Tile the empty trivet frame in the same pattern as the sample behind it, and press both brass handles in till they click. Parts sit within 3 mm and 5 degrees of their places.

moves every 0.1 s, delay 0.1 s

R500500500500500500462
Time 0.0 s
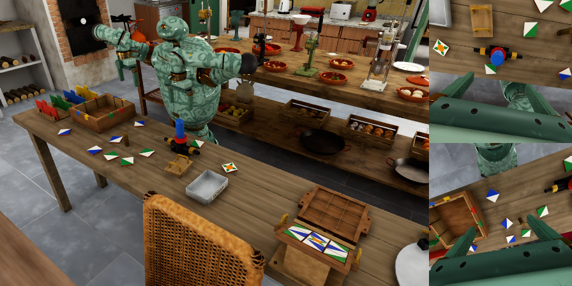C534 R393639589500600500577501436110e349590647 L462648547500600500424500565110e534599543

R496502499500501500500
R489505496500503500500
R479509492500505500500
R469513488500507500500
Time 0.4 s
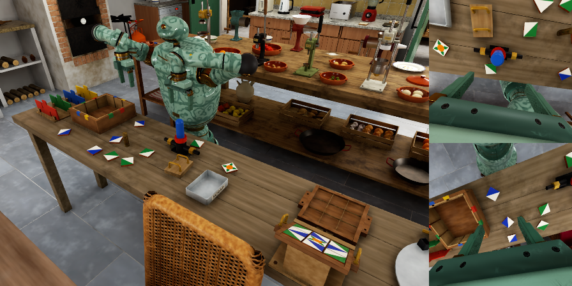C534 R388641588500600501574501433072e347591648 L462648547500600500424500565110e534599543

R461517486500509500500
R457520487500509500500
R456520488500509500500
R456521489500509500500
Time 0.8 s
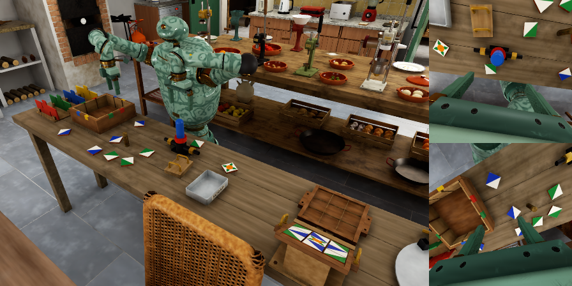C534 R370650582500600501565501424072e343597649 L462648547500600500424500565110e534599543

R455521490499509501500
R454522491499509501500
R454522493500509501500
R455523495500509500500
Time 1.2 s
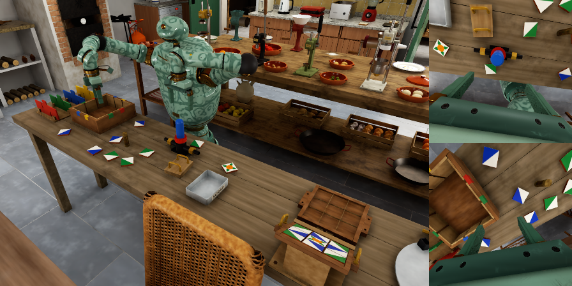C534 R350659578500600501553501415072e339604650 L462648547500600500424500565110e534599543

R456523496499509500500
R455524498500509501500
R455524499500509501500
R456525500499508500500
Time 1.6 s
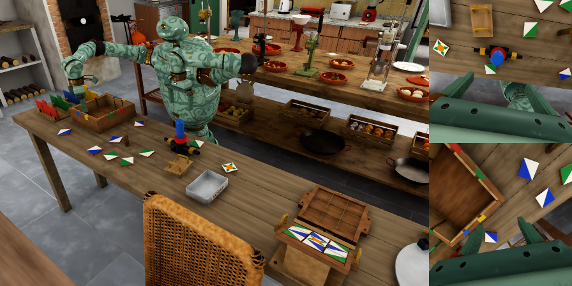C534 R333669577500600501543501410072e337609649 L462648547500600500424500565110e534599543

R457526502499508500500
R457528503500509501500
R459529504500509501500
R460530504500509501500
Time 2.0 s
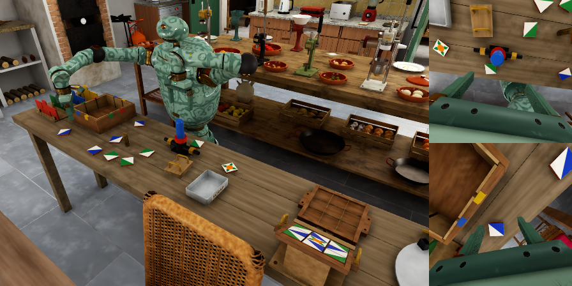C534 R311682578500600501529501404072e336620646 L462648547500600500424500565110e534599543

R465530505500509500500
R473530504499509500500
R483525502499507501500
R491518501500505501500
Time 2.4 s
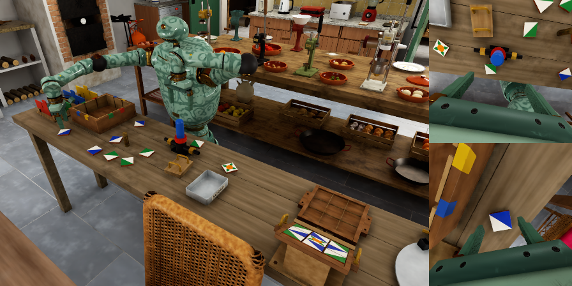C534 R299695580500600501517501401072e339630640 L461648547500600500424500565110e534599543

R497510500500503501500
R500503499
R500501500500501500500
R500500500
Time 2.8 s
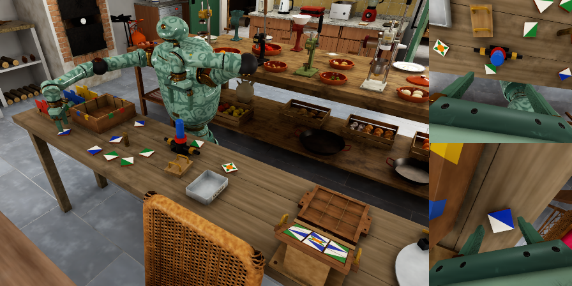C534 R298698580500600501514501401072e339632639 L462648547500600500424500565110e534599543

hold
hold
hold
R501491501
R501481502
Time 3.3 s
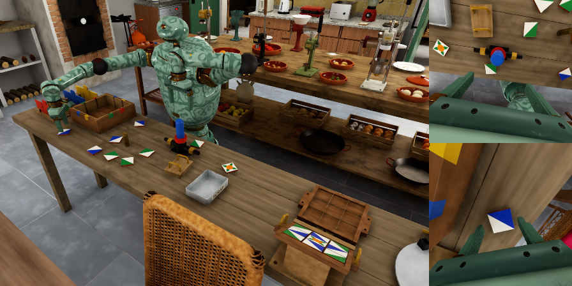C534 R298697580500600501513501401072e339632639 L461648547500600500424500565110e534599543

R501468506
R502458509500501500500
R502456509
R502461508
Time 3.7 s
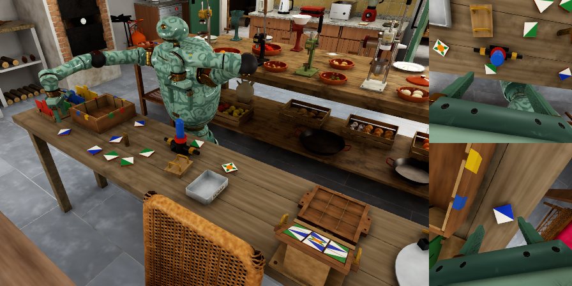C534 R298680583500600501512501401072e337621645 L462648547500600500424500565110e534599543

R501471506
R501481505
R501491503
R500498501500501500500
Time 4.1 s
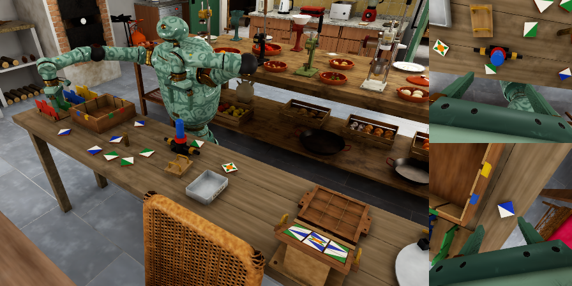C534 R299671585500600501512501401072e336616647 L462648547500600500424500565110e534599543

hold
R500500500
hold
B503498504
B508495511
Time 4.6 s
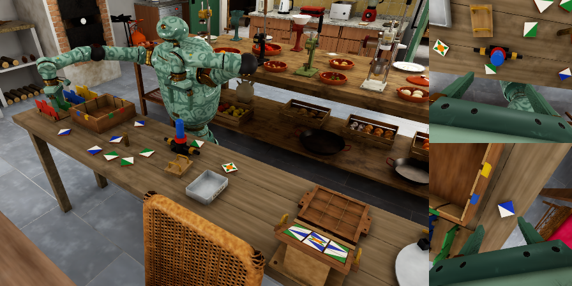C534 R299671585500600501511501401072e336616647 L462648547500600500424500565110e534599543

B513492518
B516491521
B516491521
B513492518
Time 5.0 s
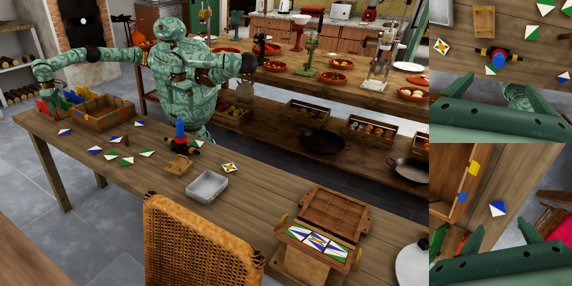C534 R297671573500600501517501401072e330616636 L461648545500600500420500560110e534599545

B509495512
hold
hold
hold
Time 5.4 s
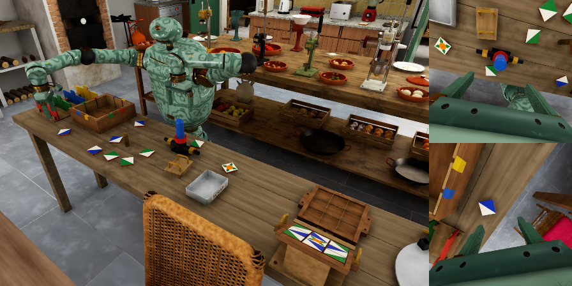C534 R296671567500600501520501402072e328616632 L461648543500600500418500558110e534599545

hold
hold
hold
hold
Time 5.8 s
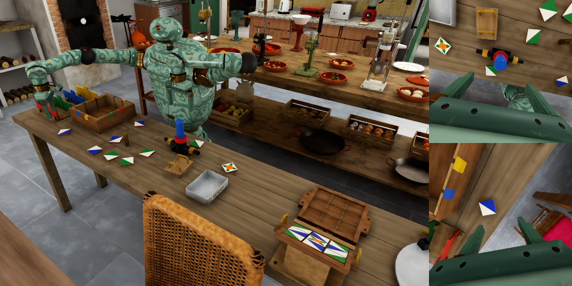C534 R296671567500600501520501402072e328616632 L461648543500600500418500558110e534599545

L493502499500501500462e493500495
L484504497e484501489
L473508494500502500500e473502483
L463511492500503500500e464499481
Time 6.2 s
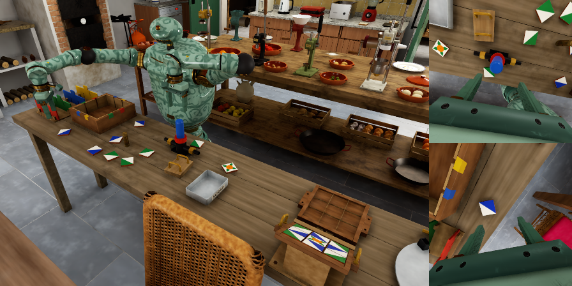C534 R296671567500600501520501402072e328616632 L457649542500600500419500559072e530599543

L457513491500504500500
L454515491499504501500
L453517490499503501500
L453517490500503501500
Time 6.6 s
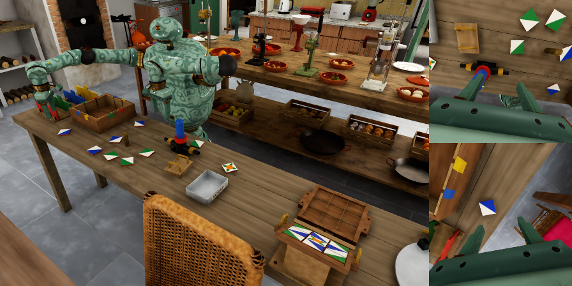C534 R296671567499600501520501402072e328616632 L437655539501600500423501563072e512598535

L453517490500504501500
L453518490499504501500
L454519490499504501500
L455520490499503501500
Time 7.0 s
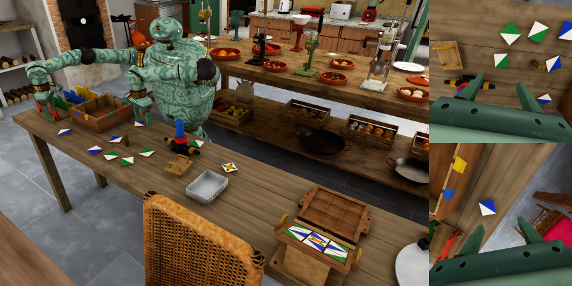C534 R296671567499600501520501402072e328616632 L417663534501600500426501568072e491600531

L455522490499503501500
L456523490499504501500
L457525490499504501500
L458527490499504501500
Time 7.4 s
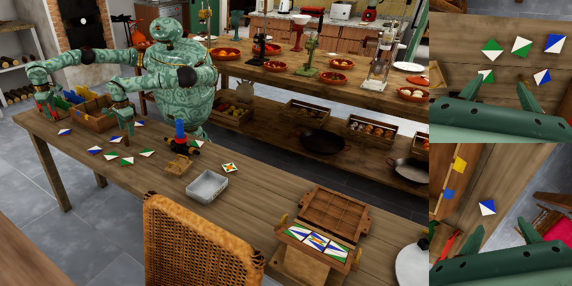C534 R296671567499600501520501402072e328616632 L397673530501600501430500571072e471608532

L461530491499504501500
L465532492499503501500
L473533494499503501500
L481531495499504501500
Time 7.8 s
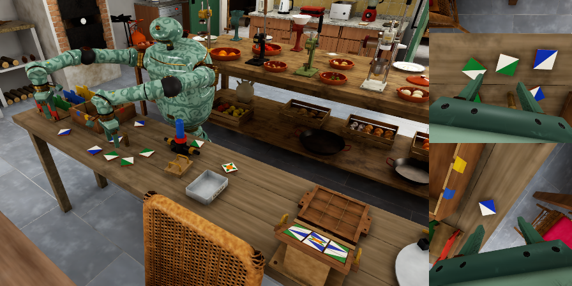C534 R296671567500600501520501402072e328616632 L380689527501600501434500575072e450623538

L490523496498503501500
L496516498499502501500
L499507499
L500502499
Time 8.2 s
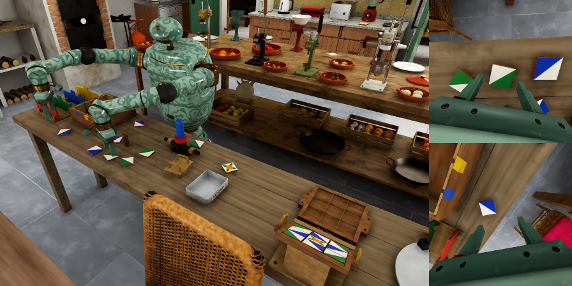C534 R296671567500600501520501402072e328616632 L377697526500600501437500577072e447629539

hold
hold
L500506502
L499512503
L499513503
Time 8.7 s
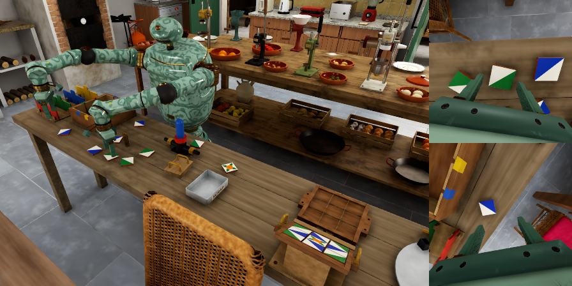C534 R296671567500600501520501402072e328616632 L377698526500600500437500577072e447630539

L500510501
L500506500
L500502500499500500460
L500501500499499500460
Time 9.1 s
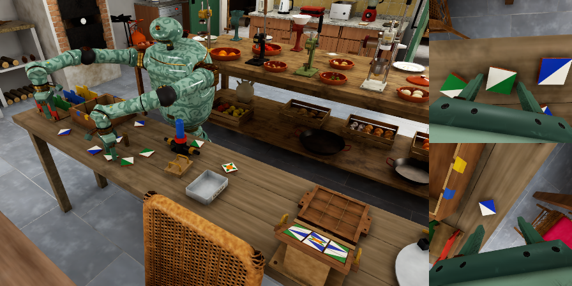C534 R296671567500600501520501402072e328616632 L376703527500600500437500577067e446633540

L500501500500500500460
L501501500500500500490
L501501500500500500490
L500501500500500500490
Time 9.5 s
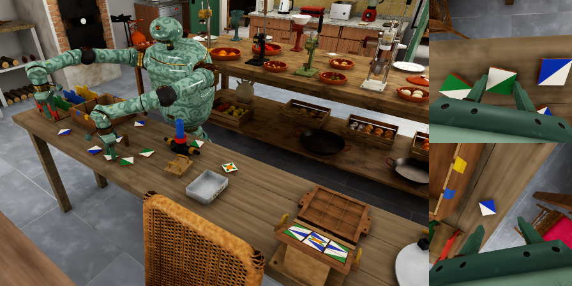C534 R296671567500600501520501402072e328616632 L376703527500600500436500577054e446633540

hold
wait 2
R500505503 L502495500
R501511507500501500500 L505488500500501500500
R501520512 L514482500500504500500
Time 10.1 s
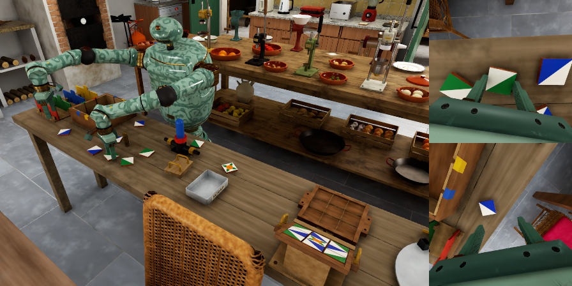C534 R296672568500600501520501402072e328616633 L377702527500600500436500577054e447632539

R501527516500501500500 L526480501500509500500e527480484
R502533518500502500500 L536477500501513500500
R502535519 L544476500501516499500
R501532516500501500500 L548476500501518499500
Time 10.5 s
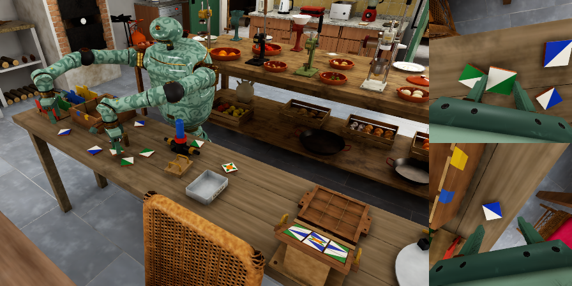C534 R297686575500600501517501402072e321622644 L389692526499600499449500586054e464622531

R501527512500502500500 L549476500501518499500
R501519507 L549477500501518499500
R500513503 L549478500501518499500
R500506501 L550478499501518499500
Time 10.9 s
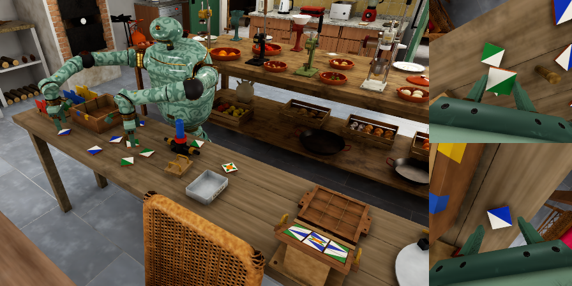C534 R297696579500600501516501401072e320626647 L408683526499600499471500596054e480618527

L549479499501518499500
L544481500500518499500
L537484500500517499500
L527488500501513499500
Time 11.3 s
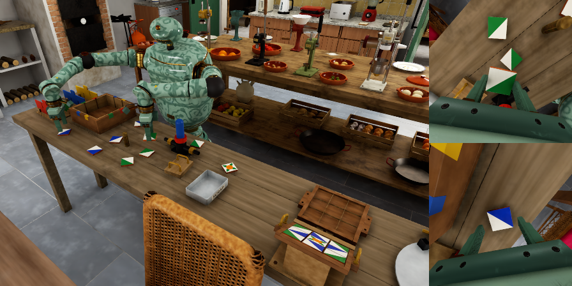C534 R297697580500600501516501401072e320627647 L429674526499600499498501600054e502616527

L518492500501510499500
L509496500
hold
hold
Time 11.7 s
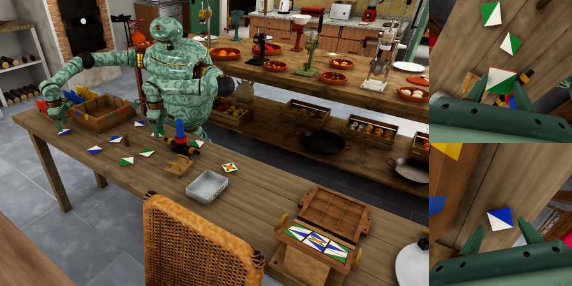C534 R297697580500600501516501401072e320627647 L437671525500600500513500599054e510616528

R500508500
R500515500
R500516500
R500513500
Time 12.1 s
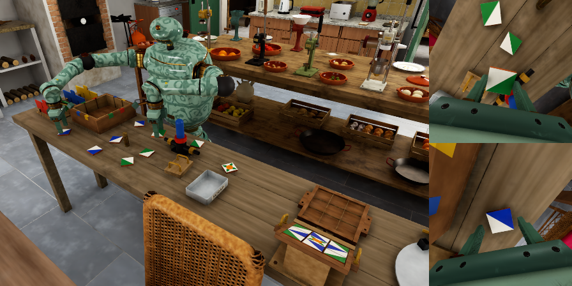C534 R297701580500600501516501401072e320629647 L437671525500600500513500599054e510616528

R500507500
R500503500500500500460
R500501500500500500460
R501501500500500500460
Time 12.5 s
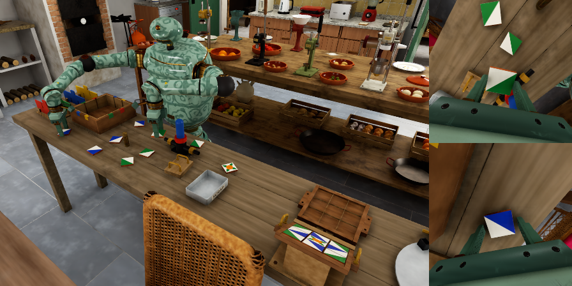C534 R297705580500600501516501401055e320631646 L437671525500600500513500599054e510616528

R501501500500500500490
R500501500500500500490
R500501500500500500490
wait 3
R500494500 L501494501500503500500
R501487500500501500500 L502486501500505500500
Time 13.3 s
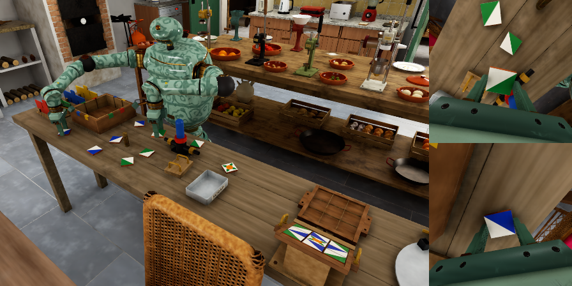C534 R297704580500600501515501401054e320631646 L437671525500600500514500599054e510616528

R505476497500503500500 L505477503500507500500
R511469493500505500500 L506471504500510500500
R520465487500508500500 L506470504500511500500
R528464482500509500500 L506473504500511500500
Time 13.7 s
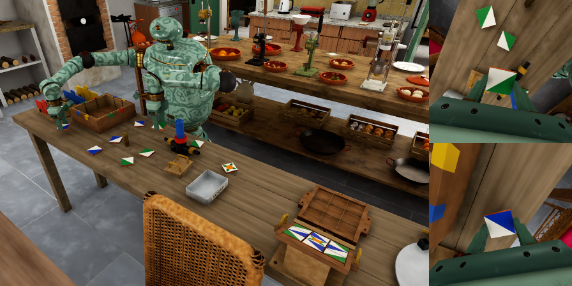C534 R302691576500600501507501400054e321624645 L439658527500600500529500596054e512611530

R534466479500510500500 L504480503500508500500
R539470479500510500500 L503487501500505500500
R543475482500510500500 L501493500500503500500
R545478484500510499500
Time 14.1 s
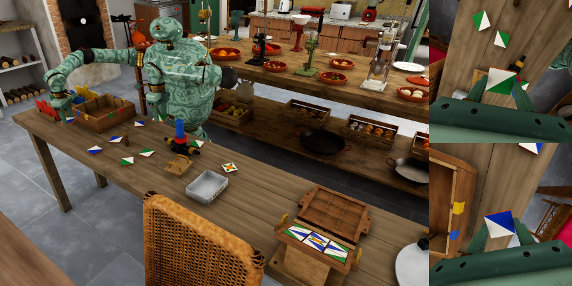C534 R316679568499600501494500400054e323618641 L441652528499600500537500593054e513609531

R548481487500510499500
R550484491500510500500
R551488495500510500500
R551492499500510499500
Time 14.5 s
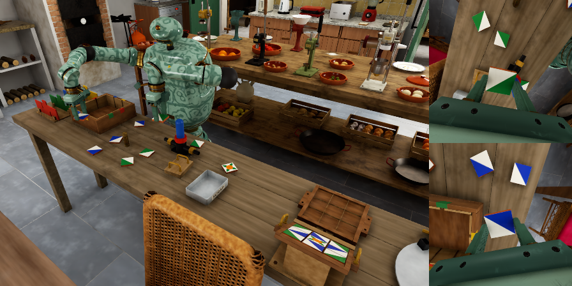C534 R341671563499600500476500403054e328612635 L441652528499600500538500593054e513608531

R546499503500510499500
R539505504501510499500
R525509503501508499500
R512510502500505500500
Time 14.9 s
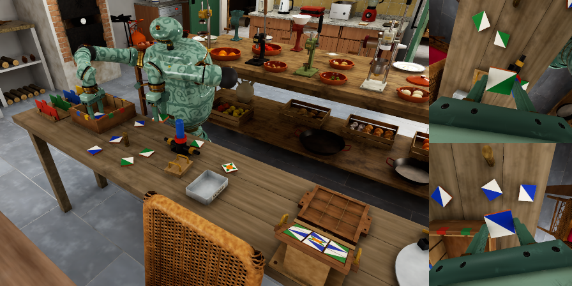C534 R357673564500600501463501407054e330613631 L441652528499600500538500593054e513608531

R505507501499503500500 L500500501
hold
hold
hold
B500501500
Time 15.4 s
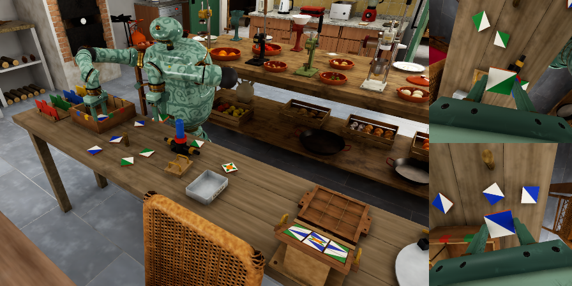C534 R359675564500600500460500408054e330614631 L441652528499600500538500593054e513608531

B501506502
B502512504
L502500499500500500500 B503519506
B504525508
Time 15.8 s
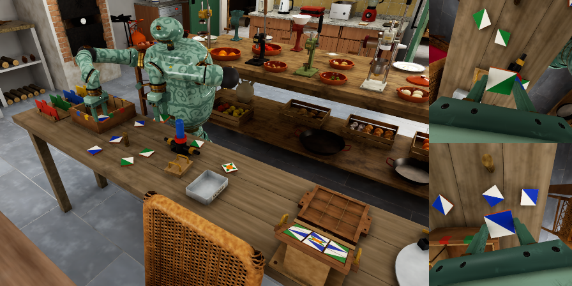C534 R362675561500600500461500408054e333614627 L444652525500600500537500593054e518608528

B505531509
B506537511
B507543513
B508547514
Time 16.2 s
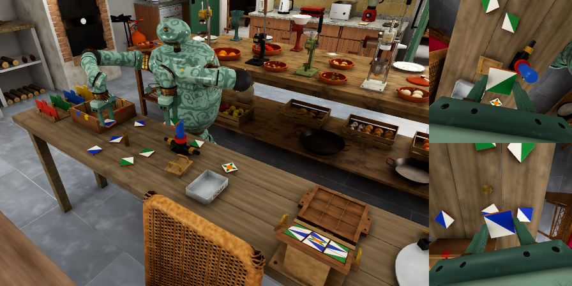C534 R375675548500600500464500407054e346614611 L459652515500600500534500594054e534608519

B508551516
B509555517
B510559518
B510562519
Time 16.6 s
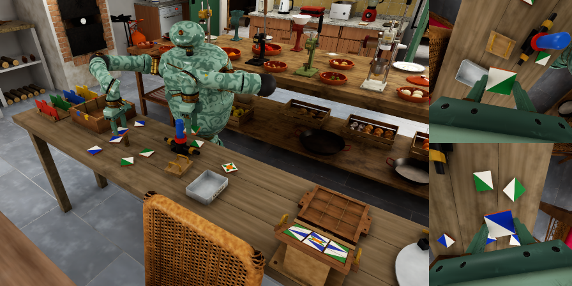C534 R398674527500600500469500405054e367614588 L484652498500600500529500596054e559608506

B510565520
B510567521
B510568521
B511569521
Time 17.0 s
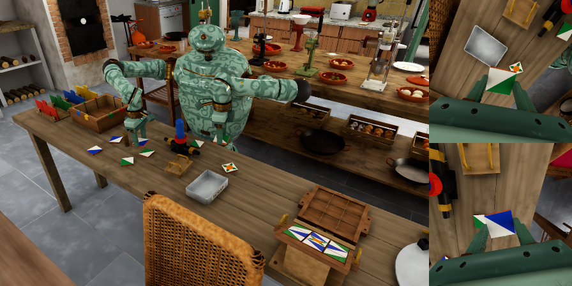C534 R424675506500600500474500403054e386614569 L511652482500600500524500597054e582608496

B511569521
B511569521
B510568521
B510566520
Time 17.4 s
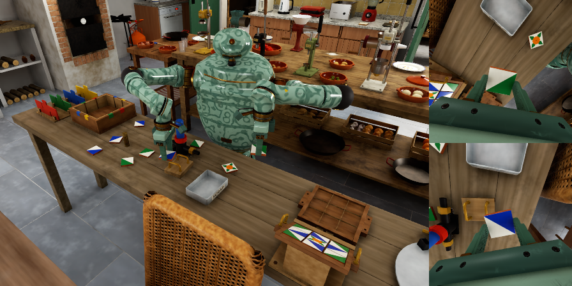C534 R461675481500600500481500402054e422614537 L550652463500600500517500599054e623608480

B510564519
B510561519
B509558518
B508553516
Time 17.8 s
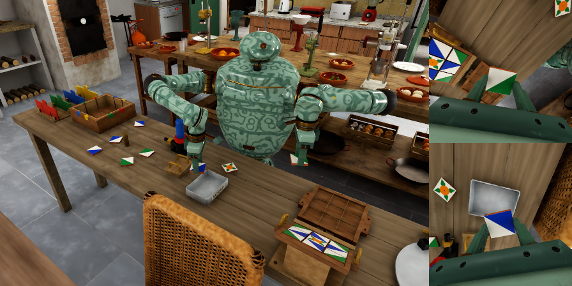C534 R489675464500600500486500401054e443614520 L578652450500600500512500599054e647608473

B508549515
B508545514
B507540512
B505535511
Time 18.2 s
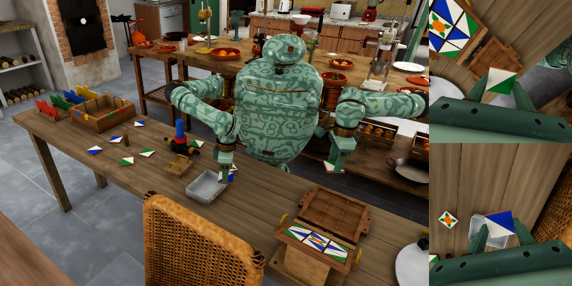C534 R514674450500600500491500400054e466614504 L604652441500600500507500600054e671608467

B504528509
B504522507
B503516505
B502510503
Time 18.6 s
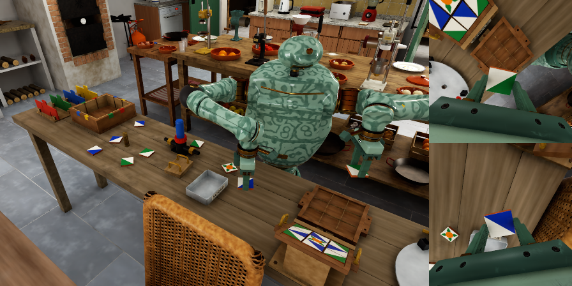C534 R531674442500600500494500400054e481614494 L621652436500600500504500600054e688608463

hold
hold
R500500501 L500500501
R507501501500502500500 L505504501500503500500
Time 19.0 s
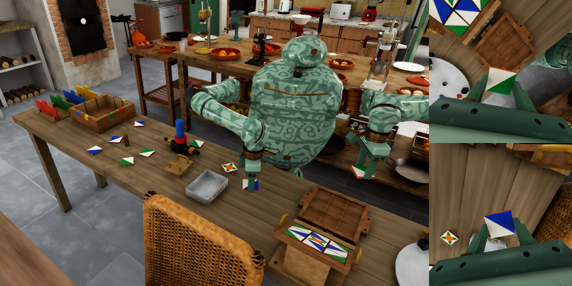C534 R532675441500600500494500400054e482614494 L622652435500600500504500600054e689608463

R517502501500505500500 L510509501500506500500
R528504502500508500500 L514513501500511500500
R538506503500510500500 L516514501500514500500
R544507503500511500500 L516515501500515500500
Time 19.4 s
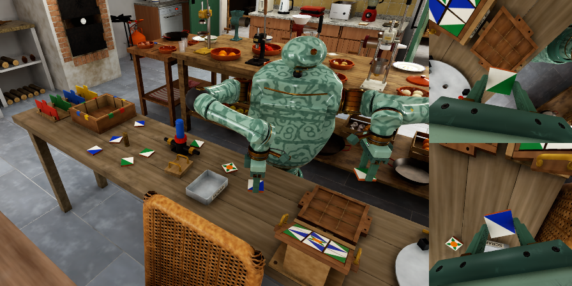C534 R542676442500600500485500401054e489615489 L627657435500600500516500599054e694614465

R547508503500511500500 L516516502500516500500
R549509504500511500500 L517516502500516500500
R548508504500511500500 L517515501500515500500
R548508504500511499500 L516515501500515500500
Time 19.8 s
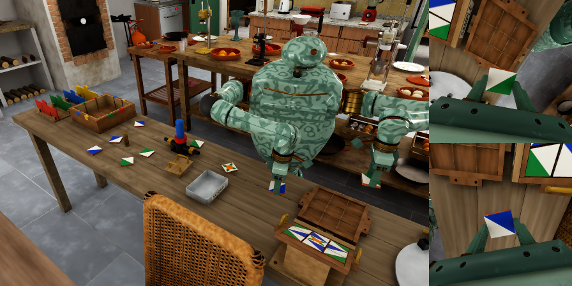C534 R563680443499600501468501405054e504618481 L635664436500600500539500592054e700620469

R548509503500511499500 L515515502500515500500
R548510503499511500500 L513513501500512500500
R547510503499511500500 L510508501500507500500
R541510503500510499500 L505504501500503500500
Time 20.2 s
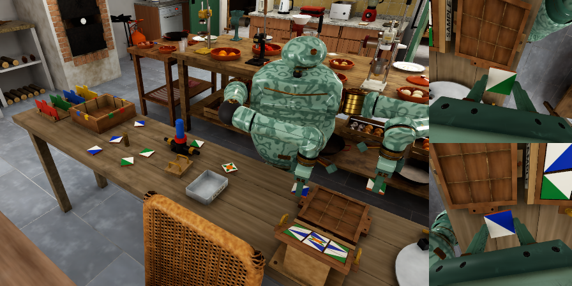C534 R582684445499600501454501411054e517621478 L640670436499600500556500583054e703624472

R533510503500509499500
R522510502499506500500 L500500500
R512508501499503500500
R505505501
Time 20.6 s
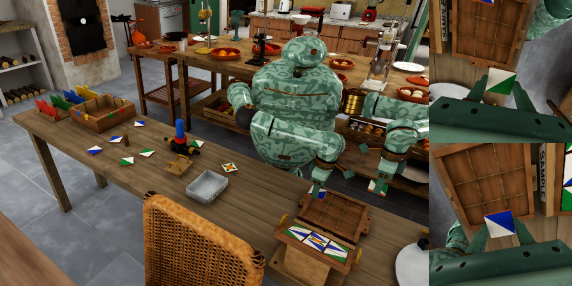C534 R597688446500600501443500418054e531625477 L642671436499600500558500582054e704625473

hold
hold
L500499501500501500500
hold
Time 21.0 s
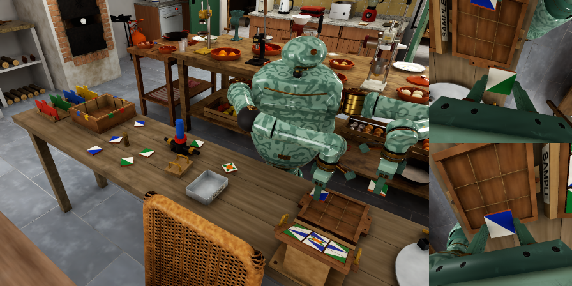C534 R598690446500600500442500418054e532626477 L642671436499600500558500582054e704625473

hold
R502502500
R504506499500499500500
R503516499
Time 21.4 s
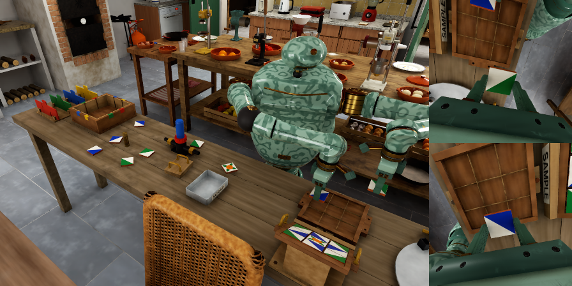C534 R599690446500600500442500418054e533627477 L642671436499600500558500581054e704625473

R502524500500499500500
R501521500
R500514500
R500509501
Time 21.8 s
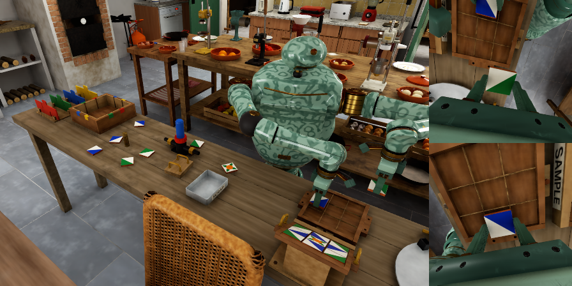C534 R599698446500600501443501418054e534632477 L642671436499600500558500581054e704625473

R500506501
hold
hold
hold
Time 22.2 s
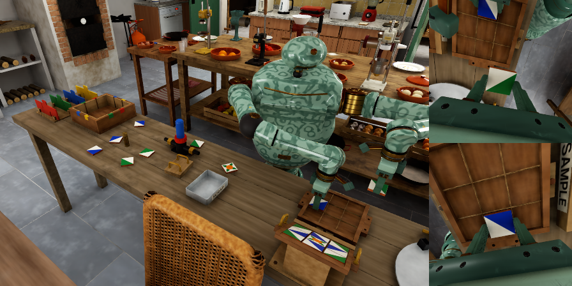C534 R600701446500600500443500418054e534633477 L642671436499600500558500581054e704625473

R499500500500500500519
hold
hold
hold
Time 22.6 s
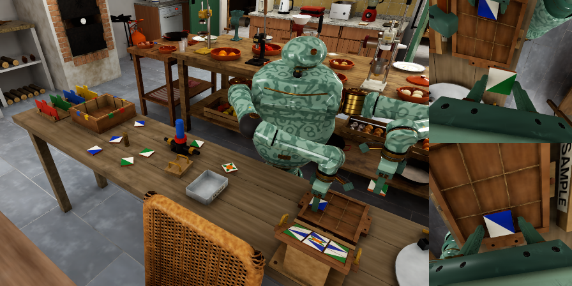C534 R599701446500600500443501418073e534633477 L642671436499600500559500581054e704625473

R500495500 L498503501
R498487501e498496499 L495510502
R488481504500501500500 L490520505
R473479510500503500500 L484531508
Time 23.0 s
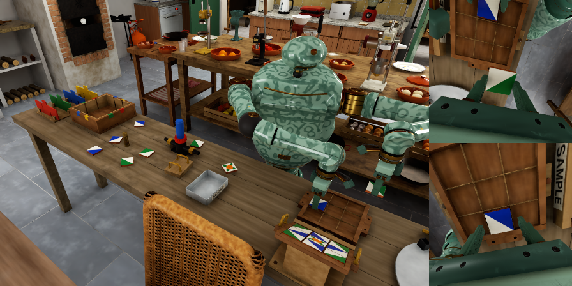C534 R597697447500600500443500418073e531631476 L640676437500600500558500581054e703627471

R461480514500504500500 L482536509
R453485516500505500500 L484535509
R451489518500505500500 L488528507
R450491519501505501500 L494520504
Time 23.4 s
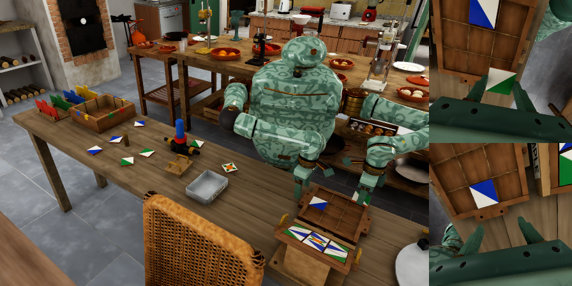C534 R581690452501600500438500422073e515627478 L633690440500600501558500581054e701631468

R450492518501505501500 L498511501
R450494518501506501500 L499504500
R448496518501506500500
R448497519500505500500
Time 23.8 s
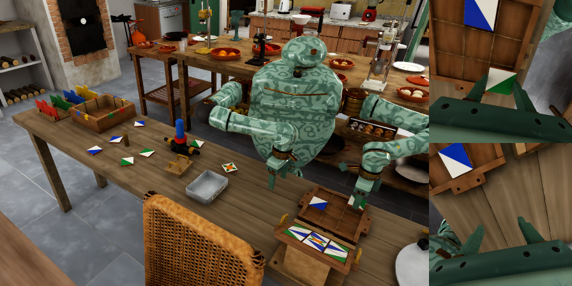C534 R559687460500600500432500427073e493624485 L632694441499600500558500581054e700634467

R448497519500505501500
R449497519501506501500
R449498518501506501500
R448499518501505501500
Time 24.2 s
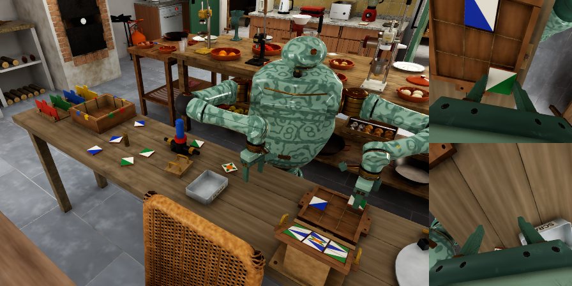C534 R536686468501600500426500433073e473623500 L632694441499600500558500581054e700634467

R448499519501505500500 L500500501
R448499519501505500500
R449499519500505501500
R450500518500506501500
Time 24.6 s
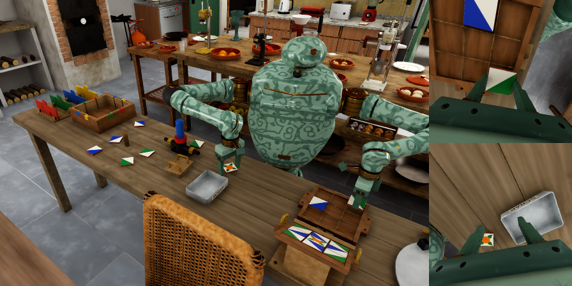C534 R510685477501600500420500440073e456623526 L632694441499600500558500581054e700634467

R449500518501506501500
R448500519501505500500
R449500518501505500500
R449501518501506501500
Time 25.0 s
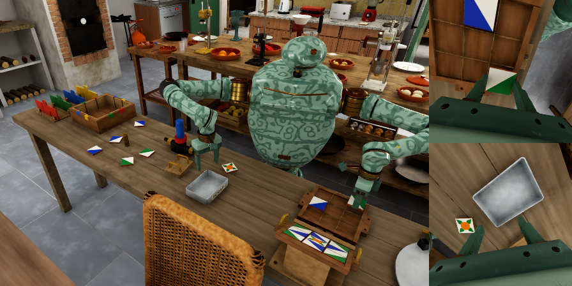C534 R491685483501600500416501445073e451626542 L632694441499600500558500581054e700634467

R449501518500506501500
R448501519500505501500
R448502519501505501500
R448502518501506500500
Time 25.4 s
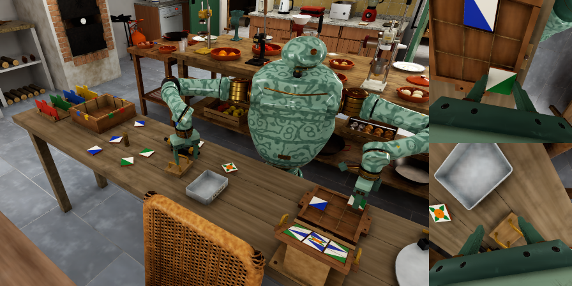C534 R466685492501600500412501453073e450631563 L632694441499600500558500581054e700634467

R448502518500506500500
R448502519500505501500
R448502519500505501500
R448502518500506500500
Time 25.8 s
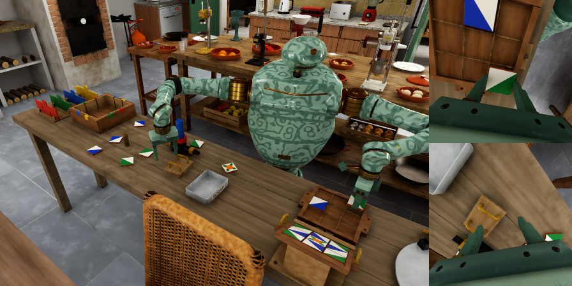C534 R443686500501600500408501461073e452633572 L632694441499600500558500581054e700634467

R448503518501506500500
R448503518501505501500
R448504518500505501500
R448504519500506501500
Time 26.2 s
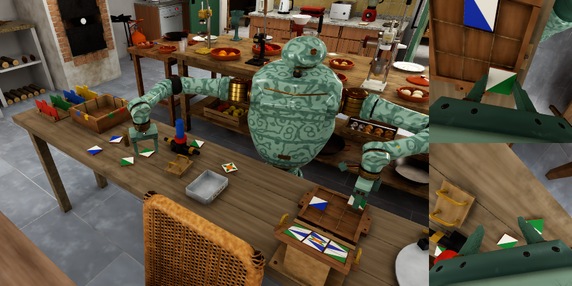C534 R424687506501600500405501468073e452633573 L632694441499600500558500581054e700634467

R451504518500506501500
R457504515500505501500
R465504512500504501500
R476504508500503501500
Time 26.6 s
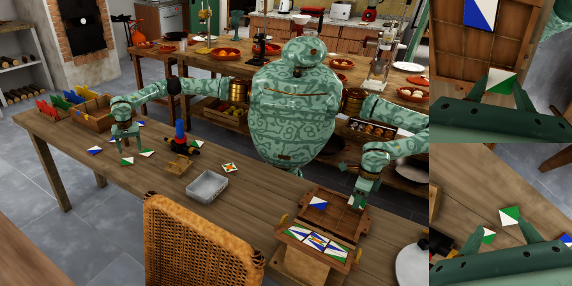C534 R404689513501600500403501476073e451632569 L632694441500600500558500581054e700634467

R486504505501502501500
hold
R499500500500501501500
hold
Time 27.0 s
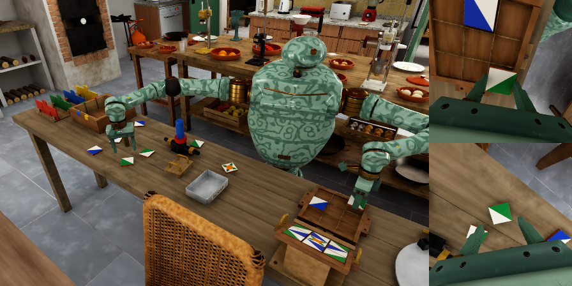C534 R399690515501600501402501478073e451632566 L632694441500600500558500581054e700634467

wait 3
R500499500
hold
R500499500
hold
hold
L499503499
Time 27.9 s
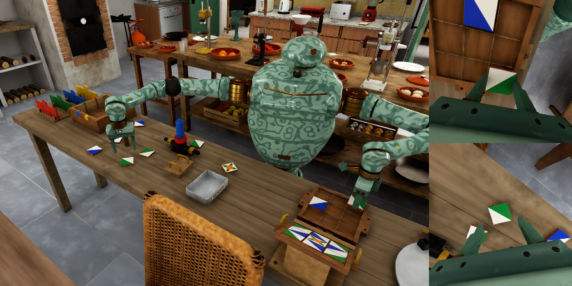C534 R399689515500600500402500479073e451632566 L632694441500600500558500581054e700634467

L498506498
L499509498
L500510500
L500508501
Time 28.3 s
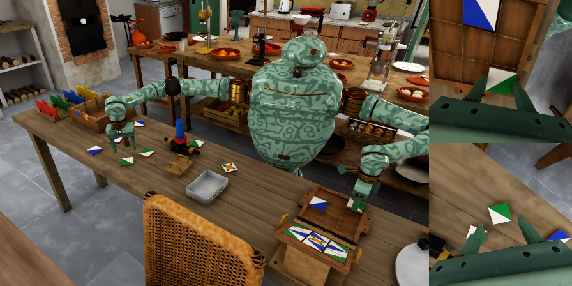C534 R399690515500600500402500479073e451632566 L631697440500600501558500581054e699635467

L500505500
L500503500
hold
hold
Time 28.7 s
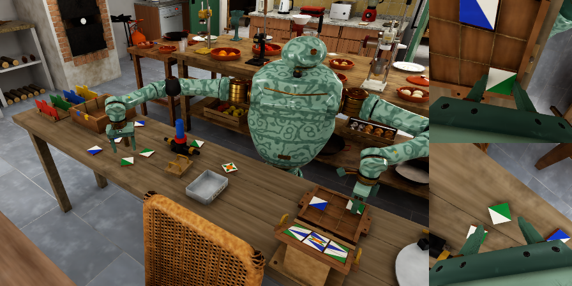C534 R399689515500600500402500479073e451632566 L632699440500600500558500581054e699636467

L500500501500500500519
hold
hold
hold
R500501500 L500498500
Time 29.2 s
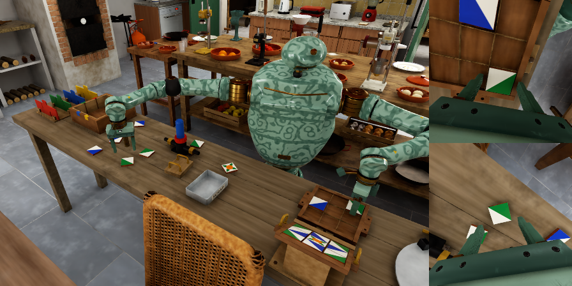C534 R399690515500600500402500479073e451632566 L631699440500600500558500581073e699637467

R500508500 L500492499
R500515500 L500486498500501500500
R500517501 L499482496500505500500
R501515501 L499481494500510500500
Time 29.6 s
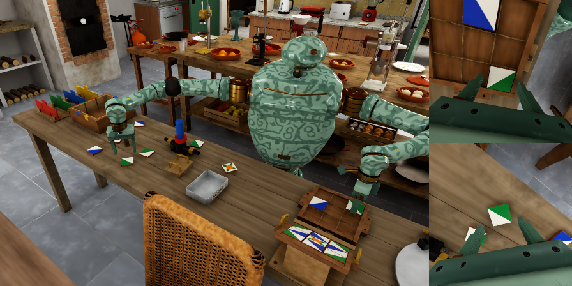C534 R399693515500600500402500478073e451632565 L631696440499600500559500581073e699635467

R501509500 L499480493500514500500
L499480491500515500500
L499480491500516500500
L498480491500517500500
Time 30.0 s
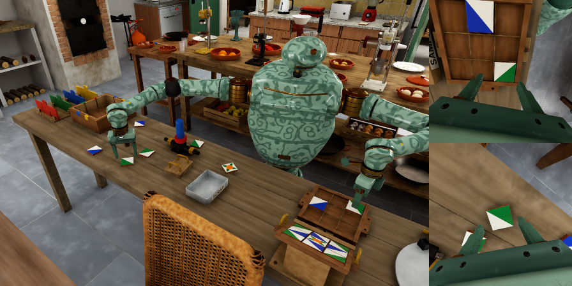C534 R399697515500600500402501478073e451633565 L631687437499600500573500568073e698632466

L498481492500517499500
L499481491500516499500
L499480491500517500500
L499481491500516500500
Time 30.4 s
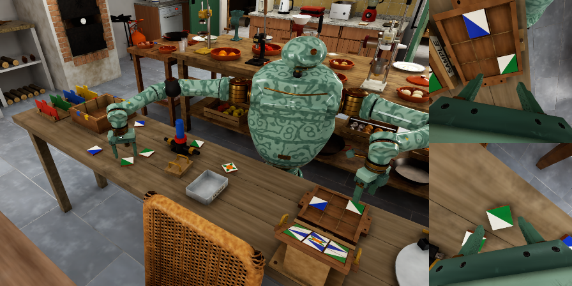C534 R399697515500600500402500478073e451633565 L630678432500600501590500544073e695629463

L499483492500513500500
L499487494500509500500
L499493496
L500498499
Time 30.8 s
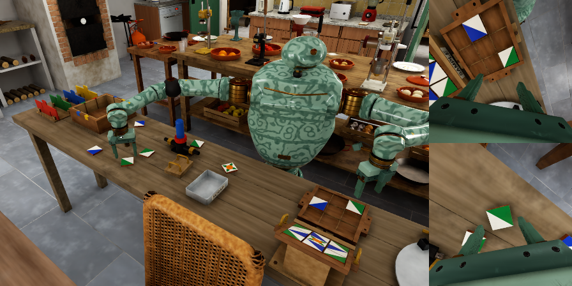C534 R399697515500600500402500478073e451633565 L630671429500600501596500528073e694627462

hold
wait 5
L501500500
hold
hold
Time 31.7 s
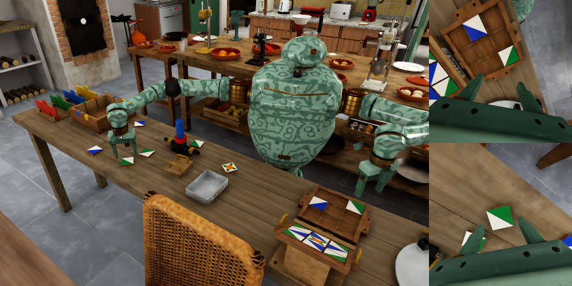C534 R399697515500600500402500479073e451633565 L630671429500600501596500528073e693627462

hold
R500508498500499500500
R500515496500498500500
R500516497500498500500
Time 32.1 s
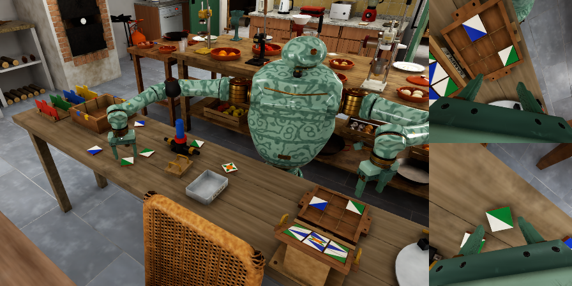C534 R399701514500600500403500477073e450633564 L630671429500600501596500528073e694627462

R500513500
R500507501
R500503500500500500460
R500501500500500500460
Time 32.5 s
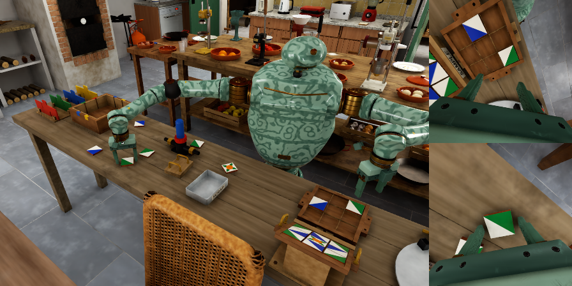C534 R399704514500600500403500476073e450634563 L630671429500600501596500528073e694627462

R500501500500500500460
R500500500500500500490
R500500500500500500490
R500500500500500500490
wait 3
R500494500
R502487499
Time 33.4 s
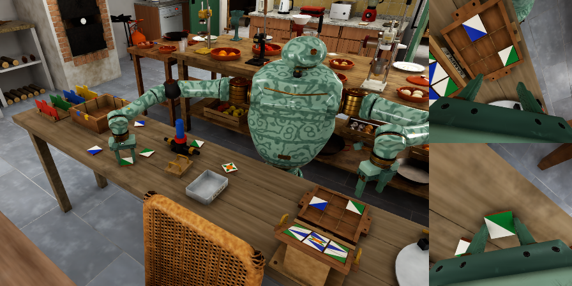C534 R399704514500600501403501476054e450634563 L630671429500600501596500528073e694627462

R508481494500501500500
R516477488500503500500
R526477481500505500500
R534481474500506499500
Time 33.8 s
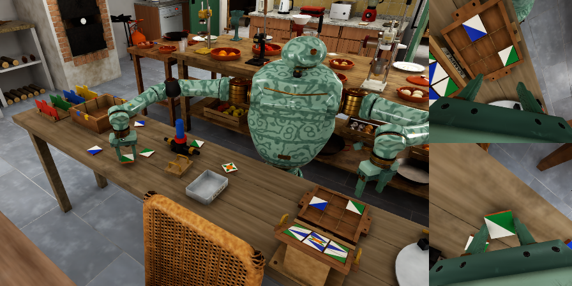C534 R404696510500600500402500479054e451633566 L630671429500600501596500528073e693627462

R539485471500506499500
R541488470500505499500
R542491471500505499500
R542493471500506500500
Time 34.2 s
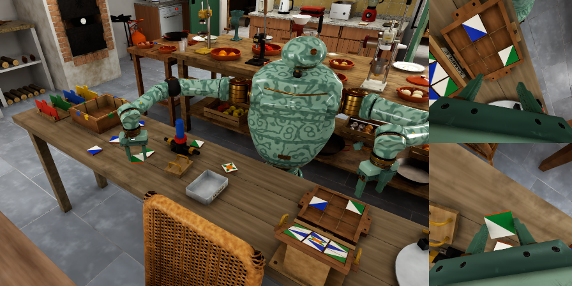C534 R419690499500600500401500487054e451632565 L630671429500600501596500528073e693627462

R544494471500506500500
R544495472500506499500
R544496473500506499500e499497481
R545497473500506499500e500496477
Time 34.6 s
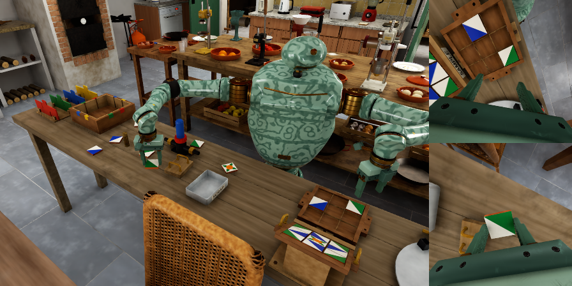C534 R438687486500600500400500496054e450632558 L630671429500600501596500528073e693627462

R545497474500505500500e501496475
R545498475500505500500e502497472
R546498475500506499500
R546499476500506499500
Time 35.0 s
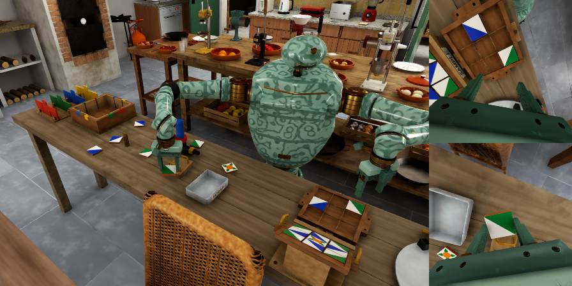C534 R461686473500600500400500506054e451630544 L630671429500600501596500528073e693626462

R546499477500506500500
R547499478500506500500
R548500479500506499500
R548500479499506499500
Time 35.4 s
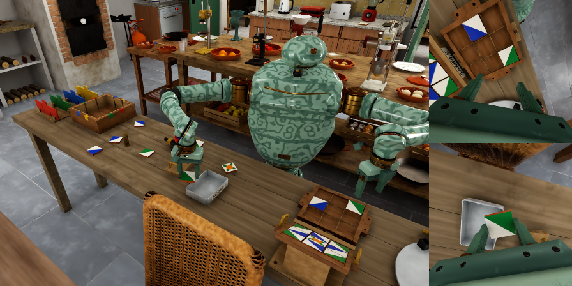C534 R479686464500600501401500514054e453630532 L630671429500600501596500528073e693626462

R548500480499506500500
R548501481500505500500
R548501481500505500500e520500464
R548501482500506500500
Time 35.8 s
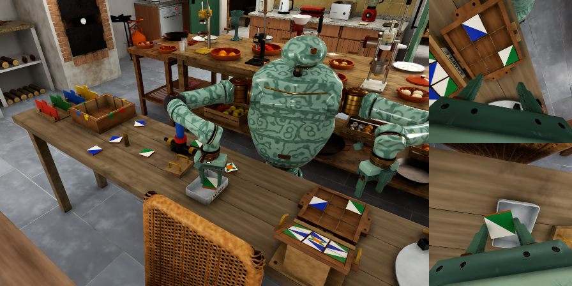C534 R503687454500600500403500524054e463632512 L630671429500600501596500528073e693626462

R549501483500506500500
R549502484499506499500
R549502485499506499500
R550502485500506500500
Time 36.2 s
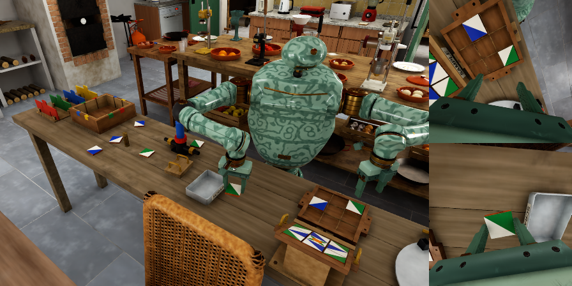C534 R522687448500600500405500532054e472633501 L630671429500600501596500528073e693627462

R549502486500505500500
R550503487499505499500
R550503488499506499500
R551503488500506500500
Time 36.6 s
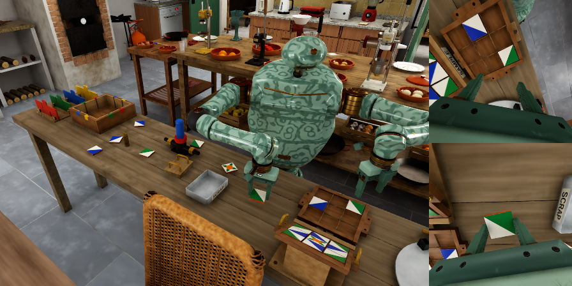C534 R545689442500600500408500540054e488635488 L630671429500600501596500528073e693627462

R550504489500506500500
R551504490499506500500
R550504491499506500500
R550505492500505499500
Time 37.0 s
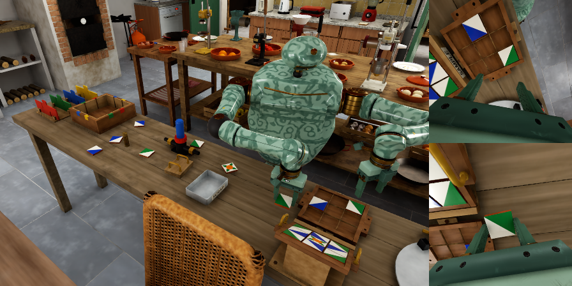C534 R567690437500600500413500549054e508636479 L630671429500600501596500528073e693627462

R545506493500505499500
R537505494499505500500
R526506496499503500500
R514506497499502500500
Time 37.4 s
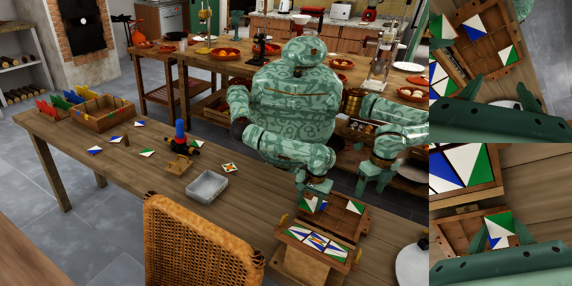C534 R587693434500600501417500555054e528637477 L630671429500600501596500528073e693627462

R505504499
R501501500
hold
hold
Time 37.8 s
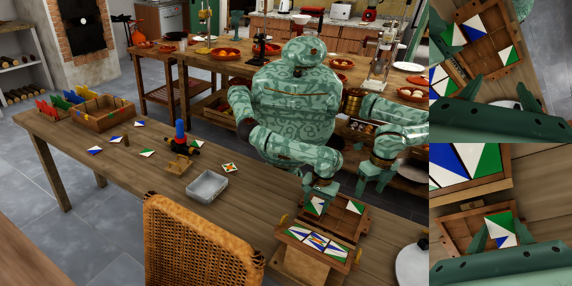C534 R591695433500600500418500557054e532638477 L630671429500600501596500528073e693627462

R500504501
R500509501500499500500
R500511501
R500511500
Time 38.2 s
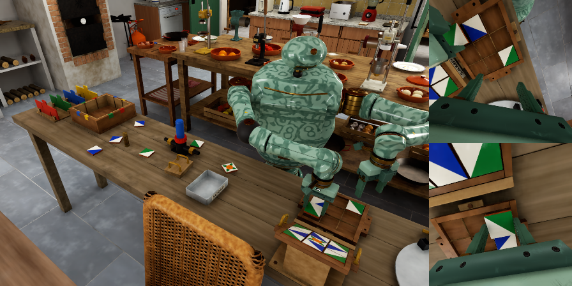C534 R591698434500600500417500556054e532640477 L630671429500600501596500528073e694627462

R500509500
R500506500
hold
hold
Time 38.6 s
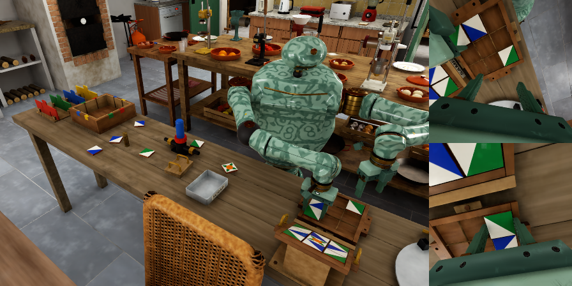C534 R591701434500600500417500556054e533642477 L630671429500600501596500528073e694627462

hold
R499500500500500500519
hold
hold
hold
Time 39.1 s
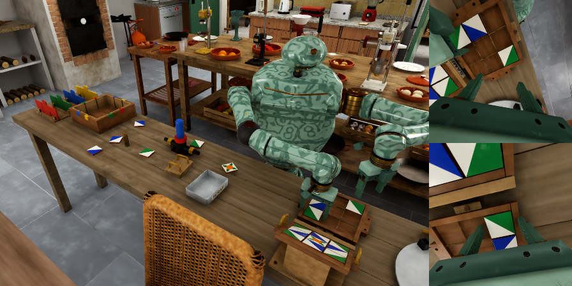C534 R591701433500600500417500556073e533642477 L630671429500600501596500528073e694627462

R500495501
R499488501
R491482506e485494499
R478478514
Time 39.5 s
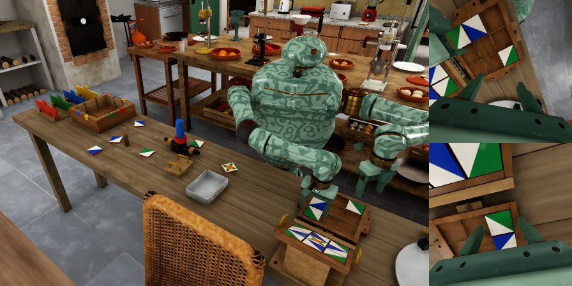C534 R591697434500600500417500556073e532640477 L630671429500600501596500528073e694627462

R467479519500499500500
R460482523
R456487525500499500500
R455489526501499500500
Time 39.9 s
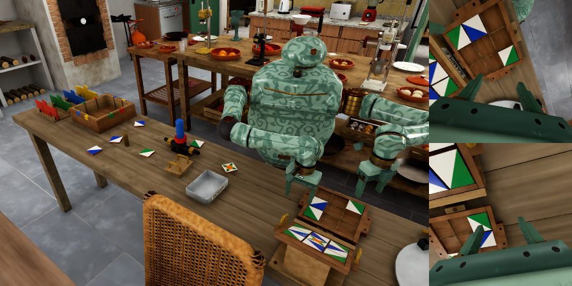C534 R576689442501600499417501555073e514637478 L630671429500600501596500528073e693627462

R455491526501499500500
R455493526501499500500
R455494527501499501500
R455495527501499501500
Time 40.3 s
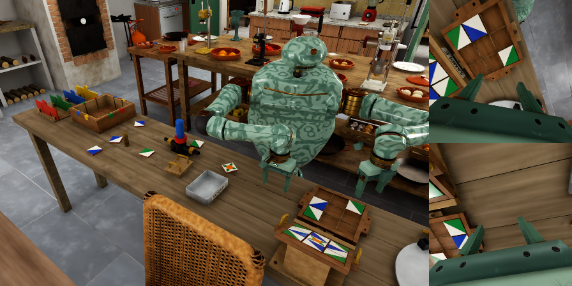C534 R554685455501600499416501554073e488635488 L630671429500600501596500528073e694627462

R454496527
R454497526501499500500
R455497526e463500537
R455497526500498501500e465500540
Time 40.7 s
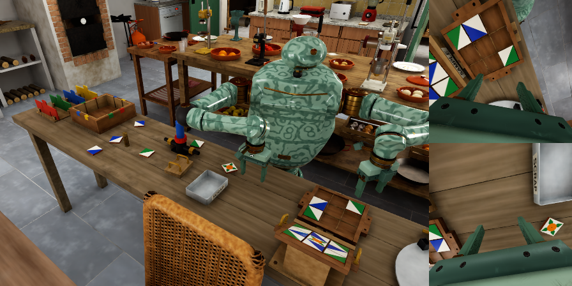C534 R536684465501600499415501553073e474634499 L630671429500600501596500528073e694627462

R455498527
R455499527
R455499526501499500500
R455499527
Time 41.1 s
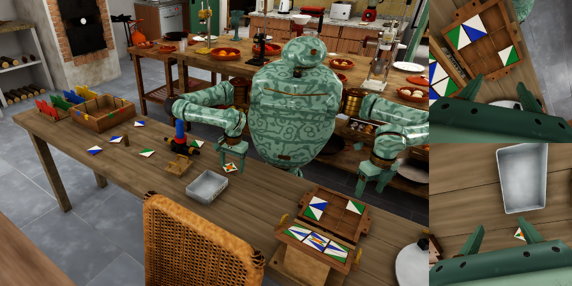C534 R514683477501600499414501551073e456633524 L630671429500600501596500528073e694627462

R455499527501499501500
R455500527501499501500
R455501526
R454501526500499500500
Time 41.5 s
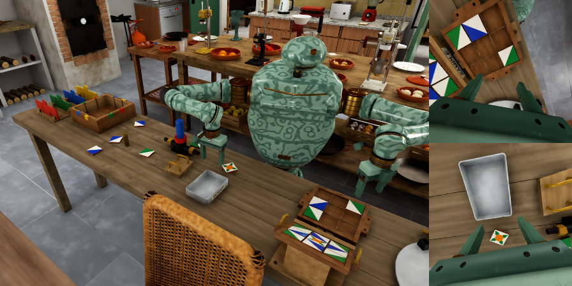C534 R496683487501600500414501550073e451632542 L630671429500600501596500528073e694627462

R455501526500498500500
R455502527
R455502527501499501500
R455502526
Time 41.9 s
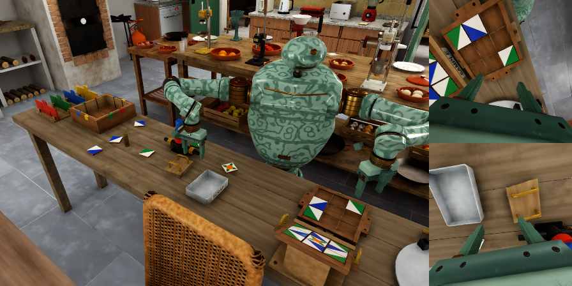C534 R474683500501600500412501548073e451632570 L630671429500600501596500528073e694627462

R456503525
R456504526500499501500
R455505526e510501528
R456505525500499500500
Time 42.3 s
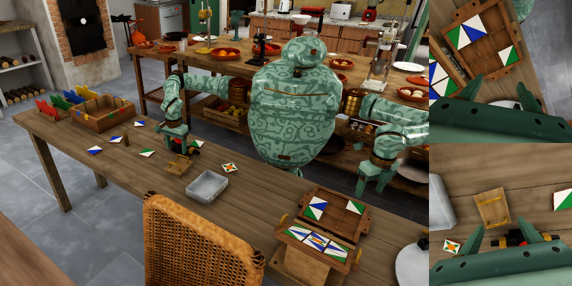C534 R454685511501600500412501547073e456631585 L630671429500600501596500528073e694627462

R455506525500499500500
R455507525
R457508525500499501500
R457511525e503501506
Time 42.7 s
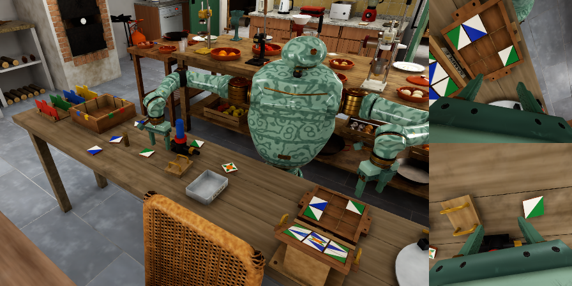C534 R434688522501600500411501546073e459630591 L630671429500600501596500528073e694627462

R460513522500499501500e501503502
R465515519500499501500e500503500
R475516514
R487514507
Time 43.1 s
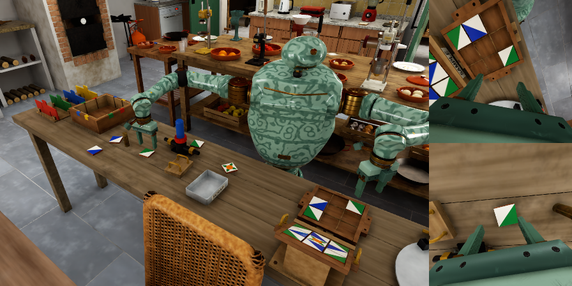C534 R420694531501600500411501545073e459631592 L630671429500600501596500528073e694627462

R494510502500499501500
R498504500
hold
hold
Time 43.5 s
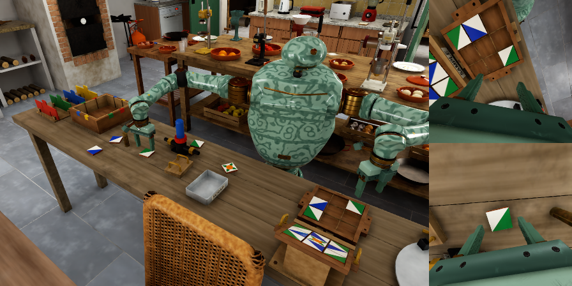C534 R418698532500600500410501544073e459631591 L630671429500600501596500528073e694627462

R501508499
R501515499500499500500
R500515499
R500512500
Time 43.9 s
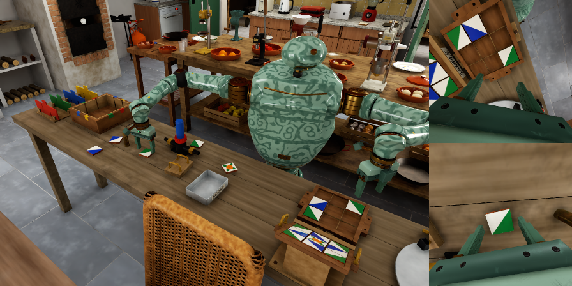C534 R418702531500600500410500543073e459631591 L630671429500600501596500528073e694627462

R500508501
R500503500500500500460
R500501500500500500460
R500501500500500500460
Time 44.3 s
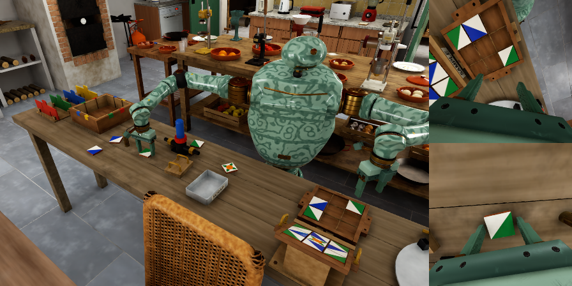C534 R418705531500600500410500543055e458632590 L630671429500600501596500528073e693627462

R500501501500500500490
R500501500500500500490
R500501500500500500490
hold
hold
hold
R500501501500500500519
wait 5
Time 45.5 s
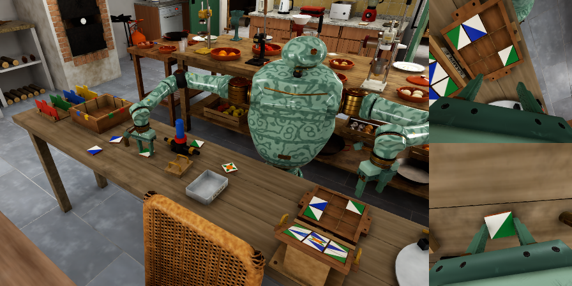C534 R418705532501600500410501543073e458632590 L630671429500600501596500528073e693627462

hold
hold
R500495500
R500488500
R500480500
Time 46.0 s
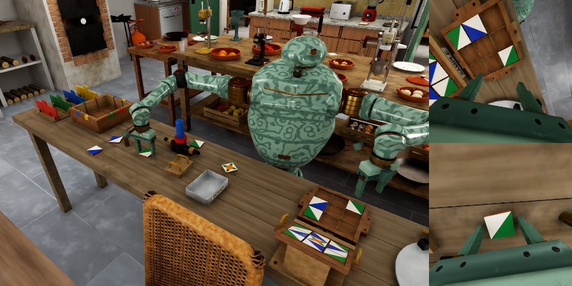C534 R418704532501600500410501543073e458631590 L630671429500600501596500528073e693627462

R498474500
R498482499
R499500499
R499508500
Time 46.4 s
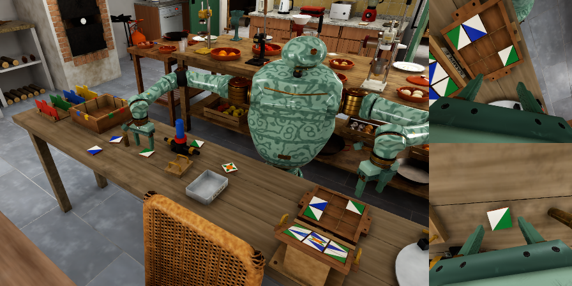C534 R417695531501600500410501543073e459630591 L630671429500600501596500528073e694627462

R499505500
hold
hold
R502508501
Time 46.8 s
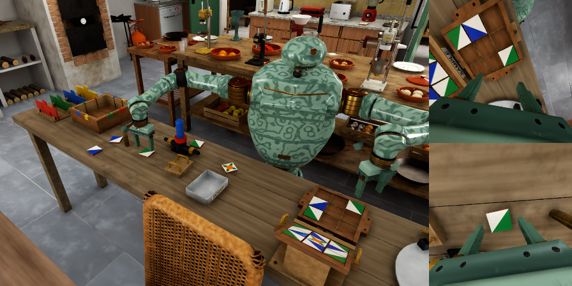C534 R417698531501600500410501543073e458630590 L630671429500600501596500528073e693627462

R503515502e501505502
R502515501
R500512500
R500508500
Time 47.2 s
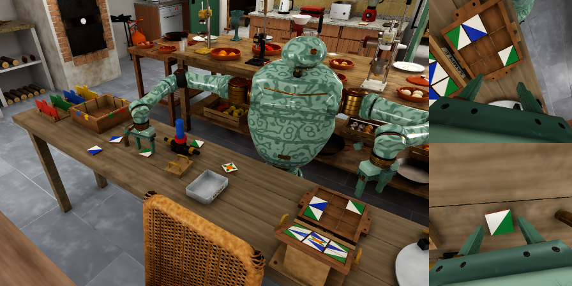C534 R418703532501600500410501543073e458632590 L630671429500600501596500528073e693627462

R500503500500500500460
R500501501500500500460
R500501500500500500460
R500501500500500500490
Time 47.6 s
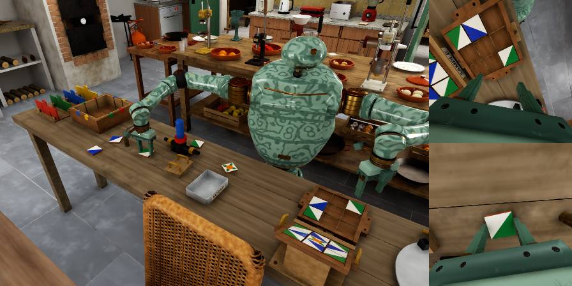C534 R418705532501600500410501543054e458632590 L630671429500600501596500528073e694627462

R500501500500499500490
R500501500500499500490
R500501500500500500500
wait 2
R500495501
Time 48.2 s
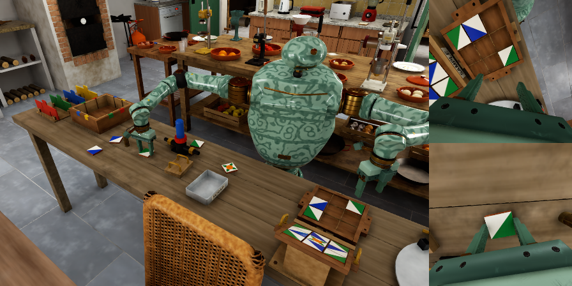C534 R418705532501600500410501543054e458632590 L630671429500600501596500528073e693627462

R501488500
R506478497
R512471494
R522470488500501500500e502499504
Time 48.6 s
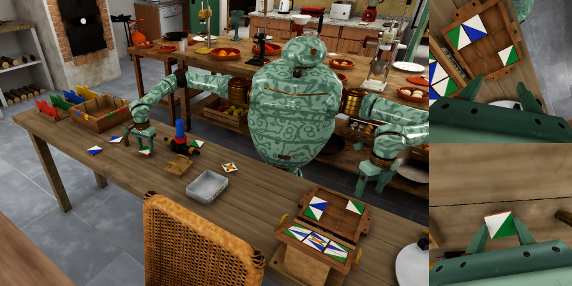C534 R419699531500600500410500543054e459631591 L630671429500600501596500528073e693627462

R532472483
R538476479500501499500
R542481477501501499500
R544486476501501499500
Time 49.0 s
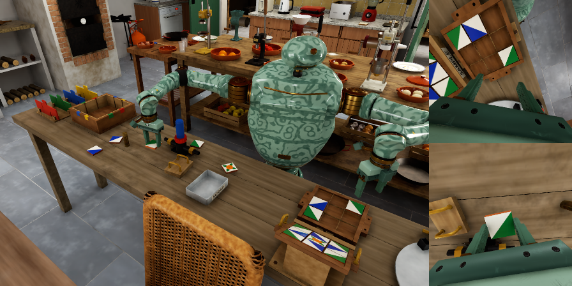C534 R431687524500600500410500544054e459630592 L630671429500600501596500528073e693626462

R545489476500501499500e494505489
R546491477
R546493477500501500500
R547495476500502500500
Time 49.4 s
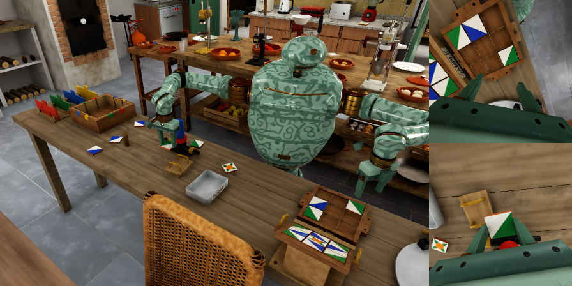C534 R451682514500600500411500545054e457631587 L630671429500600501596500528073e693627462

R547496477
R547496477
R547497478500501499500
R547498478
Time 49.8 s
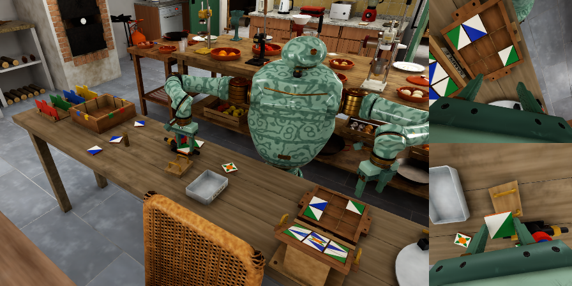C534 R474680503500600500412500547054e451631570 L630671429500600501596500528073e693627462

R548499478500501499500
R549500479
R548501479499501499500e502499447
R548501479
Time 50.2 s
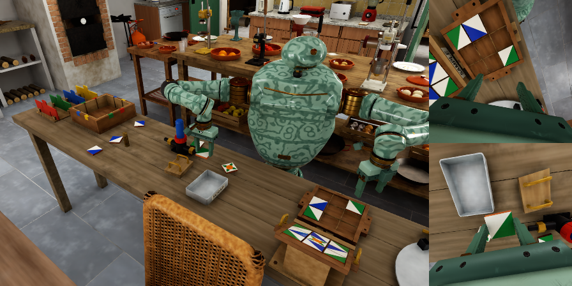C534 R493679495500600500413500549054e450632553 L630671429500600501596500528073e693627462

R549500480500501499500
R550501480500501499500
R549502480500501499500
R548503481500501499500
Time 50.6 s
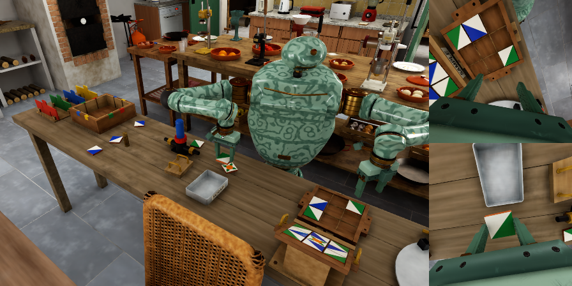C534 R514680486500600500413500550054e455632528 L630671429500600501596500528073e693627462

R549503482
R550503482500501500500
R550504482499502500500
R550505483
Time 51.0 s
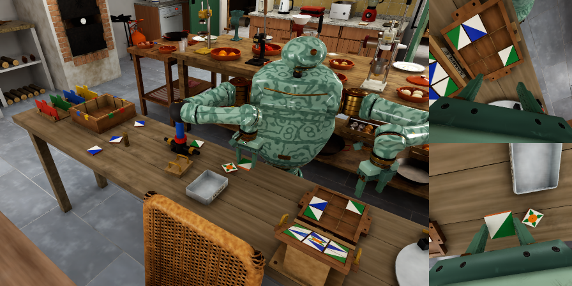C534 R538681477500600500414500552054e473635500 L630671429500600501596500528073e693627462

R549505483500501499500
R550505484
R550506484500501499500
R550506484
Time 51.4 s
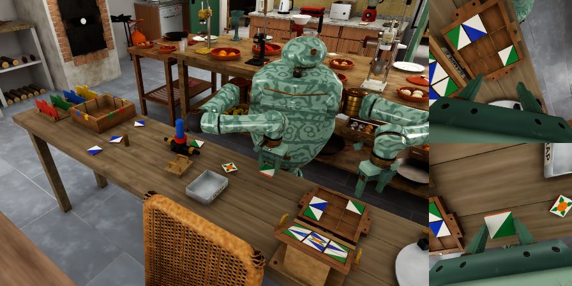C534 R557683471500600501415500553054e487636488 L630671429500600501596500528073e693627462

R550506485499501499500
R550507485
R550508485500501500500
R550509486500501500500
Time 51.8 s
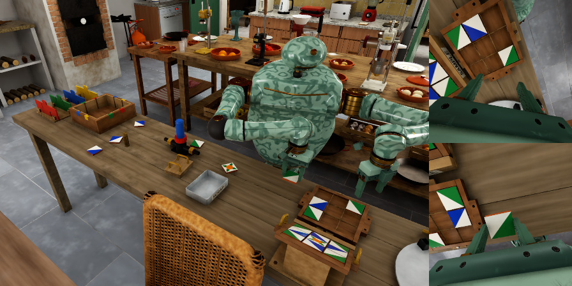C534 R579686465500600500416500554054e508638479 L630671429500600501596500528073e693627462

R549510487499501499500
R544510489499501499500
R537510491
R524510493
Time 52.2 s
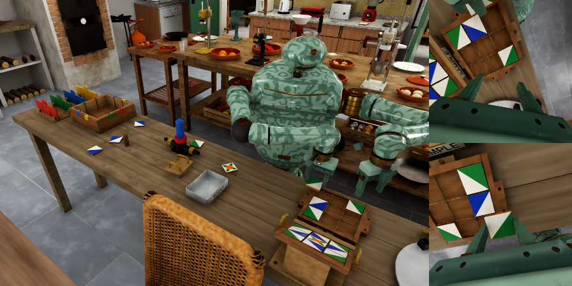C534 R600690460500600501417500556054e529639477 L630671429500600501596500528073e693627462

R513510496
R505506498
hold
R500500500500501500500
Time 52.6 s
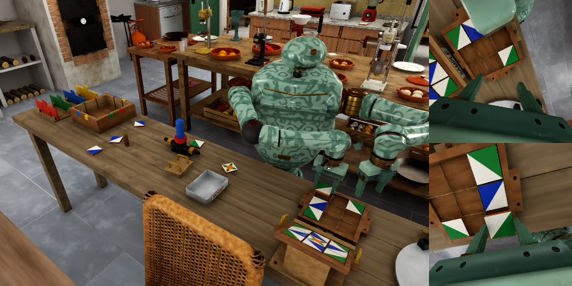C534 R607694458500600500417500556054e537641477 L630671429500600501596500528073e693627462

hold
hold
R502507500
R503514500e502513503
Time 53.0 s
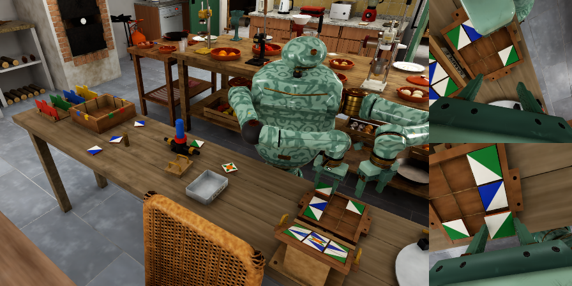C534 R608694458500600500418500557054e537641477 L630671429500600501596500528073e694627462

R502515501
R500511501
R500508500
R500506500
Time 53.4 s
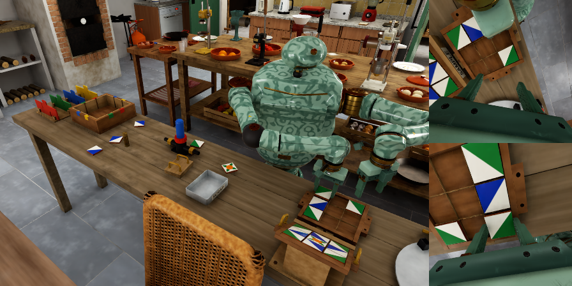C534 R608700458500600500418500557054e538646478 L630671429500600501596500528073e694627462

R500503500
hold
hold
R500500500500500500519
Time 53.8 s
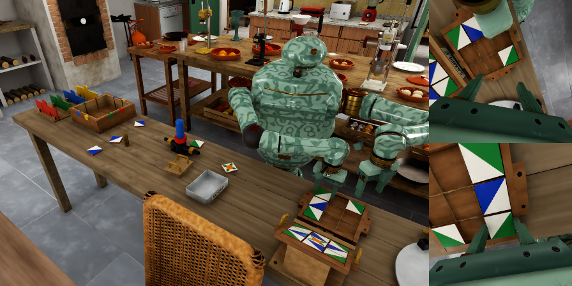C534 R608701458500600500418500557054e538646478 L630671429500600501596500528073e694627462

hold
hold
hold
R498497500
R496490500
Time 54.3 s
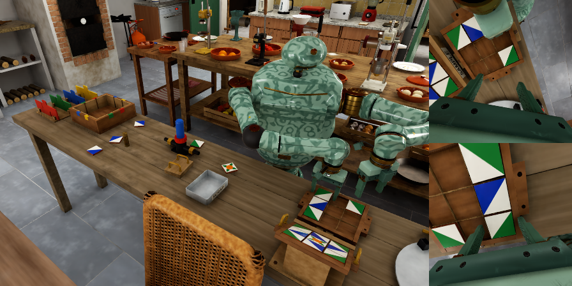C534 R608701458500600500418500557073e537646478 L630671429500600501596500528073e693627462

R488483498500497500500
R475480495500493500500
R464478494500490500500
R458477493500487500500
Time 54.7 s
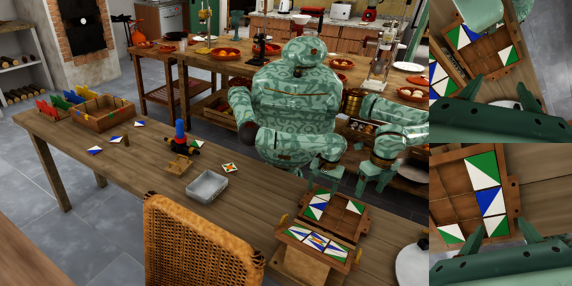C534 R600694456500600500414500551073e527640477 L630671429500600501596500528073e694627462

R456478492500484500500
R455479492500484500500
R455479492500484500500
R454479492501484500500
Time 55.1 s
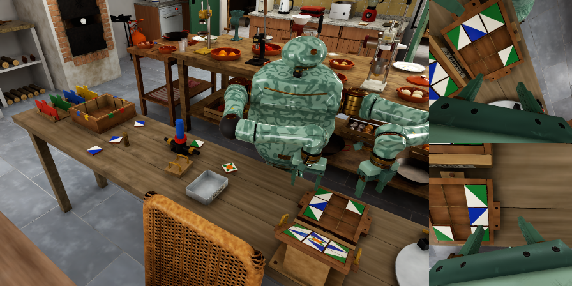C534 R583685453501600499405501532073e514634478 L630671429500600501596500528073e694627462

R458481492501484500500
R464484493500484501500
R471488495500487501500
R480492497500490500500
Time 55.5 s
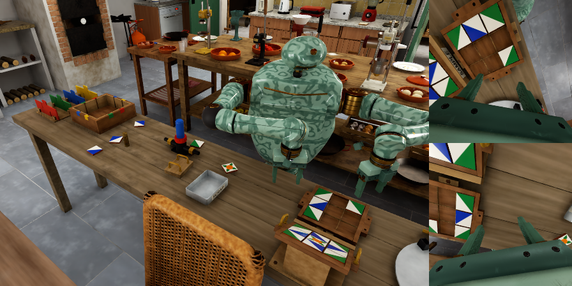C534 R565677449501600500400501508073e499626482 L630671429500600501596500528073e694627462

R488495498500494500500
hold
hold
hold
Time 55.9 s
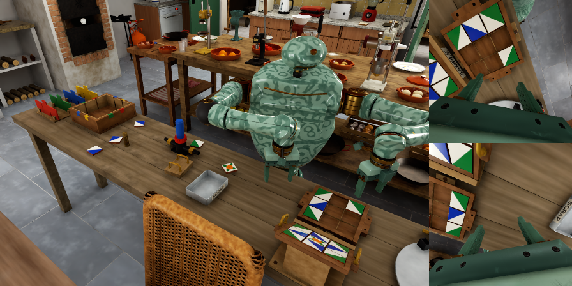C534 R559675448501600500400501498073e495623484 L630671429500600501596500528073e694627462

hold
hold
B500498499
B499492498
B497486496
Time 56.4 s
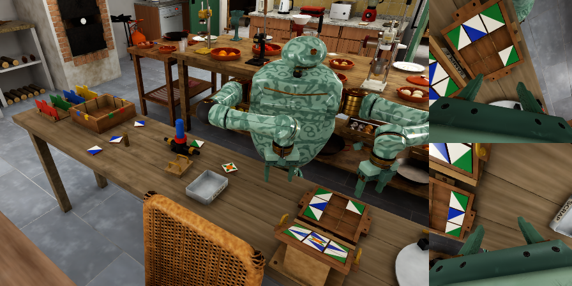C534 R558675448500600500400500499073e493623485 L629671429500600501596500528073e692627462

B496480493
B495475491
B494470490
B494465489
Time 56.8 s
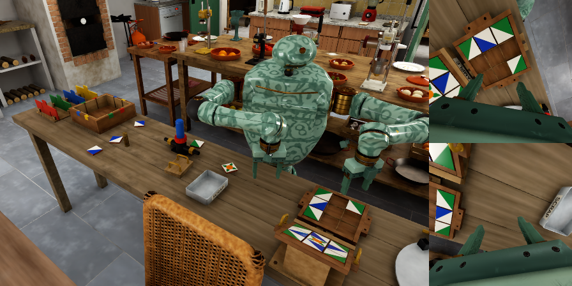C534 R547675453501600500400501501073e485623490 L617671433500600501597500525073e683627464

B493460487
B491456486
B490452484
B490449483
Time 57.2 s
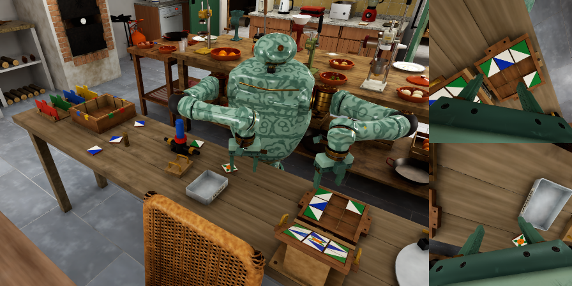C534 R525675464501600500400501505073e467623502 L595671440500600501598500521073e664627468

B489445482
B489442481
B488440480
B488439480
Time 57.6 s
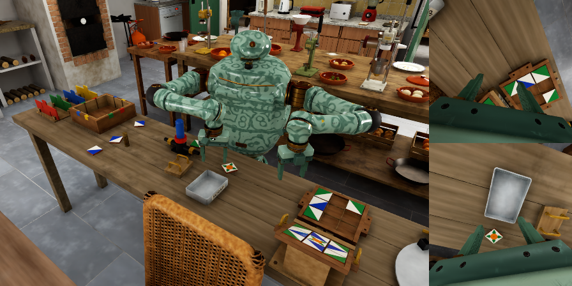C534 R497675479501600500401501511073e442623520 L565671452500600501599500516073e636627476

B488438480
B487437479
B487437479
B487437479
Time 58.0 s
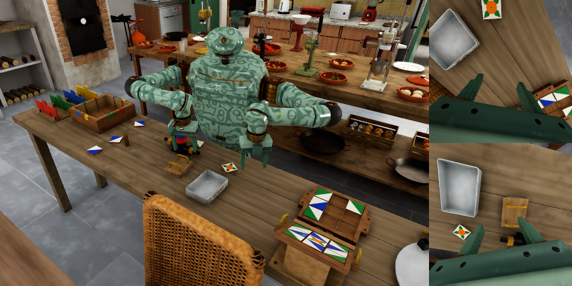C534 R463675501501600500402501518073e407623549 L529671469500600501600500509073e598627489

B488439480
B489441481
B489442481
B489445481
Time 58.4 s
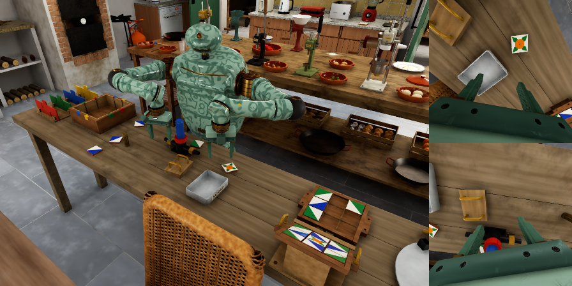C534 R435675521501600500403501524073e383623573 L499671485500600501600500503073e569627501

B489448483
B490451484
B492455485
B493459487
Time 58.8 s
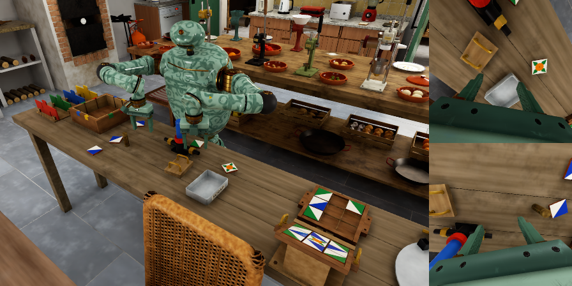C534 R416675538501600500404501528073e368623589 L478671498500600501600500498073e551627510

B493464488
B494469490
B495474491
B496479493
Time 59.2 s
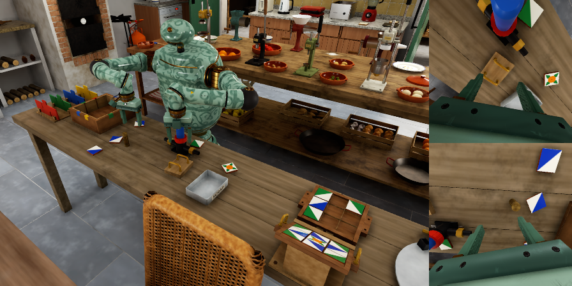C534 R401675551501600500405501531073e354623604 L461671509500600501600500495073e534627519

B497485495
B498491497
hold
hold
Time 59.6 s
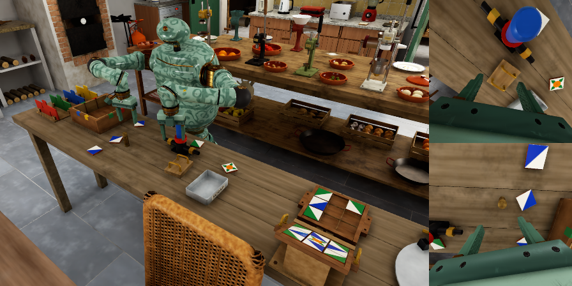C534 R395675556501600500406501533073e348623612 L455671514500600501600500493073e527627523

hold
hold
hold
R497504507500498500500
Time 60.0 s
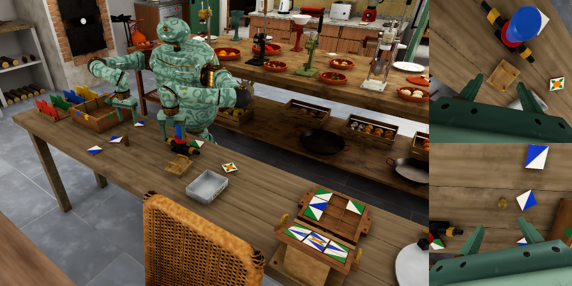C534 R396675556501600500405501533073e348623612 L456671513500600501600500493073e527627523

R492509514500496500500
R484516520500494500500
R476523523500492500500
R469529517500491500500
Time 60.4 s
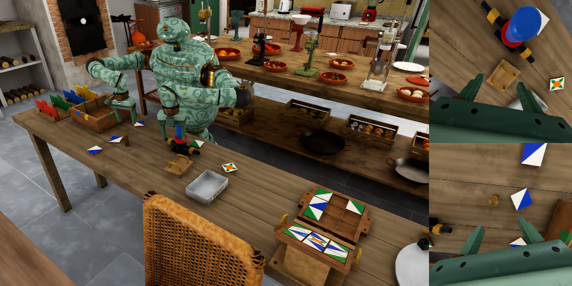C534 R390680562501600500403501526073e343626616 L456671513500600501600500493073e527627523

R465531507500491500500
R467529497500492500500
R472524491500492500500
R481517491500493501500
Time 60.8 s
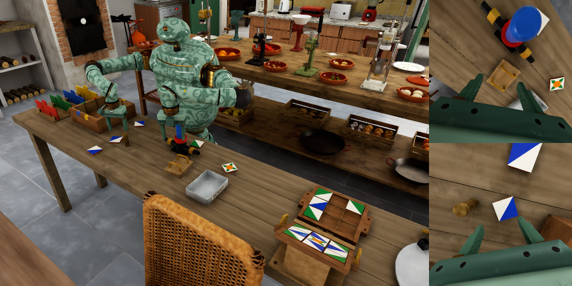C534 R375694563501600500401501511073e336633626 L456671513500600501600500493073e527627523

R489512493500496501500
R496506496500498500500
hold
hold
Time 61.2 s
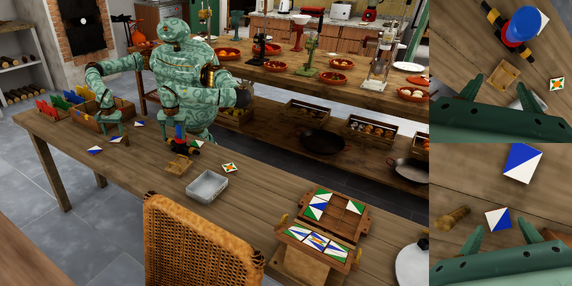C534 R372698561501600501400501507073e337634625 L456671513500600501600500493073e527627523

hold
hold
R502507500500499500500
R503514500500498500500
R502515500
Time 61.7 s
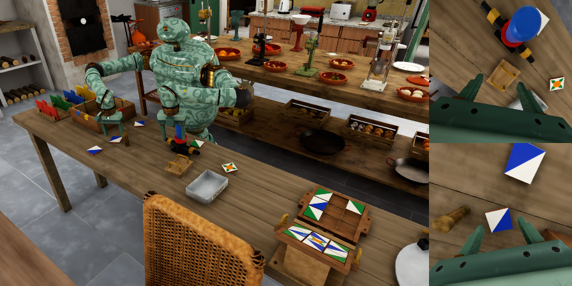C534 R372700561501600501400501505073e337635625 L456671513500600501600500493073e527627523

R500512500
R500507500
R500503500500500500460
R500501500499500500460
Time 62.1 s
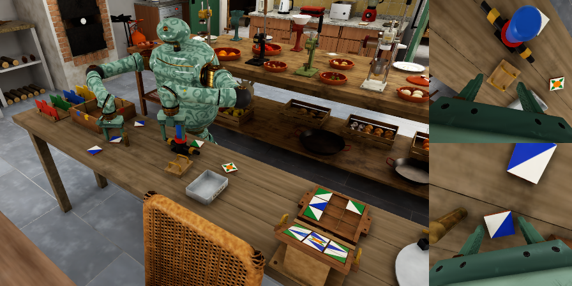C534 R373704561501600501400501505068e337638625 L456671513500600501600500493073e527627523

R500501500499500500460
R500501500500500500490
R500501500500500500490
R500501500500500501490
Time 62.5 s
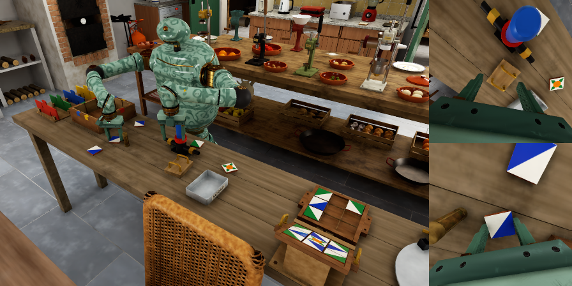C534 R373705561501600500400501505054e337638625 L456671513500600501600500493073e527627523

hold
hold
hold
R500495501 L492500502500496500500
R499488500 L482500504500492500500
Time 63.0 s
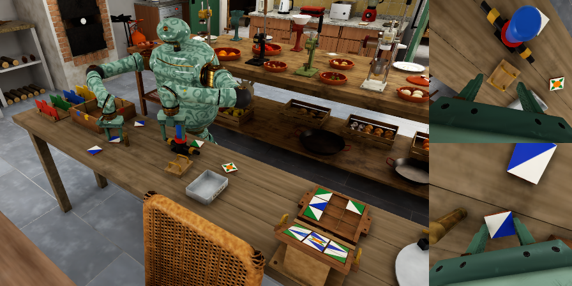C534 R373704561501600501400501505054e337638625 L455671514500600501600500494073e526626522

R496483500500495500500 L471499508500488500500
R494481500500490499500 L462500511500484500500
R492480500500486499500 L458500514499482500500
R491480500500483500500 L457501516499482500500
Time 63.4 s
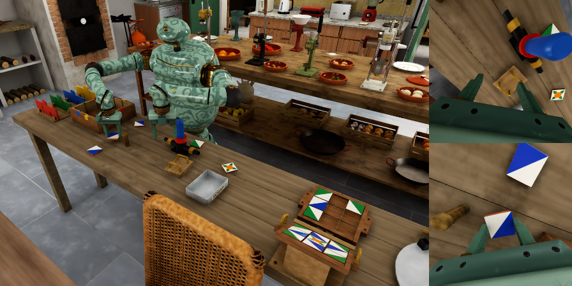C534 R371697561501600500400501494054e336632626 L441671517500600501599499515073e511623520

R491481500500482500500 L458501519500483501500
R490481500500482500500 L459501521500483501500
R489482500500482500500 L460502524500482501500
R489482500500482500500 L462502527500482501500
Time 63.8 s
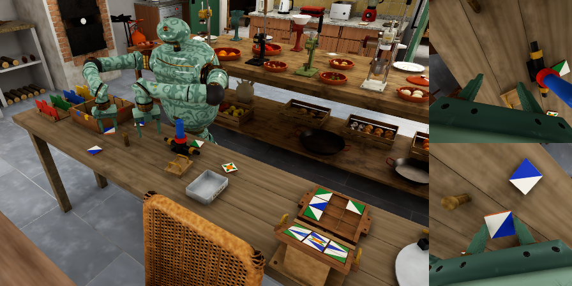C534 R367690561501600500404501471054e336627627 L425671525500600501593499538073e497621520

R489482500500482500500 L464502529500483501500
R489482499500482500500 L466503531500483501500
R489482499500481500500 L470504535500483501500
R489482500500481500500 L473505537500483500500
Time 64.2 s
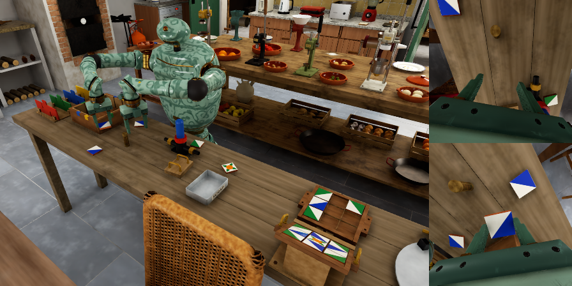C534 R361681561501600501418501442054e336620629 L407673540500600501577500564073e476616525

R489482500500482501500 L476505538500482500500
R489483500500483500500 L479506541500482501500
R490485500500486500500 L484507542500483501500
R491487500499490500500 L487508543500483501500
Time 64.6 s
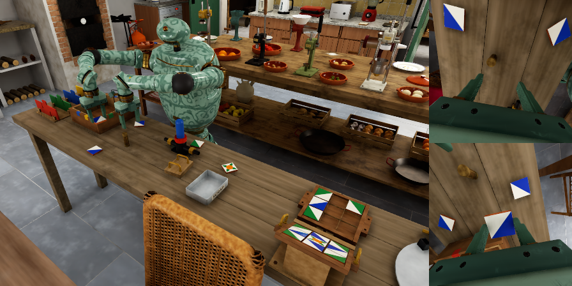C534 R356674560501600501435501424054e336616630 L397675555500600500559500581073e466614530

R496493500500495500500 L489509544500483501500
R499497500 L492510545500482501500
L496512544501482500500
L498514544501483500500
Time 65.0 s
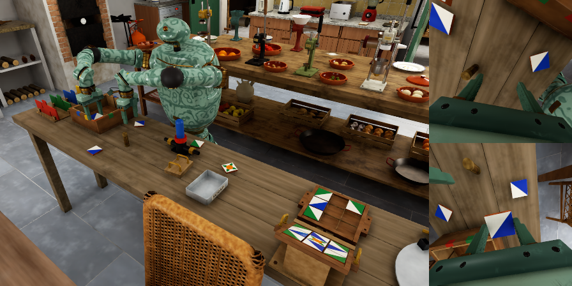C534 R354671560500600501442501418054e336614631 L392680577499600500532501595073e452610541

L499516544501483501500
L501519541500483501500
L503522535500482500500e482499522
L503524527501483500500e485501519
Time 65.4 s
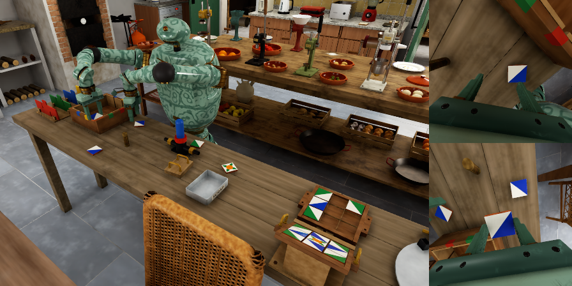C534 R354671560500600501442501419054e336614631 L392689596499600499506501600073e443609552

R500500500 L502521516501487501500
L501515507501491500500
L501508502500495500500
hold
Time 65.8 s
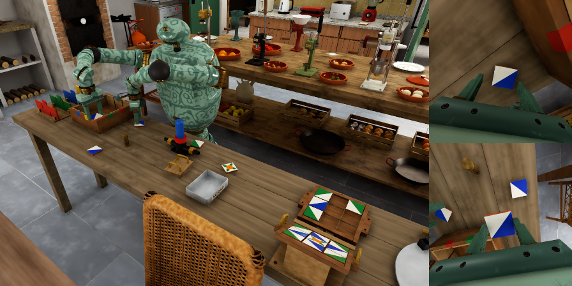C534 R354671560500600501442501419054e336614631 L393697602500600500487500599073e439610555

hold
hold
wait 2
L499500501
R500500501
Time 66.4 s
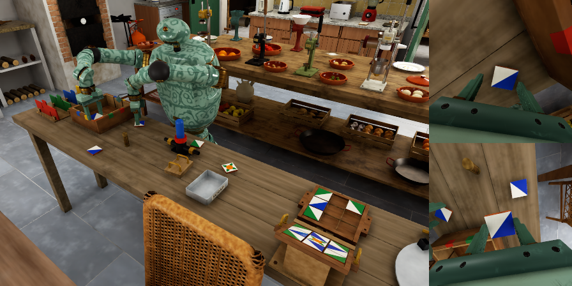C534 R354671560500600501442501419054e336614631 L393697602499600500487500599073e439610556

hold
hold
hold
L501502504
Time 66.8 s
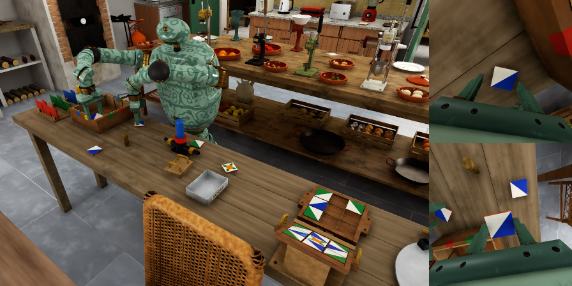C534 R354671560500600501442501419054e336614631 L393697602499600500487500599073e439611556

L501506508
L500509507
L500510502
L500509500
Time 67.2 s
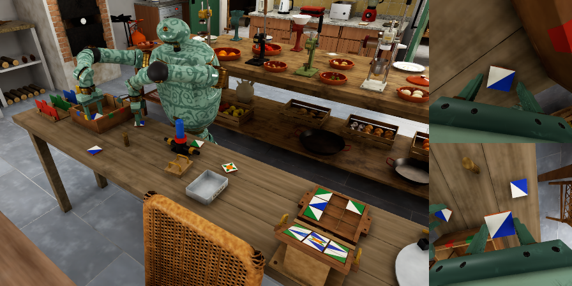C534 R354671561500600501442501419054e336614631 L393700604499600499487500599073e438612557

L500506500
L500503501
L501502501500500500460
L501501500500500500460
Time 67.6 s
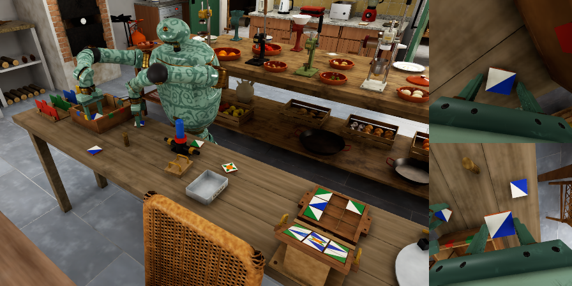C534 R354671560500600501442501419054e336614631 L393703604499600500487500599073e437614557

L500500500500500500460
L500500500500500500490
L500500500500500500490
L500500500500500500490
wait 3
L501494500
L502487497500499500500
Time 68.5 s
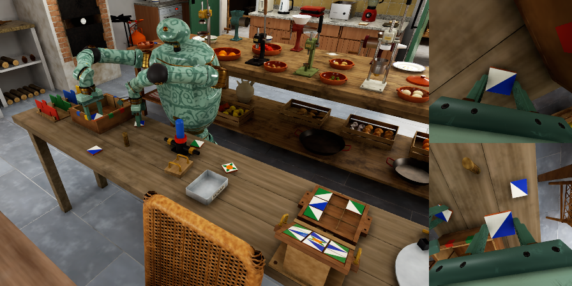C534 R354671560500600501442501419054e336614631 L393703604499600500487500599054e437614557

L507482489500497500500
L513479479501495500500
R501499500 L517477468501494500500
L519478460500492499500
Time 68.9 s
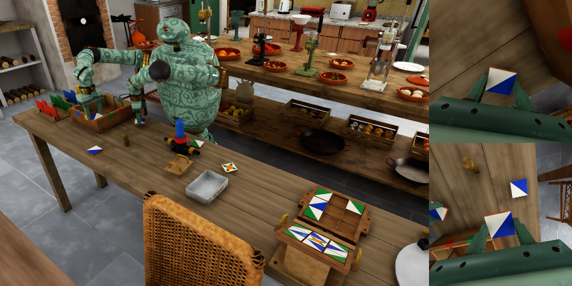C534 R354671561500600501442501419054e336614631 L396695599499600500483500598054e442608553

L517479456500491499500
L514480453499491500500
L510481451499491500500
L506481450500492499500
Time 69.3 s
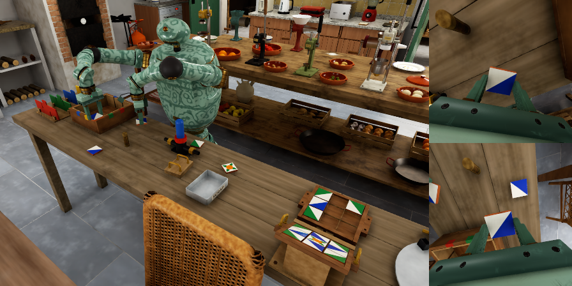C534 R354671560500600501442501419054e336614631 L403685577499600500469500595054e461600539

L501482449500492499500
L496484449499491500500
L493486455499491500500
L492488462499491500500
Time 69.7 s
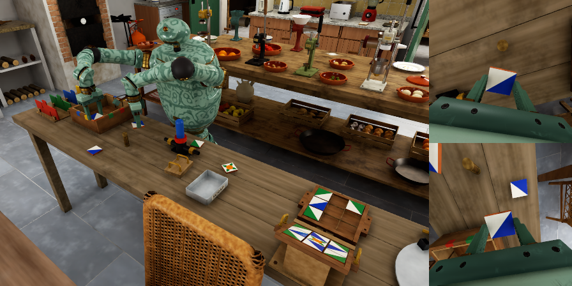C534 R354671560500600501442501419054e336614631 L403678555499600500457499590054e470600533

L493492473499493500500
L495495483499495500500
L497497492
L499499498
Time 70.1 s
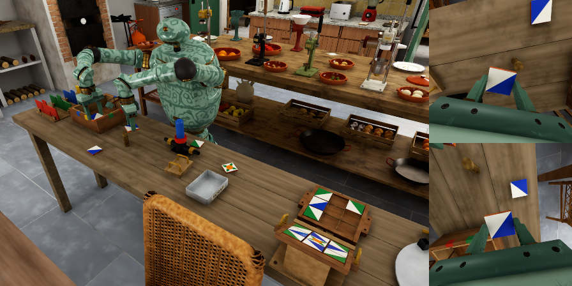C534 R354671560500600501442501419054e336614631 L400674545499600500448500586054e470601533

hold
hold
hold
B500502500
B500507500
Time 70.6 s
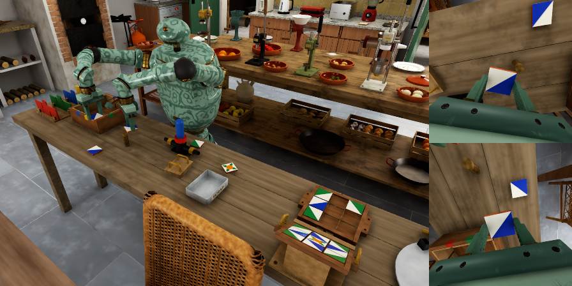C534 R354671560500600501442501419054e336614631 L400674544499600499448500586054e470601533

B500512500
B499517500
B499521500
B499526500
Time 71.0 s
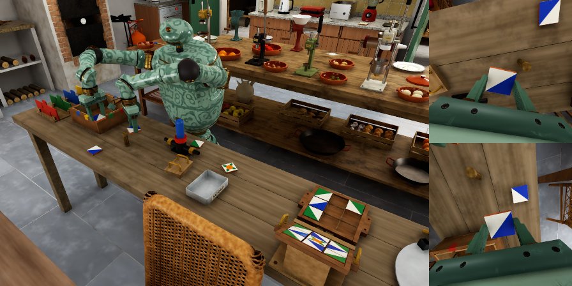C534 R359671557500600501442501419054e340614628 L405674541500600499448500586054e474601530

B499530500
B499535499
B498539499
B498543500
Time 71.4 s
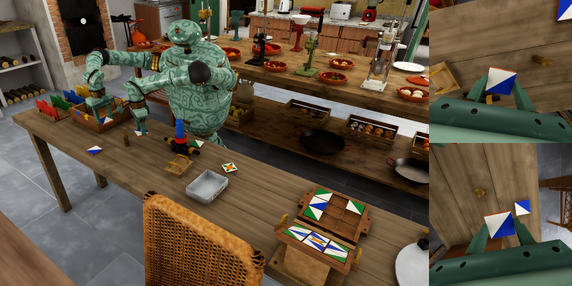C534 R371671550500600501442501419054e351614621 L417674534499600499449500586054e485601523

B498547500
B498550500
B498552500
B498556499
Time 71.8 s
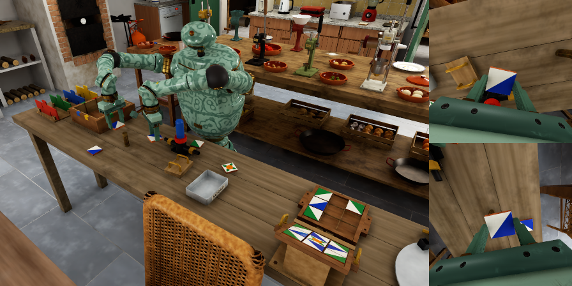C534 R391671537500600501442501419054e373614607 L437674520499600499449500586054e507601509

B498558499
B498561500
B498563500
B498565499
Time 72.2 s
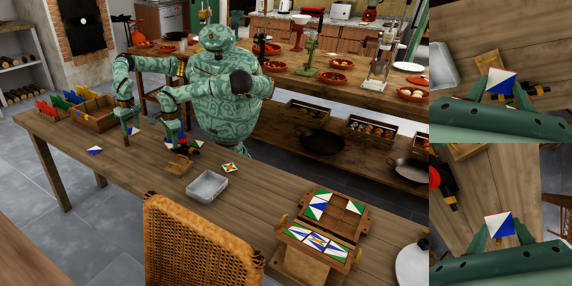C534 R414671522500600501442501419054e396614592 L460674506499600499449500586054e530601494

B498566499
B498567500
B497567500
B497569500
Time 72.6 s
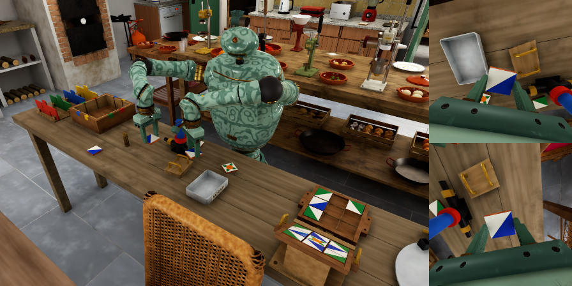C534 R435671508500600501442501419054e414614580 L481674491499600499449500586054e548601482

B498568499
B498568499
B497567500
B497567500
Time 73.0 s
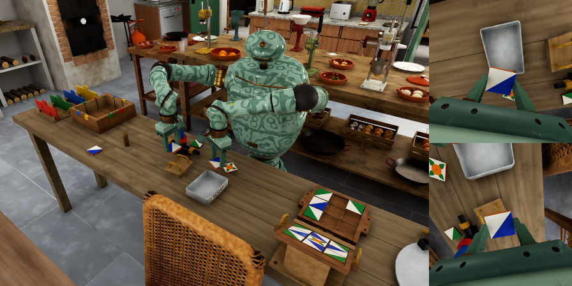C534 R463671489500600501441501419054e446614560 L510675473499600499449500586054e579601461

B498565499
B498563499
B498561500
B498559500
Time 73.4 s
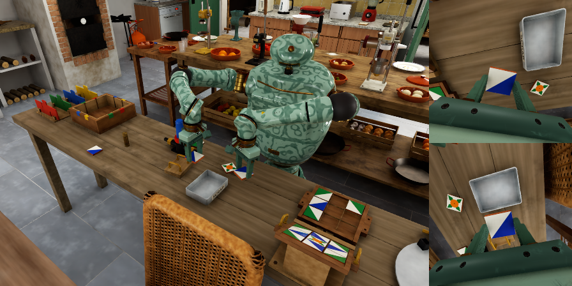C534 R484671476500600501441501419054e464614548 L530675459499600499449500586054e597601449

B498556500
B498553500
B498550499
B498546499
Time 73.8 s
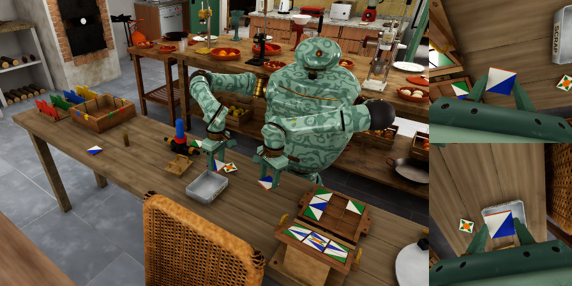C534 R505671462500600501441501419054e485614534 L551674446499600499449500586054e618601435

B498543500
B499539500
B499535500
B499530500
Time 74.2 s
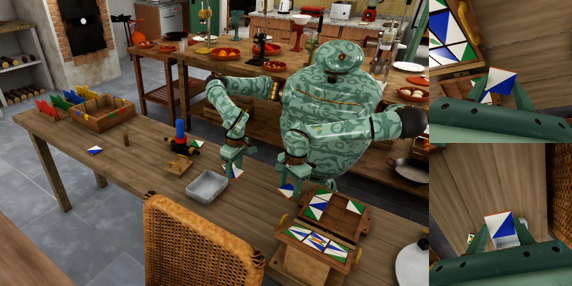C534 R520671452500600501441501419054e501614524 L566674436499600499449500586054e634601425

B499526500
B499522500
B499517500
B500512500
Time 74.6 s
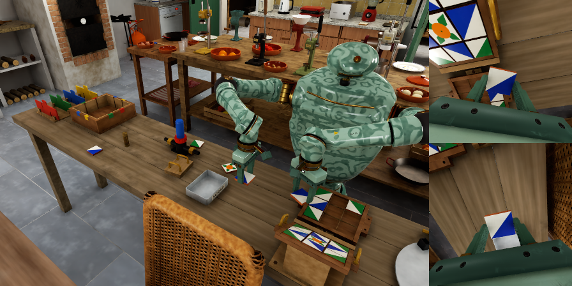C534 R529671446500600501441501419054e511614517 L576674430499600499449500586054e644601418

B500507500
hold
hold
R501500501 L501499500
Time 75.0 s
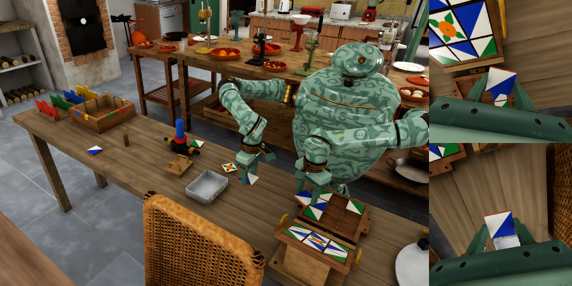C534 R531671445500600501441501419054e514614515 L578674428499600499449500586054e647601416

R508501500499500500500 L506499496500499500500
R517503500 L512498490500498500500
R529505502 L520497483500496500500
R539507502 L527497477500495500500
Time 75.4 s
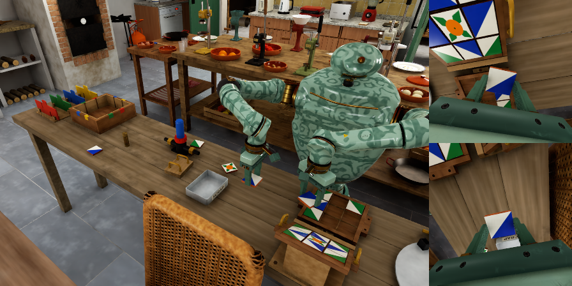C534 R539672445500600500441500419054e514615514 L583674424499600499446500584054e653600414

R546509502 L533496473500494500500
R549510502 L536496471500494500500
R550511503 L536496470500495499500
R550510503500499500500 L535496471500495499500
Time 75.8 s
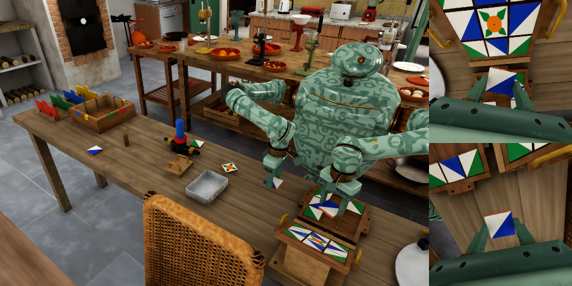C534 R557676446500600500441500419054e517616509 L596672413499600499440500580054e665600410

R549511502 L530496475500494499500
R549511502 L525496479500495500500
R549511503 L518498485500496500500
R549511503 L512499491500497499500
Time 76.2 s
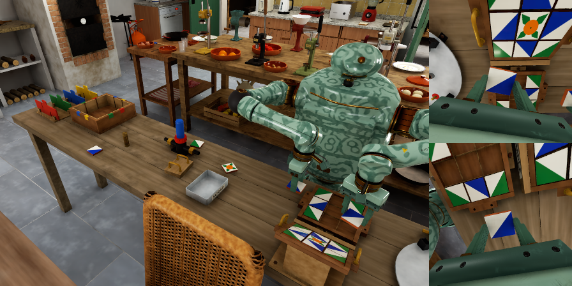C534 R582682447500600500442500419054e527620496 L609671402499600500434500575054e680601408

R549512502 L506499495
R549511502
R549512502
R548512502
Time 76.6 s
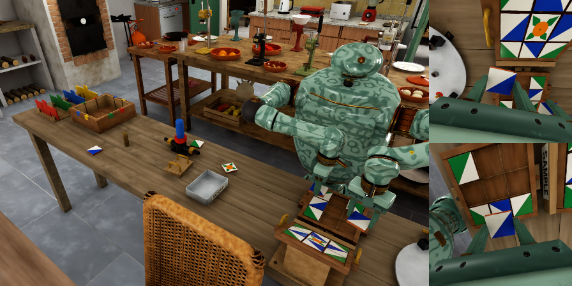C534 R604687449500600500442500419054e540624484 L610671400500600499433500574054e681601408

R542512502
R535511502e526513486 L500499501500500501500
R523510502
R512508501
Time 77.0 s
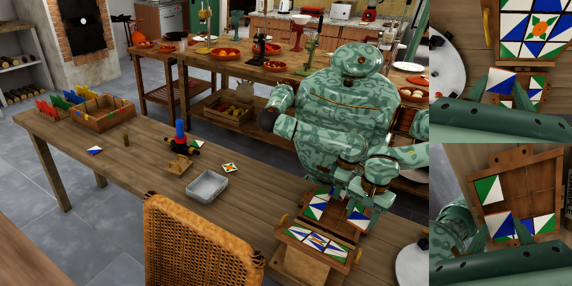C534 R619693449500600500442500419054e552629478 L610671400499600500433500574054e682602408

R505505500
hold
hold
hold
R500506500500499500500
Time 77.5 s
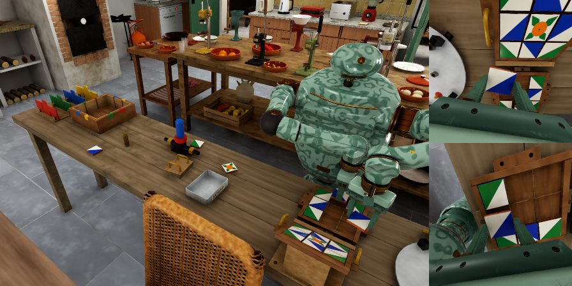C534 R620694449501600500442500419054e553630477 L610671400499600499433500574054e682601408

R500513499500498501500
R501514499 L500500500
R501511500
R500508501
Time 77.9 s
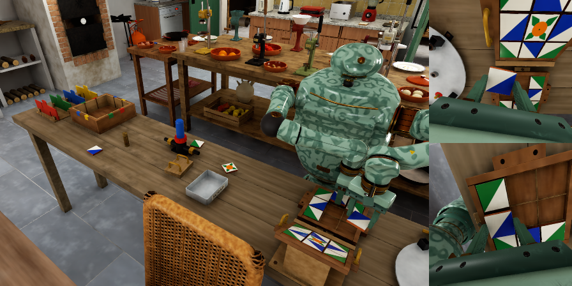C534 R621698449500600500444500417054e554633477 L610671400499600499433500574054e682602408

R499505500
R500503500
hold
hold
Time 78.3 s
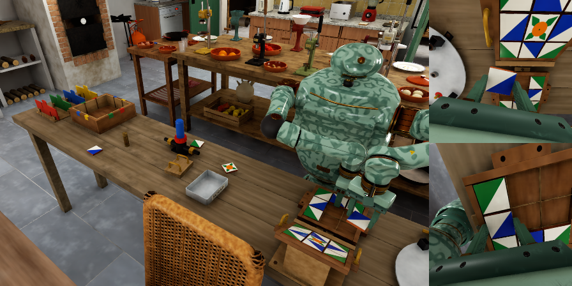C534 R621701449500600500443500418054e554634477 L610671400499600499433500574054e682602408

hold
R500499500500500500519
hold
hold
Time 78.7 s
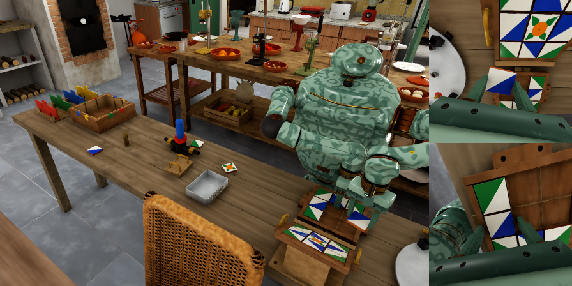C534 R621701449500600500444500417073e554634477 L610671400499600499433500574054e682602408

hold
R499496500
R497488501
R488482502500503500500
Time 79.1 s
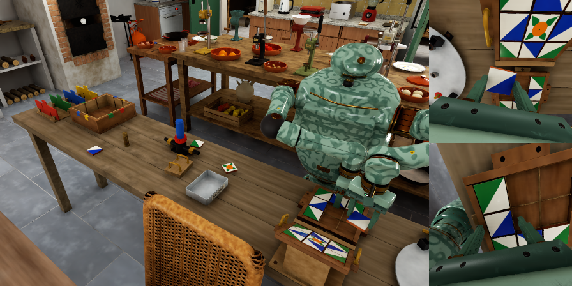C534 R620699449500600500443500418073e553633477 L610671400499600499433500574054e682602408

R473479504500508500500
R460480506500512500500 L501502504500499500500
R453483507500515500500 L504506510500497500500
R450485507500517500500 L509511519500496500500
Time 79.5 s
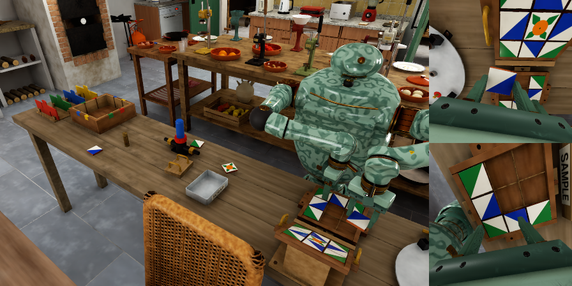C534 R607691451500600500433500426073e544628482 L611672401499600499432500573054e682602408

R450486507500518500500 L514518530500494500500e508496502
R449488507501518500500e465497531 L517524537500493500500e508498501
R448489507501518500500 L519526541501493500500
R449490507500517500500 L518526538501493500500
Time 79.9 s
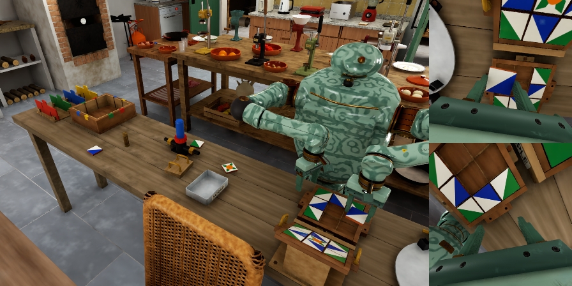C534 R581685454501600500413500450073e523625498 L618682417499600499424500565054e686601408

R450490507500517501500 L515524533501493500500e502512495
R449491507501518501500 L511521526501494500500e498517494
R449492507501518500500 L507517515
R448492507500517500500 L503511506500499500500
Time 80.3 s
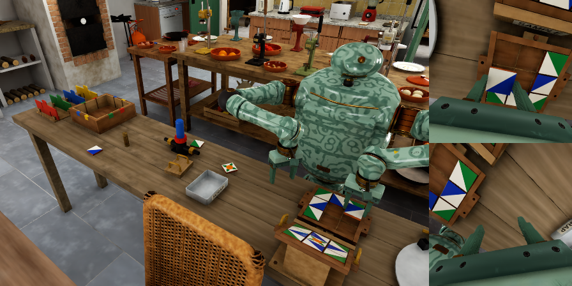C534 R559681457501600500403501475073e513623514 L623692428499600499419500559054e686607406

R448492507500517501500
R449492507500517501500
R449492507500517500500
R449493507501517500500
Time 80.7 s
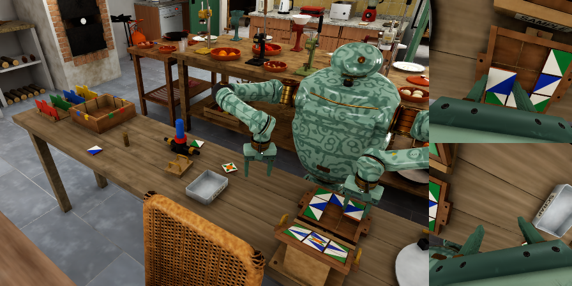C534 R536677459501600499400501501073e507622527 L623693428499600499419500558054e685607406

R449493506501518501500
R449493506500518501500
R449493507500517500500
R449493507500517500500
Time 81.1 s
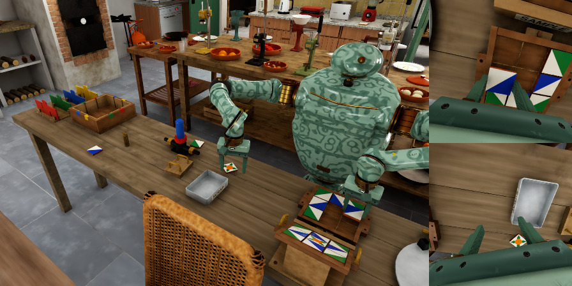C534 R516675462501600500403501525073e506621534 L623693428499600499419500558054e685607406

R449493506500517501500
R453494505500517501500
R458495505500517501500
R467496504500515501500
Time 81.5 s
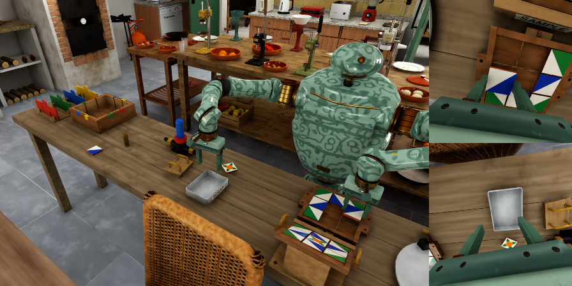C534 R491672465501600500415501552073e505620537 L623693428499600499419500558054e685607406

R478497502500511501500
R487498501500507501500
hold
hold
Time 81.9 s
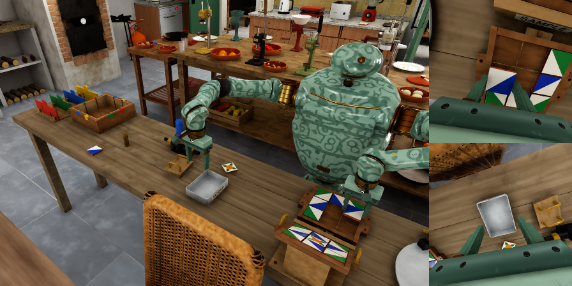C534 R485671466500600500422500562073e506620536 L623693428499600499419500558054e685607406

hold
hold
R500500500 L500505501500499500500
L499511501
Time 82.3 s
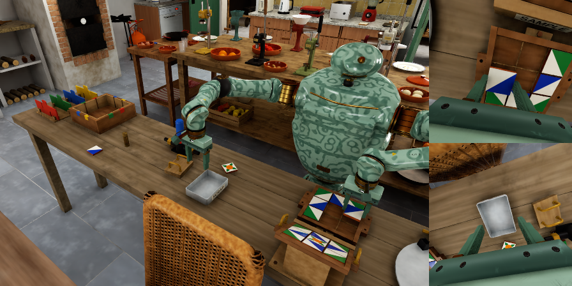C534 R485671465500600500421500562073e506620536 L623694428500600499418500558054e685608406

L499512500
L499511500
L500509500
L501506500
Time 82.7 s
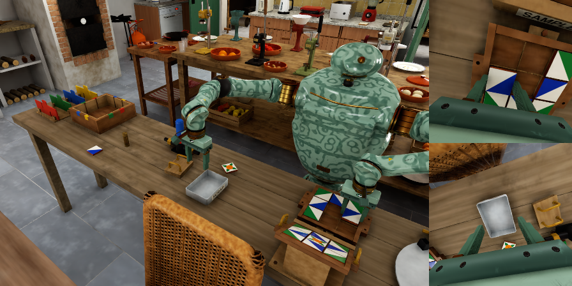C534 R485671465500600500421500562073e506620536 L623699428500600499418500558054e683611405

hold
hold
hold
L500500500500500500519
hold
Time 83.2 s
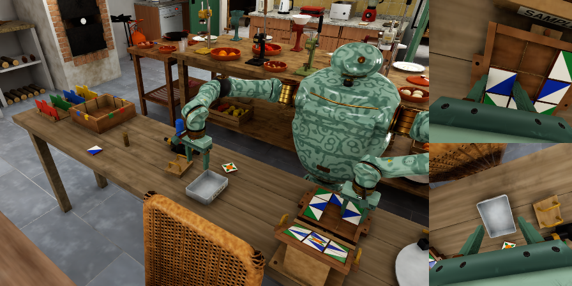C534 R485671465500600500421500562073e506620536 L623700428500600499418500558054e683611404

hold
hold
L499496501
L499489503
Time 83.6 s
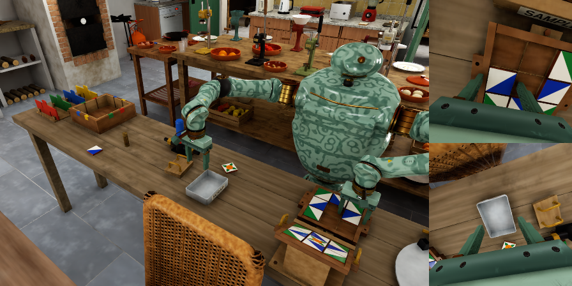C534 R485671465500600500421500562073e506620536 L623699428499600499418500558073e683611405

L498484506500503500500
L495483511500508500500
L493484515500512500500
L493485517500515500500
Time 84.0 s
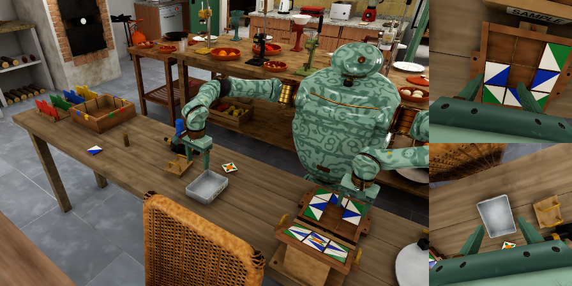C534 R485671465500600500421500562073e506620536 L621693432499600499423500564073e682607406

L493485518500516500500
L492486517500517500500
L492486517500517500500
L492487518501517500500
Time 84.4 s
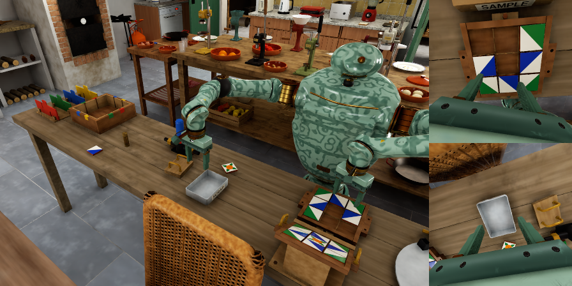C534 R485671465500600500421500562073e506620536 L618686440499600499442500581073e677603407

L492487518501517500500
L492487518500517500500
L493488517500515500500
L494490514500511500500
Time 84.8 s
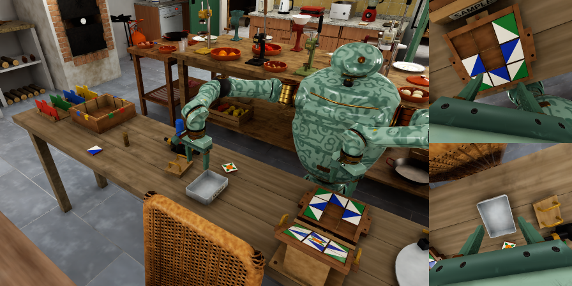C534 R485671465500600500421500562073e506620536 L614681448499600499465500594073e671600409

L496493509500507500500
hold
hold
hold
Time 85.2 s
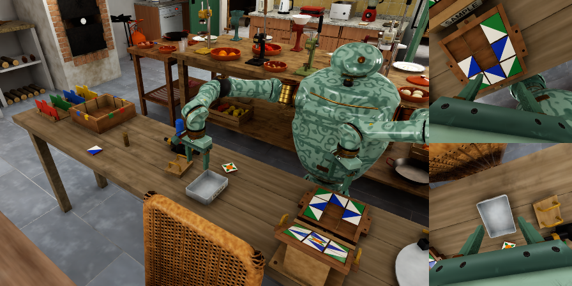C534 R485671465500600500421500562073e506620536 L613678451499600499473500596073e668598410

hold
hold
B500497500
B501492500
B501486500
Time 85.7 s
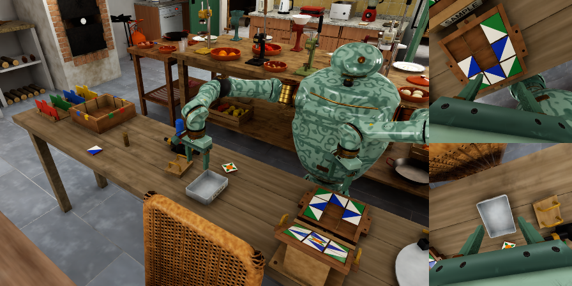C534 R485671466500600500421500562073e505620536 L613678451499600500473500596073e668598411

B501479500
B501473501
B502468501
B502464501
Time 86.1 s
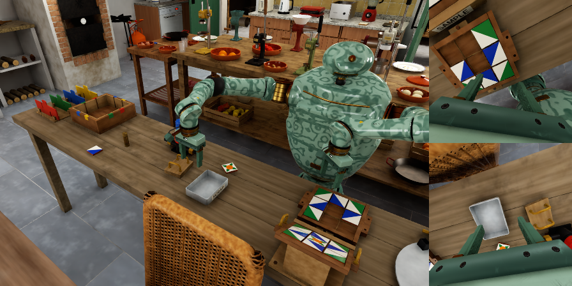C534 R476671471500600500421500562073e495620542 L604678457499600500473500596073e657598417

B503459501
B503454501
B503450501
B503446501
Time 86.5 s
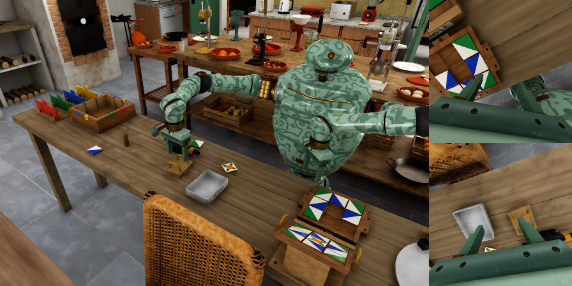C534 R462671479500600500421500561073e483620549 L590678465499600500473500596073e646598425

B503443501
B503441501
B503439501
B504438501
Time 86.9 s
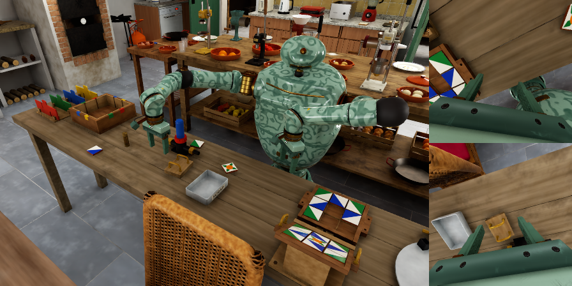C534 R441671492500600500421500561073e461620562 L569678478499600500472500596073e625598438

B504437501
B504437501
B504437501
B503439501
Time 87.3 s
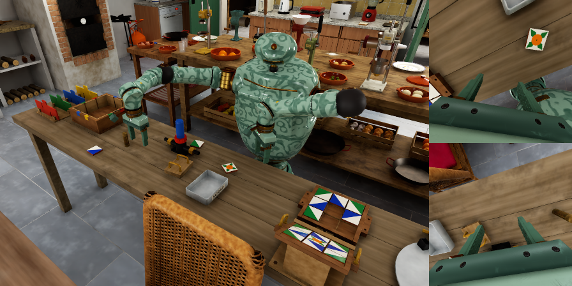C534 R414671508500600500421500561073e432620580 L543678495499600500472500596073e595598457

B503441501
B503443501
B503445501
B503449501
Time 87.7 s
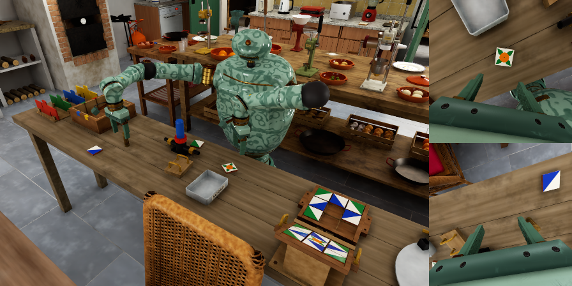C534 R392671521500600500420500561073e410620593 L521678508499600500472500596073e574598470

B503452501
B503456501
B503460501
B502466500
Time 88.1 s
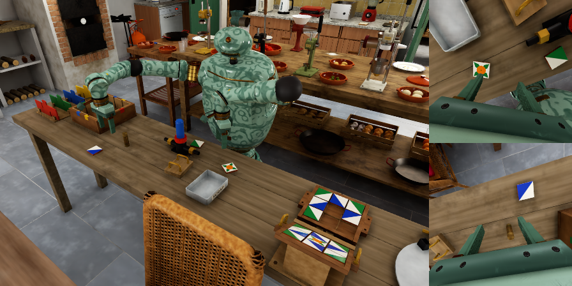C534 R377671531500600500420500560073e396620601 L505678518499600500471500596073e561598478

B501471500
B501477501
B501483501
B501489500
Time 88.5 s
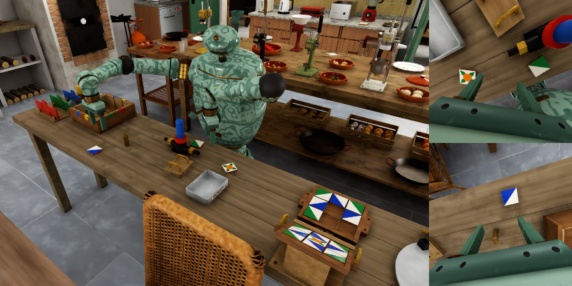C534 R365671538500600500420500560073e384620608 L493678525499600499471500596073e549598486

B501495500
hold
hold
hold
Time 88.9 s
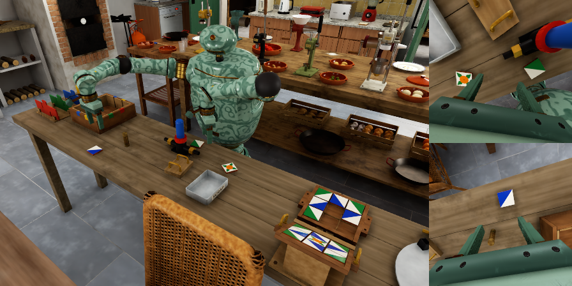C534 R363671538500600500420500560073e383620609 L491678526499600500471500596073e547598487

hold
R498505500
R495512500
R491521500
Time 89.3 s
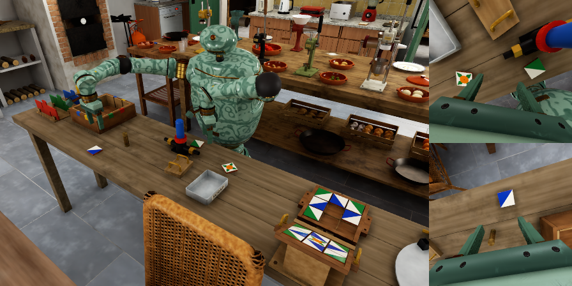C534 R362672538500600500420500560073e383622609 L491678526499600500471500596073e547598487

R487529500
R485535500500501500500
R485536500
R487533500
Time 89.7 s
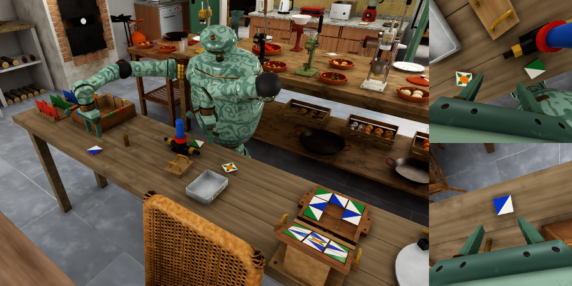C534 R358684538500600500420500561073e382627607 L491678526499600500471500596073e547598487

R490527500
R494519500
R497512501
R499506501
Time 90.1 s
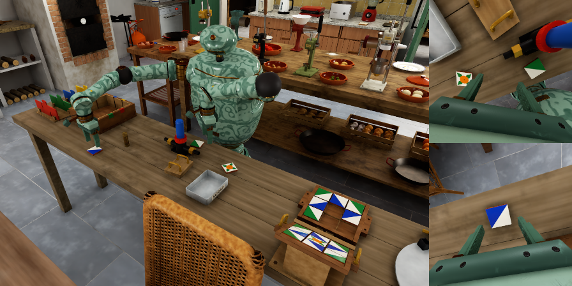C534 R353697538500600500420500561073e383634604 L491678526499600500471500596073e547598487

hold
hold
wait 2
R500506497
R500513494500499500500
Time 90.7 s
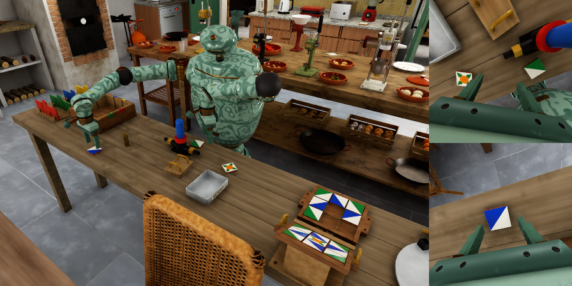C534 R353698538500600500421500561073e383634604 L491678526499600500471500596073e547598487

R500515495
R500513499
R500507500
R500503500500500500460
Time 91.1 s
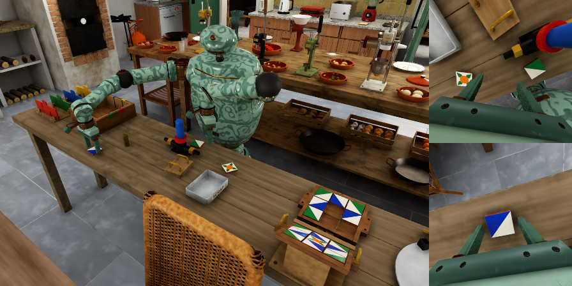C534 R353704537500600500420500560073e384637602 L491678526499600500471500596073e547598487

R500501500500500500460
R500500500500500500460
R500500501500500500490
R501500500500500500490
R501500500500500500490
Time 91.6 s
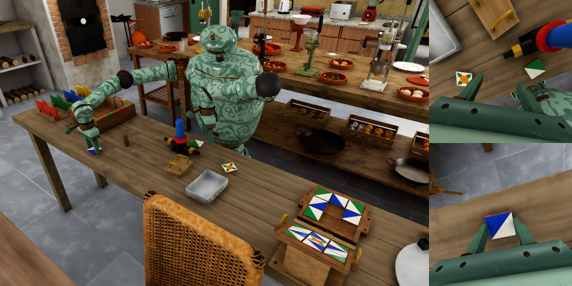C534 R353705537500600500420500560054e384637602 L491678526499600500471500596073e547598487

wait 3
R501495500 L497501508500504500500
R503489499 L493502516500508500500
R511486496 L490504522500513500500
R522484492 L488506525500517500500
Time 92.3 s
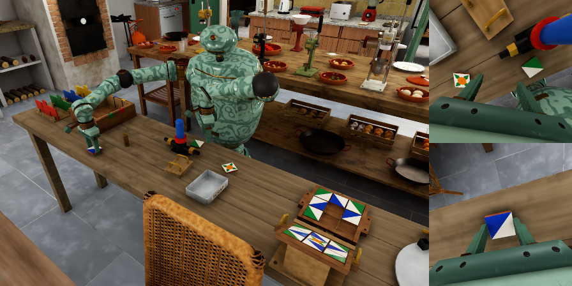C534 R354702536500600500420500560054e383635602 L489679531499600500479500598073e541599488

R533483488 L488509526500518500500
R540483486 L489511526500518500500
R543483486 L490514524500518501500
R545484487 L491518522500518501500
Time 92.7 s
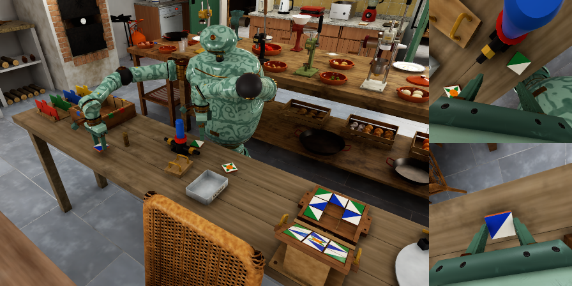C534 R367695531499600500420500560054e383633602 L485683541500600499504501600073e530601490

R546484488 L492522519500518500500
R547485489 L494524514501517500500
R547485491 L497521508501514500500
R547485492 L499516504500510501500
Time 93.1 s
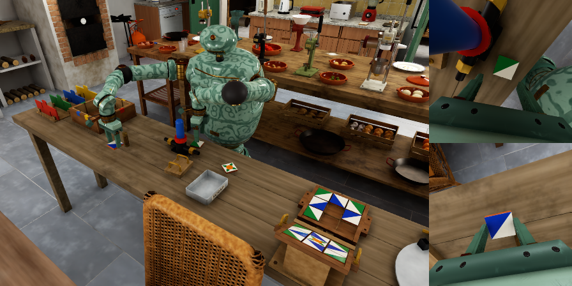C534 R389688526500600500420500560054e385629598 L481693549500600500533500594073e517612493

R548486494500501500500 L500508502
R547487496 L500502500500501500500
R547486497
R548486498
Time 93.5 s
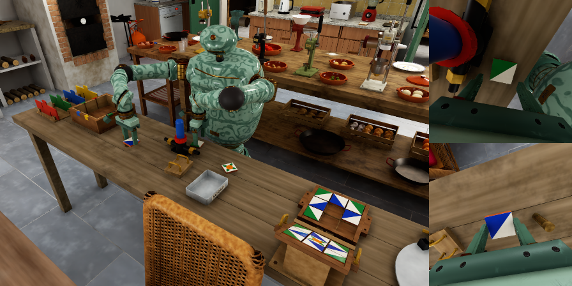C534 R408683524499600499421500561054e387627594 L480697550499600500539500592073e516614493

R548487500
R548487501
R548487503
R546488504
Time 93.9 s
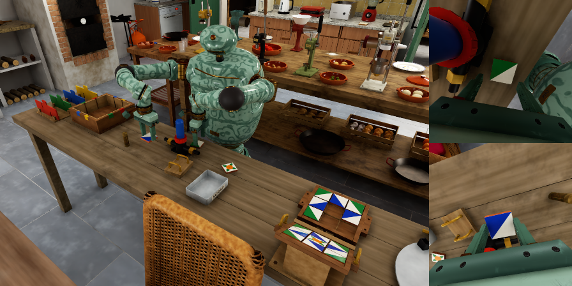C534 R432676523499600499421500561054e392624584 L480697550499600500539500592073e516614493

R541489505
R534491505
R525494504
R516496503
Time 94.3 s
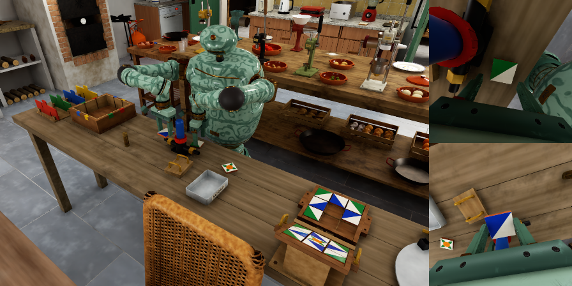C534 R449672526499600499421500561054e397622577 L480697550499600500539500592073e516614493

R507498502
R502499501
hold
hold
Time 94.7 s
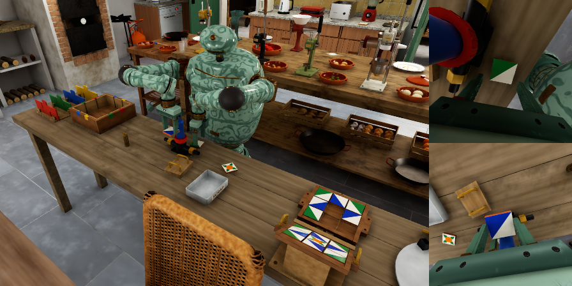C534 R452671526500600499421500561054e398622576 L480697550499600500539500592073e516614493

L501506502
L501513503500499500500
L500514502
L500511501
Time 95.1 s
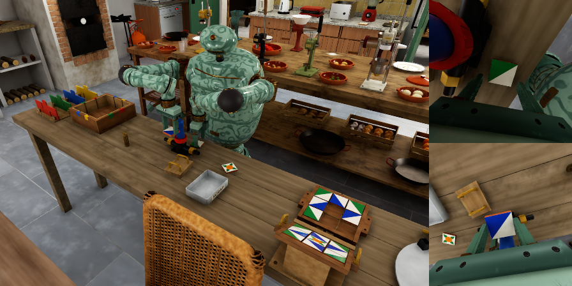C534 R452671526500600499421500561054e398622576 L480701551499600500538500592073e515617493

L501507501
L501503501500500500460
L500501500500500500460
L500500500500500500460
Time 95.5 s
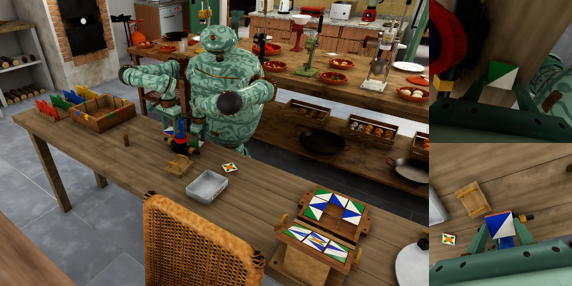C534 R452671526500600499421500561054e398622576 L481703551499600500538500592054e514619493

L500500500500500500490
L500500500500500500490
L500500500500500501490
hold
hold
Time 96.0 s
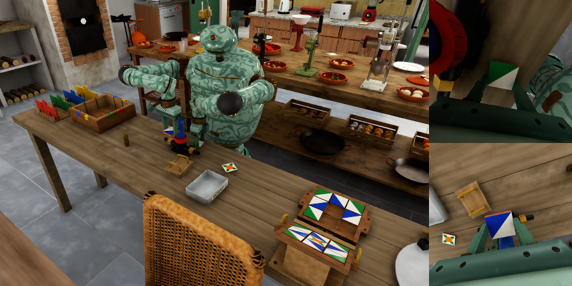C534 R452671526500600499421500561054e398622576 L481703551499600501538500592054e515619493

hold
R499500495500497500500 L500495500
R497499490500493500500 L502489499
R496499487500489500500 L509482496
R496499487500486500500 L515477493e519483493
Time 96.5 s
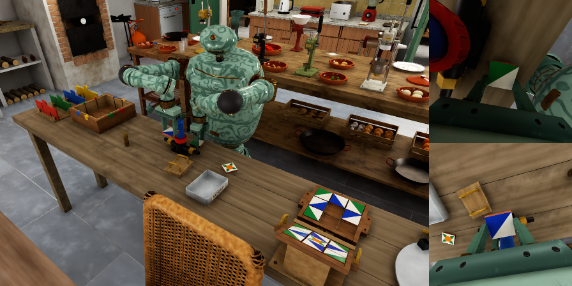C534 R451671524500600500418500557054e399621575 L481701550498600500538500592054e515617493

R496499487500484500500 L517473488e527481490
R496500486500484500500 L516473484500499499500e530480491
R496500486499484500500 L510479486500494499500e523484495
R496499487499485500500 L503487491500490499500
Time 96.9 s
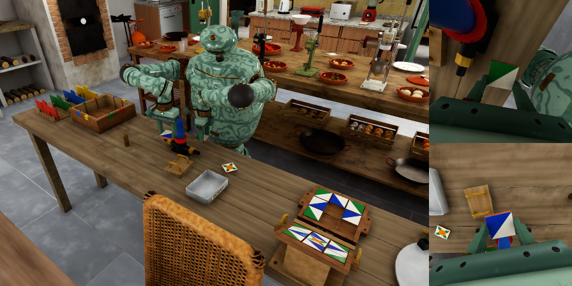C534 R449671518500600500407500536054e401619573 L488690545498600500538500593054e526608489

R496499488500488500500 L499490493500486500500
R496499490500492500500 L497490493500484500500
R498500495499496501500 L496491493500483500500
L495492493499483500500
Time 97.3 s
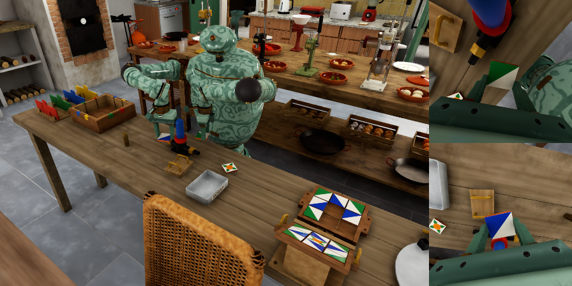C534 R447671512500600500402500518054e403618571 L488684541499600500516500599054e532602489

R500499500500500500500 L494492494499483500500
L493492494500483500500
L493493494500484500500
L492494493500484500500
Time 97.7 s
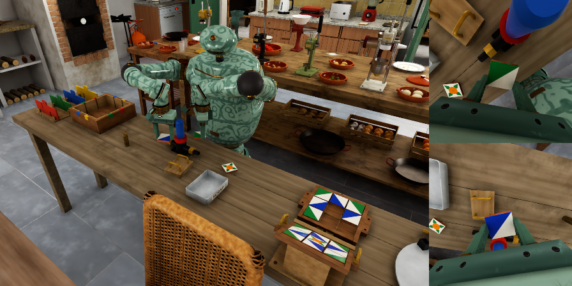C534 R447671512500600500401500517054e403618571 L486681539499600500492500600054e533598491

L493494494500487500500
L493494495500491500500
L496497498
hold
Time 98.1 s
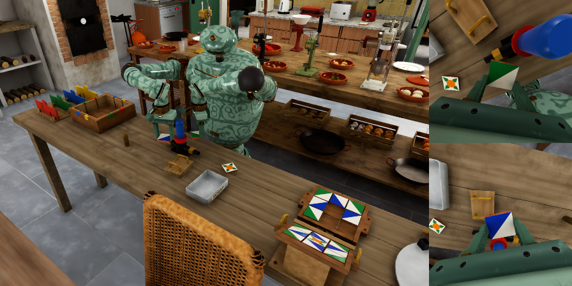C534 R447671512500600500401500517054e403618571 L482678536499600500472500596054e533595492

hold
hold
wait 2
B500503500
B500508500
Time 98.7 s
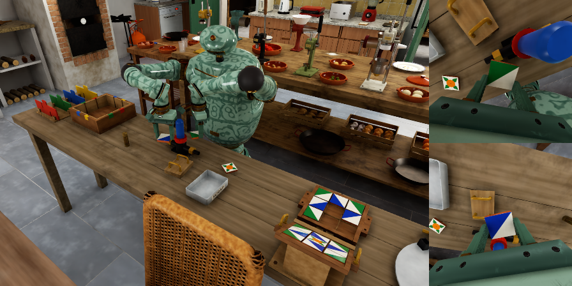C534 R447671512500600500402500517054e404618571 L482678536499600500473500596054e533595492

B501514500
B501520500
B501526500
R501500500 B501531500
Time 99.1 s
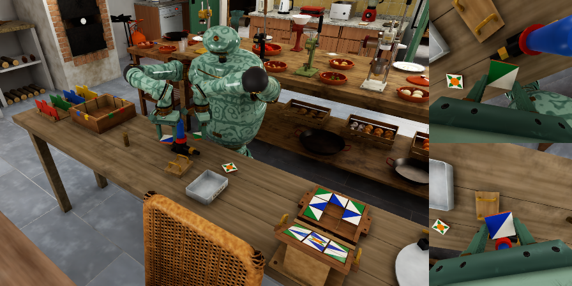C534 R452671509500600499402500517054e408618567 L486678533500600500473500596054e537595489

B502536500
B502540500
B502545500
B502549500
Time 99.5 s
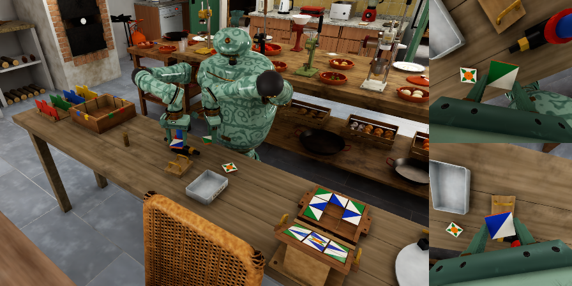C534 R464671499500600500402500517054e420618558 L499678523499600500473500596054e550595479

B503553499
B503557499
B503559500
B503561500
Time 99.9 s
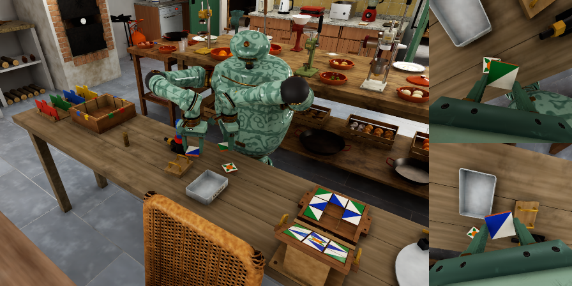C534 R482671485500600500402500517054e439618544 L517678509499600500473500596054e568595465

B503563500
B503565500
B503566500
B503567500
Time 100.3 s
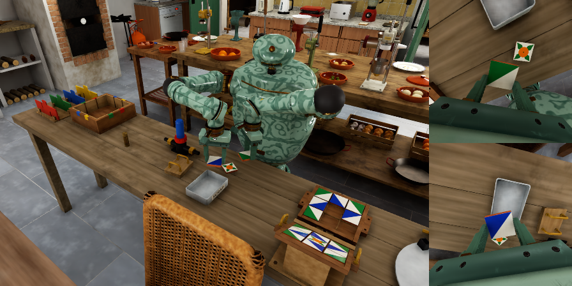C534 R508671466500600500402500517054e467618523 L543678490499600500473500596054e596595444

B503567500
B503567499
B503565500
B503563500
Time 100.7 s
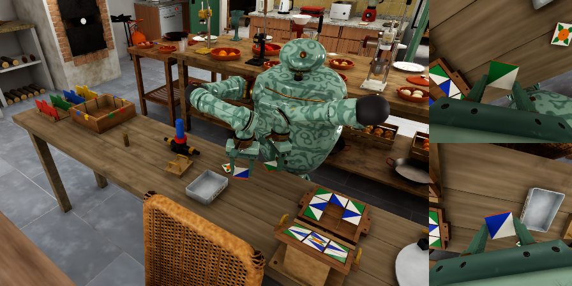C534 R531671448500600500402500518054e491618505 L566678472499600500473500596054e620595426

B503561500
B503558500
B503556500
B502553499
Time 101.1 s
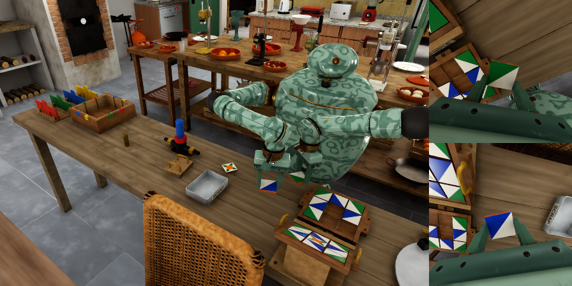C534 R550671434500600500402500517054e507618493 L585678457499600500473500596054e636595414

B502549499
B502544500
B502540500
B502535500
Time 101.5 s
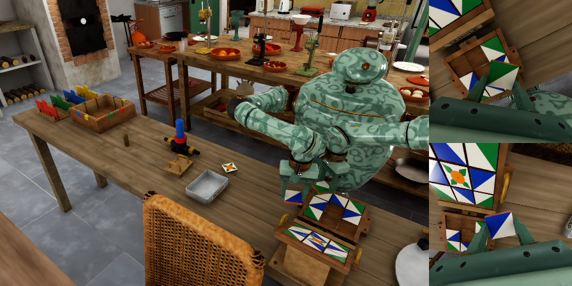C534 R568671420500600500402500518054e524618479 L603678444499600500473500596054e653595400

B501530500
B501525500
B501519500
B501513500
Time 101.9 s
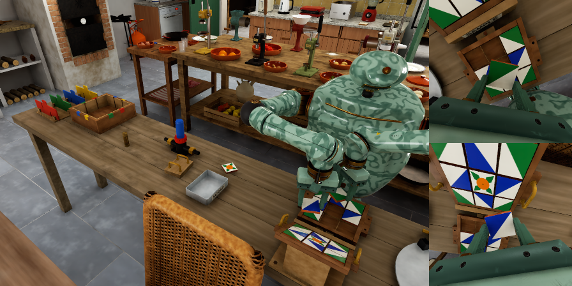C534 R579671412500600500402500518054e535618471 L614678436499600500473500596054e664595392

B500507500
hold
hold
hold
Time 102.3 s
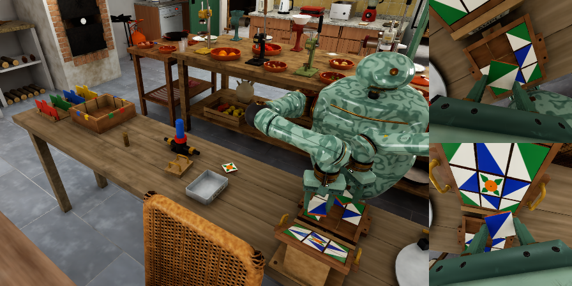C534 R582671410500600500402500518054e538618469 L616678434499600500473500596054e667595390

hold
hold
hold
L500503496500497500500
L501506491500493500500
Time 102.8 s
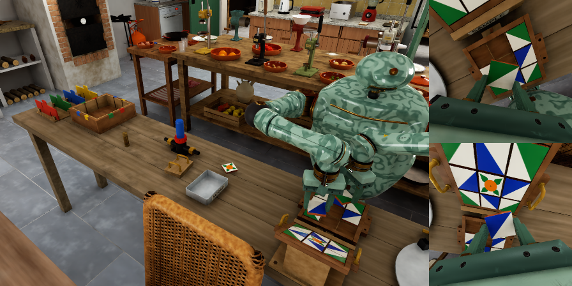C534 R581671410500600500402500518054e538618469 L616678434499600500473500596054e667595390

L501507489500489500500
L500507489500486500500
L500508489500485500500
L501508489500484500500
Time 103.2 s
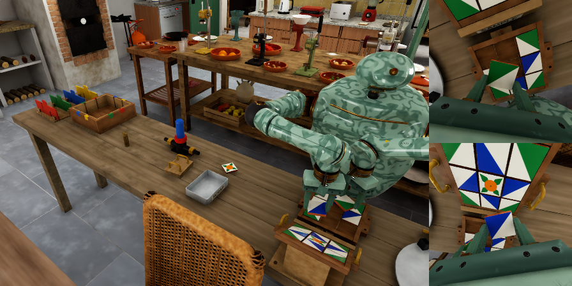C534 R581671410500600500402500518054e538618469 L616681429500600500458500591054e669596389

L501508489499484500500
L500509489499484500500
L500509489500484501500
L501509490500484501500
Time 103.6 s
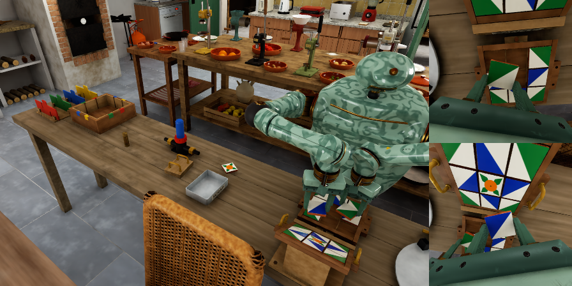C534 R581671410500600500402500518054e538618469 L616686424500600499437501578054e669597388

L501510490500485500500
L500510492500487500500
L500510494500492500500
L501509496500496500500
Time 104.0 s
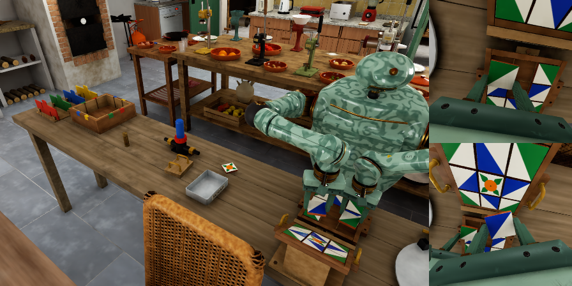C534 R581671410500600500402500518054e538618469 L617690420500600499421500561054e670598387

L501506499
hold
hold
L500499500
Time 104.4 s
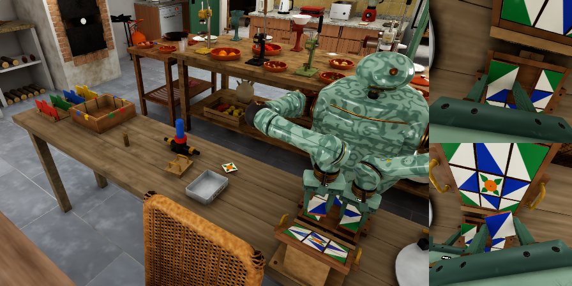C534 R581671410500600500402500518054e538618469 L617693419500600499419500558054e669600387

L500500500
L499505501
L499511502
L499512501
L500511501
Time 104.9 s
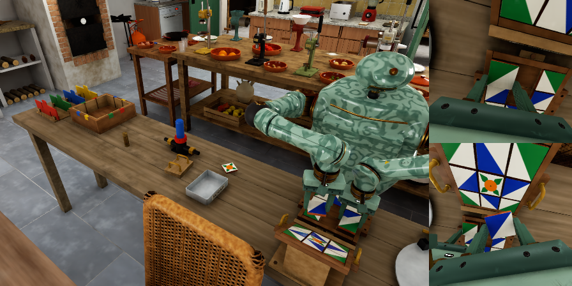C534 R581671410500600500402500518054e538618469 L616695419500600499419500558054e668601386

L500508501
L500506500500499500500
hold
hold
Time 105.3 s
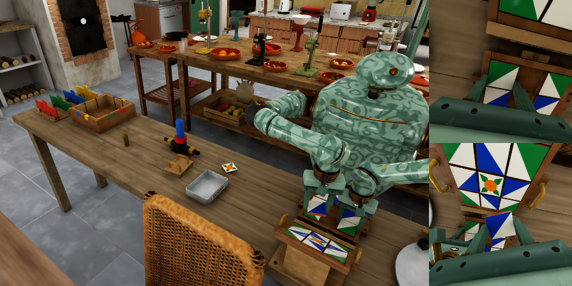C534 R581671410500600500402500518054e538618469 L616700419500600499418500558054e666604386

hold
L500500500500500500519
hold
hold
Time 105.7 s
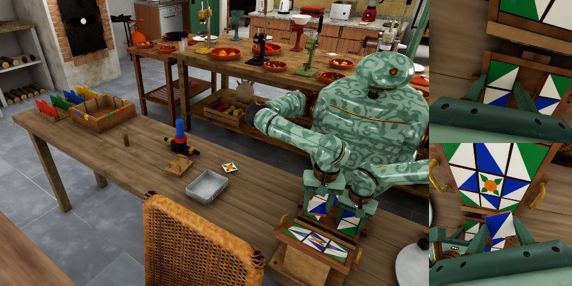C534 R581671410500600500402500518054e538618469 L616700419500600499418500558073e666604386

hold
L501496499
L502489496
L504483487
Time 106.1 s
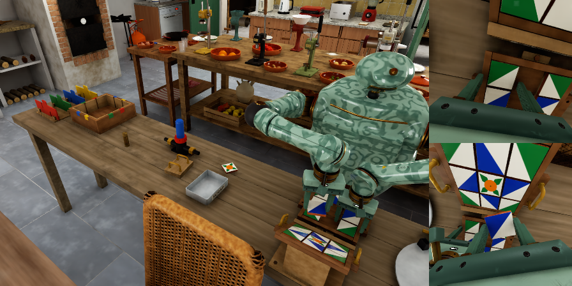C534 R581671410500600500402500518054e538618469 L616699419500600500418500558073e667604386

L508479473
R503501501500498500500 L512477462
R507505504500495500500 L514476457
R509508507500490500500 L514477455
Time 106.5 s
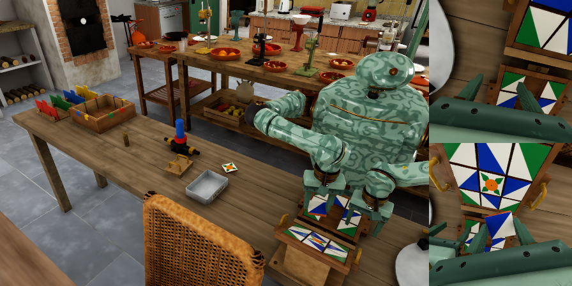C534 R583672411500600500401500514054e538619469 L621688403499600500418500558073e683600383

R510509507500486500500 L514478454
R511509507500484500500 L514478454
R512509508500483500500 L514479454
R512509508500483500500 L513480457499500499500e520505499
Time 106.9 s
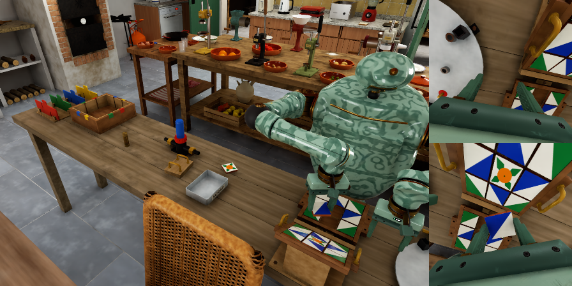C534 R588676414500600499400500490054e538620468 L627678383499600500419499558073e697600383

R511510507500483500500 L512482461e516510497
R511510507500483500500 L510486469e512508498
R511509507500483500500 L507491479
R511510508500483500500 L503495488499500500500
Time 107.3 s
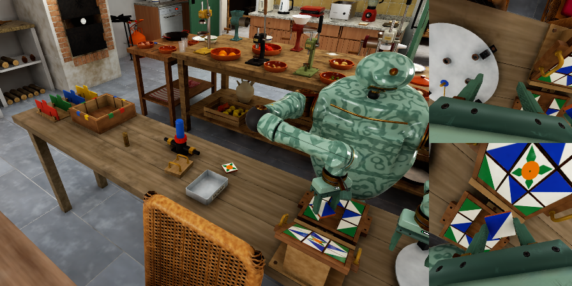C534 R593681417500600499407500465054e539622467 L632671369500600500419500558073e702603382

R511510508500483500500
R511510507500484500500 L500499500
R512510507500483500500
R511510507500483500500 L500500500
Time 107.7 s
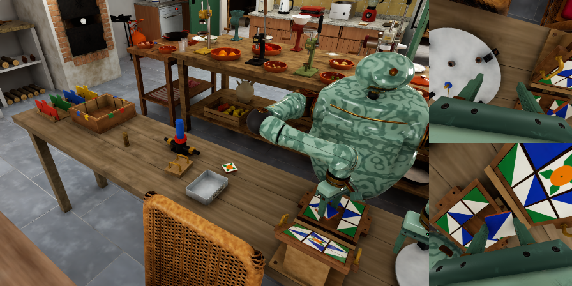C534 R597685420500600499417499444054e540623466 L632671368500600500419500558073e703603382

R510510507500483500500
R510511507500483499500
R511511507500484499500
R509511506500488500500
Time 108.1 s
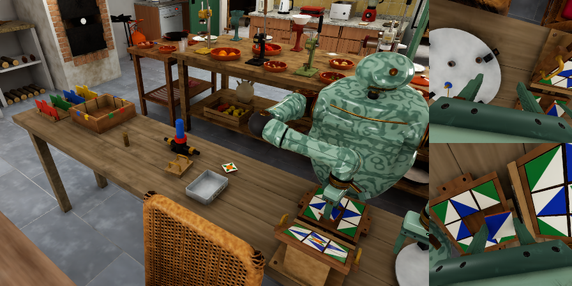C534 R601690423501600499434500425054e541625465 L632671368500600499419500558073e703603382

R506511504500493500500
R503509502500497500500
R501504501
hold
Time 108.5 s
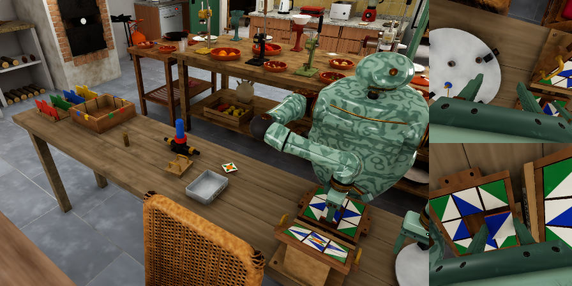C534 R604694425501600500442500419054e542627463 L632671368500600499419500558073e703603382

hold
R500506500500499500500
R500513500500498500500
R500514499
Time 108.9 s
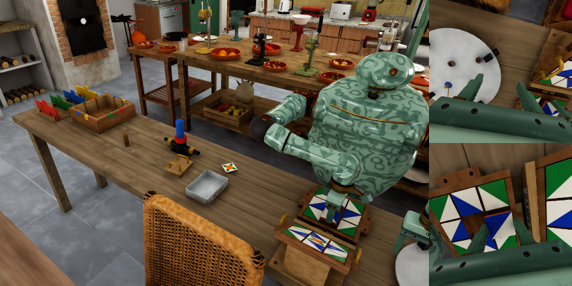C534 R604696425501600500443500418054e542628463 L632671368500600499419500558073e703603382

R500512500
R501509501
R500505500
R500502500
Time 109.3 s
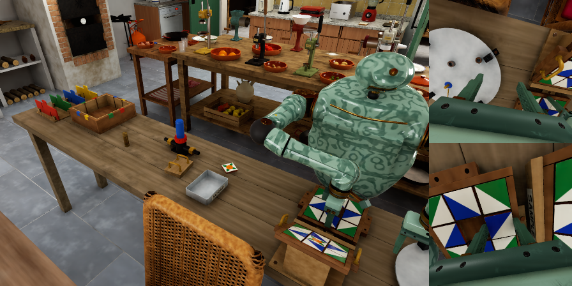C534 R604701425501600500443500418054e543631463 L632671368500600499419500558073e703603382

R500501500
hold
hold
R500500500500500500519
hold
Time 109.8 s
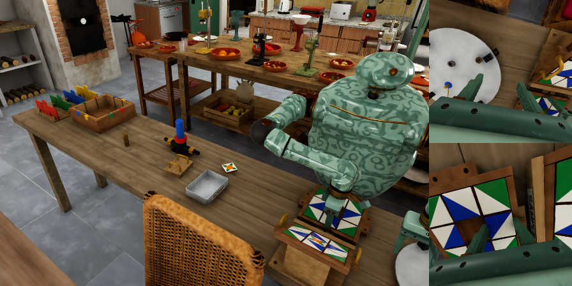C534 R604701425500600499443500418056e543631463 L632671368500600499419500558073e703603382

hold
hold
R500499500
R500492501
R498484503
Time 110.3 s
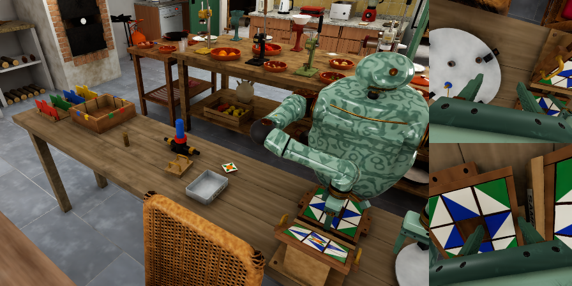C534 R604701424500600499443500418073e543631463 L632671368500600499419500558073e703603382

R489478510500502500500
R480476519500504500500
R471480527500505500500
R466486532500506500500
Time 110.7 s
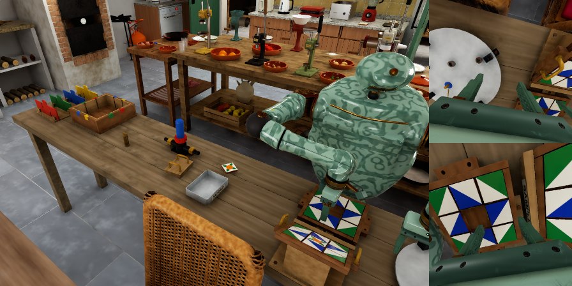C534 R599693429500600499441500419073e538626468 L632671368500600500419500558073e703603382

R464491534501507500500
R464494535501507500500
R463497535501507501500
R463499535501507501500
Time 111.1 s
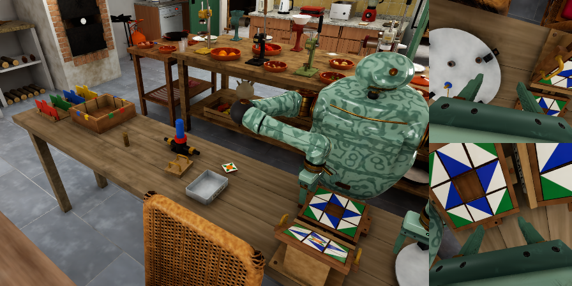C534 R581688445501600499432500427073e522623492 L632671368500600500419500558073e703603382

R463500535501507500500
R463500535500507500500
R463502535500507501500
R463503535501507501500
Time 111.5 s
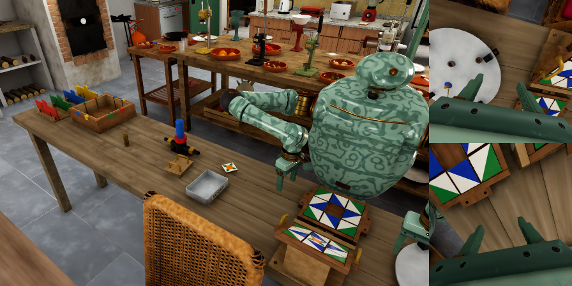C534 R565688460501600498425500434073e515624517 L632671368500600500419500558073e703603382

R462503535501507500500
R463504535501507500500
R463505535501507501500
R463506534501507501500
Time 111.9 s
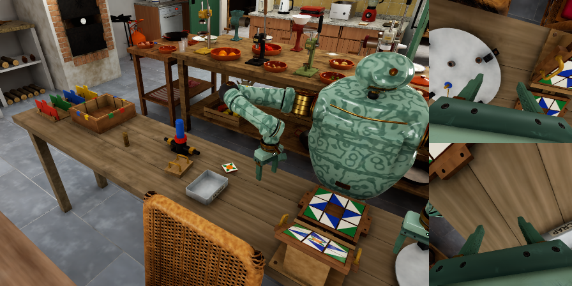C534 R551689473501600499419500441073e516627538 L632671368500600500419500558073e703603382

R463507535501507500500
R463507534500507500500
R463509534500507501500
R464510534501507501500
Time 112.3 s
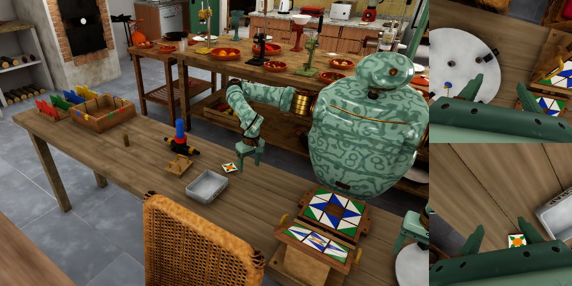C534 R532692490501600498413500451073e527634565 L632671368500600500419500558073e703603382

R468510530501507500500
R473510525501507501500
R481510518501506501500
R489508511
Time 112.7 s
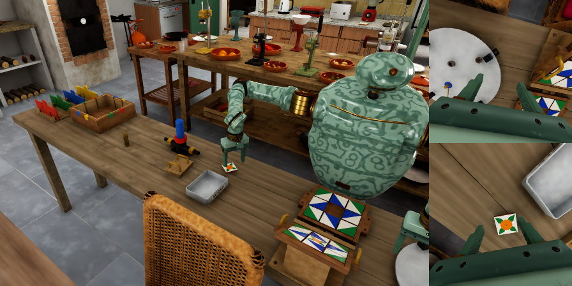C534 R521696500500600499409500459073e533636573 L632671368500600499419500558073e703603382

R495505505500502500500e503504503
hold
hold
hold
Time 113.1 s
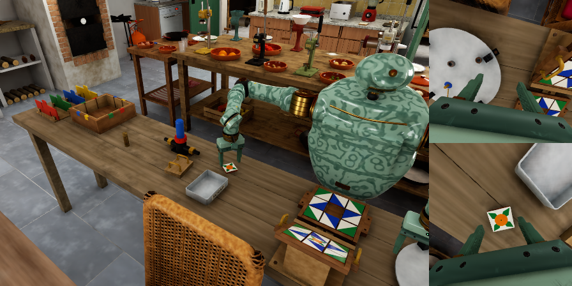C534 R517698503500600499407500463073e535638575 L632671368500600499419500558073e703604382

R499506499501499500500
R498513498501498500500
R499514498
R500510499
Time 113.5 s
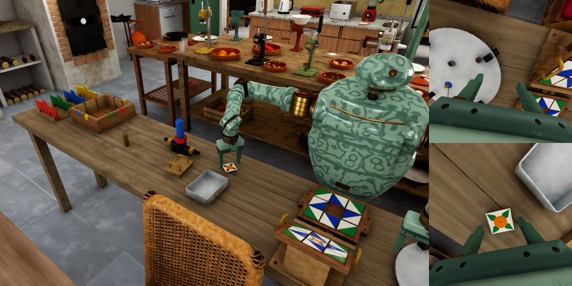C534 R517701503500600500408500462073e533637573 L632671368500600499419500558073e703604382

R500506500
R500503500499500500460
R500501500499500500460
R500500500500500500460
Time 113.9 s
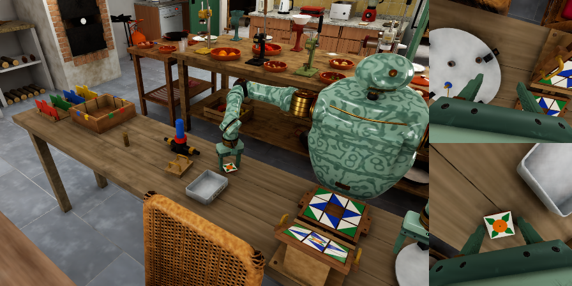C534 R517704502500600499408500461055e533637573 L632671368500600499419500558073e703604382

R500500500500500500490
R500500500500500500490
R500500500500500501490
hold
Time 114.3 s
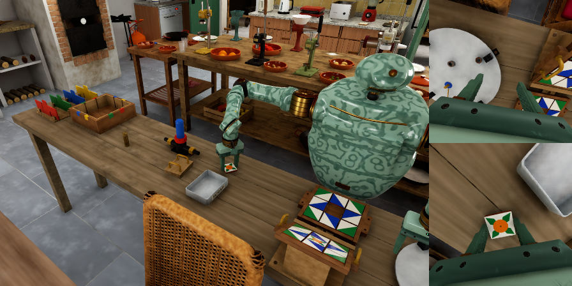C534 R517704502500600499408500461054e533637573 L632671368500600499419500558073e703604382

hold
hold
R501495500
R503490498
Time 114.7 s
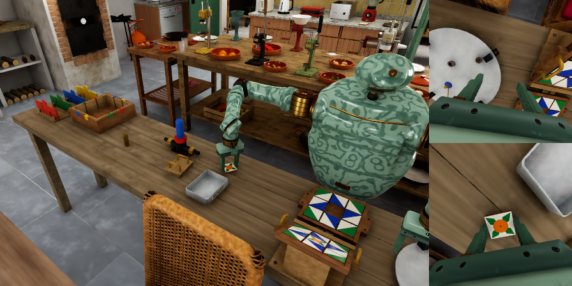C534 R517704502500600500408500461054e533637573 L632671368500600499419500558073e703604382

R510489489500503500500
R518490480500506499500
R525491472500508500500
R531492467500511500500
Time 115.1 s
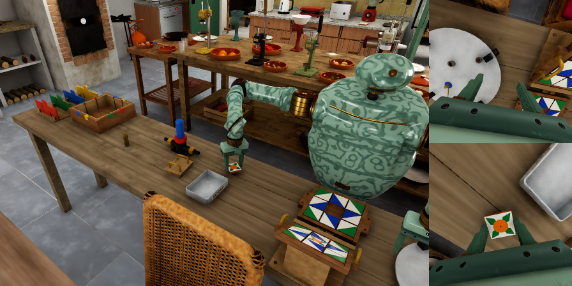C534 R523699496500600500406500467054e531636570 L632671368500600499419500558073e703604382

R534493465500512499500e477489463
R535493466499512499500e479485459
R537494466499512500500
R537495467500512500500
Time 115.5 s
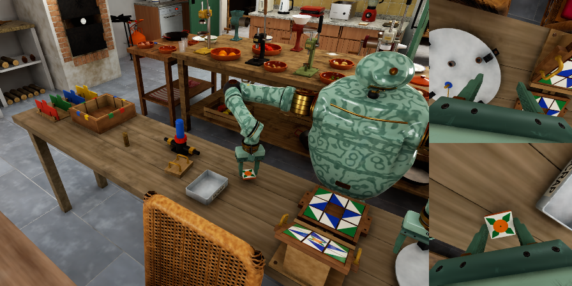C534 R538696481499600500401499485054e521632554 L632671368500600499419500558073e703603382

R538495467500512499500
R539495468499512499500
R540496470499512500500
R541496471499513500500e500495442
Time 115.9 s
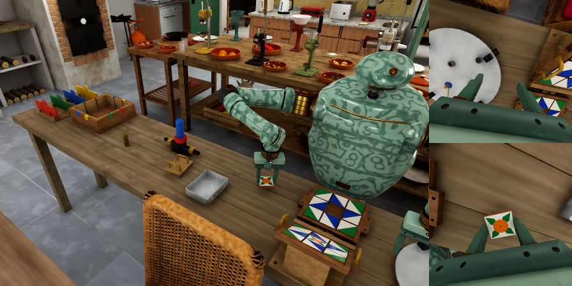C534 R557694466499600500400499506054e515628524 L632671368500600499419500558073e702603382

R542497471499513499500
R542497471500512499500
R542497473500512499500
R543497474499512500500
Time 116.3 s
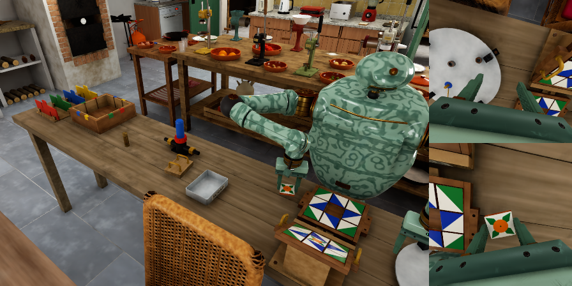C534 R576693453499600500403499525054e519628497 L632671368500600499419500558073e703603382

R544497476499512500500
R545498477500513499500
R545499478500513499500
R544499479499512499500
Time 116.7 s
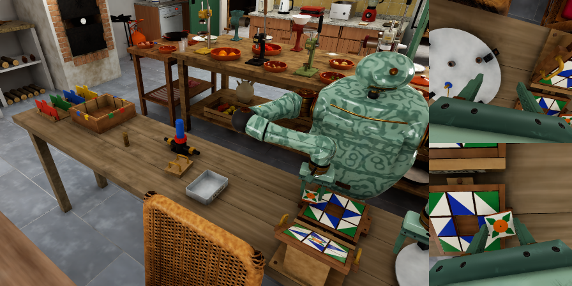C534 R593692444499600500409499541054e527630480 L632671368500600499419500558073e703603382

R539500482499511500500
R533502486500510500500
R523504491500507499500
R513505495499504499500
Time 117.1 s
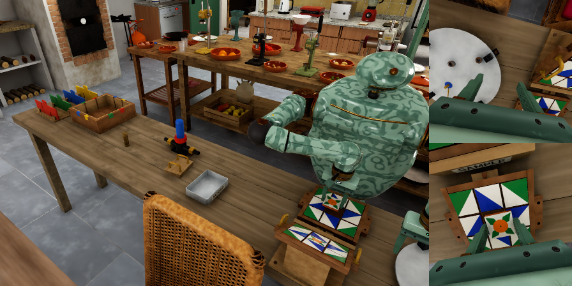C534 R610693437499600500416499555054e541633464 L632671368500600499419500558073e703603382

R505503498
hold
hold
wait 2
R500504501
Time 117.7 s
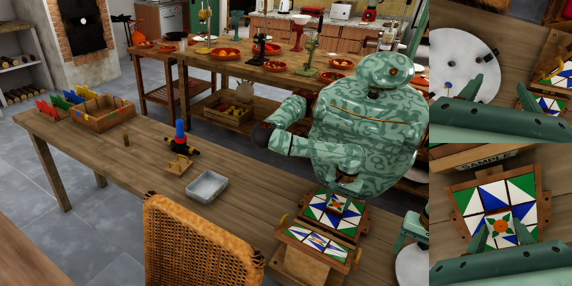C534 R612694437500600499417500556054e543634462 L632671368500600499419500558073e703603382

R500509501
R500512501
R500511501
R500508500
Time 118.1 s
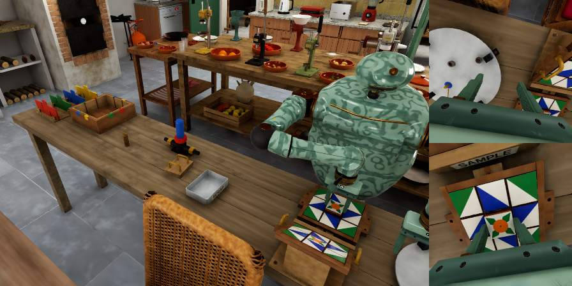C534 R612698437500600500417500556054e543636462 L632671368500600499419500558073e703603382

R500505500
R500503500
hold
hold
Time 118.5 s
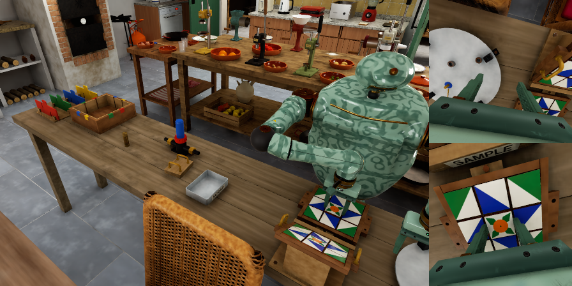C534 R612700437500600499417500556054e543638462 L632671368500600499419500558073e703603382

hold
R500500501500500500519
hold
hold
hold
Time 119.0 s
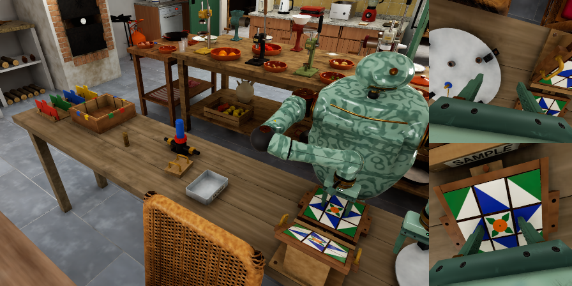C534 R612700437500600499417500556073e543638462 L632671368500600499419500558073e703603382

R500499500
R499494501
R496488502
R484484508
R469483516500499500509
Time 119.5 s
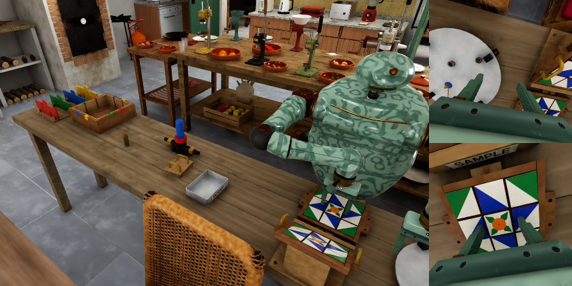C534 R610697438500600499417500556073e540635465 L632671368500600500419500558073e703603382

R459485522
R454488524
R453491524501499501500
R453492524
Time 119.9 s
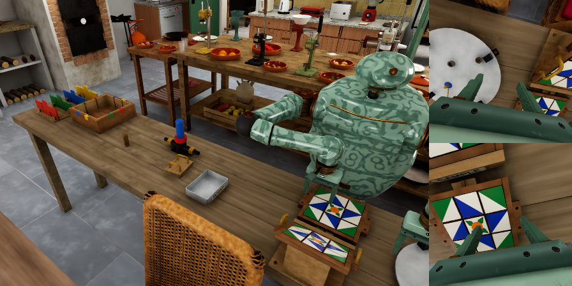C534 R594691446500600499417501556082e529631478 L632671368500600500419500558073e703603382

R453493525501499500500
R452493525500498500500
R452494526
R452494525501499501500
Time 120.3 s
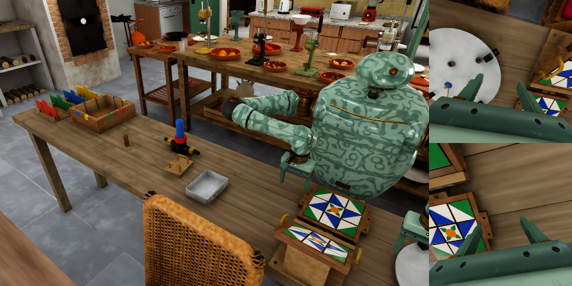C534 R573688456500600499416501554082e517628503 L632671368500600500419500558073e703603382

R452495525501499501500
R452495525
R451496525500499501500
R452496524500498501500
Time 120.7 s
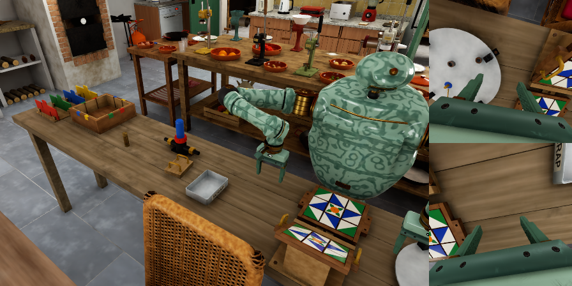C534 R552686467500600499415500553082e515627530 L632671368500600500419500558073e703603382

R452497525
R451497525501499500500
R451497525501499500500
R451498525
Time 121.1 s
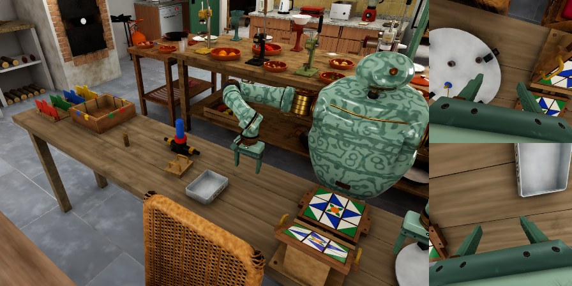C534 R528684479500600499414501551082e521630553 L632671368500600500419500558073e703603382

R452498524500499501500
R451498524500498501500
R451499525
R451500525501499501500
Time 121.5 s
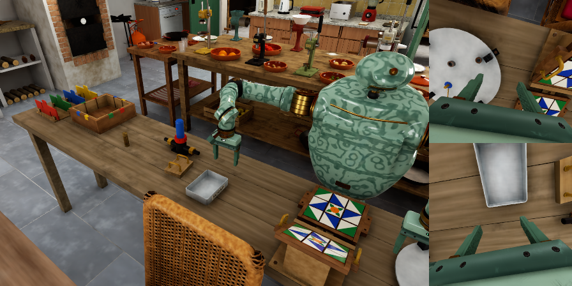C534 R509683488500600499413501549082e524632560 L632671368500600499419500558073e703603382

R451500525501499501500
R450501525
R451502525500499501500
R451503524
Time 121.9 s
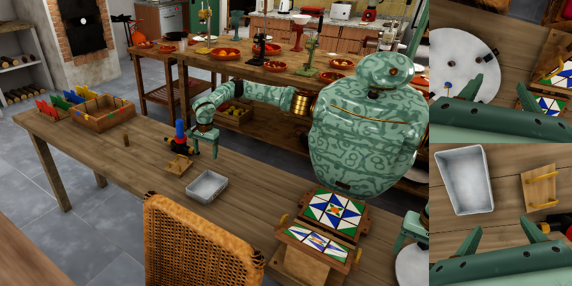C534 R488683499500600499412501548082e525632562 L632671368500600499419500558073e703603382

R455505522500499501500
R461507520501498501500
R470508515
R482510509
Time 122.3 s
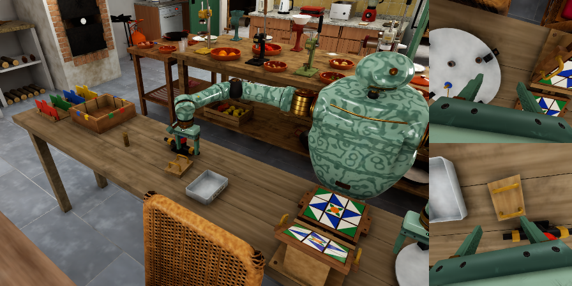C534 R469685508500600499411501546082e523632558 L632671368500600499419500558073e703603382

R491507504
hold
R499500500
hold
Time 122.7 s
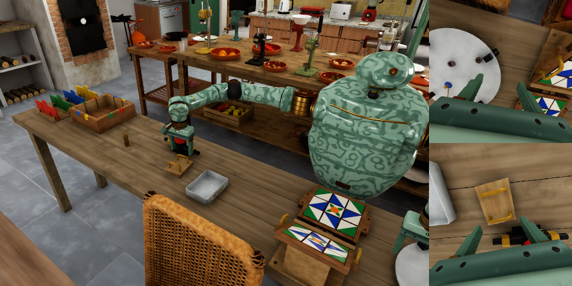C534 R464688511500600500411500546082e522632555 L632671368500600499419500558073e703603382

hold
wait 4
R500506499500499500500
R499514498500498500500
R499519499
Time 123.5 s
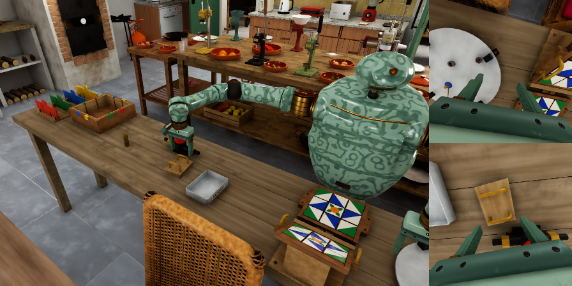C534 R463690510499600500411499545082e522632555 L632671368500600499419500558073e703603382

R500521499
R501518500
R500512500
R500506501
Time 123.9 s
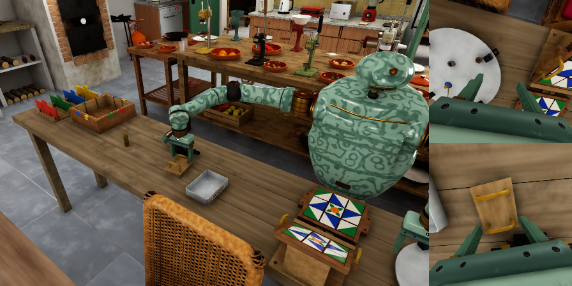C534 R463698510500600500410500544082e521634554 L632671368500600499419500558073e703603382

R500502500499500500460
R500500500499500500460
R500500500500500500460
R500501501500500500490
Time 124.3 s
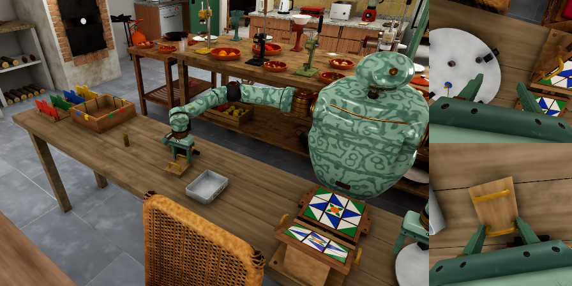C534 R463699510500600499410500544062e521634554 L632671368500600499419500558073e703603382

R500501500500500500490
R500500500501500500490
hold
hold
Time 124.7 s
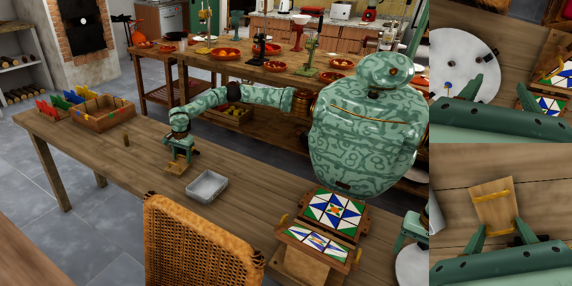C534 R463699510500600500410500544062e521634554 L632671368500600499419500558073e703603382

hold
hold
hold
R501501500
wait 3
R500496500
R501489500
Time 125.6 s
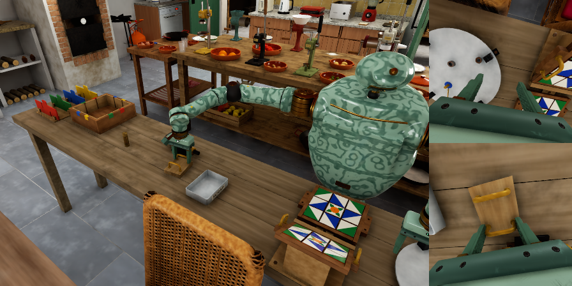C534 R464699510500600500410500544062e521634554 L632671368500600499419500558073e703603382

R507480498499499500500
R515475494499496500500
R527477488500492500500
R539482482501488500500
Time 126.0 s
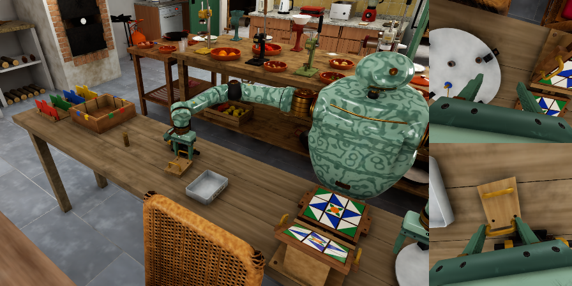C534 R468691508499600499408500540062e523632558 L632671368500600499419500558073e703603382

R545487479501486499500
R546490478500485499500
R547492479500485499500
R548494479500485499500
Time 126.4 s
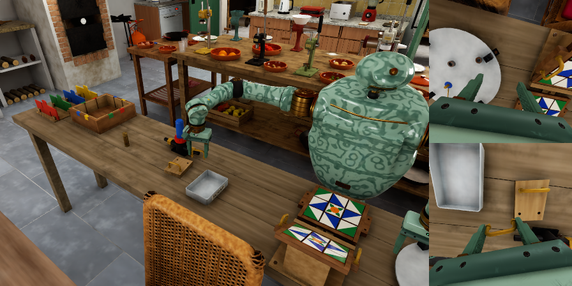C534 R485686500499600500403499523062e525632562 L632671368500600500419500558073e703603382

R548495478500484499500
R548496478500484499500
R547498478500485499500
R548499478500485499500
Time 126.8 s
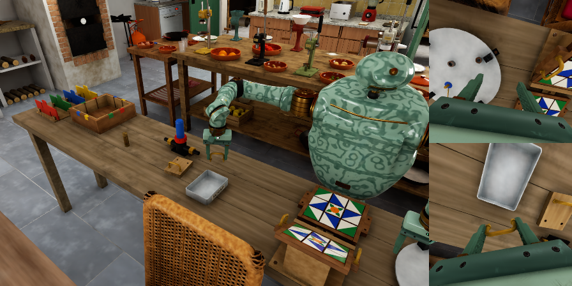C534 R506683491499600500400499499062e525632561 L632671368500600499419500558073e703603382

R548499478500485499500
R547499477500485499500e489497478
R547500477500484499500e488494472
R547500478500484499500
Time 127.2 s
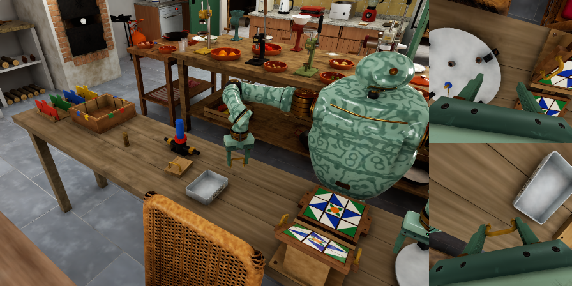C534 R527683481499600500403499477062e521631554 L632671368500600499419500558073e703603382

R548501478500485499500
R548502478499485499500
R548503478499485499500
R548503478500485499500
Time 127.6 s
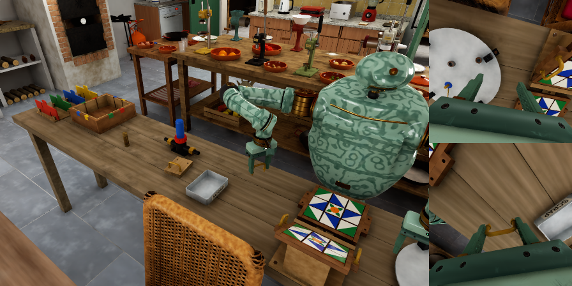C534 R547683471500600500411499454062e516630538 L632671368500600499419500558073e703603382

R548504477500484499500
R548506477500484499500
R547507478500485499500
R547509478500485499500
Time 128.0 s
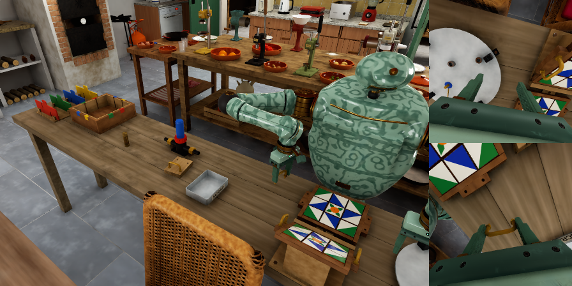C534 R568685462500600500424500435062e515630513 L632671368500600499419500558073e703603382

R542511480500485500500
R534513484500486500500
R522514490499491499500
R511513496499496499500
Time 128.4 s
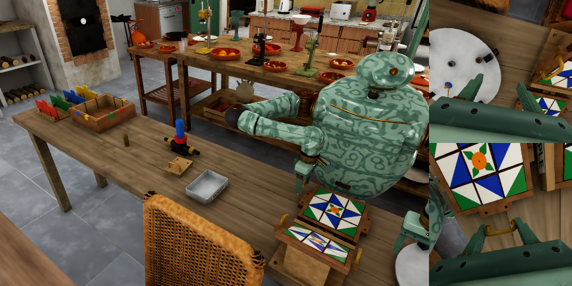C534 R586690454499600500440500420062e522632489 L632671368500600499419500558073e703603382

R504507499
R501502499
hold
hold
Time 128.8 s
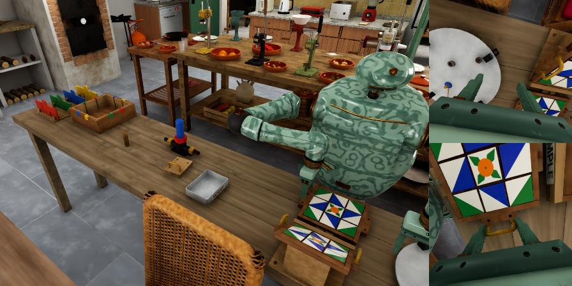C534 R589693453500600499443499418062e524635486 L632671368500600499419500558073e703603382

R502504500
R504508500500501500500
R503509500
R501508500
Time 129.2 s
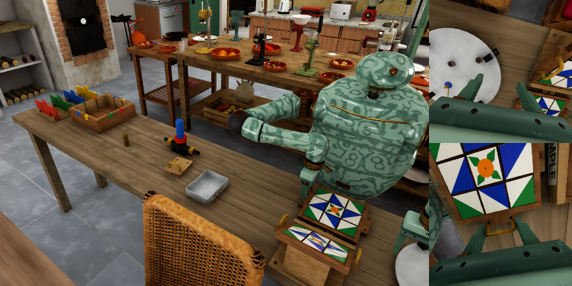C534 R589695453500600499442500418062e524636486 L632671368500600499419500558073e703603382

R500508500
R500509500
R500509500
R500508500
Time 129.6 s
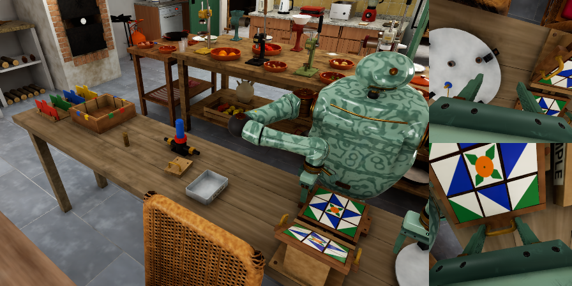C534 R590699453500600500442500418062e524638486 L632671368500600499419500558073e703603382

R500511500
R500514500
hold
hold
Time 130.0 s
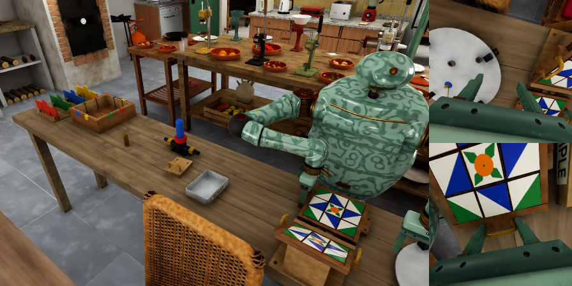C534 R590700453500600500442500418062e524639486 L632671368500600499419500558073e702603382

hold
R500506499
R500500499
R500499499
hold
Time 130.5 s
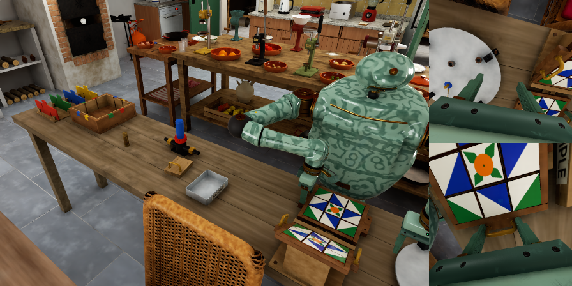C534 R590700453500600500442500418062e524639486 L632671368500600499419500558073e703603382

hold
hold
R500499499500500500520
hold
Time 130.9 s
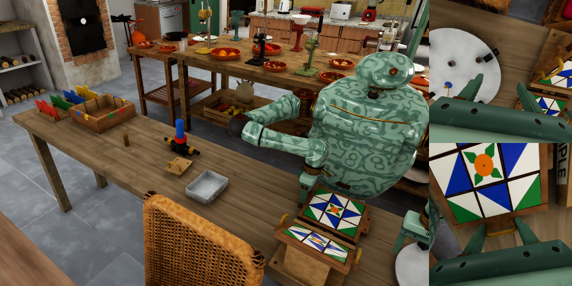C534 R590700453500600500442500418062e524639486 L632671368500600499419500558073e703603382

hold
hold
R500498501
R500492501
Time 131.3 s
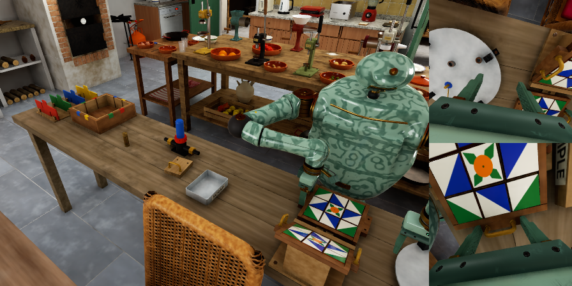C534 R590700453500600500442500418082e524639485 L632671368500600499419500558073e703603382

R499485501
R490479504
R479477507500502500500
R466482512500507500500
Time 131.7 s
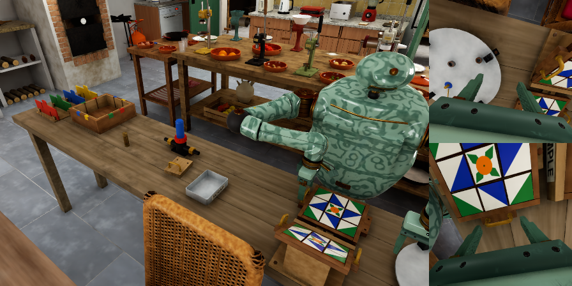C534 R585691454500600500441500419082e521633491 L632671368500600500419500558073e703603382

R457490515500511500500
R453495516500513500500
R453496516500514500500
R452497517500515501500
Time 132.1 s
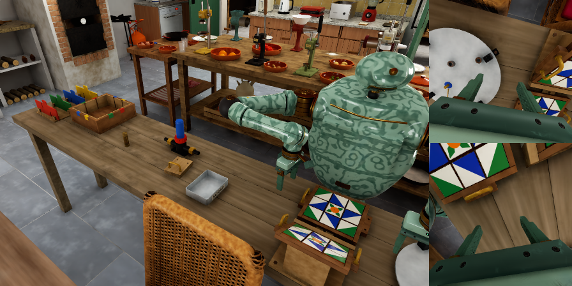C534 R568688460501600499429500430082e516631509 L632671368500600500419500558073e703603382

R452497517501515501500
R452498516501515500500
R452498516500515500500
R451498516500515501500
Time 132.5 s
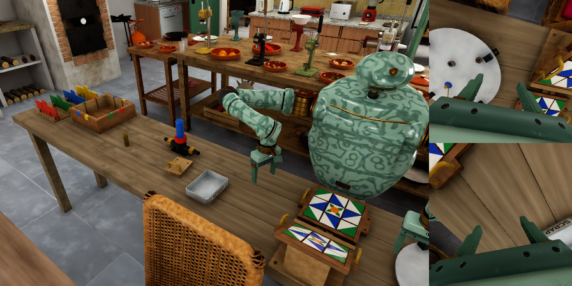C534 R544686468501600499413501450082e516631536 L632671368500600500419500558073e703603382

R451499516500516501500
R451499516501516501500
R452499516501515501500
R452499516500515500500
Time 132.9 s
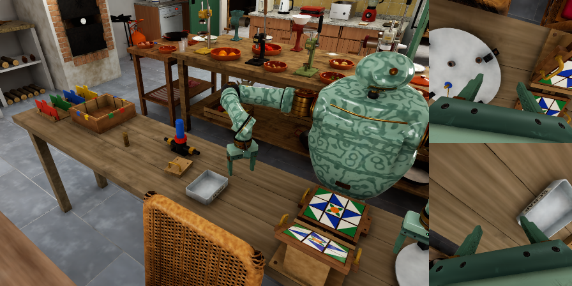C534 R525686474501600499405500469082e518631546 L632671368500600499419500558073e703603382

R451500516500515500500
R451500516500515501500
R452500516500515501500
R452501515501515501500
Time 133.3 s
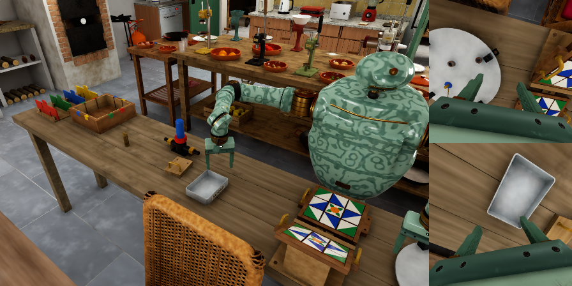C534 R501686482501600499400501495082e521632553 L632671368500600499419500558073e703603382

R452501515501514501500
R452501515500514501500
R452501515500515501500e496495491
R451501515500515501500e495494486
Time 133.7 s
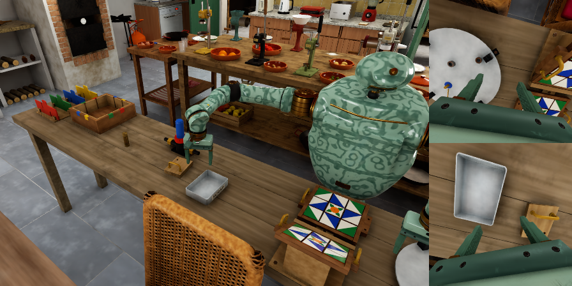C534 R482686488501600499401501514082e520632551 L632671368500600499419500558073e703603382

R451501515500515501500e493498480
R457503514500515501500
R465504511501514501500
R474504507501512501500
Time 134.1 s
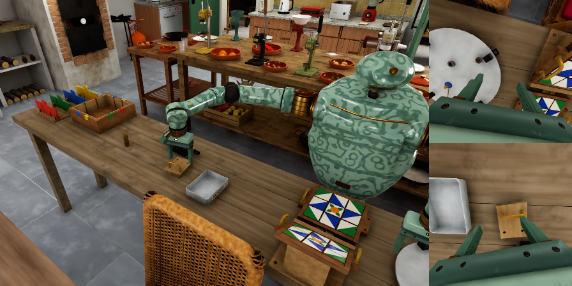C534 R461687495500600499408501538082e517631542 L632671368500600499419500558073e703603382

R483504504500508501500
R492502502500504501500
hold
hold
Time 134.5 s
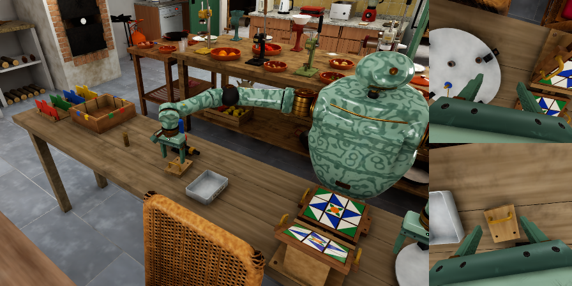C534 R456688496500600499411500546082e516631538 L632671368500600499419500558073e703603382

hold
R500507499500499500500
R500514499500498500500
R500520499
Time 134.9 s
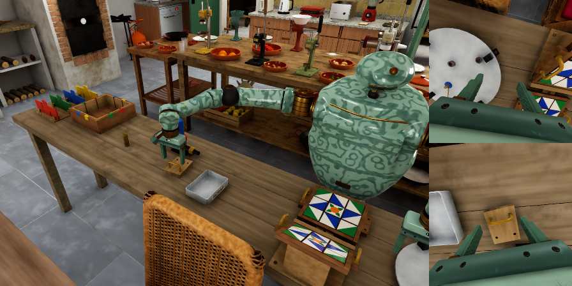C534 R456691496500600499410500544082e516632538 L632671368500600499419500558073e703603382

R500521500
R500517500
R500512500
R500506500
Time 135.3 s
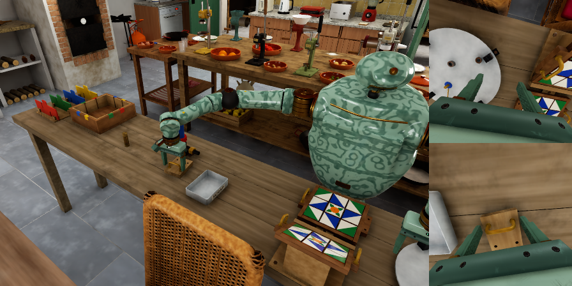C534 R456699495500600499410500544082e516634537 L632671368500600499419500558073e703603382

R500502501500500500460
R500500501500500500460
R500501500500500500460
R500500500500500500490
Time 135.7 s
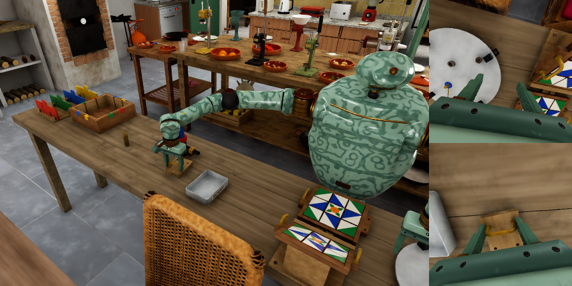C534 R456700495500600499410500544062e516635537 L632671368500600499419500558073e703603382

R500500500500500500490
R500500500500500500490
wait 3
R500495500
R501488500
R505479497500499500500
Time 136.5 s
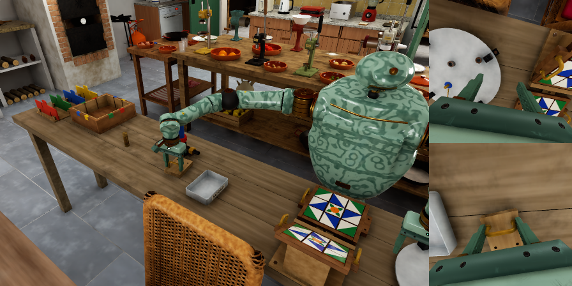C534 R456698495500600499410500544062e516635537 L632671368500600499419500558073e703603382

R512473493500498500500
R524474486501495500500
R535479480501491500500
R541484477500489500500
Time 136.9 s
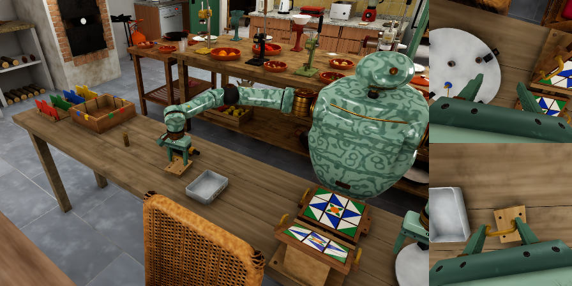C534 R464688491499600500408499538062e517631541 L632671368500600499419500558073e703603382

R544488475500489499500
R545491474500490499500
R545493475500490499500
R546495475500489499500
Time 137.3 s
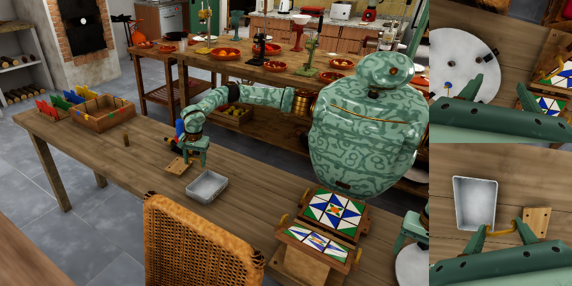C534 R485682479499600500402499521062e518630545 L632671368500600500419500558073e702603382

R547496475500489499500
R547498476500489499500
R547498476500489499500e497496489
R547498476500489499500e496495483
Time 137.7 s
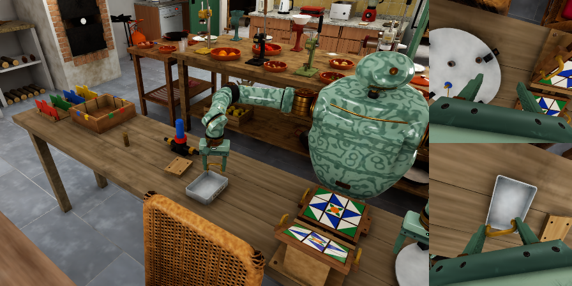C534 R503681469499600500400499507062e517630542 L632671368500600499419500558073e702603382

R547499477500489499500e496498480
R547500478500489499500e496499479
R548500478499489499500e497498474
R548501478500489500500
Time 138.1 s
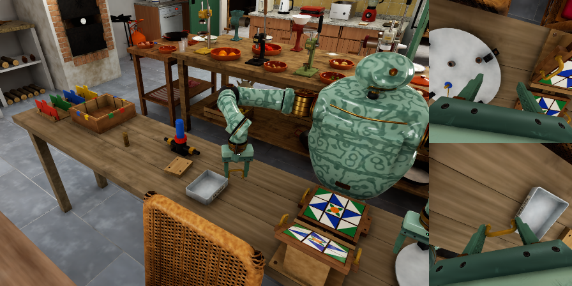C534 R524681460499600500401499490062e516629534 L632671368500600499419500558073e703603382

R548501478500489500500
R547502479500489499500
R547502480500489499500
R548502480500489499500
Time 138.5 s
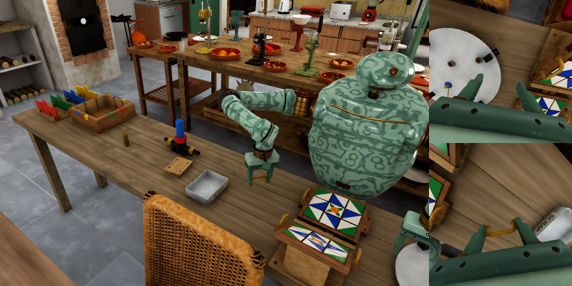C534 R548682449499600500404499471062e515628515 L632671368500600499419500558073e702603382

R549502480499489499500
R549502481499490499500
R548503482500490500500
R549503482500489500500
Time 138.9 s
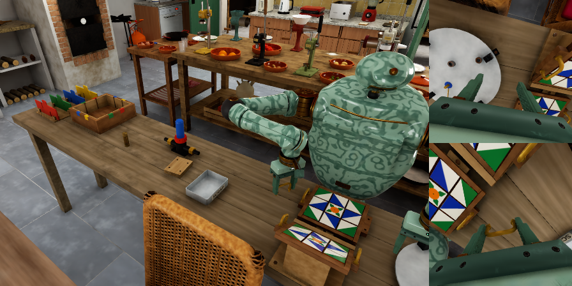C534 R569683441500600500410499456062e520629495 L632671368500600499419500558073e703603382

R549503482500489499500
R548504483500489499500
R548504483499489499500
R549504483499490500500
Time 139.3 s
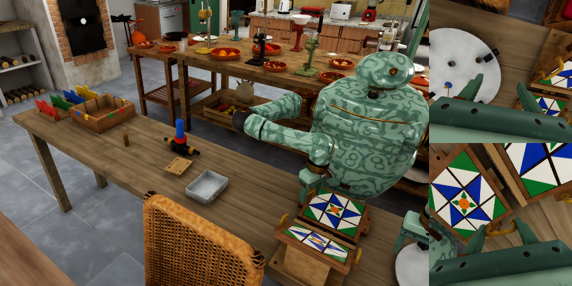C534 R588684435500600500418500443062e528629480 L632671368500600499419500558073e703603382

R549505484500490500500
R549506484500489499500
R549506485499489499500
R549506486499489500500
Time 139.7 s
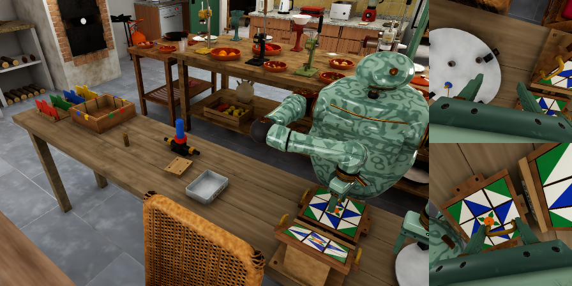C534 R610687428500600500428500431062e543630463 L632671368500600499419500558073e703603382

R548507486500489500500
R543508487500490499500
R535508489499491499500
R524509493499494499500
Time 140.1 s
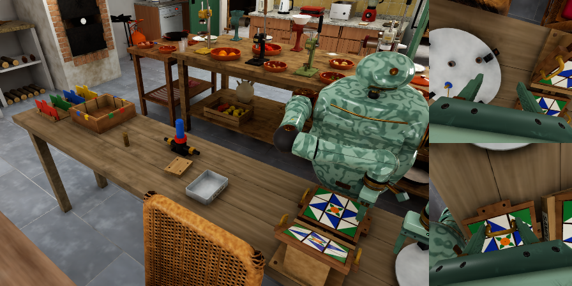C534 R630690422500600500440500420062e561631451 L632671368500600499419500558073e703603382

R513509496499497500500
R505505498
hold
R500500500
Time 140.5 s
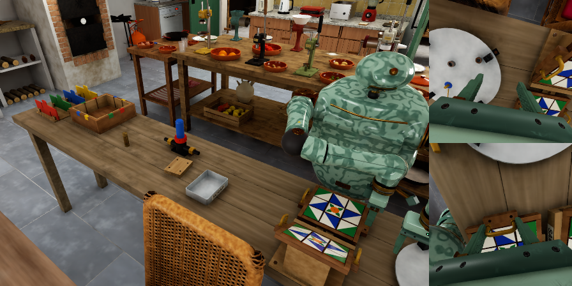C534 R635693421500600499443499418062e567633449 L632671368500600499419500558073e703603382

hold
R500501500
R500505500500501500500e500508500
R501510500
R500510500500501500500
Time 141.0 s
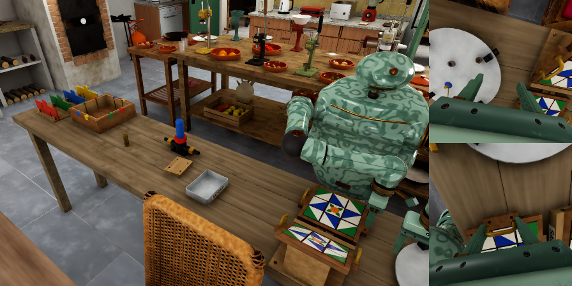C534 R635696421500600499443500418062e568636449 L632671368500600499419500558073e703603382

R500508500
R500508500
R500509500
R500509500
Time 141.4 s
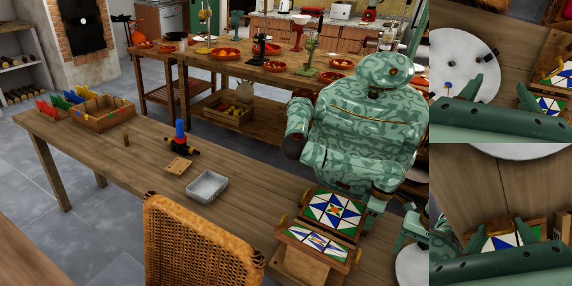C534 R635699421500600499442500418062e568637449 L632671368500600499419500558073e703603382

R500508500
R500511500
R500514500
R500514500500500500500
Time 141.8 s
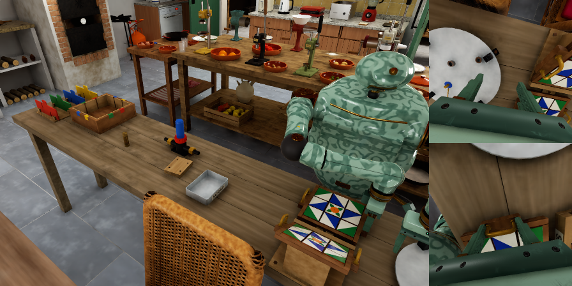C534 R635700421500600499442500419062e568639449 L632671368500600499419500558073e702603382

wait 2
R499506500
R500500500
R500499500
hold
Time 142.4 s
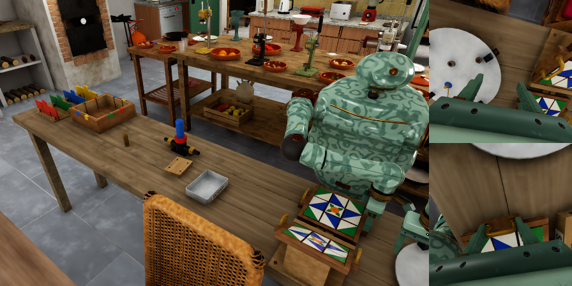C534 R635700421500600500442500419062e568638449 L632671368500600500419500558073e703603382

hold
hold
R500499500500500500520
hold
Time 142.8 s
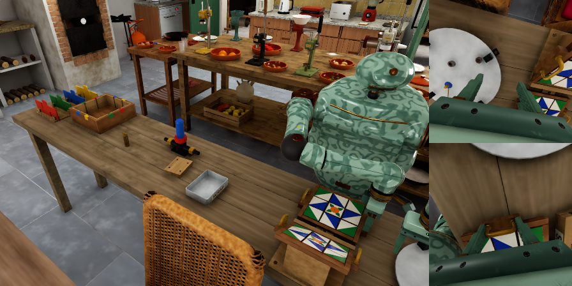C534 R635700421500600500442500419063e568638449 L632671368500600499419500558073e703603382

hold
hold
R500498500
R500492500
R500483501
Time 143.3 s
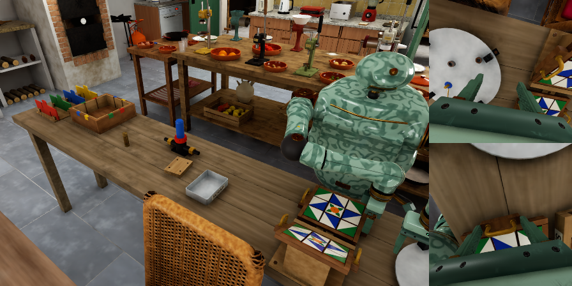C534 R635699421500600500442500419082e568637449 L632671368500600499419500558073e703603382

R497470503
R494459505
R490453507
R488452509e488473507
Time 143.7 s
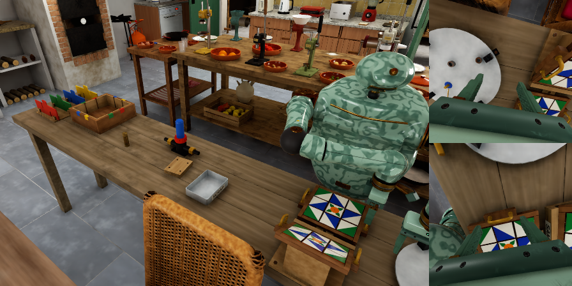C534 R634687422500600499442500419082e566630449 L632671368500600499419500558073e703603382

R488458510
R489464509
R491474507
R494483504
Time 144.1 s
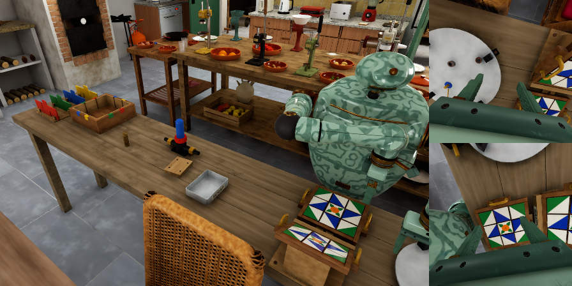C534 R628667426501600499442500419082e560617454 L632671368500600499419500558073e703603382

R498492502
hold
R500500500
hold
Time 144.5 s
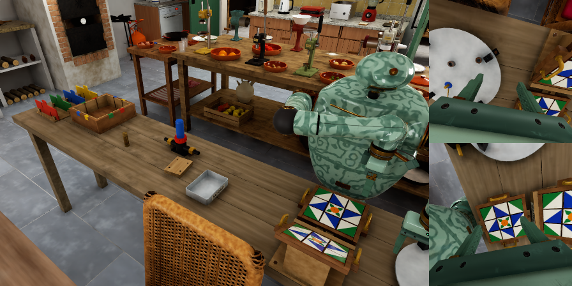C534 R627664426500600500442500419082e560615454 L632671368500600499419500558073e703603382

hold
hold
hold
hold
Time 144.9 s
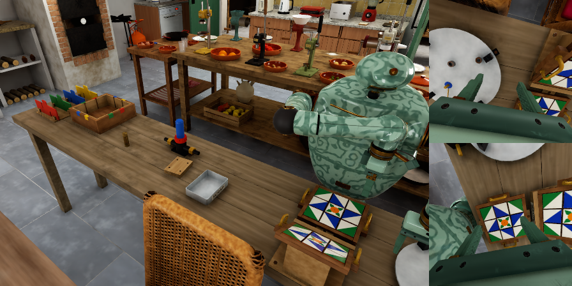C534 R627664426500600500442500419082e560615454 L632671368500600499419500558073e703603382

hold
hold
hold
hold
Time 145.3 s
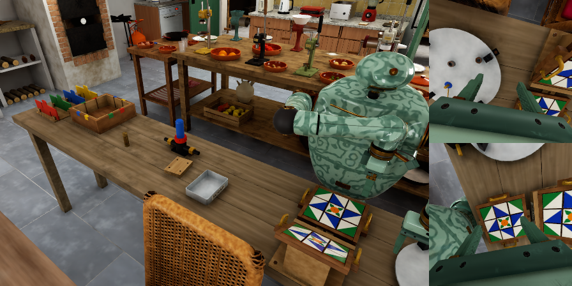C534 R627664426500600500442500419082e560615454 L632671368500600499419500558073e703603382

done
